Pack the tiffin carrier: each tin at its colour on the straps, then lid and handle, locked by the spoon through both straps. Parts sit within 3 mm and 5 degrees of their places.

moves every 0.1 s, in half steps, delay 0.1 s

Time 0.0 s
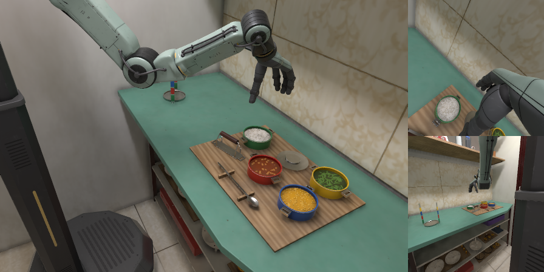C535 R556607470500600500577500564115t519487648i527625649m505626650r484626645e458584460

hold
R500504502500506500500
R499512504500516500500
R497520507500524500500
R499524506500530500500
R499526506500534500500
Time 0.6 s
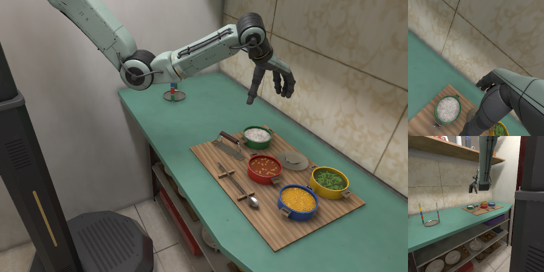C535 R556612472500600500589500546115t519487648i527625649m505626650r484626645e454588462

R499526506500534500500
R499526506500534498500
R499526508498536498500
R498526509498534500500
R498526509500534500500
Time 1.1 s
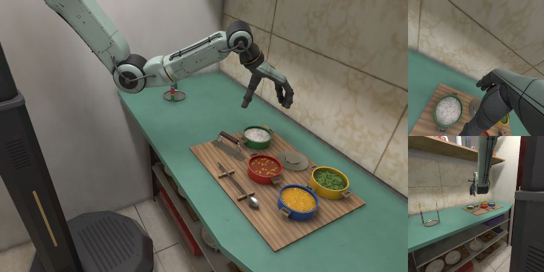C535 R555618473500600500598500517115t519487648i527625649m505626650r484626645e447593467

R499526506500534500500
R499526506500534500500
R499528506498534500500
R498528509498534500500
R499526508500534498500
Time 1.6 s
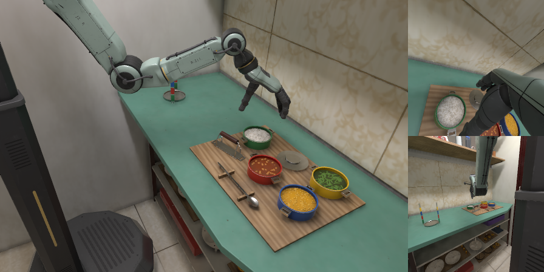C535 R555626475499600500599501484115t519487648i527625649m505626650r484626645e443595472

R499526508500534498500
R499526506500534500500
R499526506500534500500
R499526508498534500500
R498526509498534500500
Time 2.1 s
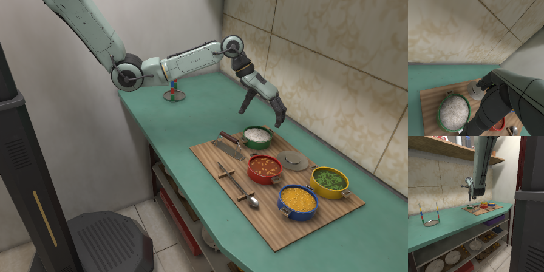C535 R555633477500600500588500452115t519487648i527625649m505626650r484626645e443595477

R498526509500534500500
R499526506500534500500
R499524506500532500500
R499520506500526500500
R501512504500516500500
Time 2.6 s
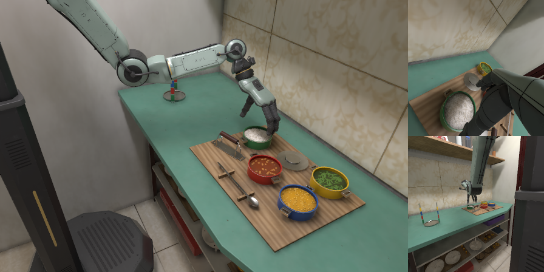C535 R555640479500600500569500428115t519487648i527625649m505626650r484626645e446593481

hold
hold
R500500500
R503510504
R507522507500502500500
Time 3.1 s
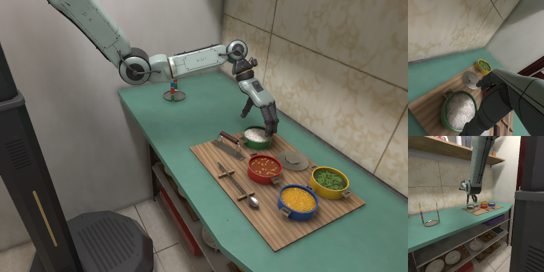C535 R555642479500600500567500426115t519487648i527625649m505626650r484626645e447592482

R510536508
R512546510498502500500
R507550507
R503548504
R500538500
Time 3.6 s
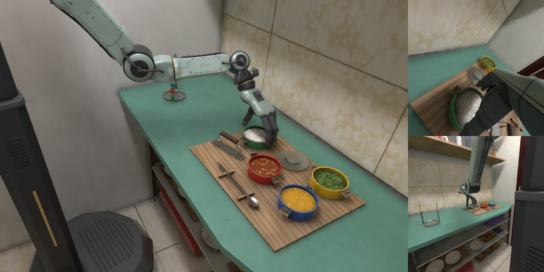C535 R557654481499600499566500425115t519487648i527625649m505626650r484626645e450590483

R500526500
R500514500
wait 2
Rm500498500r500498500
Rm500495500r500495500
hold
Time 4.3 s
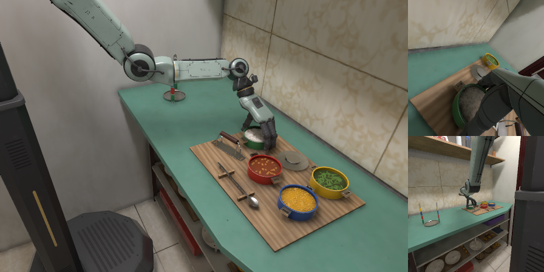C535 R557658481500600500566500425115t519487647i527626649m505624650r484624645e450590483

Rm500495500r500495500
Rm500495500r500495500
Rm500495500r500495500
Rm500495500r500495500
Rt500505501i500497501m500499500r500499500
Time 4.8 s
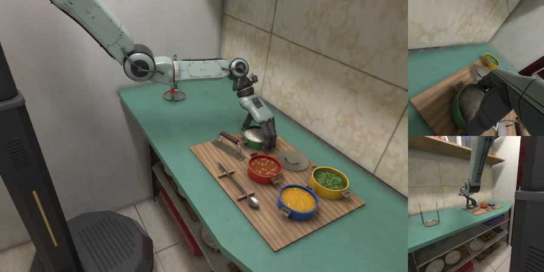C535 R557658481500600500566500425115t519486647i527626649m505617650r484615645e450590483

Rt500516504i500492503m500497501
Rt500526505i500486504m500494501
Rt500527504i499485503m500491500
Rt501529504i499483503m500488499
Rr500498500
Rm500491500
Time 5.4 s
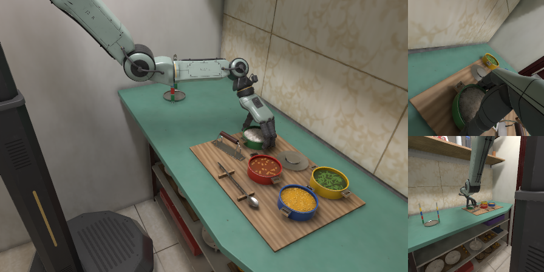C535 R557657481500600499566499425110t519490648i527622650m505615650r484616645e450590483

Rr500498500
R500500500
R499488504502500502500
R492472512502496502500
R477456529500490500500
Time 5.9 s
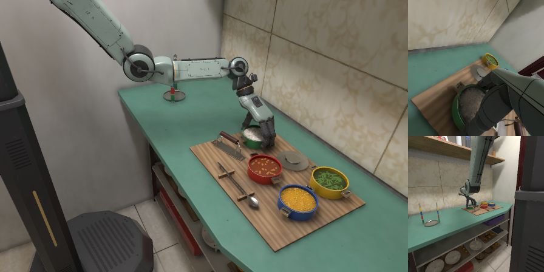C535 R556655482500600500567500426110t519490648i528622650m505615650r484614645e449591483

R457448545500484500500
R444446559500480502500
R439452566500478502500
R437454569500478500500
R437456569500476502500
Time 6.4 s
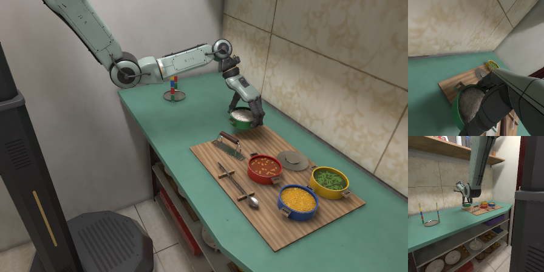C535 R541642498500600500579500439110t519490648i528622650m505615650r484614645e434599485

R437454569500476502500
R437454569500476502500
R437454569500476502500
R437454569500478502500
R437456569500478502500
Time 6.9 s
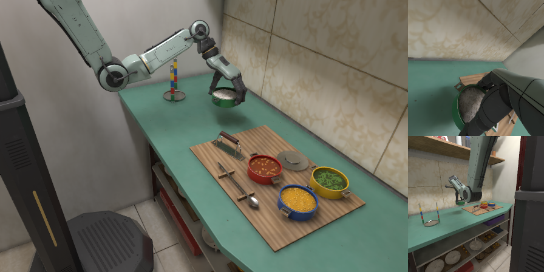C535 R524629517500600500591500458110t519490648i528622650m505615650r484614645e424602487

R437454569500476502500
R437454569502476502500
R438454571502476500500
R438454571500476502500
R437454569500478502500
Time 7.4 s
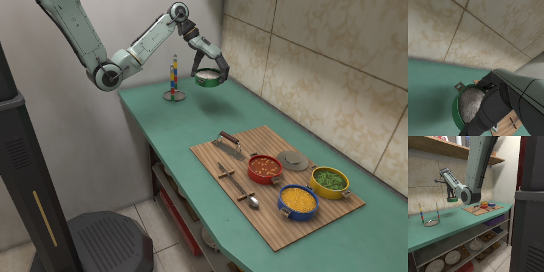C535 R506617536500600500598500480110t519490648i528622650m505615650r484614645e418603491

R437454569500478502500
R438454571500476502500
R438456571500476502500
R436462571500476502500
R432472574502478500500
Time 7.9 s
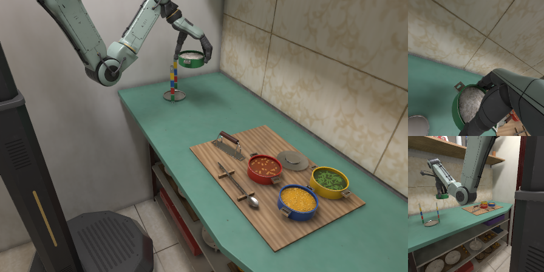C535 R487605557500600499600500504110t519490648i528622650m505615650r484614645e416602498

R433482576502480500500
R436496571500482502500
R443508564500486502500
R458514546500490502500
R475512529502494502500
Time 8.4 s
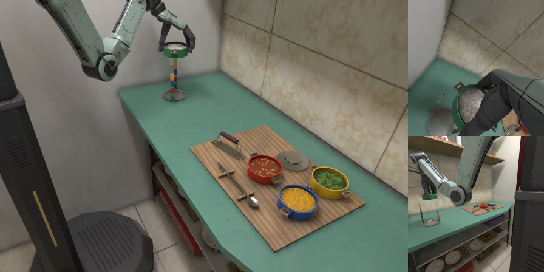C535 R472606572500600499599500517110t519490648i528622650m505615650r484614645e411601503

R488506512
hold
Rt499529504i498485503m502491500
hold
R500500500
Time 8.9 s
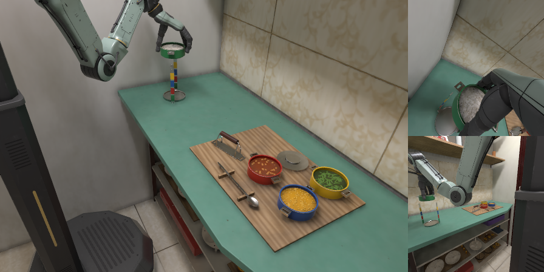C535 R471607574500600500598500518110t519490648i527622650m506615650r484614645e410602503

R500510502
R502522502500498500500
R503534504t501529505m500492500
R503542504
R500538502
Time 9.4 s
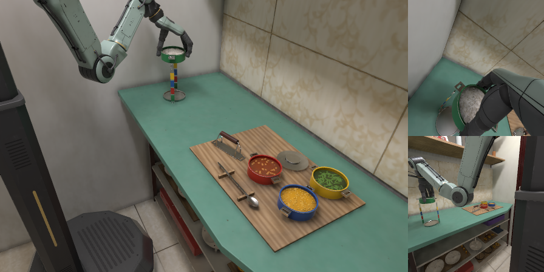C535 R471615575500600500598500519111t518488648i527622650m506614650r484614645e409603500

R500528500
R500520500502500500500
R500516498
R500508498t503532505i499487503
hold
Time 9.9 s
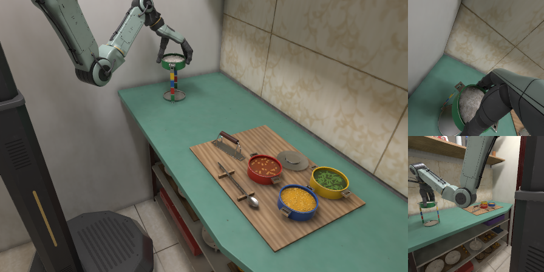C535 R471621575500600501598500519111t519488648i527622650m505615650r484614645e407604497

hold
R500508500t501528505
R500522500t500525505i499489503m500493500
R500540500t500523504i499490502m500494500
R500552500t500523505i499492502
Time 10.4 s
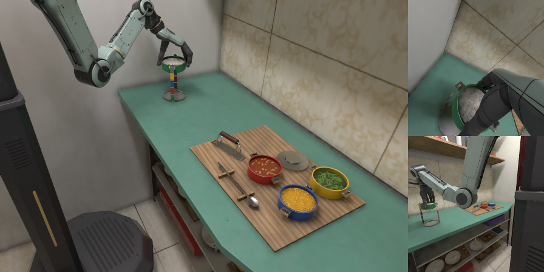C535 R471626575500600501598500519112t520487647i527622650m505615650r484614645e406604495

R498562498t500522505i499492502m501494500
R498566498t500520504
R500570500i500492502m501495500
R500568500t500520504i500493502m500495500
R500564500
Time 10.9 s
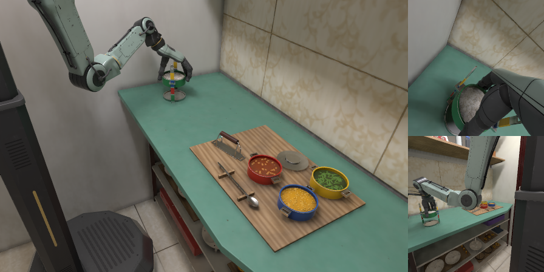C535 R471645575499600500598500519110t520489648i527622650m506615650r484614645e403606490

R500558498t499518504
R500544498t499516503i499492502m500493500
R500530498
R498520500
R498512500
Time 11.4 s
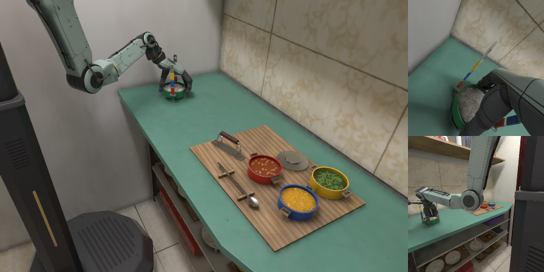C535 R471657575500600501598500519110t519490648i527622650m505615650r484614645e402606488

R500504500
R500500500
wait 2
Rt500508502i500497501m500497500
Rt500499500i500501500m500500501
Rm500501500r500501500
R500496500
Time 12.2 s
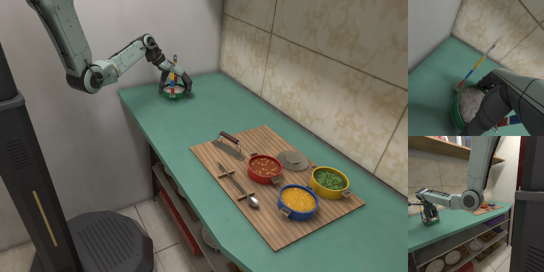C535 R471658575500600501598500519113t519487648i527623650m505616651r484614645e402606488

R500496500t500501500i500501499m500501499r500502500
R500494500m500501500r500502500
R500482500t500498499i500502499m500504500r500504500
R500462500t500497499r500504500
R500434500t500498500m500504500r500504500
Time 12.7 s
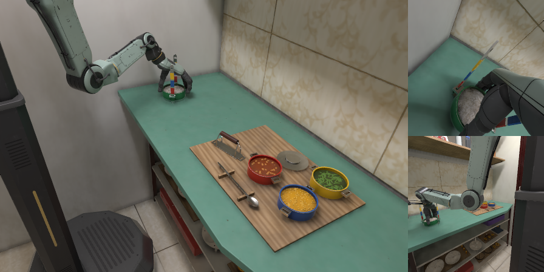C535 R471654575500600501598500519114t519486647i527619651m505619650r484618645e403606489

R502412498t500500501m500506499r500506500
R503398495t500502501m500505500r500507500
R506394489i500506499
R514396477498498502500
R524402463498496502500
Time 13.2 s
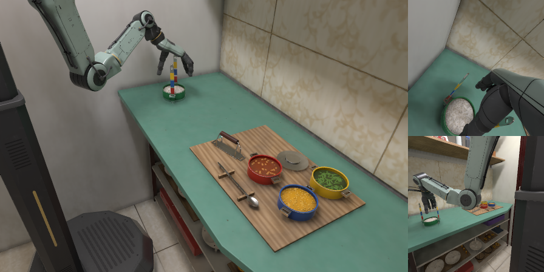C535 R472628573500600501598500519115t519486647i527622650m505626650r484626646e406605493

R535418445498494500500
R546436428498494500500
R551462415498494500500
R554484409498492500500
R556504406500492500500
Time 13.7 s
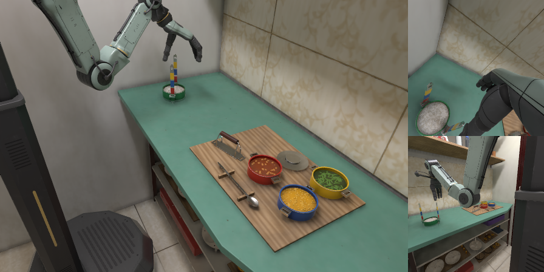C535 R485611552499600501597501526115t519486647i527625649m505626650r484626646e411605489

R556516406500494500500
R554522407498494498500
R554524409498492498500
R553528411500492500500
R555528411500494498500
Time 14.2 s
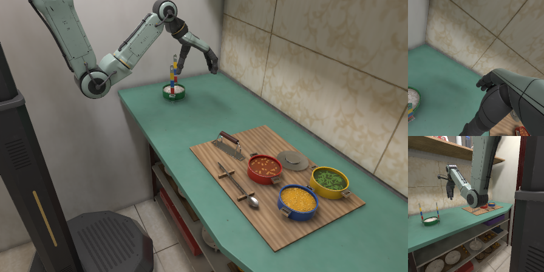C535 R499616529499600500595501533115t519486647i527625649m505626650r484626646e410607479

R554526409500494498500
R552526409500494498500
R552526409498494498500
R554526409498492500500
R554526409500492500500
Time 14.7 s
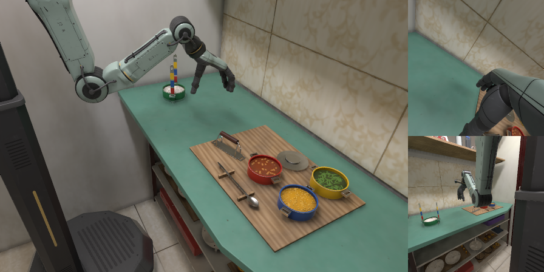C535 R514624504499600500592501539115t519486647i527625649m505626650r484626646e415606473

R554526409500494498500
R554526409498494498500
R555524411498494498500
R555524411500494498500
R553526411500492498500
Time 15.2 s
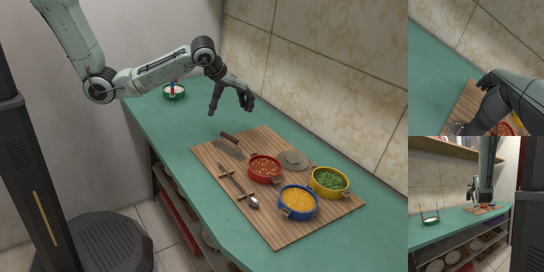C535 R530631478499600500589501546115t519486647i527625649m505626650r484626646e427603466

R552526409498492498500
R554526409498494498500
R554526409500494498500
R553524411500494500500
R551522415498494500500
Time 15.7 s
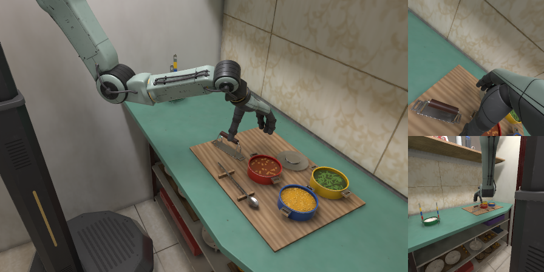C535 R545639453499600500585500552115t519486647i527625649m505626650r484626646e443594455

R548522420498494498500
R536518440500494498500
R521510461
R511504482
hold
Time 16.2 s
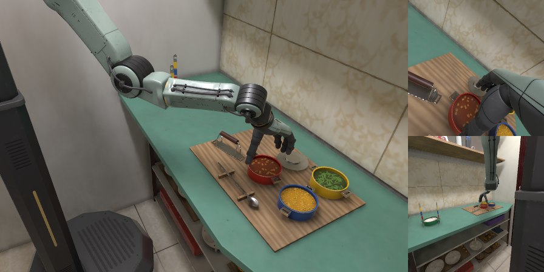C535 R555644436499600501583501556115t519486647i527625649m505626650r484626646e454585446

R498498502498500498500
hold
R500500502
hold
hold
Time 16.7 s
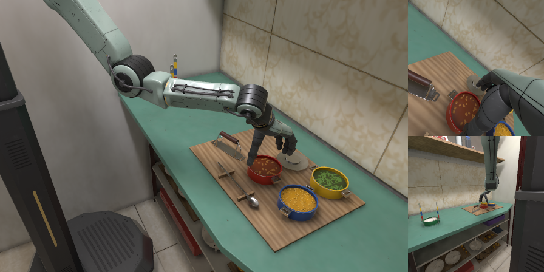C535 R555643436500600500583501556115t519486647i527625649m505626650r484626646e453585446

hold
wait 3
R500510500
R500520500500498500500
R500530500502496500500
R500538500
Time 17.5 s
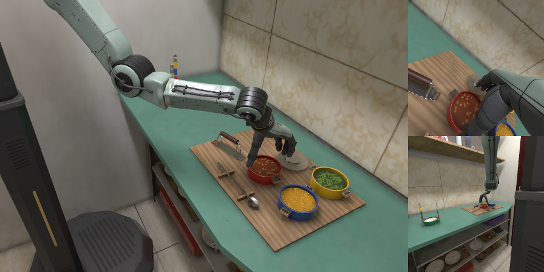C535 R555646436500600500582500557115t519486647i527625649m505626650r484626646e454585446

R500542500500498500500
R500540500
R500532500
R498522500
R498510500
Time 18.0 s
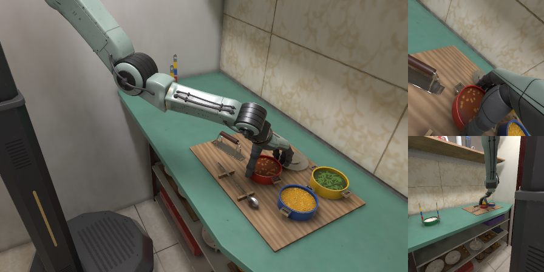C535 R555657436499600500581500558115t519486647i527625649m505626650r484626646e456583445

hold
R500500500
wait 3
Rt500505502i500497501r500499500
Rt500509501i500493501m501496499r500496500
Rt500505501i500492501m501495500r500495500
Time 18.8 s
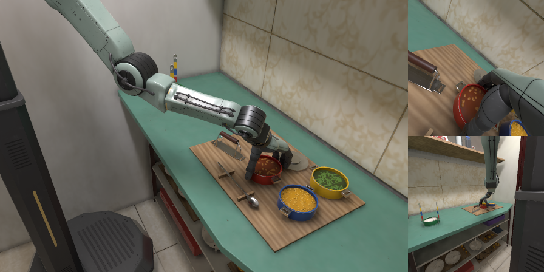C535 R555658436500600500581500558115t519488648i527624649m505626650r484626646e455583445

Rt501500500i500499500r500495500
Rm500495500r500495500
Rt500500501r500495500
Rm500496500r500495500
Rt500509502i500494501m500499500
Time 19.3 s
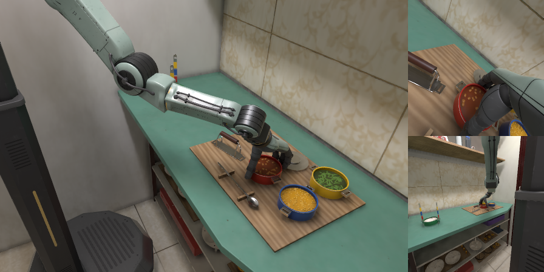C535 R555658436499600500581500558114t520487647i527622649m505619650r484617645e456583445

Rt500510502i500493501
Rt500511503i500492501m500497500r500497500
Rt500510502i500493501m500494500r500497500
Rt500511502i500493501
Rt500513502i500492501
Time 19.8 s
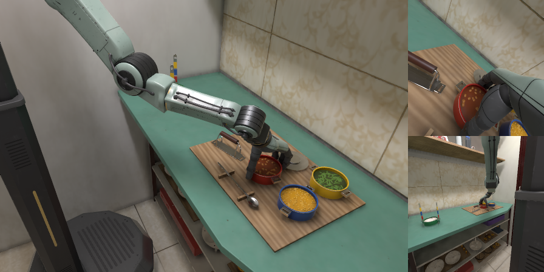C535 R555658436500600500581500558105t520493649i528617650m505618650r484612645e455583445

Rm500494500
R500488502t500513503i499492502
R498472502
R496450509t500515503i499490502m500493501
R490428520500502500500
R480424534500504500500t500518503i500488502
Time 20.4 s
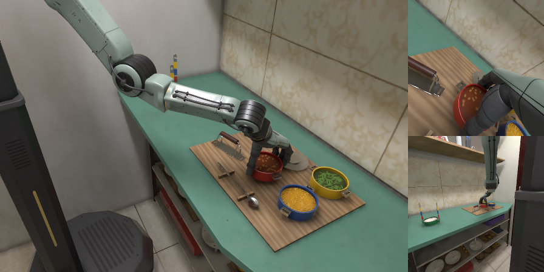C535 R555650437500600500581500558107t520492649i527618650m505618650r484612645e452587447

R470432548500506500500t500519503m500492500
R464440560500506500500
R459450573500506502500t499520503i499486502m500491500
R452460580500506502500t499521503
R449468585500508502500t500522503i499485502m500490500
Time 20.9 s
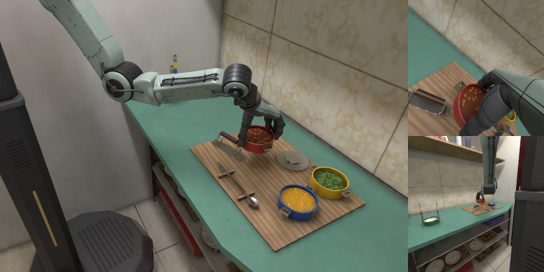C535 R545634453500600500585500553105t519493649i527618650m505618650r484612645e440596457

R447472589502508502500t500524503i500484502
R447476589502508500500
R447476587500508500500t500525503i500483502m501489500
R449476587500508502500t500526503i499483502
R449476589500508502500
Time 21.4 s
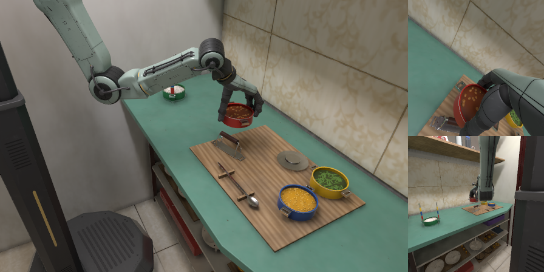C535 R530626477501600500589500546104t519494649i528617650m505618650r484612645e425603468

R449476587502508502500
R447476587502508500500
R447476587500508500500
R447474589500508502500
R449474587502508502500
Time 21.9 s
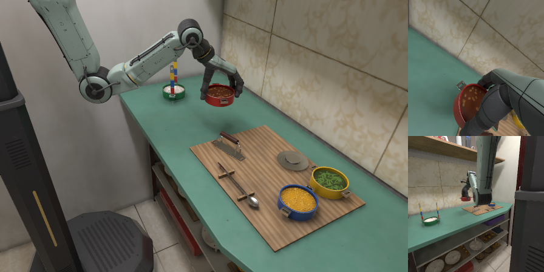C535 R515620502500600500592500538104t519494649i528617650m506618650r484612645e415606475

R449476587502506502500
R449476587500506502500
R447474587500508500500
R447474587500508500500
R447474587500508502500
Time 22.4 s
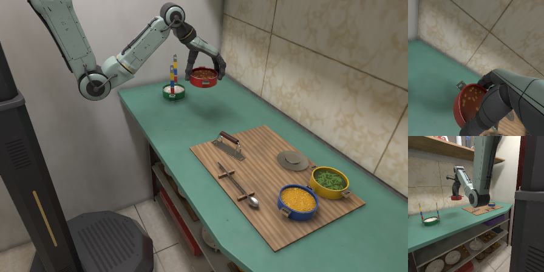C535 R499613528500600500595500530104t519494649i528617650m506618650r484612645e411606481

R449474589502508502500
R449476587502508500500
R449480587500506500500
R447482589500506502500
R445488589500506502500
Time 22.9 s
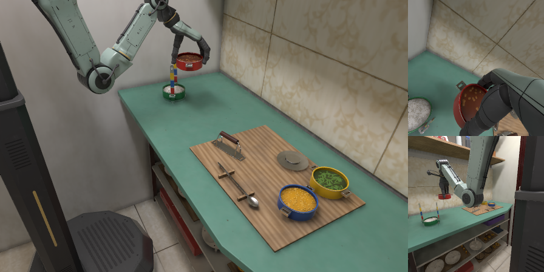C535 R486608550500600500597500523104t519494649i528617650m506618650r484612645e412604492

R447494587500506500500
R450500582502504500500
R456502571502504502500t501525503i499482502m500488500
R469502553
R482502532
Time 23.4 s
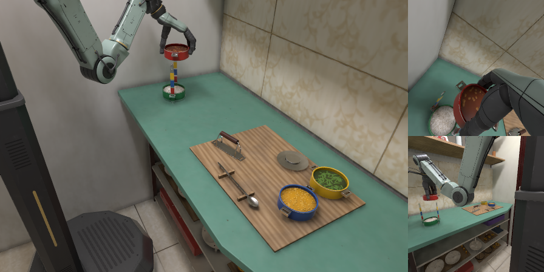C535 R472607573500600500598500518104t519494649i527617650m505618650r484612645e410602503

R492500514
hold
hold
R500498498
hold
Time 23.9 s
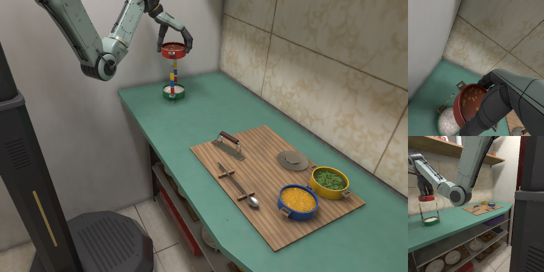C535 R471608575500600501598500518104t520494649i527617650m505618650r484612645e410601504

R500502500
R498512498
R498524498498498500500
R496536499498496500500
R496540499498496498500
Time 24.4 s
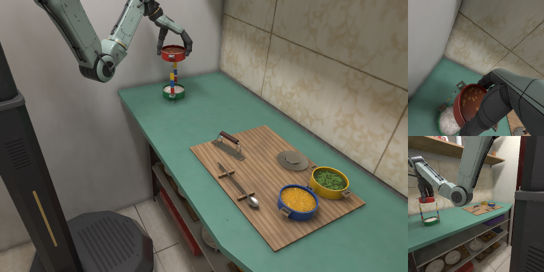C535 R470613575500600500598501519104t520494649i527617650m505618650r484612645e409602501

R498534498
R500526500500498500500
R500518500
R500514498
hold
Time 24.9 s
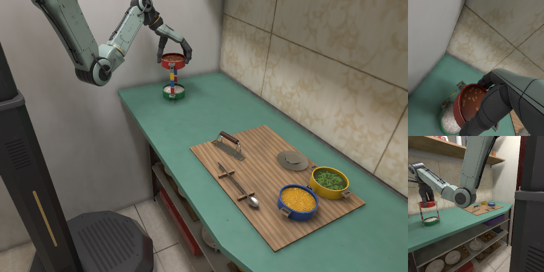C535 R470621575500600499598500521104t520494649i527617650m505618650r484612645e407604497

R500500500
hold
hold
R500508500t500523503i499483502m500489500
R500520500t500520503i499485502m500490500
R498538498t500517503i499486502m500491500
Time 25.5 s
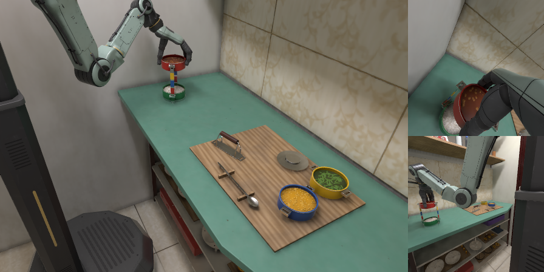C535 R470624575500600499598500521105t520494649i527617650m505618650r484612645e406604497

R500550498t500516503i499487502
R500562498t500515502i499488501m501492500
R500564500i499489502
R498562500t500515503
R498556500
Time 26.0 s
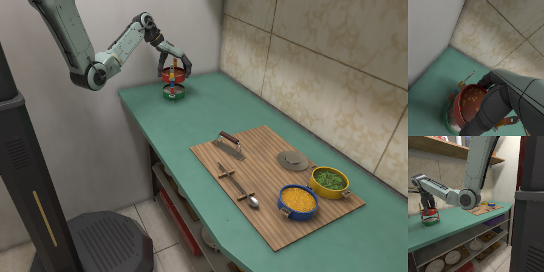C535 R470640575500600499598501521105t520493649i527617650m505617650r484612645e404606491

R500542498m500493500
R500528498i499490501m500494500
R500518500t500515502
R500512500
R500506500
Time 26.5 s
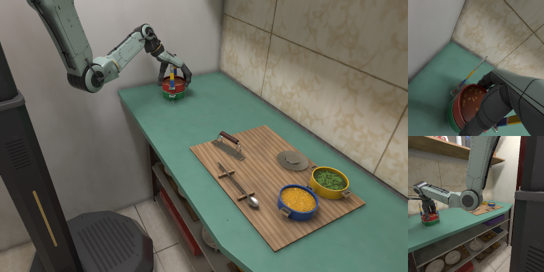C535 R470649575500600499598500521105t519493649i527616650m505617650r484612645e403606490

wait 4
Rt500506501i500495501m500497500
Rt500501500i500500501m500500501
Rt500499500i500501500m500501500r500501500
R500496500m500501500
R500494500t500500501i499500500m500501500r500502500
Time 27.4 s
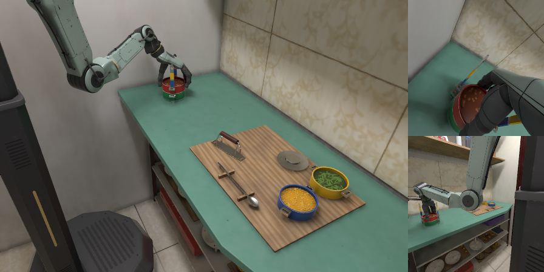C535 R470649575500600499598500521108t519491648i527618650m505618650r484613646e403606490

R500494498t500500501i500501500m500501500r500502500
R500484498t500497499i500505500m500505500r500506500
R500470500t500495499i500503500m500507500r500509500
R500446500t500496499i500504499r500509500
R500426500t500499500i500503499r500507500
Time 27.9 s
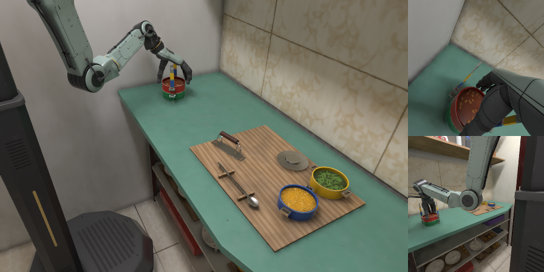C535 R470641575500600499598500521115t519486647i527622650m505625650r484622646e403606491

R500412500m500501499
R500406500
R500404500
R498406498
R485432483
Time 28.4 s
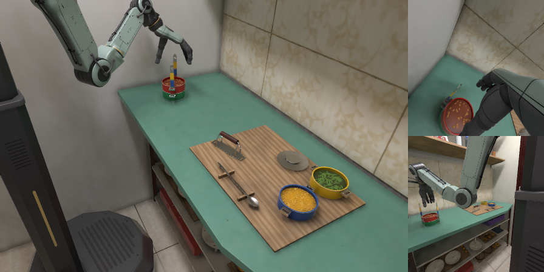C535 R470616575500600500598500521115t519487647i527625649m505626650r484626646e408603499

R471464465
R471488463
R478504471
R489506486
hold
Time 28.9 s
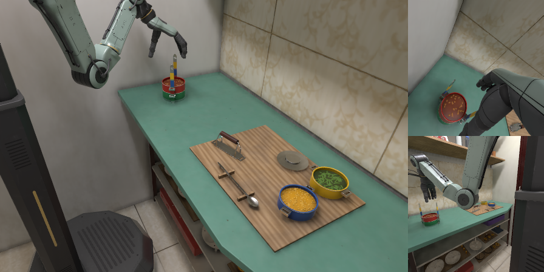C535 R464612567500600500598500521115t519487647i527625649m505626650r484626646e405605494

hold
hold
hold
B500500499
B500500497
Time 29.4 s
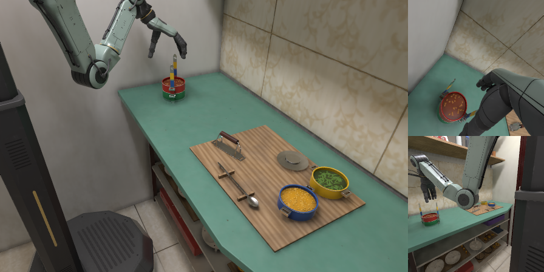C535 R464612567500600499598500521115t519487647i527625649m505626650r484626646e405605495

B500500493
B500500488
B500500484
B500500481
B500500477
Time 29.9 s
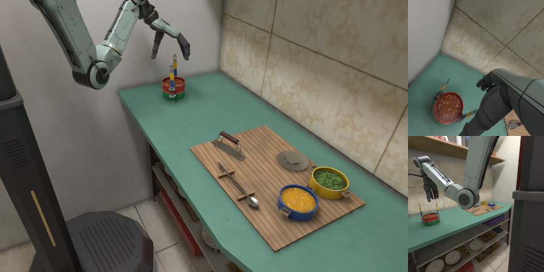C535 R469612563500600499599500516115t519487647i527625649m505626650r484626646e407605493

R502500498 B500500473
B500500470
B500500467
B500500463
B500500460
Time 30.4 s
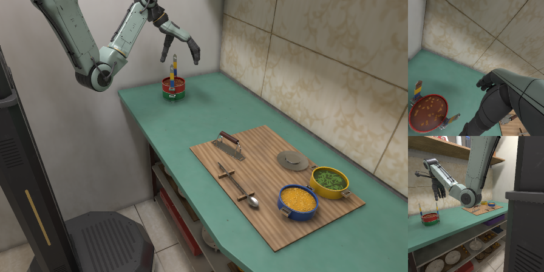C535 R481612551500600499600500504115t519487647i527625649m505626650r484626646e411605489

B500500457
B500500454
B500500451
B500500448
B500500446
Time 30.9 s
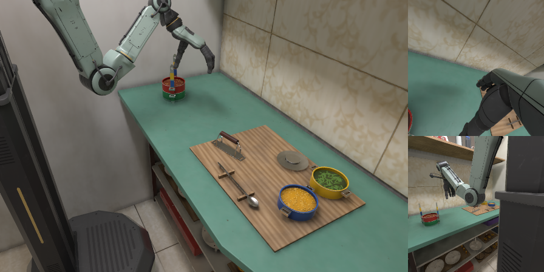C535 R497612530500600499599500486115t519487647i527625649m505626650r484626646e416605483

B500500444
B500500441
R500500498500502500500 B500500439
B500500437
B500500435
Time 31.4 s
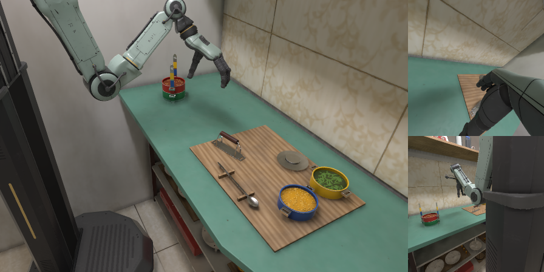C535 R510612501499600499593500462115t519487647i527625649m505626650r484626646e421605473

B500500434
B500500433
B500500432
B500500431
B500500430
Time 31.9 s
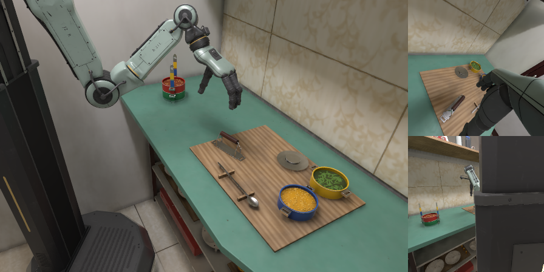C535 R517612465499600500580500440115t519487647i527625649m505626650r484626646e423605462

B500500430
B500500429
B500500429
B500500430
B500500431
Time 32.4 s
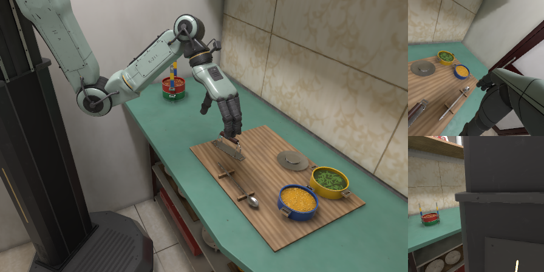C535 R514612427499600500560500420115t519487647i527625649m505626650r484626646e423605449

R500500500 B500500431
B500500432
B500500432
B500500433
B500500435
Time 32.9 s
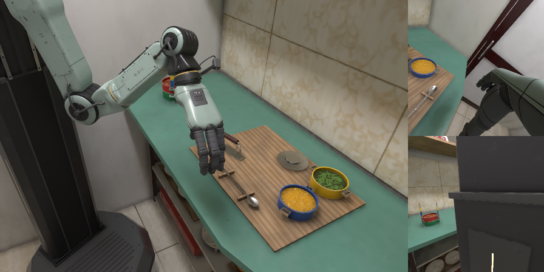C535 R501612392499600500537500407115t519487647i527625649m505626650r484626646e419605437

B500500437
B500500439
B500500440
B500500443
B500500445
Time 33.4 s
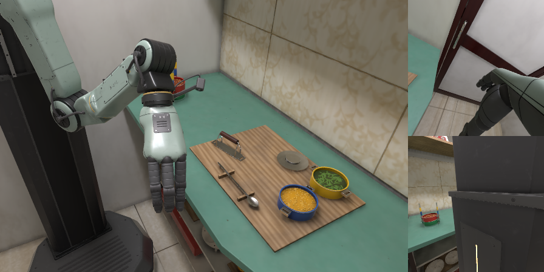C535 R482612365499600500515500401115t519487647i527625649m505626650r484626646e413605428

B500500448
B500500450
B500500454
B500500457
R502500500 B500500459
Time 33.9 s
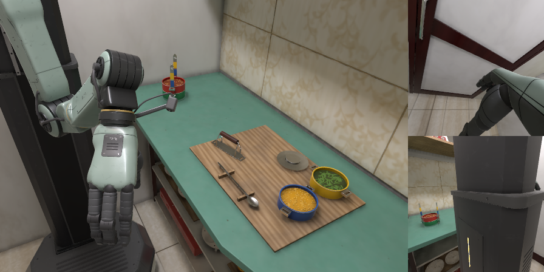C535 R463612347499600500496500400115t519487647i527625649m505626650r484626646e407605422

B500500462
B500500466
B500500470
R500500502 B500500473
B500500476
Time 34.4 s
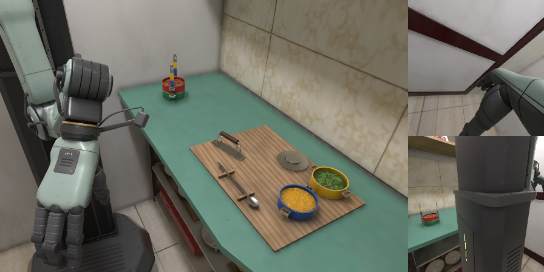C535 R448612337499600501483500401115t519487647i527625649m505626650r484626646e402605419

B500500480
B500500484
R502498500 B500500488
B500500492
R500500502500498500500 B500500496
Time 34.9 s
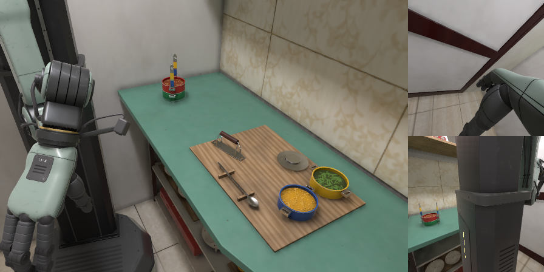C535 R441612333499600501477500403115t519487647i527625649m505626650r484626646e400605417

B502500498
R500500500 B510500499
B522500500
B534500500
B543500500
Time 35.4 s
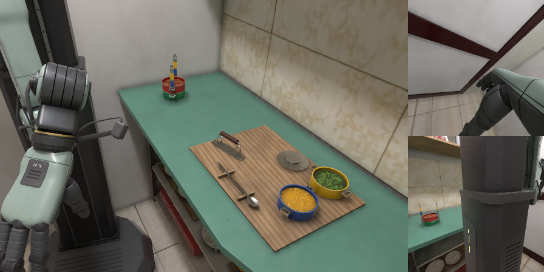C535 R443611325500600500478500403115t519487647i527625649m505626650r484626646e402605409

B550500499
B554500499
B554500499
B551500499
B547500499
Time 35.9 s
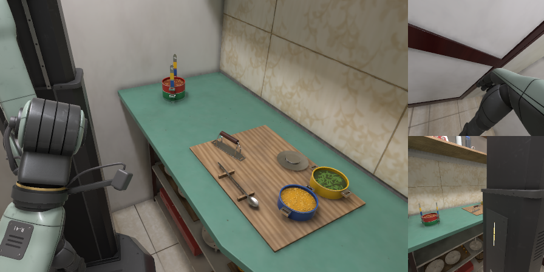C535 R450612296499600501477500403115t519487647i527625649m505626650r484626646e409605381

B540500499
B530500499
B518500499
B507500500
B500500505
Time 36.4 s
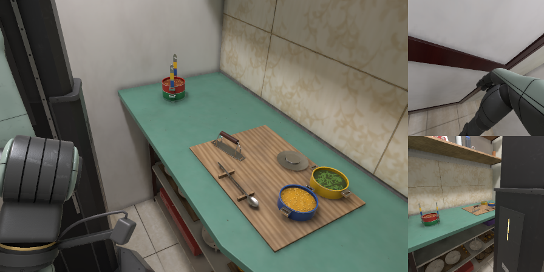C535 R453612282499600501477501403115t519487647i527625649m505626650r484626646e413605367

B499500514
B500500523
R504502497 B500500531
B500500538
B500500545
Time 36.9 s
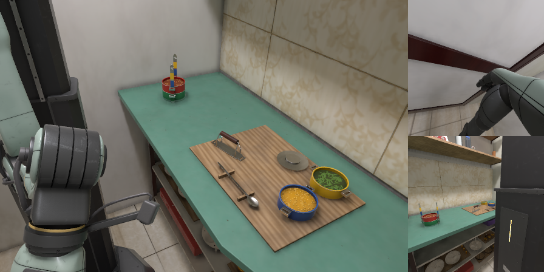C535 R465612289499600501486501401115t519487647i527625649m505626650r484626646e416605369

B500500551
B500500556
B500500560
R502500500 B500500563
B500500565
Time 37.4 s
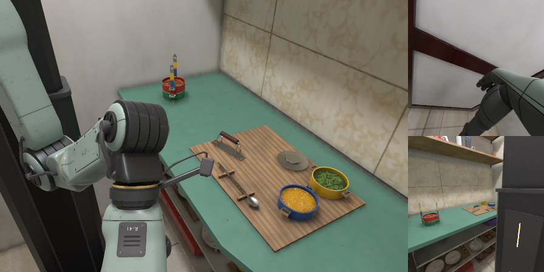C535 R489612308499600500508500400115t519487647i527625649m505626650r484626646e424605376

B500500565
B500500564
B500500561
B500500558
B500500554
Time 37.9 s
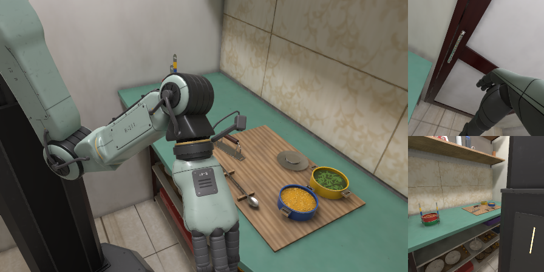C535 R510612335499600500532500405115t519487647i527625649m505626650r484626646e431605385

B500500549
B500500542
B500500535
R498500498 B500500527
B500500519
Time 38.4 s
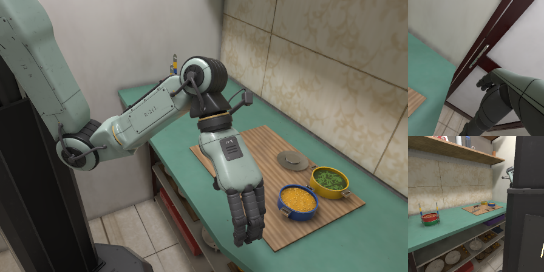C535 R520612354499600500546500411115t519487647i527625649m505626650r484626646e434605391

R500500498 B500500510
R500500498
R500500498
hold
hold
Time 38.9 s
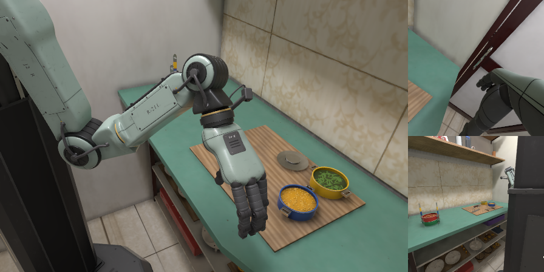C535 R520612356499600500548500412115t519487647i527625649m505626650r484626646e434605392

hold
R512506510500496500500
R526516522500492500500
R543526537500488500500
R560534548500482500500
R569542556500478500500
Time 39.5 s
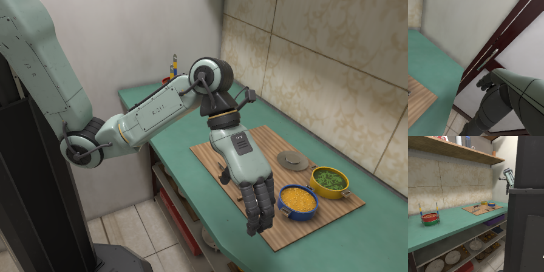C535 R528616362499600500554500416115t519487647i527625649m505626650r484626646e437604394

R572544560500478498500
R574544561502478498500
R574544561502476498500
R574544561502476498500
R574544561502476498500
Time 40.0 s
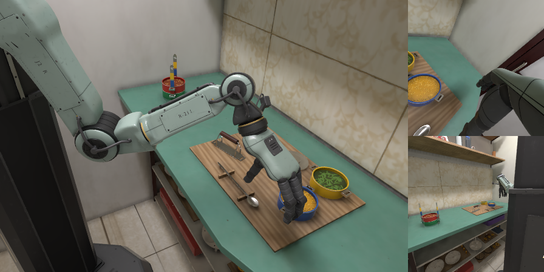C535 R548628379499600499571501430115t519487647i527625649m505626650r484626646e445601397

R575544563502476498500
R574542561500478498500
R572540558502478498500
R565538553501480496500
R548530538501486496500
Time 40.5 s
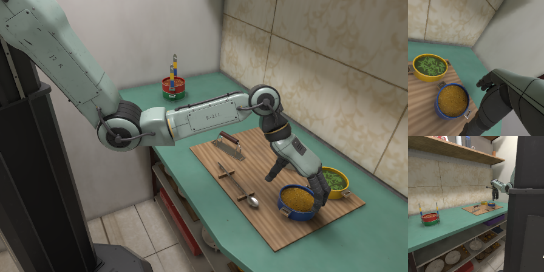C535 R568640396499600500585501447115t519487647i527625649m505626650r484626646e457595401

R531518525502490498500
R515506514
hold
R500500498
hold
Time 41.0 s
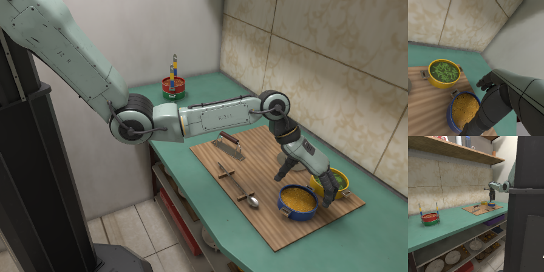C535 R574644401500600500588500452115t519487647i527625649m505626650r484626646e460593402

R500502500
R500508500500498500500
R500518498500496500500
R500530498500494500500
R500538498
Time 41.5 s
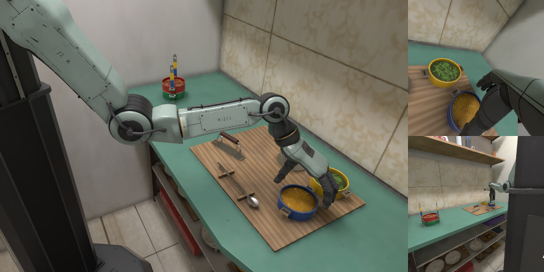C535 R574647400500600500589500454115t519487647i527625649m505626650r484626646e460594402

R500542498500498498500
R500540500
R500532500
R500522500
R500512500
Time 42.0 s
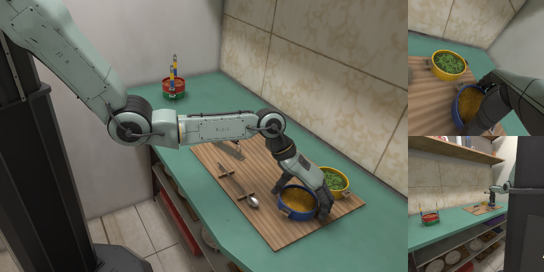C535 R574657400500600500590500455115t519487647i527625649m505626650r484626646e460594401

hold
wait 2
Ri500495501m500497500r500499500
Ri500496501m500494500r500495500
hold
Rm500494500r500496500
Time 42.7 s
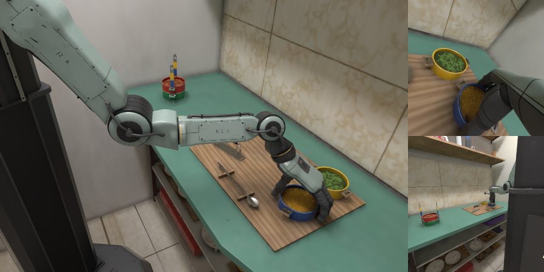C535 R574658400500600500589500455115t519487647i527623649m505622649r484623646e460594401

Rm500494500r500496500
Rm500494500r500496500
Rt500502501i500498501m500499501r500495500
Rt500512503i500492502m500498501r500495500
Rt500523505i500487503m500495501
Rt501529505i500483503m500492500
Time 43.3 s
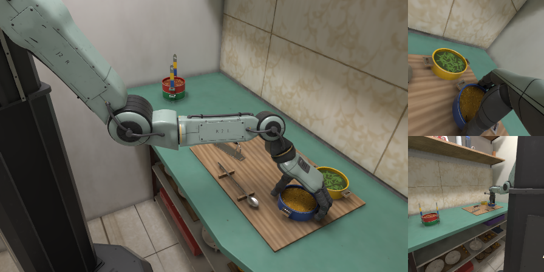C535 R574657400500600500589500455112t519488647i527621650m505617650r484614646e460594401

Rt501523505i500488502m500493500
Rt501519504
Rt500518503i499488502m500492500
Rt499519504
hold
R498498500t500521504i500487503m501491500
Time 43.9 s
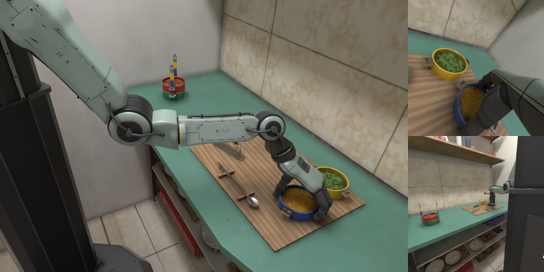C535 R574658400500600500589500455108t519491649i527619650m505617650r484614646e460594401

R496484503500498500500t500523504
R494466509t500525504i500486503
R483448532500496498500
R467438555500492500500i499483503m500490500
R457446573500490500500
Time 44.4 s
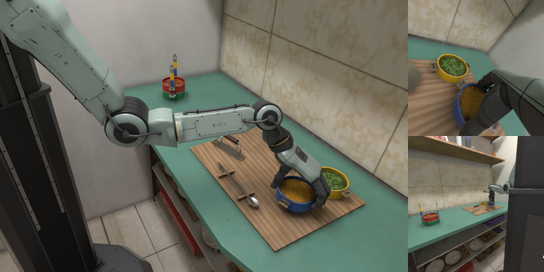C535 R570648407501600500591500459108t519492649i528620650m505617650r484614646e455596403

R449460587500488500500
R446470591500488500500
R448472591500488502500
R446474591500488502500
R446472593500486502500
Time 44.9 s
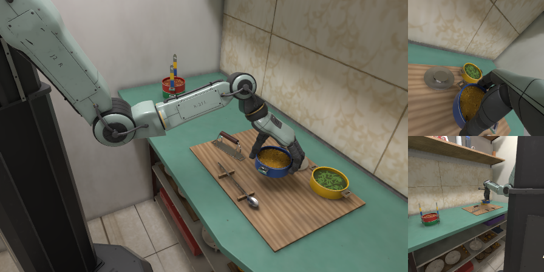C535 R555639431501600500595499469107t519492649i527620650m505617650r484614646e445600409

R446472593500486502500
R448472593500488500500t502524504
R446474593500488500500
R444474594500488502500
R446472593500488502500
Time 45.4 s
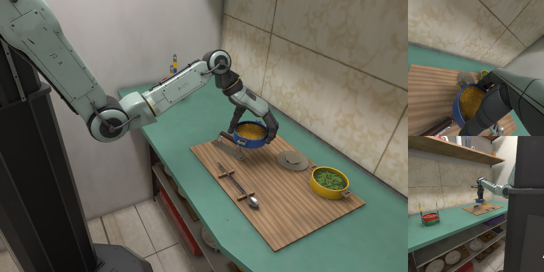C535 R540632457501600499598499480108t520492649i527620650m505617650r484614646e439601416

R446472593502486502500
R446474591502486502500
R446474591500488502500
R448472591500488500500
R446472593500488500500
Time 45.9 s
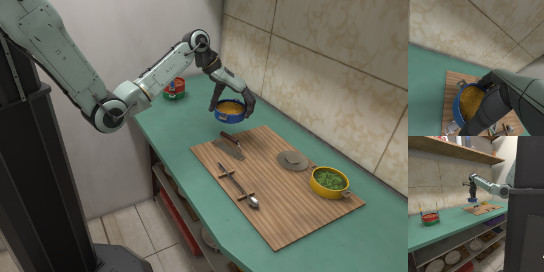C535 R523625485501600499600499494108t520492649i527620650m505617650r484614646e436600425

R446474591500488502500
R446472591502486502500
R446472591502486502500t500524504i499484503
R446472591500488500500
R446474591500488500500
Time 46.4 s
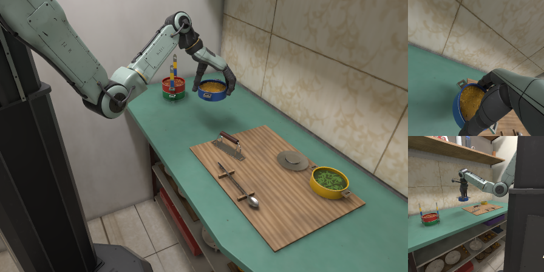C535 R509618508501600499600499504108t520491649i527620650m505617650r484614646e435596438

R446474591502488502500
R446472591502488502500
R446472591500486500500
R445472589500486500500
R445472589502488502500
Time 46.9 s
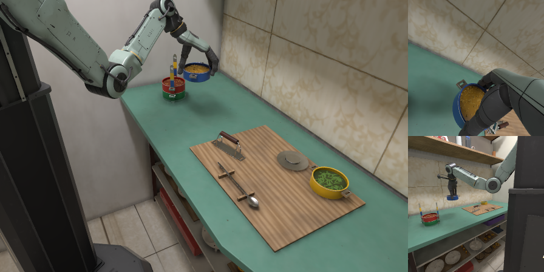C535 R494612534501600499599499517108t520491649i527620650m505617650r484614646e432588453

R446476591502488502500
R446480591500488500500
R446484591502490500500
R444488592502490500500
R447496589502490500500
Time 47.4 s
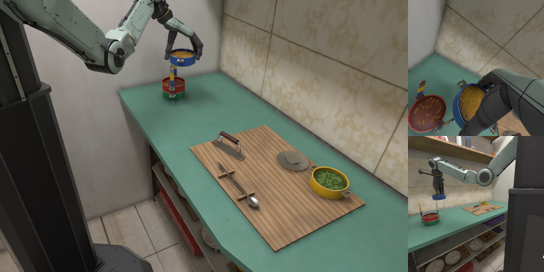C535 R479607560501600499596500527108t520491649i527620650m505617650r484614646e428575469

R452500580502492500500
R464502560
R477502539502498500500
R489500518
Rt499523504
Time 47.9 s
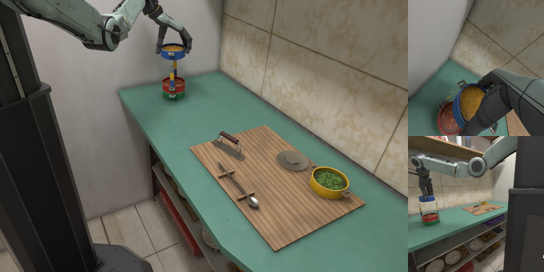C535 R470608575501600499595499531108t520491649i527620650m505617650r484614646e424565478

hold
hold
R502508500
R502522500500498500500
R500534498498498502500
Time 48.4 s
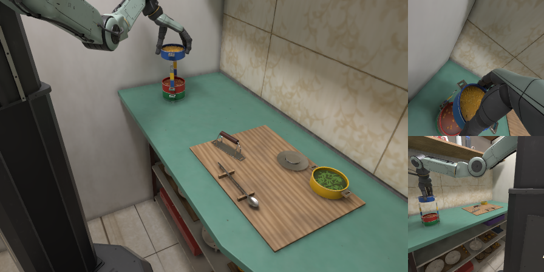C535 R470611575501600500595499531109t519490648i527620650m505617650r484614646e424566478

R500538500498498502500
R502534500
R500526500t501524504
R500518498
R498514498
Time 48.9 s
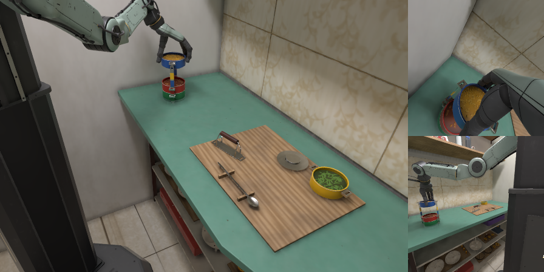C535 R470620575500600499595501532108t519491649i527620650m505617650r484614646e425566477

hold
hold
R500498500
hold
R500500498t501520503i499485502
R500508498t501517503i499487502m500491500
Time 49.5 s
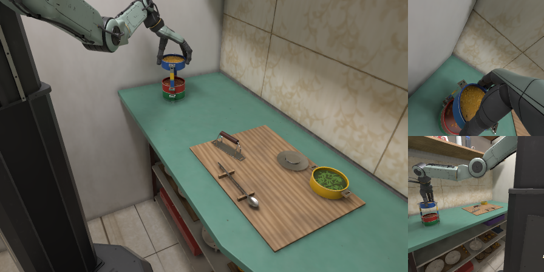C535 R470621575500600499595501532107t519492649i527620650m505617650r484614646e425566477

R500518498t501515503i499489502m500492500
R500534500t500514503m500493500
R500546500500498498500t500513503i500491502
R500552500t500513503i500492502m501494500
R498550498500500500500t500513503
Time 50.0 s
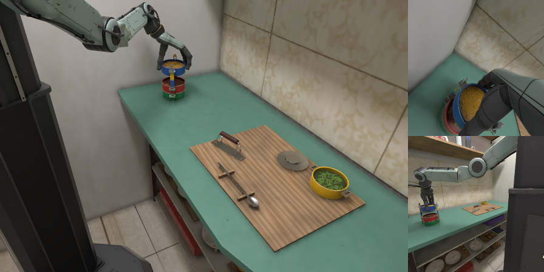C535 R470632575500600498594500533109t520489648i527619650m505617650r484614646e425566478

R498538498m500495500
R500524500t499513503
R500516500
R500512498t499512503
Ri500492502
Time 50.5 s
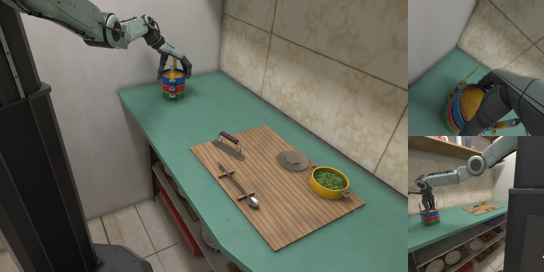C535 R470640575500600498594500533110t520489648i527620650m505617650r484614646e425563479

hold
R500498500
hold
hold
Rt500509502i500494501m500496500
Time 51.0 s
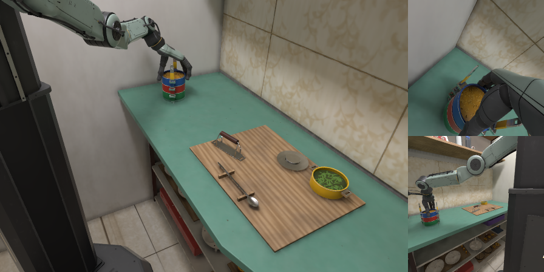C535 R470640575500600498595500533110t520489648i527620650m505617650r484614646e425563479

Rt500503501i500498501m500499500
R498496500t500499500i500501500m500501500
Rr500501500
R498496500t500499500i500499500m500501500r500502500
R500494498i500501500m500501500
R500482498i500502500m500503500r500503500
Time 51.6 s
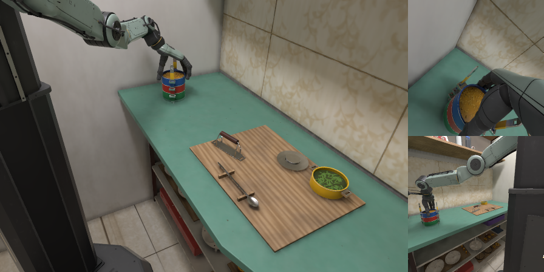C535 R470639575500600499595500533113t520488648i527622650m505618650r484615646e425564479

R501466496r500503500
R507442493i500501500m500506500r500506500
R510426488i500503499m500505500r500508500
R518420476r500508500
R530420466
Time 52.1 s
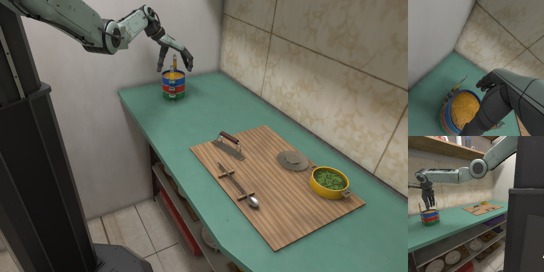C535 R472625573500600499594500533115t520487648i527624649m505625650r484623646e425570475

R542428452500498500500
R554438439
R564456427498498500500
R569470420498496500500
R570484418
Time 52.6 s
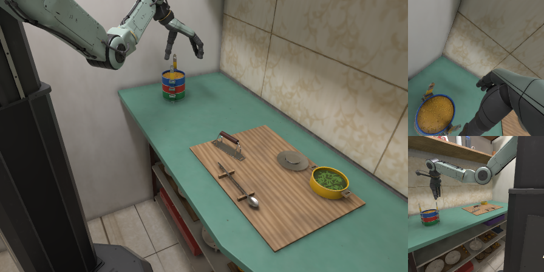C535 R486608557501600500594500535115t520487648i527625649m505625650r484627646e432579464

R572494417498498500500
R573500419
R571504420500498500500
R572506417500498500500
R570504418500498500500
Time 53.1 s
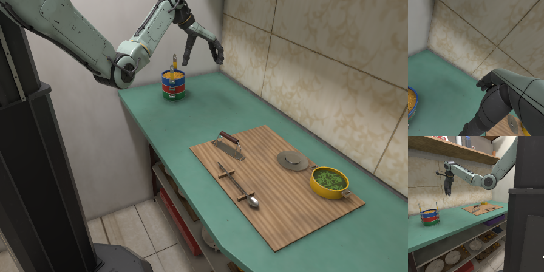C535 R506607534500600500593500537115t520487648i527625649m505625650r484627646e440587450

R570504418500496500500
R570504418
R571504420
R571504420500498498500
R570504418
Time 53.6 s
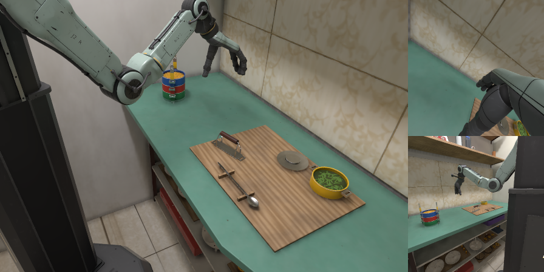C535 R526609512500600500592500539115t520487648i527625649m505625650r484627646e448590438

R570504418500498500500
R570504418498496500500
R570504418
R571504420500498500500
R571504420
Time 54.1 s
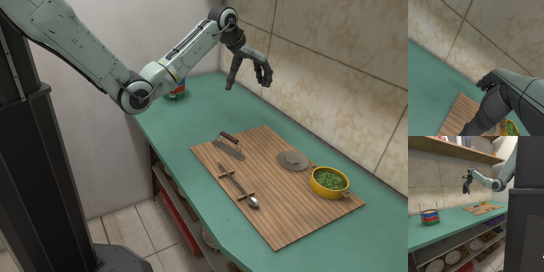C535 R545610489500600499591500542115t520487648i527625649m505625650r484627646e457590428

R570504418500498500500
R568504418
R568504418502498498500
R570502418502496498500
R570504418
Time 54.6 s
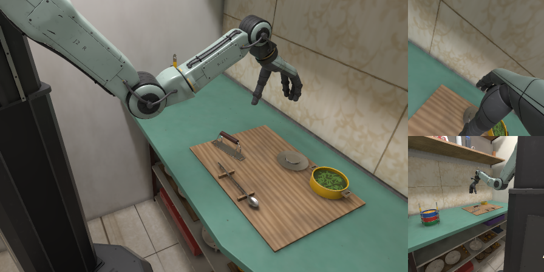C535 R565611466500600500589500545115t520487648i527625649m505625650r484627646e467586418

R571504420500498500500
R571504420
R570502418500498498500
R568504418500498498500
R568504418500498498500
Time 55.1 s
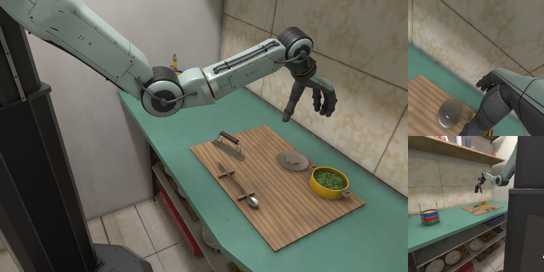C535 R585612444500600500588500547115t520487648i527625649m505625650r484627646e481576409

R567502421500498498500
R565502425500498498500
R555502437500498498500
R539502456
R520500476
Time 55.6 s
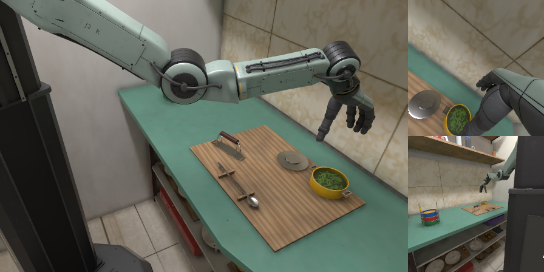C535 R603613423500600500587500549115t520487648i527625649m505625650r484627646e493561400

R506498491
hold
hold
hold
hold
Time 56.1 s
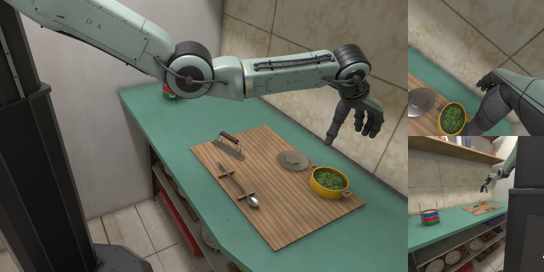C535 R604613422500600500587500549115t520487648i527625649m505625650r484627646e494560400

hold
R500500502
hold
hold
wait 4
R500510500e502508500
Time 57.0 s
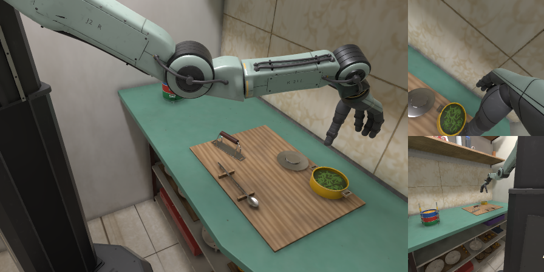C535 R604613422501600500587500549115t520487648i527625649m505625650r484627646e494560400

R500524500e502522500
R500538500e500534500
R500546500e500538500
R500544500e500538500
R500538500e500538500
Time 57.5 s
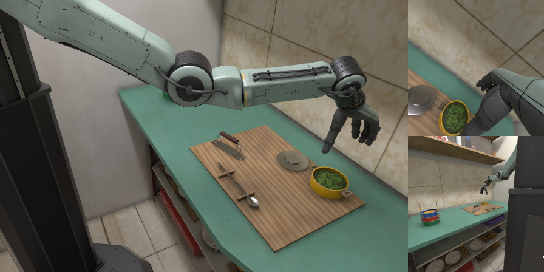C535 R604623422500600500587500549115t520487648i527625649m505625650r484627646e494569400

R500536500e500538500
R500536500e500538500
R500536500e500538500
R500536500e500538500
R500536500e500538500
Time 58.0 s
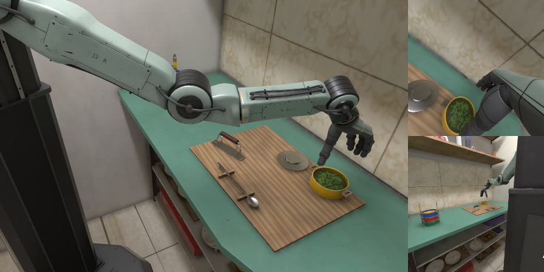C535 R604634422500600500587500549115t520487648i527625649m505625650r484627646e494579400

R500538500e500538500
R500536500e500538500
R498532500e500538500
R500520500e502534500
R500508500
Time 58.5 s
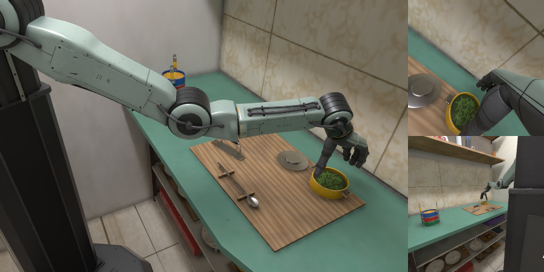C535 R604643422500600500587500549115t520487648i527625649m505625650r484627646e494590400

hold
hold
hold
hold
hold
hold
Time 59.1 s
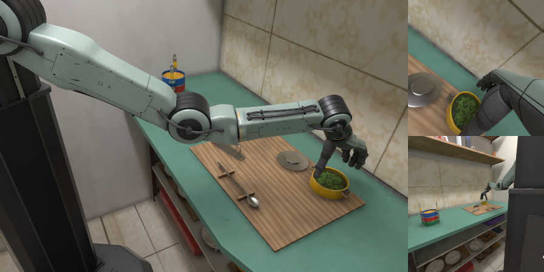C535 R604643422501600500587500549115t520487648i527625649m505625650r484627646e494590400

hold
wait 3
R500508500
R500520500
R500532498
R500540498502500502500
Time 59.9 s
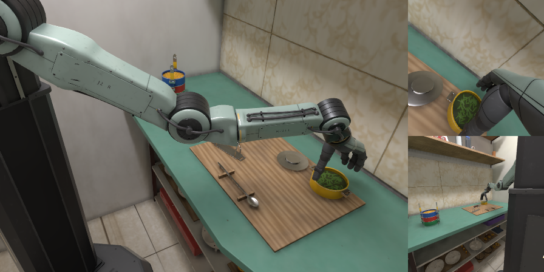C535 R604647422500600500587500549115t520487648i527625649m505625650r484627646e494590400

R500542500
R500538500
R498532500
R498524500
R500512500
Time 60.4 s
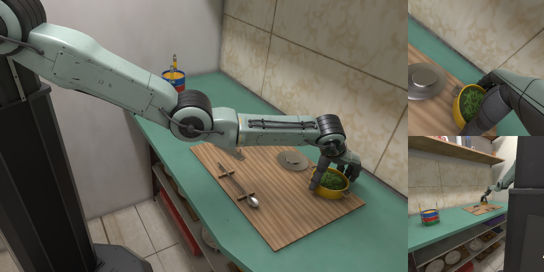C535 R604657422500600501587500549115t520487648i527626649m505625650r484627646e495588399

hold
hold
Rt500506501i500496501m500499500r500498500
Rt500509501i500492501m500496500r500495500
Ri500498501
Rt499501500m500496499r500496500
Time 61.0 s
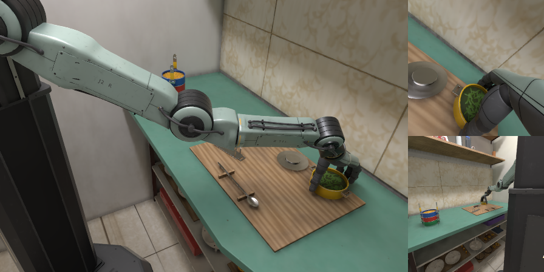C535 R604658422500600501587500549110t520493648i527622650m505622650r484622646e495588399

Rm500496499r500496500
Ri500499500m500495500r500496500
R500500500498500500500t500501501i500501500m500494501r500496500
Rm500494501r500496500
Rm500499500r500496500
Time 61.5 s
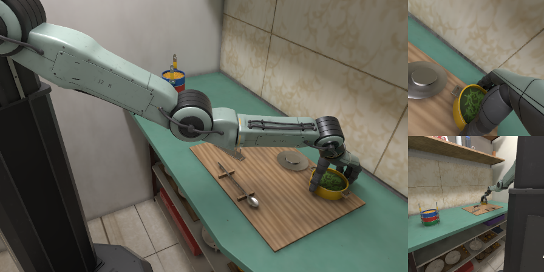C535 R604657422500600500587500549112t519489648i527624649m505616650r484616646e495588400

Rt500514503i500494502m500497500r500498500
Rt500525503i500488503m501494500
Rt501533503i500483504m501490500
R500502500t500529503m501488500
Rt500527502
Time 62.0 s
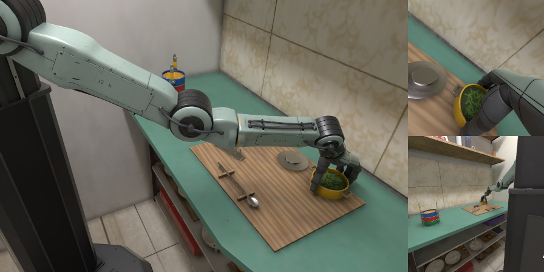C535 R604657422500600500587500549106t520495649i528622650m505617650r484614646e495588400

Rt500526502
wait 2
R495486507
R489472516500502502500
R477466531
R463466541500504500500
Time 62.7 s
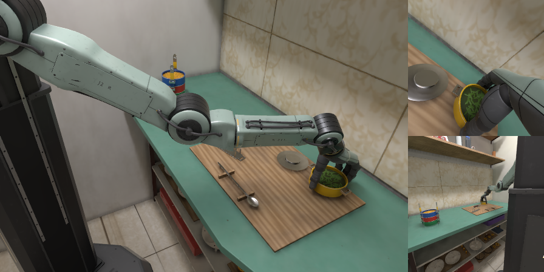C535 R602654425500600501588500548106t519495649i528622650m505617650r484614646e491594401

R454468549500506500500
R447468563500506500500
R438470572500508502500
R433470578500508502500
R431470580500508500500
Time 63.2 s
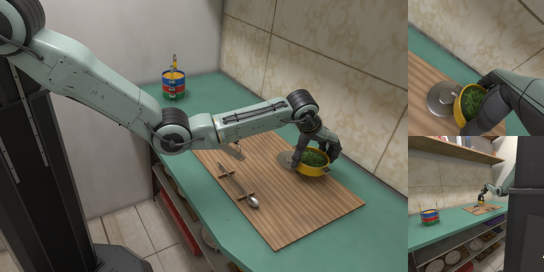C535 R588646441500600501591500542105t519495649i528622650m505617650r484614646e478609410

R432470582500508500500
R432470582500506502500
R432468582500506502500
R431470580500508502500
R431470580500508502500
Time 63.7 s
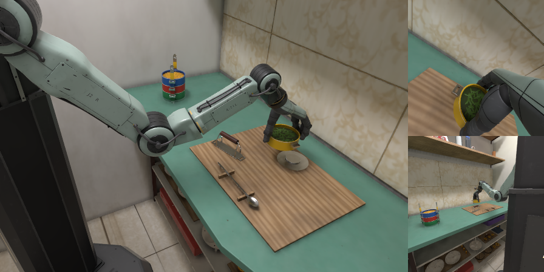C535 R568638463500600501593500536105t519495649i528622650m505617650r484614646e467616420

R431470580500508502500
R432468582500508500500
R432470582498508500500
R431470580498506502500
R431468580500506502500
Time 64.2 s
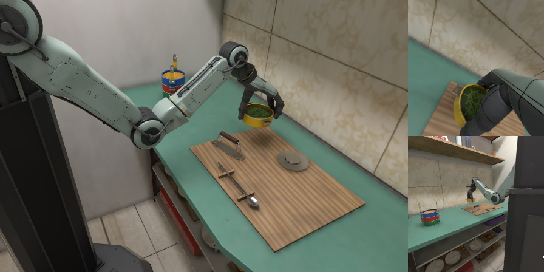C535 R549631485500600501596500528105t519495649i528622650m505617650r484614646e459617432

R431470580500508500500
R431470580500508500500
R431468580500506502500
R431468580500506502500t502526502i498484503m500487500
R431470580500508500500
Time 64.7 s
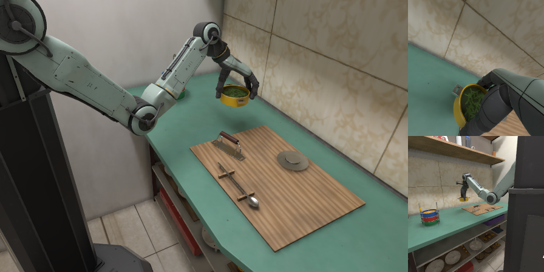C535 R530623507500600501598500521105t519495649i528622650m505617650r484614646e452613446

R431470580500508500500
R431470578500508500500
R431470578500508502500
R431470578500506502500t499526502i499487503
R433470578500506500500
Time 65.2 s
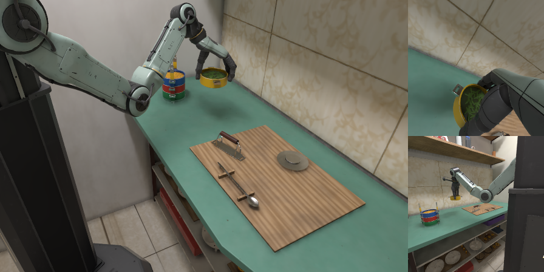C535 R510615530499600501599501512104t521495649i527620650m505617650r484614646e444606462

R431470580500508500500
R431470580500508500500
R431472578502506500500
R429476578502506500500
R429482580500506500500
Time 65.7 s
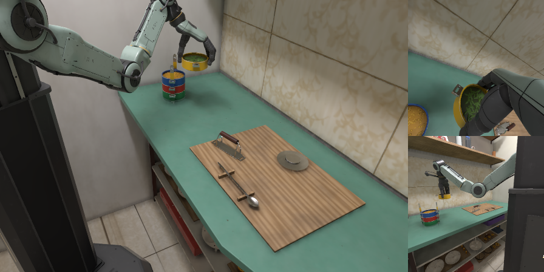C535 R489607554500600501600500505105t520495649i527622650m505617650r484614646e435593477

R429488580500506500500
R433496578502506502500
R439500568502504500500
R454500549
R471500532t498526502i500485503m501488500
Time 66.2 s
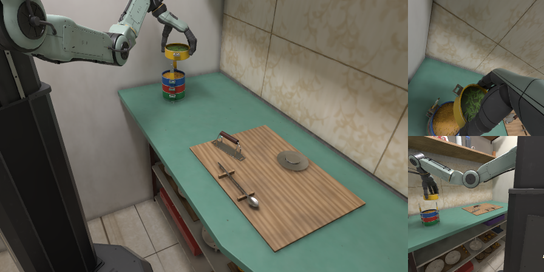C535 R473607572500600501600500500105t520495649i527622650m505617650r484614646e425577488

R488500514502502502500
hold
hold
hold
hold
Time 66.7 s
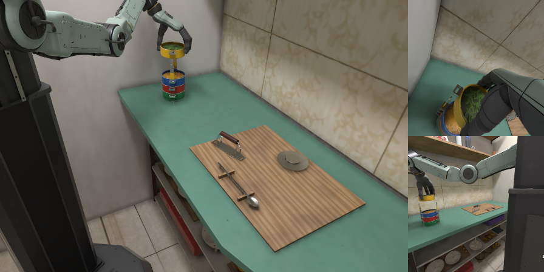C535 R470607575499600501600501499105t518495649i528620650m505617650r484614646e425574490

hold
R500496498
Rt501526502i499487503
R500496498
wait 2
R500510498500502498500
R498522498
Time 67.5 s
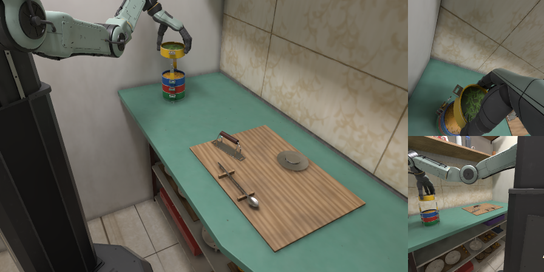C535 R471608575500600501600500499105t519495649i528622650m505617650r484614646e425575489

R498536500498504498500
R498542500497506496500
R498538500
R500528500t502525502
R502520498
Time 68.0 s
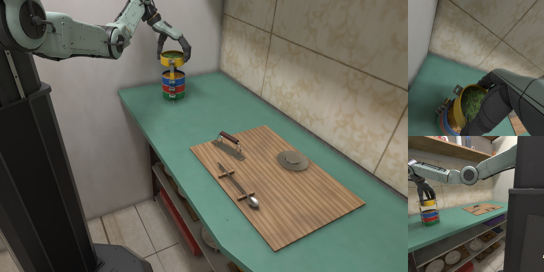C535 R470618575502600500600498496105t519495649i528622650m505617650r484614646e424576489

R500516498
R500508498
hold
hold
hold
R500506500t500522503i499488503m500489501
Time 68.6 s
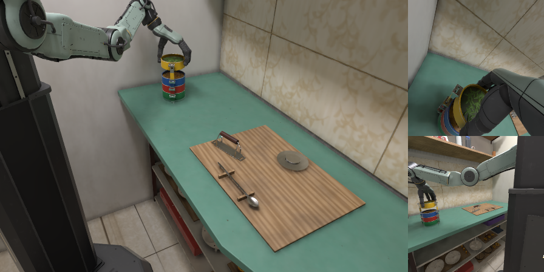C535 R470621575502600500600498496105t520495649i528622650m505617650r484614646e424578488

R498516500t500519503i499489503m500490501
R498526500t500517502i499490502
R498532500t501518503m501492500
R498528500502500500500t501518503i499491503m501493500
R498520498t501518503i499492502m501495500
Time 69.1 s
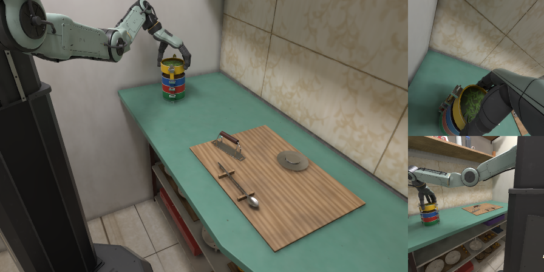C535 R471628575502600500600498496108t519491648i527622650m505615651r484614646e423579488

R498514498
R500510500t500516503i499494502m500493500
hold
Rt500514502i499492502
R500500498
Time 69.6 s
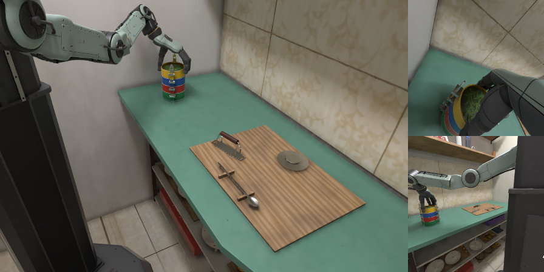C535 R470631576502600501600498496108t519492649i527623650m505616651r484614646e423580487

hold
R500500498t500512502i499494502m500496500
R500498500t500504501i500499500m500499500
R498496500t500500501i500501499m500501500
Rt500499500i500502499r500501500
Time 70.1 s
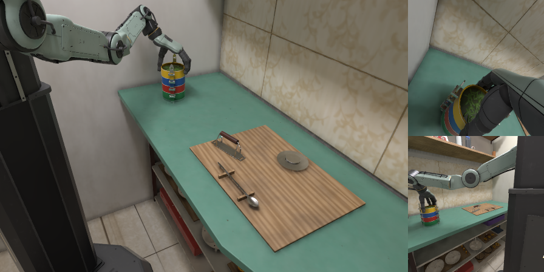C535 R470631576502600501600498496108t519492648i527621650m505617651r484614646e423580487

R500496498t500499500m501500500r500502500
R502496498i500501500m501500500
R502494500t500499500m500502500r500504500
R500480500t500497499i500501500m500504500r500504500
R500464498
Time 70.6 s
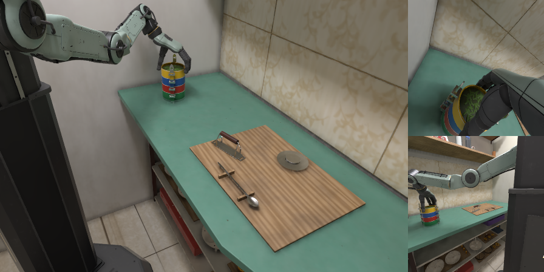C535 R470629575502600501600498496114t519488648i527623649m505619651r484618646e423579488

R500440500m500504500r500504500
R500426500m500503499r500507500
R500434500i500501500m500503499
R500454498t500501500
R500476500
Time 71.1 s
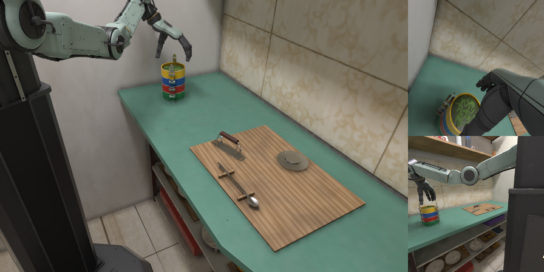C535 R470614575502600501600498496115t519486647i527625649m505625650r484626646e424576489

hold
hold
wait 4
Rm500498500
Ri497502499m500479498r500488501
Ri495501499m501445480r500458494
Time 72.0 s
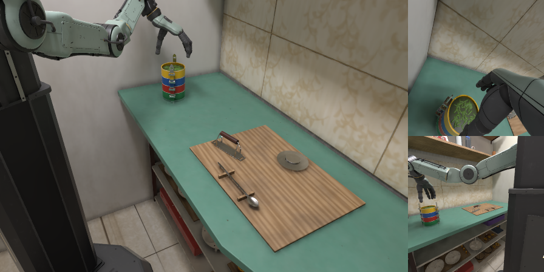C535 R470612576502600501600498496115t519487647i527624650m505624650r484626646e424575490

Ri493501499m502434452r501429465
Rm502454446r502440441
Rm502482462r502468443
hold
Rm500499495
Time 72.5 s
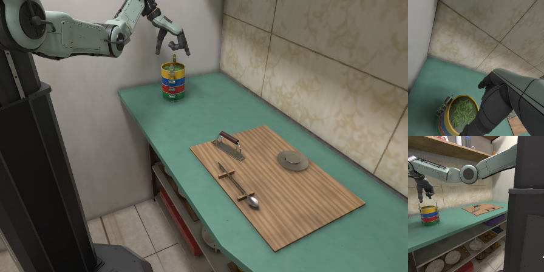C535 R470612575502600501600498496083t519487647i520624649m508553593r486549586e424575490

Rm500500498r500500497
hold
hold
R505488493t500508502i500498501
R515478483500498500500t500511501i500494501
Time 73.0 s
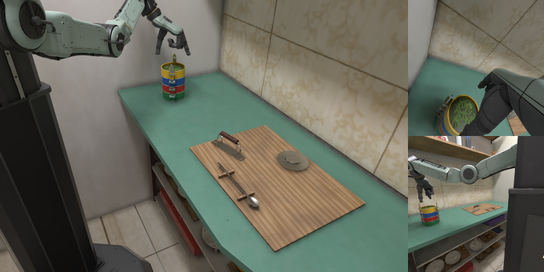C535 R471611575502600501600498496081t519489648i520624649m508553590r486549580e424575489

R534482463500496500500t500513501i500491501
R551494444500494500500t500512500i500490500
R562506429500492500500t500511500i500491500
R567514424498490500500t500510499i499490500
R569516424498490500500t501510493i500490500
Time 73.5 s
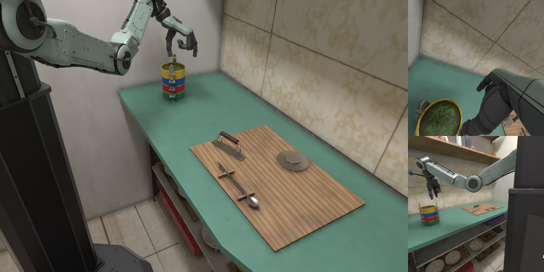C535 R485610560502600501600498503054t519508648i520609650m508553590r486549580e432590480

R569516424500492500500t501510487i500489494
R569516424500492500500t500503494i501489488
R569516424498490500500t499501497i500495492
R569514424498490500500t500502497i500498495
R569514424500492500500t500504494i501498494
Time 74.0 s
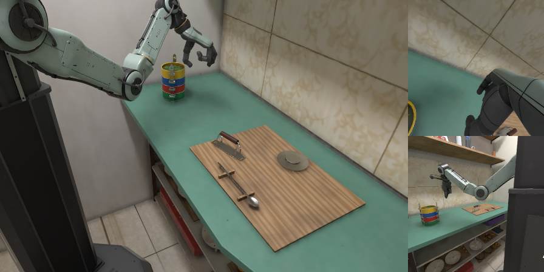C535 R504614539501600501599499512038t520517639i520595640m508553590r486549580e442604465

R569514424500492500500t499502497i501499497
R569516424498490500500t500500499
R567516424498490500500
R567514424500492500500
R569514422500492498500
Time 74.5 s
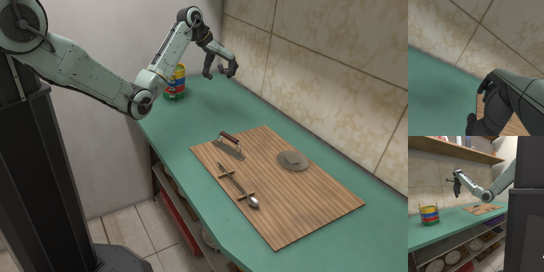C535 R524618518501600501598499521035t520519635i521594637m508553590r486549580e451611451

R569516422500492498500
R569516424500490500500
R569514424500490500500
R569514424500492500500
R569516424500492500500
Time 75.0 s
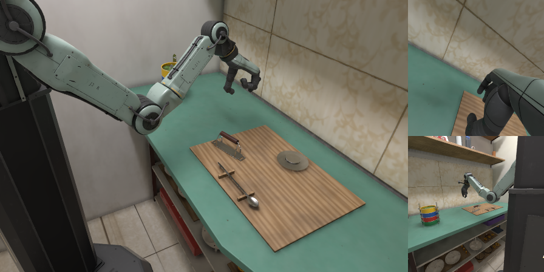C535 R545623494501600500595499530035t520519635i521594637m508553590r486549580e460613438

R567518424500490500500
R567520424500490498500
R567524424500492498500
R566532427502492500500
R562542429502492500500
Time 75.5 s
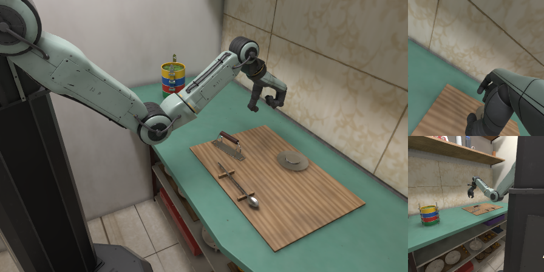C535 R563629476501600501592499538035t520519635i521594637m508553590r486549580e468613426

R561548432500492498500
R557556436500492498500
R554562439500492498500
R551562444500492498500
R547556448500494498500
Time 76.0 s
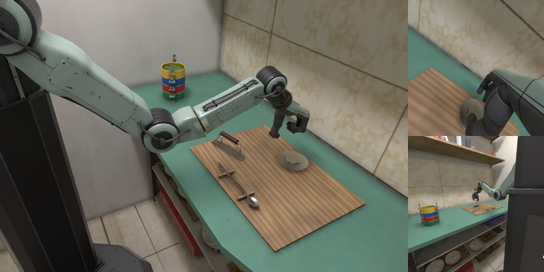C535 R579645458501600500589499546035t520519635i521594637m508553590r486549580e474611416

R535544461500496498500
R524530473500496498500
R510514490
hold
R498500500
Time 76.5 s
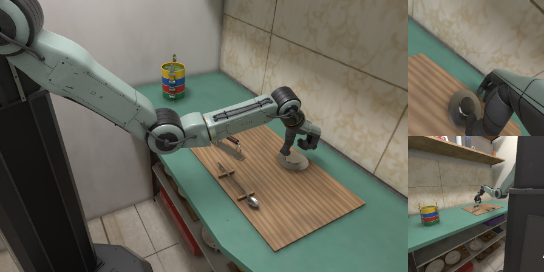C535 R584652452501600500587499549035t520519635i521594637m508553590r486549580e477609413

hold
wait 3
R500500502
hold
hold
hold
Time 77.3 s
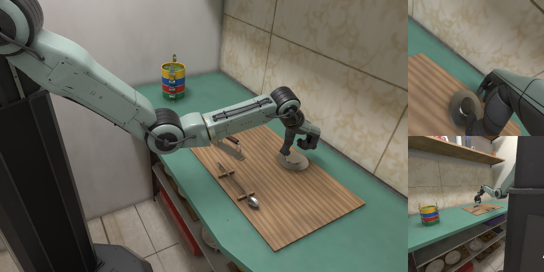C535 R585652452502600500587498548035t520519635i521594637m508553590r486549580e477609413

R500508500
R502518500
R502530502502500502500
R502538502
R500538500
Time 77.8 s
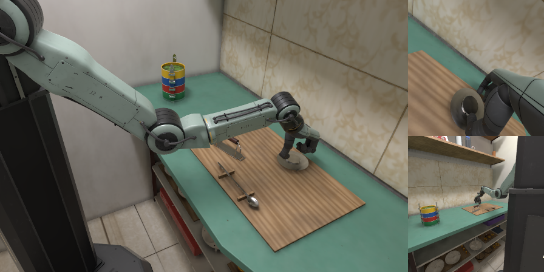C535 R585658452501600501587499548035t520519635i521594637m508553590r486549580e477609413

R498534500
R498526500
R498522500
R500524500
Rt501499501
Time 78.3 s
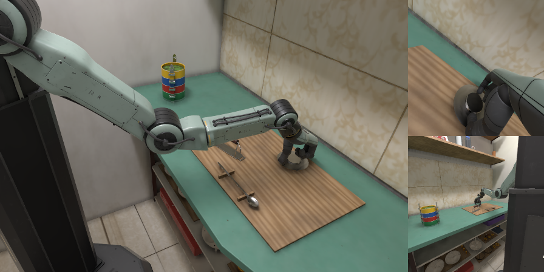C535 R585662452501600501588498548035t520519634i521594637m508553590r486549580e477609413

Ri499499500
hold
Rt502501498i500498497
Rt502504495i501495494
Rt502505495
Ri500500499
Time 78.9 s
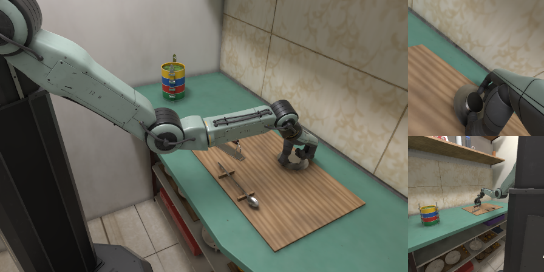C535 R585663452501600501588499548030t521523630i522590632m508553590r486549580e477609413

R496510501t500499502i500501500
Rt500501503i501496500m500500498r500500499
Rt500501502m500500497r500500497
R498508500t500501501i500495499m500500496r500500496
R498506500m500500497
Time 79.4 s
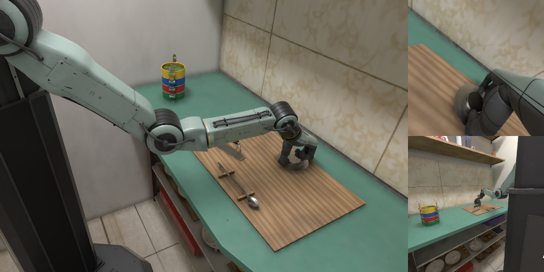C535 R585663452501600501588498548028t521524630i522589631m508553588r486549578e477609413

R498504500m500500497r500500498
R498502500t501502499i501496499
R498500500
R498498498
R498496498t501504498i501496499r500501499
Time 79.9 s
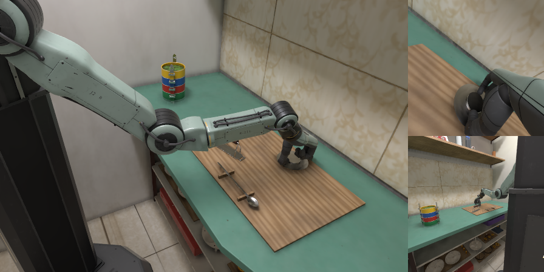C535 R585663452501600501588499548027t522524630i522588630m508553584r486549575e477609413

R500496500
R500490500t500505498i500495499
R500482500m500500499r500500499
R500472500t500505499i501494499m500500498
R500462500t500506498i501493498r500500498
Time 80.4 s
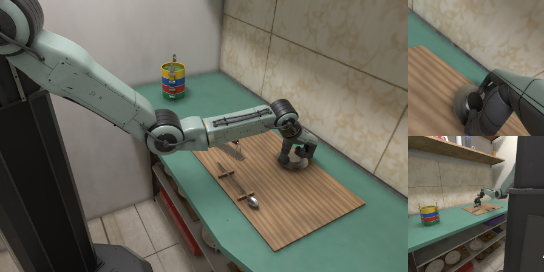C535 R585661452501600501587499548026t522525629i522588631m508553584r486550574e477609413

R500458500
R500462500t500507498i501491498m500500498r500500498
R500478500
Rt500509498i501490497m500500498r500501498
R500500500
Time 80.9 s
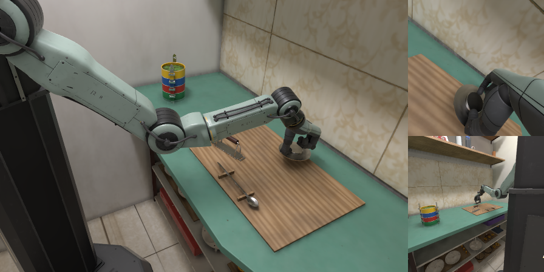C535 R585652452501600501588498548026t522525629i522588631m508553581r486550572e477609413

Rt501510497i502489496m500501498r500501498
R498498502
R488496510t501512496i502487495m500501497r500501498
R476490525500502500500
R459482544500506500500
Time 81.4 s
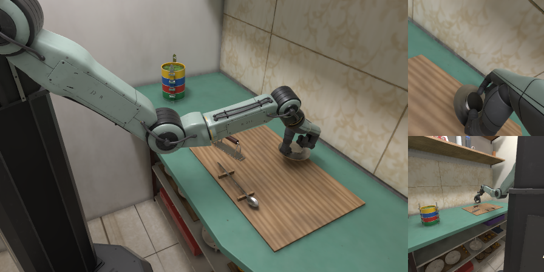C535 R583652454501600501588499548027t522525629i522588631m508554578r486551569e476610414

R444474559500508498500
R434472569498510500500
R430470574500510500500
R431468576500510500500
R429470576500510502500
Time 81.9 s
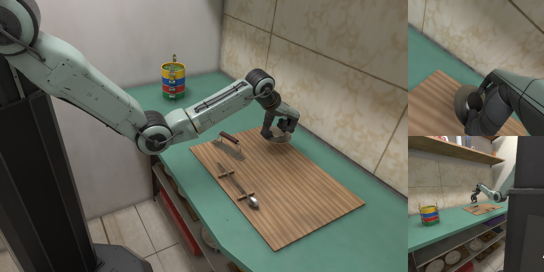C535 R566645472502600501591497540027t522525629i522588631m508554577r486552568e464617423

R429468576500510502500
R428470574498510500500
R430470574500510500500
R431470576500510500500
R430470574500510502500
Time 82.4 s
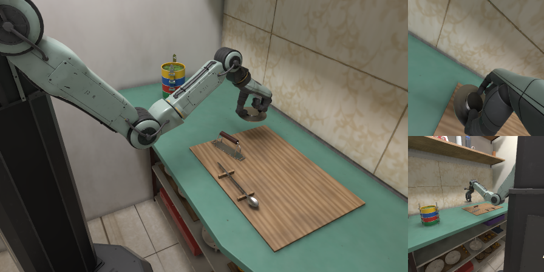C535 R545635494503600501595497530027t522525629i522588631m508554577r486552568e455618434

R430468574500510502500
R431468576500508500500
R431468576500508500500
R430470574500510500500
R430470574500510500500
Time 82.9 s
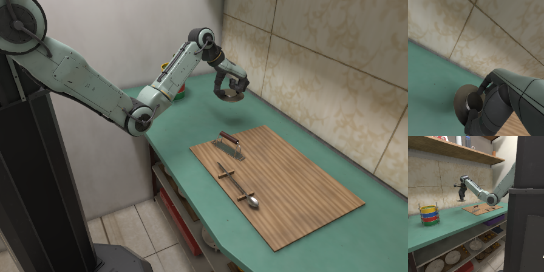C535 R527628513503600501598497521027t522525629i522588631m508554577r486552568e448615447

R430470574498510500500
R430470574498510502500
R428468574500510502500
R428468574500508500500
R430468574500508500500
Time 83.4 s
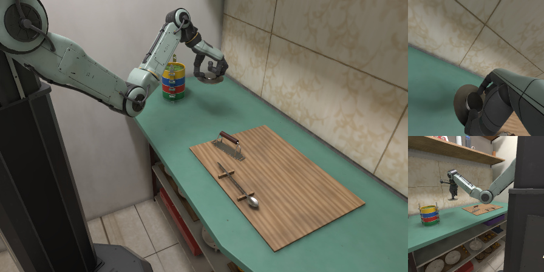C535 R507619534503600500599497512027t522525629i522588631m508554577r486552568e441607462

R430470574500510500500
R431472576500510500500
R429476576500508500500
R427482577502508500500
R426490575502508500500
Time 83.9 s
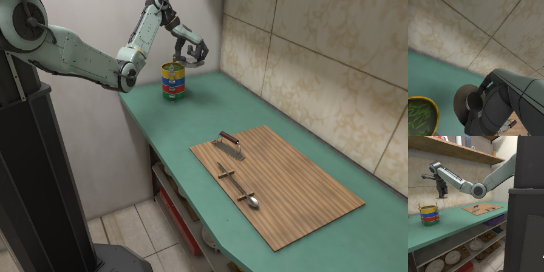C535 R487612555503600500600497502027t522525629i522588631m508554577r486552568e431593478

R430496572502506500500
R439500566500504500500
R454502549
R469502532502502502500
R484502515
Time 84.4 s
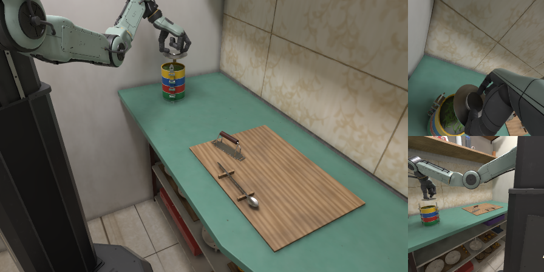C535 R471612572503600499600497498027t522525629i522588631m508554577r486552568e423579488

hold
hold
hold
hold
hold
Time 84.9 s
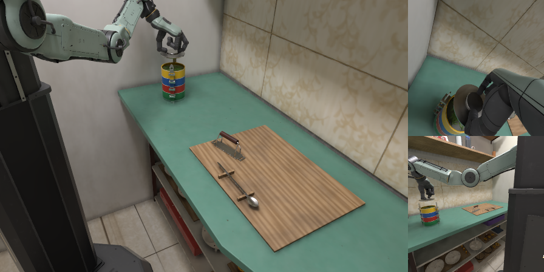C535 R470613573503600500600497497027t522525629i522588631m508554577r486552568e423579488

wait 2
R500512498
R500528498500500498500
R500542498
R500550498502498500500
R500546498
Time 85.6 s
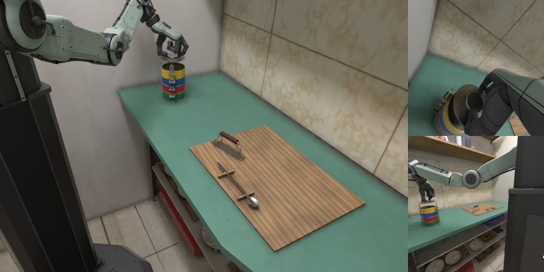C535 R470620573504600500600496497027t522525629i522588631m508554577r486552568e423583486

R500534500
R500522500
R500516500
R500508498t500512497i503486495m500500499r500500499
R500502498
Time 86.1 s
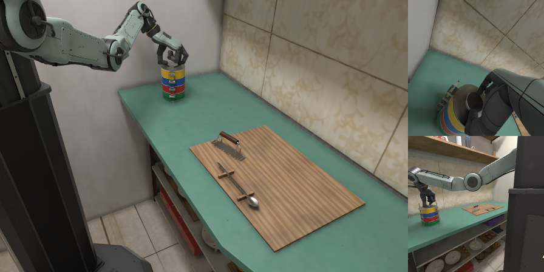C535 R470628573504600501600496498027t522525629i522588631m508554577r486552568e423585485

hold
hold
R500498500t500506499i501493498
R500496500t501500500i499500500
R500494500i500501500
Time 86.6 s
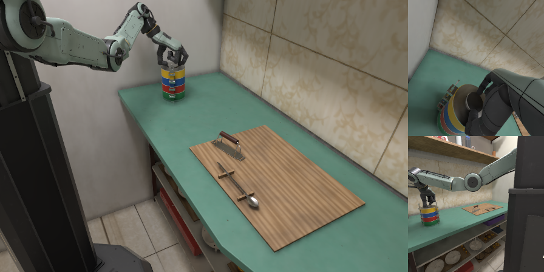C535 R470627573503600501600497498027t521525630i523587631m508554576r486552567e423585485

R500490500t500499500
R500488500t499498500i500502500
R500484500t499496502i499504501m500499505r500498504
R500466500t497494507i498506506m500498508r500497507
R500448500t496493512i497507511m500498509r500497508
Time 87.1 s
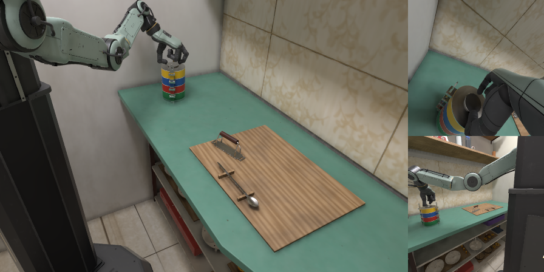C535 R470624573503600501600497498031t521522631i522591632m508553579r486550570e423584485

R500448498t498495509i498505509m500500507r500499507
R500462498t499499504m500500505r500500505
R500480500t501500501m500501504
Rr500500502
Rt501499500
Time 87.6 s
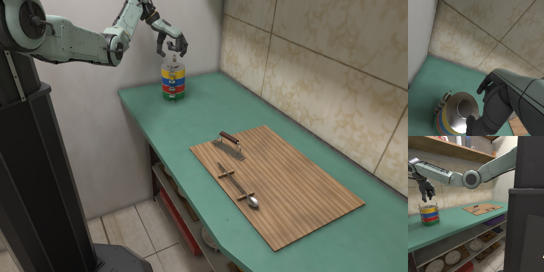C535 R470614573504600501600496498039t519516641i520597643m508552589r486548579e423581487

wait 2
Rt501496502i501504503m500500505
Rt501489506i503513507m499501524
Rt499482507i506520507m498526549
Rt493478504i508518504m500564552
Rt497484501i507513500m501562534
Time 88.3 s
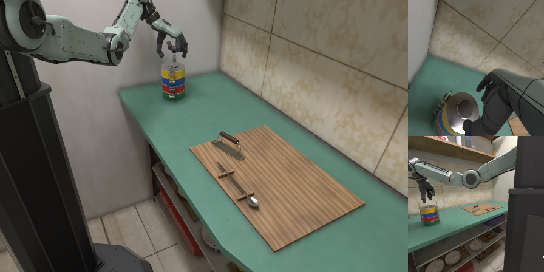C535 R470614573504600501600496498070t519501648i524615650m506564629r486548580e423581487

Rt503491499i505507499m502542510
Rt504496499m501520500
hold
hold
hold
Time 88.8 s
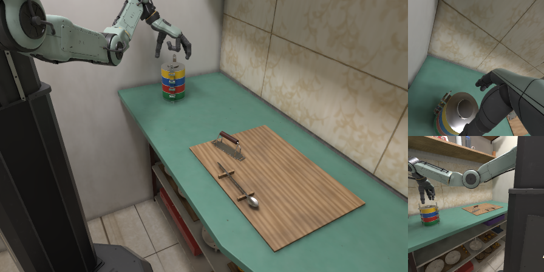C535 R470614573504600501600496498115t519487647i530625649m508625650r486548580e423581487

R502486491t500506502i500497501m500498501
R509476482500496500500t500510502i500493501m500494501
R520480464500492500500t500513501i500490500m500491500
R529488446500488500500t500512500i500490500m500490500
R534494433500486500500t500509500i501491500m500490500
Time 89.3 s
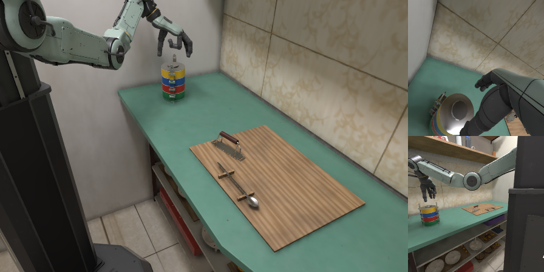C535 R473610567504600501600496502099t519499649i530616650m508618650r486548580e425589482

R541500423498484500500t500509500i501490500m500489500
R544504419498482502500t500510500i500489500m500489500
R547504414498480502500t500511500i500489500m500489500
R548506410498480500500t500510500i500490500m500489500
R548506410498482500500t500509500i500490500m500489500
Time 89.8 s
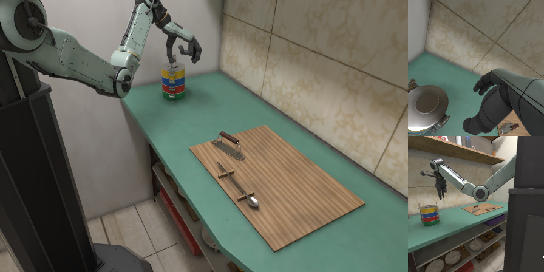C535 R485610545503600502598497520067t519514649i531600650m508601650r486548580e433606466

R548504410498482500500t500509500i500489500m500489500
R548504410498480500500t500508500i500489500m500489500
R549506412498480502500t500508500i500495500m500494500
R548506410498480502500t500503500i500496500m500495500
R548506410498480500500t500499500i500499500m500499500
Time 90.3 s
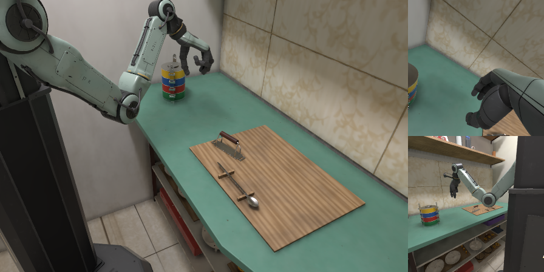C535 R499612520502600502592498538040t519526649i531586650m508586650r486548580e441617449

R549508412498480500500t500503499i500496499m500497499r500500499
R549514412498482500500t500502500i500499500m500499500r500500501
R547522412498482500500r500500501
R545530414498484502500r500500501
R544540419498486502500
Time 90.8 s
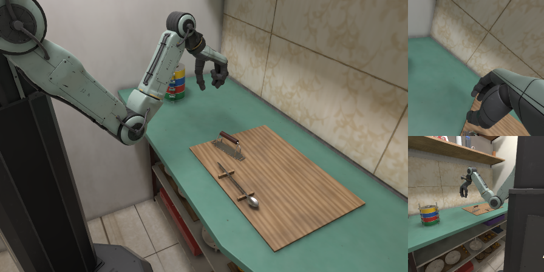C535 R512616495501600501584499555036t519528649i531583650m508584650r486548580e447623433

R543550423500486500500
R539558426500486500500
R536560430500488500500
R535558437500490500500
R531552446498492500500
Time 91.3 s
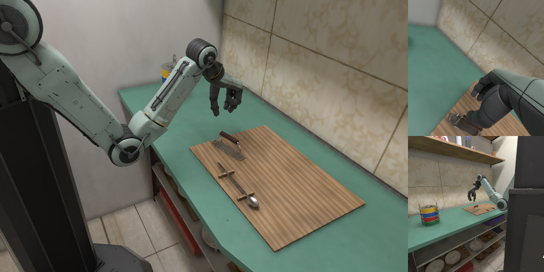C535 R523631475500600501576499565037t519528649i531584650m508584650r486548580e446629417

R521538459498494498500
R512522475500496498500
R504508491
hold
R500500500
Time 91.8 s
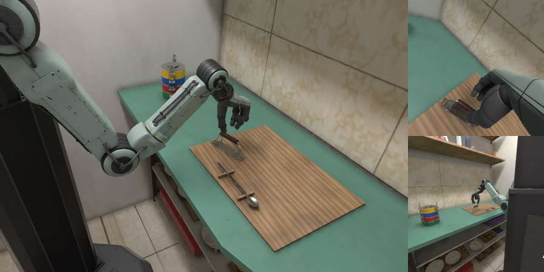C535 R528638467501600500573499569037t519528649i531584650m508584650r486548580e444630413

hold
R500504500
R500512500
R500524500500500502500
R500536502
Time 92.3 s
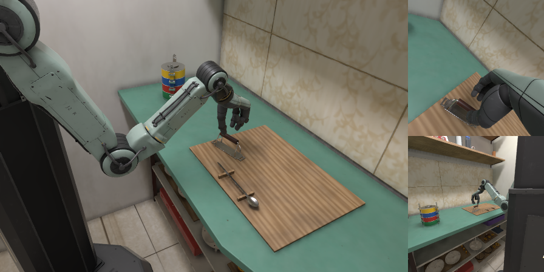C535 R528641467500600500573500569037t519528649i531584650m508584650r486548580e443630413

R500538502
R500532500
R500522500
hold
R500502500
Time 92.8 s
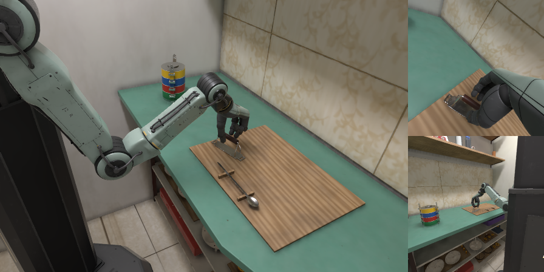C535 R528648467500600500573500569036t519528649i531584650m508584650r486548580e440632411

hold
hold
Rt500504500i500496500m500497500
Rt500506500i500494500m500494500
Rt500506500i500494500
Rt500506500i500494500m500494500
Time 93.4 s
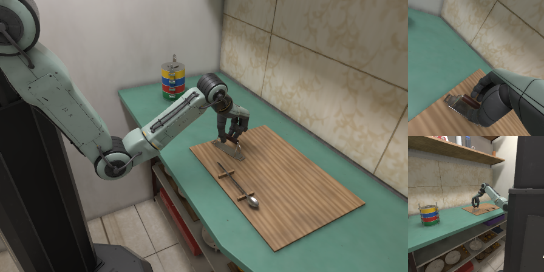C535 R528649467500600500573500569026t519533649i531578650m508579650r486548580e440632411

Rt500505500i500494500m500494500
Rt500505500i500494500m500494500
Rt500506500i500494500m500494500
Rt500501500i500498500m500494500
Rt500506498i499497499m500498499r500500499
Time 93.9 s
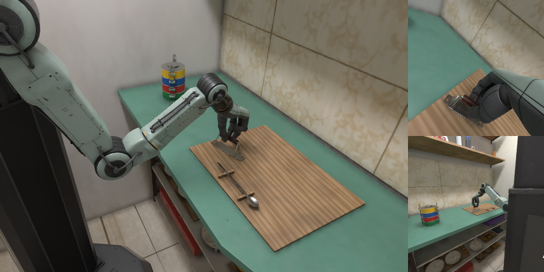C535 R528648467500600500573500569015t519538650i531572651m508572651r486548580e440632411

Rt501512496i499495498m500496497r500500496
Rt502518494i499493497m500494496
Rr500500496
Ri498491497m500492497r500500497
Rr500500497
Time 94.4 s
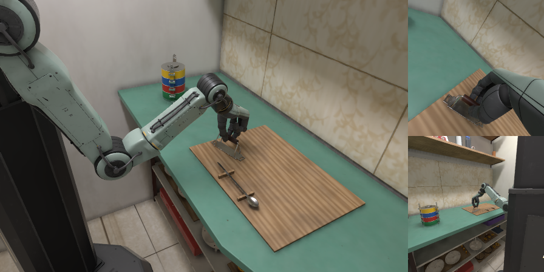C535 R528649467500600500573500569013t520540648i531572650m508572650r486548575e440632411

Rr500500497
Rr500501497
hold
R500496500r500501497
R500488500e500488500
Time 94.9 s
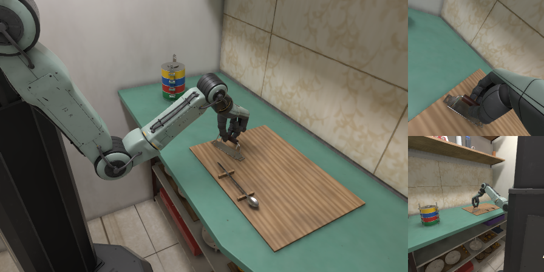C535 R528648467500600500573500569013t520540649i531571650m509572650r486549571e440632411

R500474500r500501497e500474500
R498460498e500462500
R498448498e502458502
R500448500r500502499e505456503
R502452500e505458503
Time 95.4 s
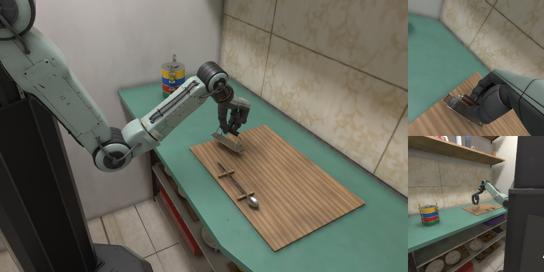C535 R528637467500600500573500569013t520540649i531571650m509572650r486551568e441622412

R500458500e502460502
R500460500e500460500
R498462500e498460500
R498462500e498460500
R500460500e500460500
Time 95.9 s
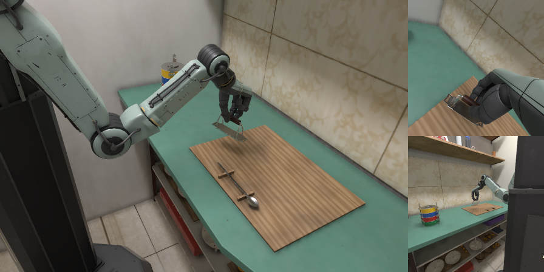C535 R528626467500600500573500569013t520540649i531571650m509572650r486552567e441611412

R500460500e500460500
R500466500e498462500
R500476500e496466499
R500488498e496482499
hold
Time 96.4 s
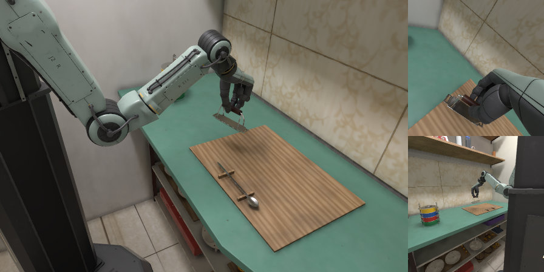C535 R528618467500600500573500569013t520540649i531571650m509572650r486552567e440602411

hold
hold
hold
R493494516500504500500
R483490532500508500500
R471484554500512500500
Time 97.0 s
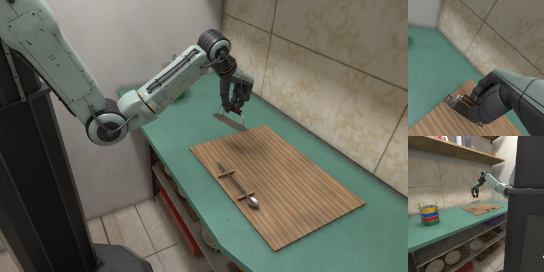C535 R527618469500600500574500567013t520540649i531571650m509572650r486552567e440602413

R461480574500516500500
R455478586500518500500
R452476590500520500500
R452476590500520500500
R452476592500520500500
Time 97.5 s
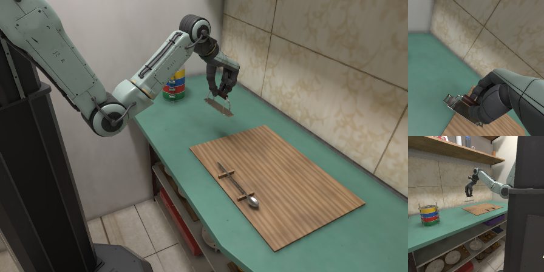C535 R515613491500600500584500554013t520540649i531571650m509572650r486552567e437600424

R452476592500520500500
R452474592500520500500
R452474590500520500500
R452476590500520500500
R452476590500520500500
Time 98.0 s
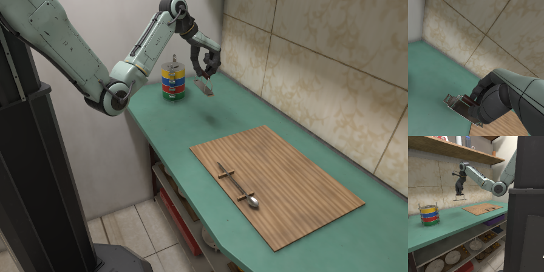C535 R502606517500600500593500536013t520540649i531571650m509572650r486552567e435593442

R452474592502520500500
R452474590502520500500
R452476590500520500500i499492498m499491496
R452478592500520500500
R452482592500518500500
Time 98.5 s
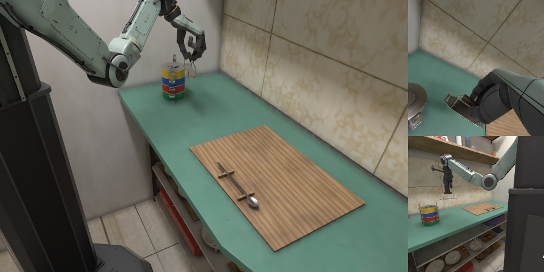C535 R488600542500600500599500516013t520540649i531571650m508572650r486552567e431580463

R453488588500516500500
R456492581502514500500
R461496572502510500500
R465500565502508500500
R470502558502508500500
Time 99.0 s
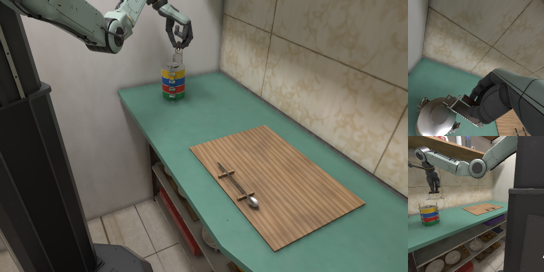C535 R476598565500600499600500502013t520540649i531571651m508571650r486552567e426561481

R476502547
R482502534502502500500
R491502516
hold
R500498498500500502500
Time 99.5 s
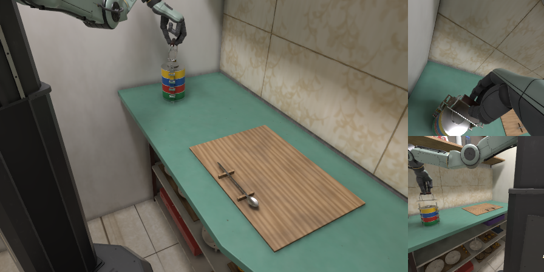C535 R471599575500600500600500499013t520540649i531571651m508571650r486552567e424552487

hold
hold
R498508500501500496500
R496516501503502493500
R496520501503502495500
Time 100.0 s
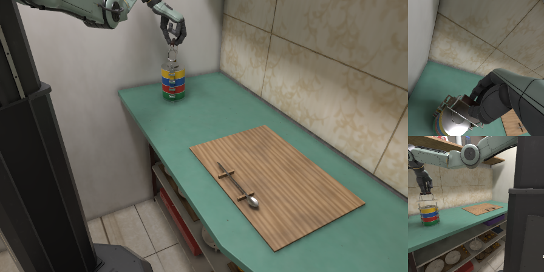C535 R471600575502600501600498498013t520540649i531571651m508571650r486552567e423553486

R498518500502500498500
R500518498
R502514498
hold
R500500500
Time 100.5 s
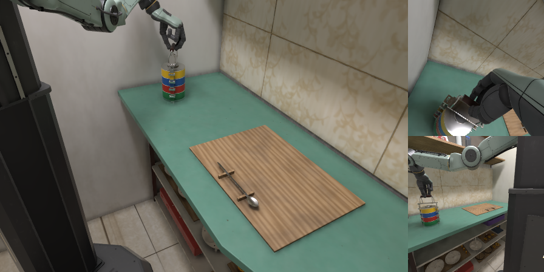C535 R471605575503600502600497498013t520540649i531571651m508571650r486552567e423554485

hold
hold
R500508498
R500518498
R500520498
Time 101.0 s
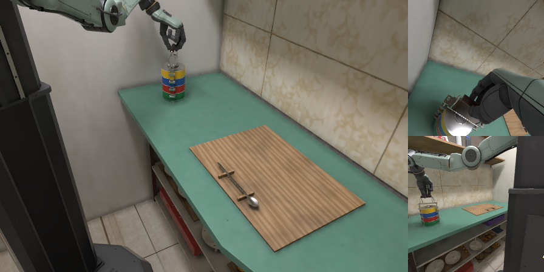C535 R470607575503600502600497498013t520540649i531571651m508571650r486552567e423554485

R500514500502500500500
hold
hold
R500498498
hold
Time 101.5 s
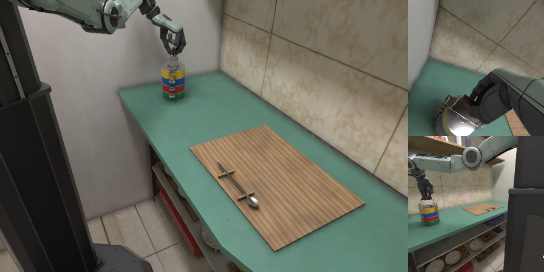C535 R470609575503600502600497498013t520540649i531571651m508571650r486552567e423555485

R498500500t501511497i499494498m499494497
Rt500504499i500498499m500498499
R500496500t500499500i500501500m500501500
hold
R500496498i500501500m500501500
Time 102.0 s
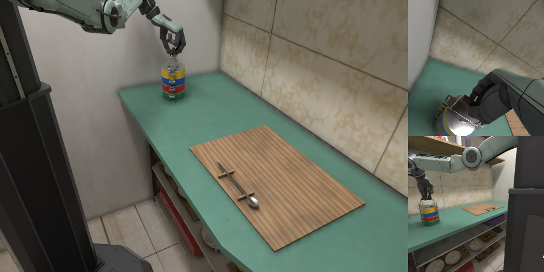C535 R470609575503600502600497498016t520538649i531573651m508573650r486552567e423555485

R500496498t500499500i500501500m500501500
R500494498t500497500i500503500m500503500
R500482498t500493500i500508500m500507500r500498503
R503470493t500491500i500510500m500509500r500497507
R510464476500498498500i500508500m500508500r500497508
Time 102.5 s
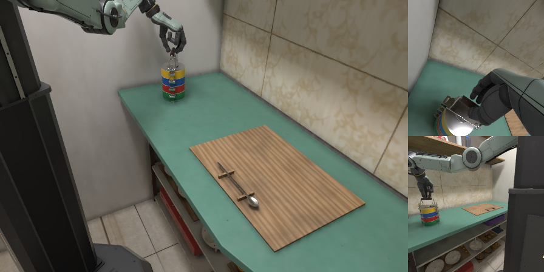C535 R470606575503600503600497498026t520533649i531578651m508578650r486551569e423556484

R515464459498496498500r500498508
R519470448498496498500
R525486436500494498500r500500504
R531504425500494498500
R535516414498494498500
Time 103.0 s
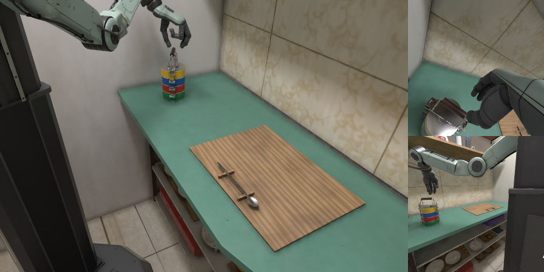C535 R476599561505600503600495502037t519528649i531584651m508584650r486548579e425572473

R536524408497492496500
R537530404499492496500
R539530403499494496500
R537530404499494496500
R537530406499492496500
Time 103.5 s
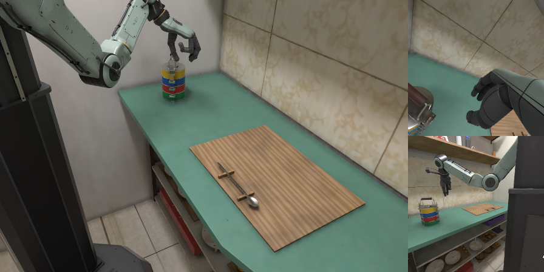C535 R486606535508600503599492509037t519528649i531584651m508584650r486549580e427591451

R537528406498492498500
R537528406498492498500
R537528406499494496500
R537528406499494496500
R537528406499492496500
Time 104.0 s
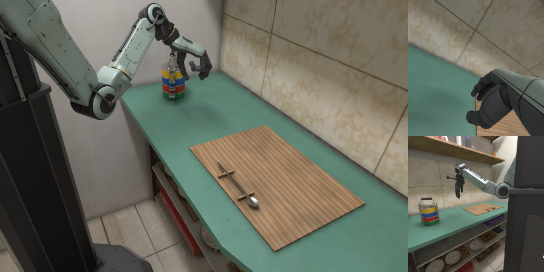C535 R497614509510599503598489517037t519528649i531584651m508584650r486549580e426602429

R537528404499492496500
R537528404499494496500
R537528406499494496500
R537530406501492496500
R537528406501492496500
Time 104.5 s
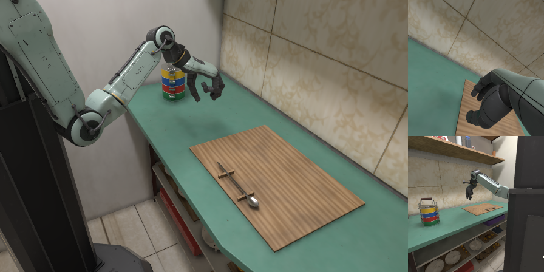C535 R508622482513599504596486524037t519528649i531584651m508584650r486549580e419607409

R537528406499494496500
R537528406499494496500
R537528404499492496500
R537528404499492496500
R537528406501494496500
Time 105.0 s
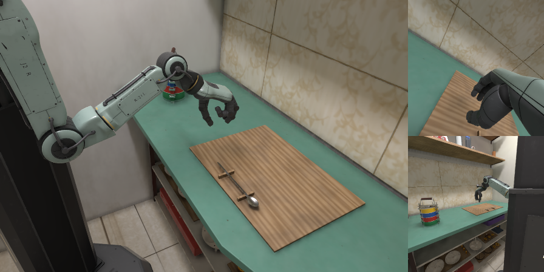C535 R519629456516599506593483532037t519528649i531584651m508584650r486549580e412608399

R537530406501494496500
R537528406499494496500
R537528406499494496500
R537528406499492496500
R537528404499492496500
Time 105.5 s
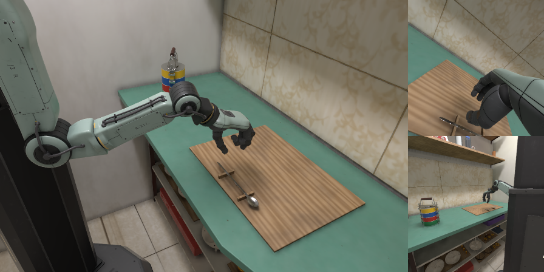C535 R530637430518598509590480538037t519528649i531584651m508584650r486549580e412609397

R537528404499494496500
R537528406500494498500
R536526410500492498500
R535524414499494496500
R528520430500496498500
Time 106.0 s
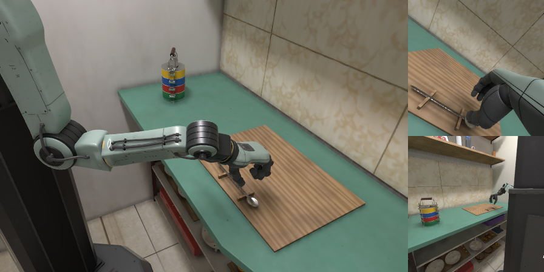C535 R540645404521597511586477544037t519528649i531584651m508584650r486549580e422608393

R518514452500496498500
R510506476
hold
R500500500
hold
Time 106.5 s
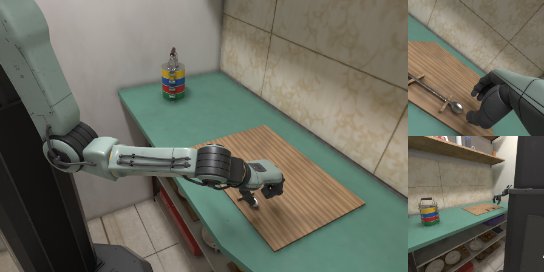C535 R544648395521597512585476546037t519528649i531584651m508584650r486549580e425607391

hold
hold
hold
R498500502
hold
hold
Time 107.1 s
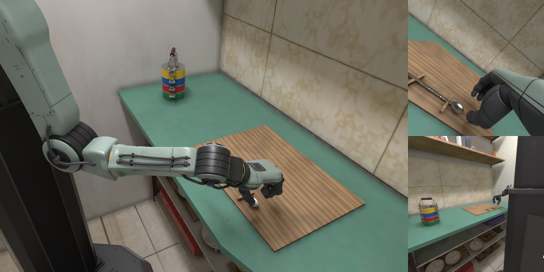C535 R544648395522597511585476546037t519528649i531584651m508584650r486549580e425607392

R497508505
R494516511
R490524520
R488530525
R490534520500498500500
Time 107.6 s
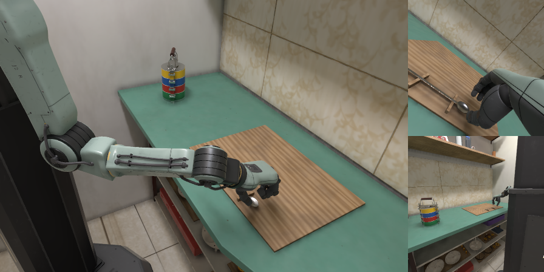C535 R542653399521597511585476546037t519528649i531584651m508584650r486549580e422607393

R494534511
R497528505
R498518502
R500508500
hold
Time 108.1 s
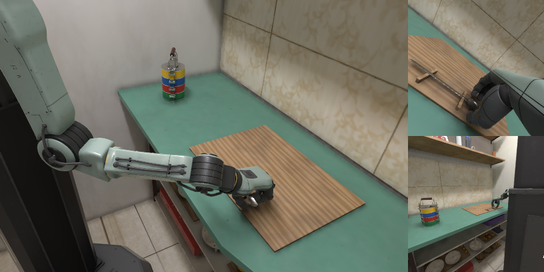C535 R541659401521597511585476547037t519528649i531584651m508584650r486549580e421608393

Ri500500499
hold
Rt500502500i500496500m500497500
Rt500505500m500494500
Ri500495500
Rt500504500i500494500m500494500
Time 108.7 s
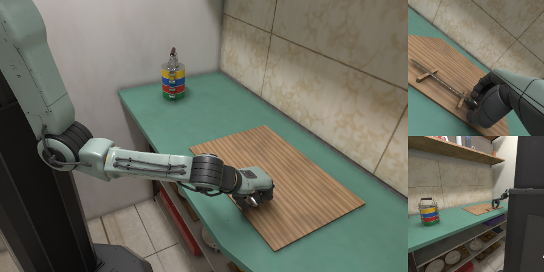C535 R541659400521597511585476547029t520532649i531580650m508579650r486549580e421608393

Rt500504500i500494500m500494500
Rt500504500i500494500m500494500
Rt500504500i500494500m500494500
Rt500504500i500494500m500494500
Rt500504500i500494500m500494500
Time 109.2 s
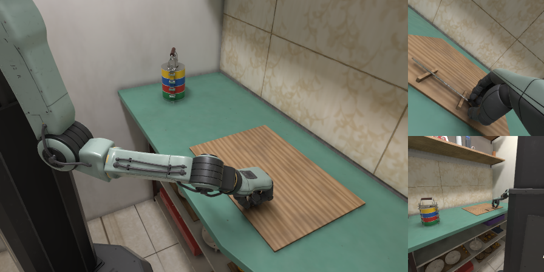C535 R541659400521597511585476547014t520537649i531571650m508570650r486549580e421608393

Rt500504500i499493499m500494499
Rt500505500i499493499m500494499
Rt500505500m500495500
Rt500505500i500497500m500497500
Rt500503499i500499499m500499499
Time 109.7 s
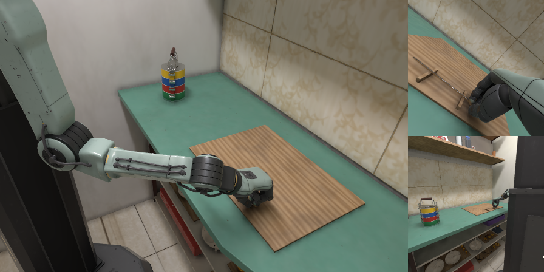C535 R541659400521597512585476547003t520542649i531564650m508563650r486549580e421608393

Rt500508497i499497498m500498497r500500497
Rt501511496i499495498m499496497r500500496
hold
Ri499494498m499494498r500500497
Rr500500497
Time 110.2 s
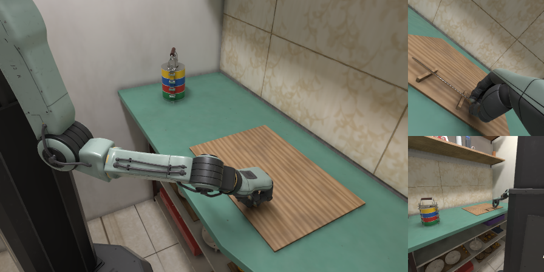C535 R541659400521597512585476547001t520544648i531564650m508563649r486549576e421608393

Rr500500497
Rr500501497
R500498500m500495498r500501497
R500488500
R500472500r500501497
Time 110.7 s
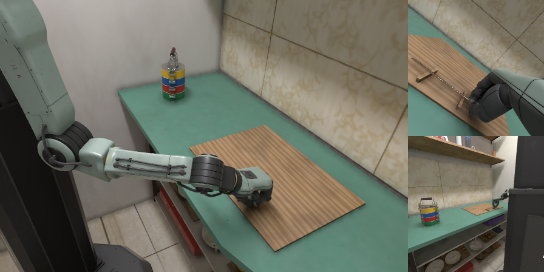C535 R541658400521597512585476547001t520543648i531563650m508563650r486550571e421608393

R500454500
R500442500
R500446500r500501498
R500458500
R500478500
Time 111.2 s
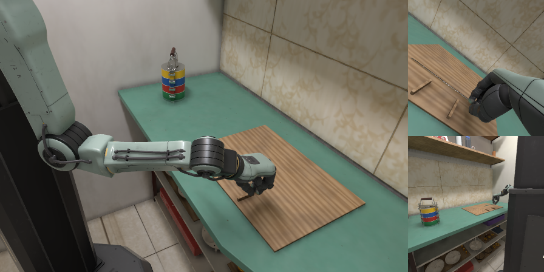C535 R541645400521597511585476547001t520543648i531563650m508563650r486551567e422608393

hold
hold
Rr500499501
hold
Rr500499501
Rr500499501
hold
Rr500499500
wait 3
R498484502502500500500
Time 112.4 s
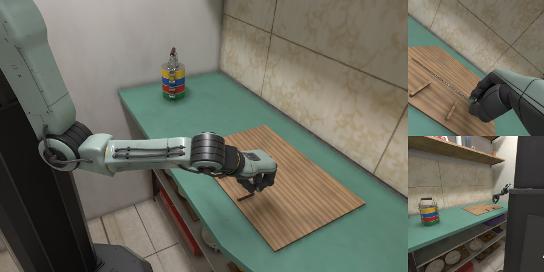C535 R541644400521597511585476547001t520543648i531563650m508563650r486549568e422608393

R494468509502502500500
R481458528504504497500
R464456549505508495500
R449466566506510491500
R443480578508510488500
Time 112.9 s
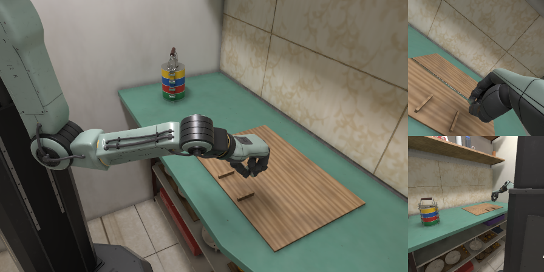C535 R534634411526596514586470541001t520543648i531563650m508563650r486549568e412609396

R440490582510512490500
R440496582510512490500
R443498578508512488500
R448498571508510488500
R453498566508508490500
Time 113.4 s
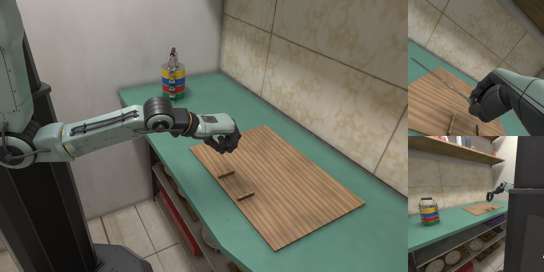C535 R518632432538591517586459529001t520543648i531563650m508563650r486549568e389607393

R458498559507508493500
R461498554505508493500
R463498552505508493500
R464498549507506493500
R464500549505506493500
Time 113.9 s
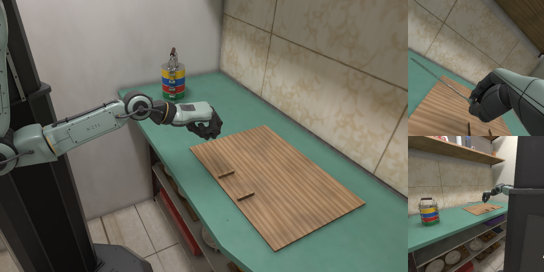C535 R507631448546587518585451520001t520543648i531563650m508563650r486549568e384605382

R464498549505508493500
R464498549505508493500
R465498551505508493500
R463498554505508493500
R462498556505508493500
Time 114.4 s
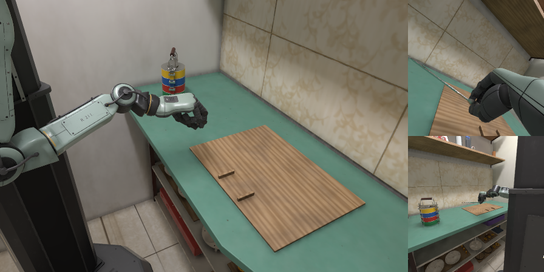C535 R497631462554583518582444511001t520543648i531563650m508563650r486549568e391605375

R460498556505508493500
R458496559504508491500
R455498565504510491500
R452498572504512491500
R447498577502512489500
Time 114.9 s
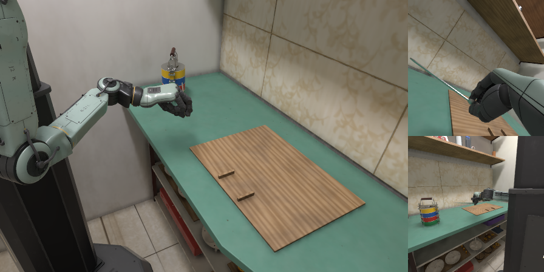C535 R485629479563576516577436501001t520543648i531563650m508563650r486549568e403608383

R442498582502512489500
R442498582504512489500
R448498579504512491500
R459498563503510493500
R475498539499506496500
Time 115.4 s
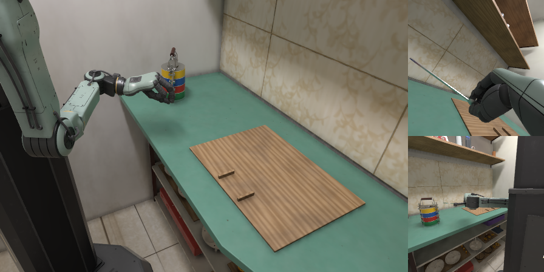C535 R470628500573568511569428490001t520543648i531563650m508563650r486549568e407608406

R487500519
R497500507500500502500
hold
hold
hold
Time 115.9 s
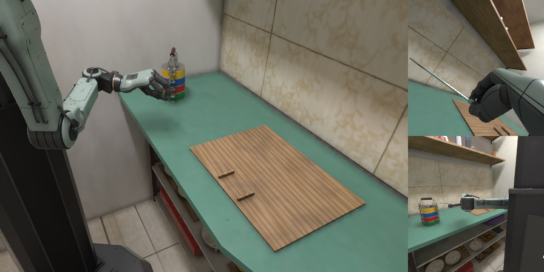C535 R469628502573568510568428489001t520543648i531563650m508563650r486549568e407608410

hold
R498500500500500502500
hold
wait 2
R502500500 B500500501
R502500500500502500500 B500500502
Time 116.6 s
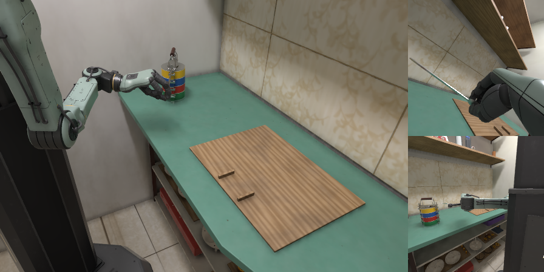C535 R469628502572568510569429489001t520543648i531563650m508563650r486549568e407608410

R502500498 B500500505
R504500497 B500500507
R505500495500502500500 B500500510
R509500492 B500500511
R511500492500504500500 B500500513
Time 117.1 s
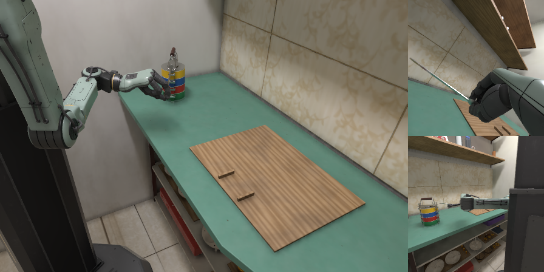C535 R467628504572568511569429490001t520543648i531563650m508563650r486549568e407608410

R512500490500504500500 B500500515
R516498487500504500500 B500500517
R519500484500506500500 B500500518
R521500484500508500500 B500500520
R521500482500508500500 B500500521
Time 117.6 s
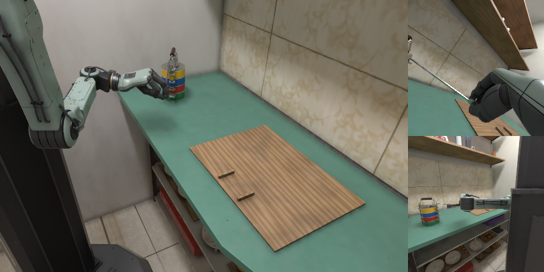C535 R466628505572569512570429491001t520543648i531563650m508563650r486549568e408608411

R523498481500508500500 B500500522
R525500479500508498500 B500500522
R527500479500508498500 B500500523
R529500478500508500500 B500500523
R529498478500508500500 B500500523
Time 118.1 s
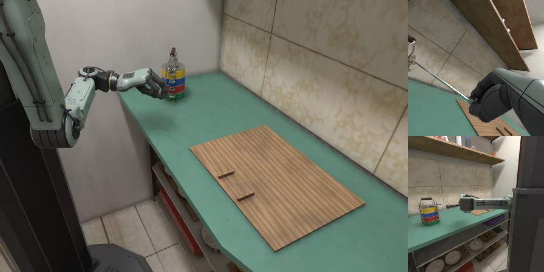C535 R465628506572568512570429492001t520543648i531563650m508563650r486549568e408608411

R530500476500510500500 B500500523
R528500476500510500500 B500500522
R529500478500508500500 B500500522
R529498478500508500500 B500500521
R527498479500508498500 B500500520
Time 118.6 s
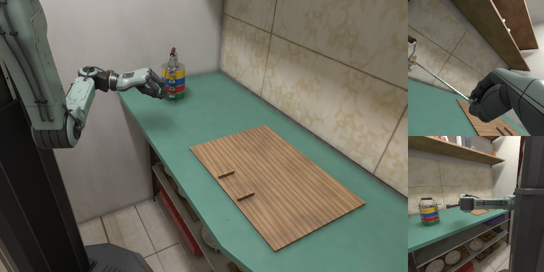C535 R465628506572569513570429493001t520543648i531563650m508563650r486549568e409608411

R527500479500508498500 B500500518
R525500481500508500500 B500500517
R523500481500508500500 B500500515
R521500484500508500500 B500500513
R519500484502506500500 B500500511
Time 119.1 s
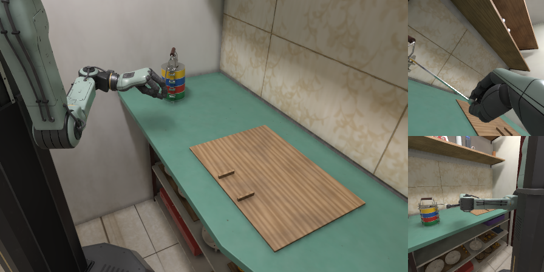C535 R465628505572569512569429492001t520543648i531563650m508563650r486549568e409608411

R516498487502506500500 B500500510
R514500489 B500500507
R513500492500504500500 B500500505
R511500492
R507498495500502500500
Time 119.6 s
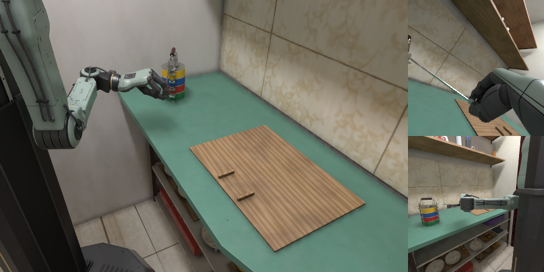C535 R467628504572569511569429490001t520543648i531563650m508563650r486549568e410608410

R505498495
R503500495500502500500
R502500498
hold
hold
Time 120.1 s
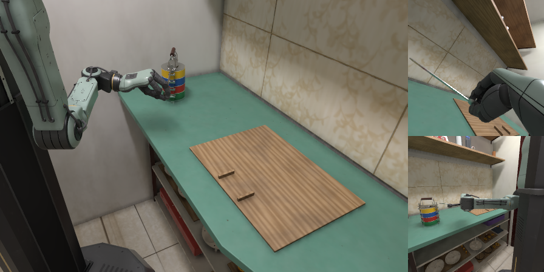C535 R468628503572569510569429489001t520543648i531563650m508563650r486549568e410608410

R501500504499500506500
R501500508498500513500
R500502512
R499506514501500504500
R499508516
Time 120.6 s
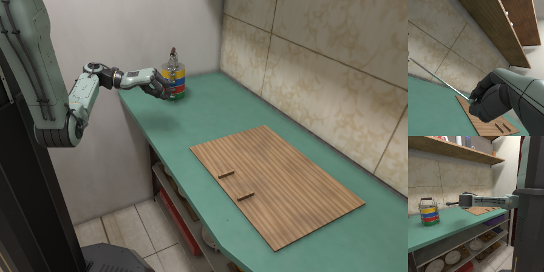C535 R468629506568573510574433490001t520543648i531563650m508563650r486549568e410608413

R501506516
R501502514
R500500510500500500500
R499498508
R501496506
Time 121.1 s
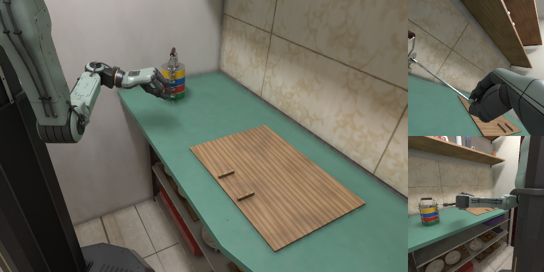C535 R468630509568573509574433490001t520543648i531563650m508563650r486549568e409608417

R501496504
hold
hold
hold
R500494510498500500500
R500488522494500501500
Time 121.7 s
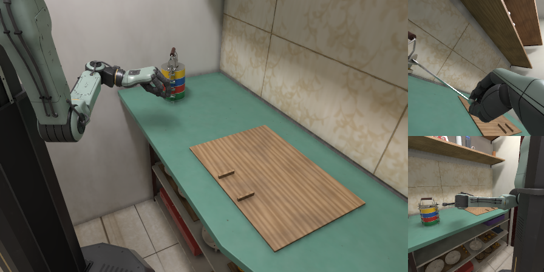C535 R468629510568573509574433490001t520543648i531563650m508563650r486549568e409608418

R501482538491500504500
R504480552489500504500
R503478562488500502500
R502478567486500501500
R500484567490500500500
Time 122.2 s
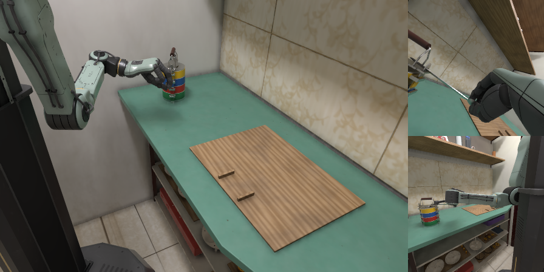C535 R468624523566575502575434496001t520543648i531563650m508563650r486549568e409603435

R502492565
R502498553
R501498540500498502500
R500498531
R500500524
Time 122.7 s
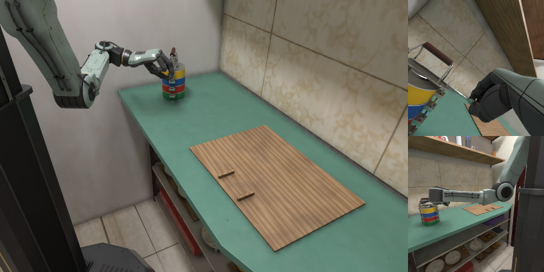C535 R469623538566575499575434499001t520543648i531563650m508563650r486549568e409598449

R500500520
R501500516
R500498510
hold
hold
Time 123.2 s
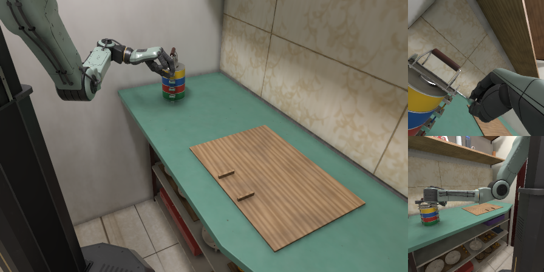C535 R469623542566575499575434499001t520543648i531563650m508563650r486549568e409596453

hold
hold
R502500510
R503500518
R502500522
R502500520
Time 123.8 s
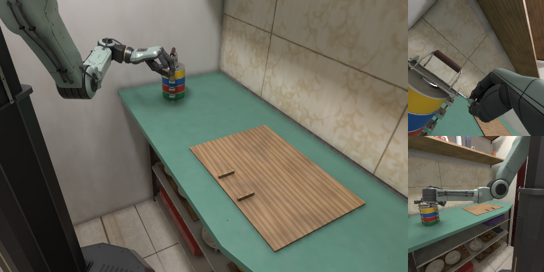C535 R469623545566575499575434499001t520543648i531563649m508563650r486549568e409594456

R502498512
hold
hold
hold
hold
Rt501508498i499496499m500496498r500499501
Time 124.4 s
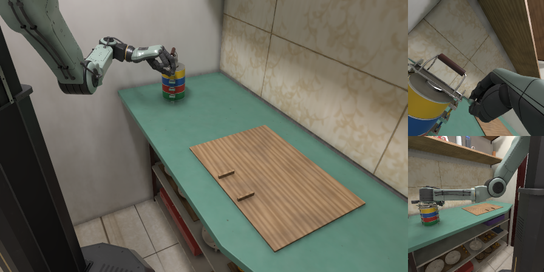C535 R469623547566575499575434499001t520543648i531563649m508563650r486549568e409593457

R500500500t500503499i500499499m500499499r500499500
Rt500499500i500501500m500501500r500501500
Rr500501499
Rt500499500i500501500m500501500
Ri500501500m500501500
Rt500497500i500503500m500503500
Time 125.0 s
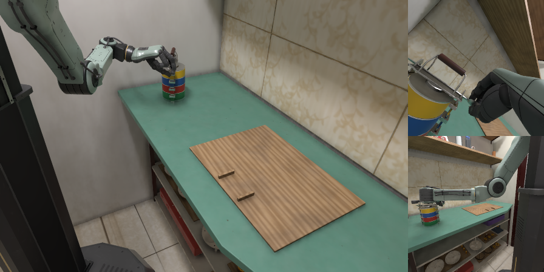C535 R469623547566575499575434499005t519541649i531565649m508565650r486549568e409593457

Rt500494500i500509500m500508500r500499504
Rt500491500i500512500m500513500r500499507
Rt500489500i500514501m500514500r500500508
Rm500510500r500500507
Ri500505500r500500505
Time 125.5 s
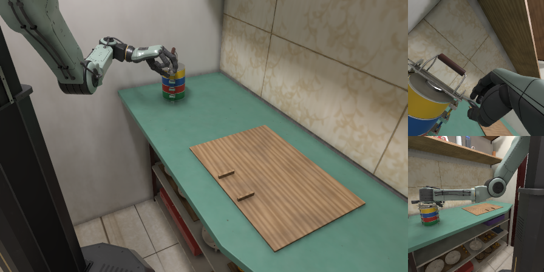C535 R469623547566575499575434499029t519530649i531579650m508579650r486548575e409593457

Rt500499500
Rt500501500
R498498500t500502500
R492490499
R482480499
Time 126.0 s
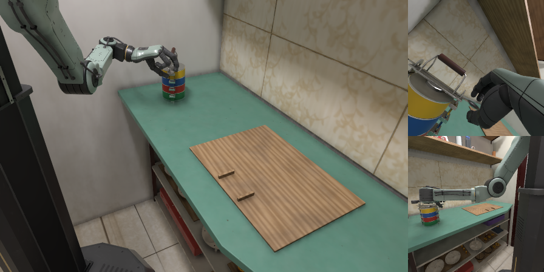C535 R469622547566575499575434499033t519529649i531582650m508582650r486548579e409593457

R473472499
R471464497
R472458491
R472452481
R476450468
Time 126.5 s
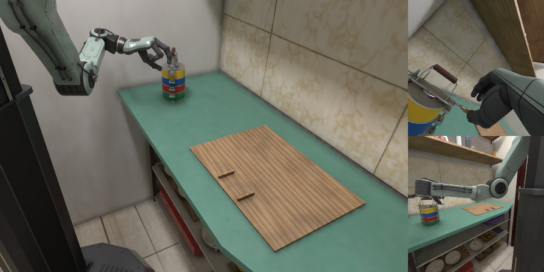C535 R461611545566575499575434499033t519530649i531582650m508582650r486548579e406594455

R483450461
R488460466
R491474475
R496488489
hold
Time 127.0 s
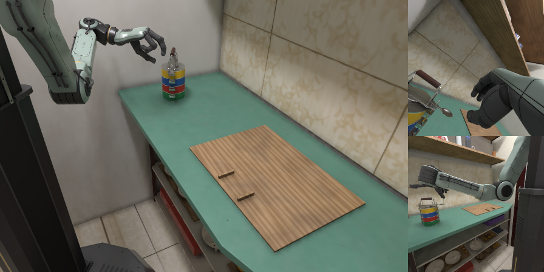C535 R458602537566575500575434499033t519530649i531582650m508582650r486548579e405597450

hold
hold
hold
hold
hold
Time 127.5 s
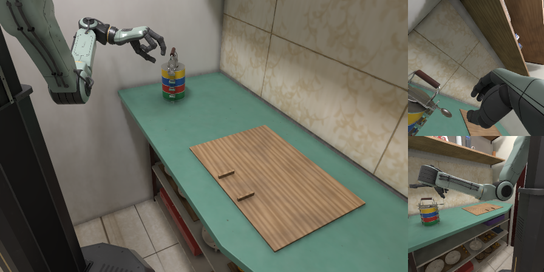C535 R458602537566575499575434499033t519530649i531582650m508582650r486548579e405597450

hold
hold
hold
hold
hold
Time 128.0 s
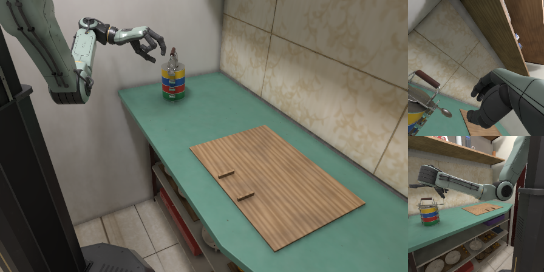C535 R458602537566575499575434499033t519530649i531582650m508582650r486548579e405597450

done
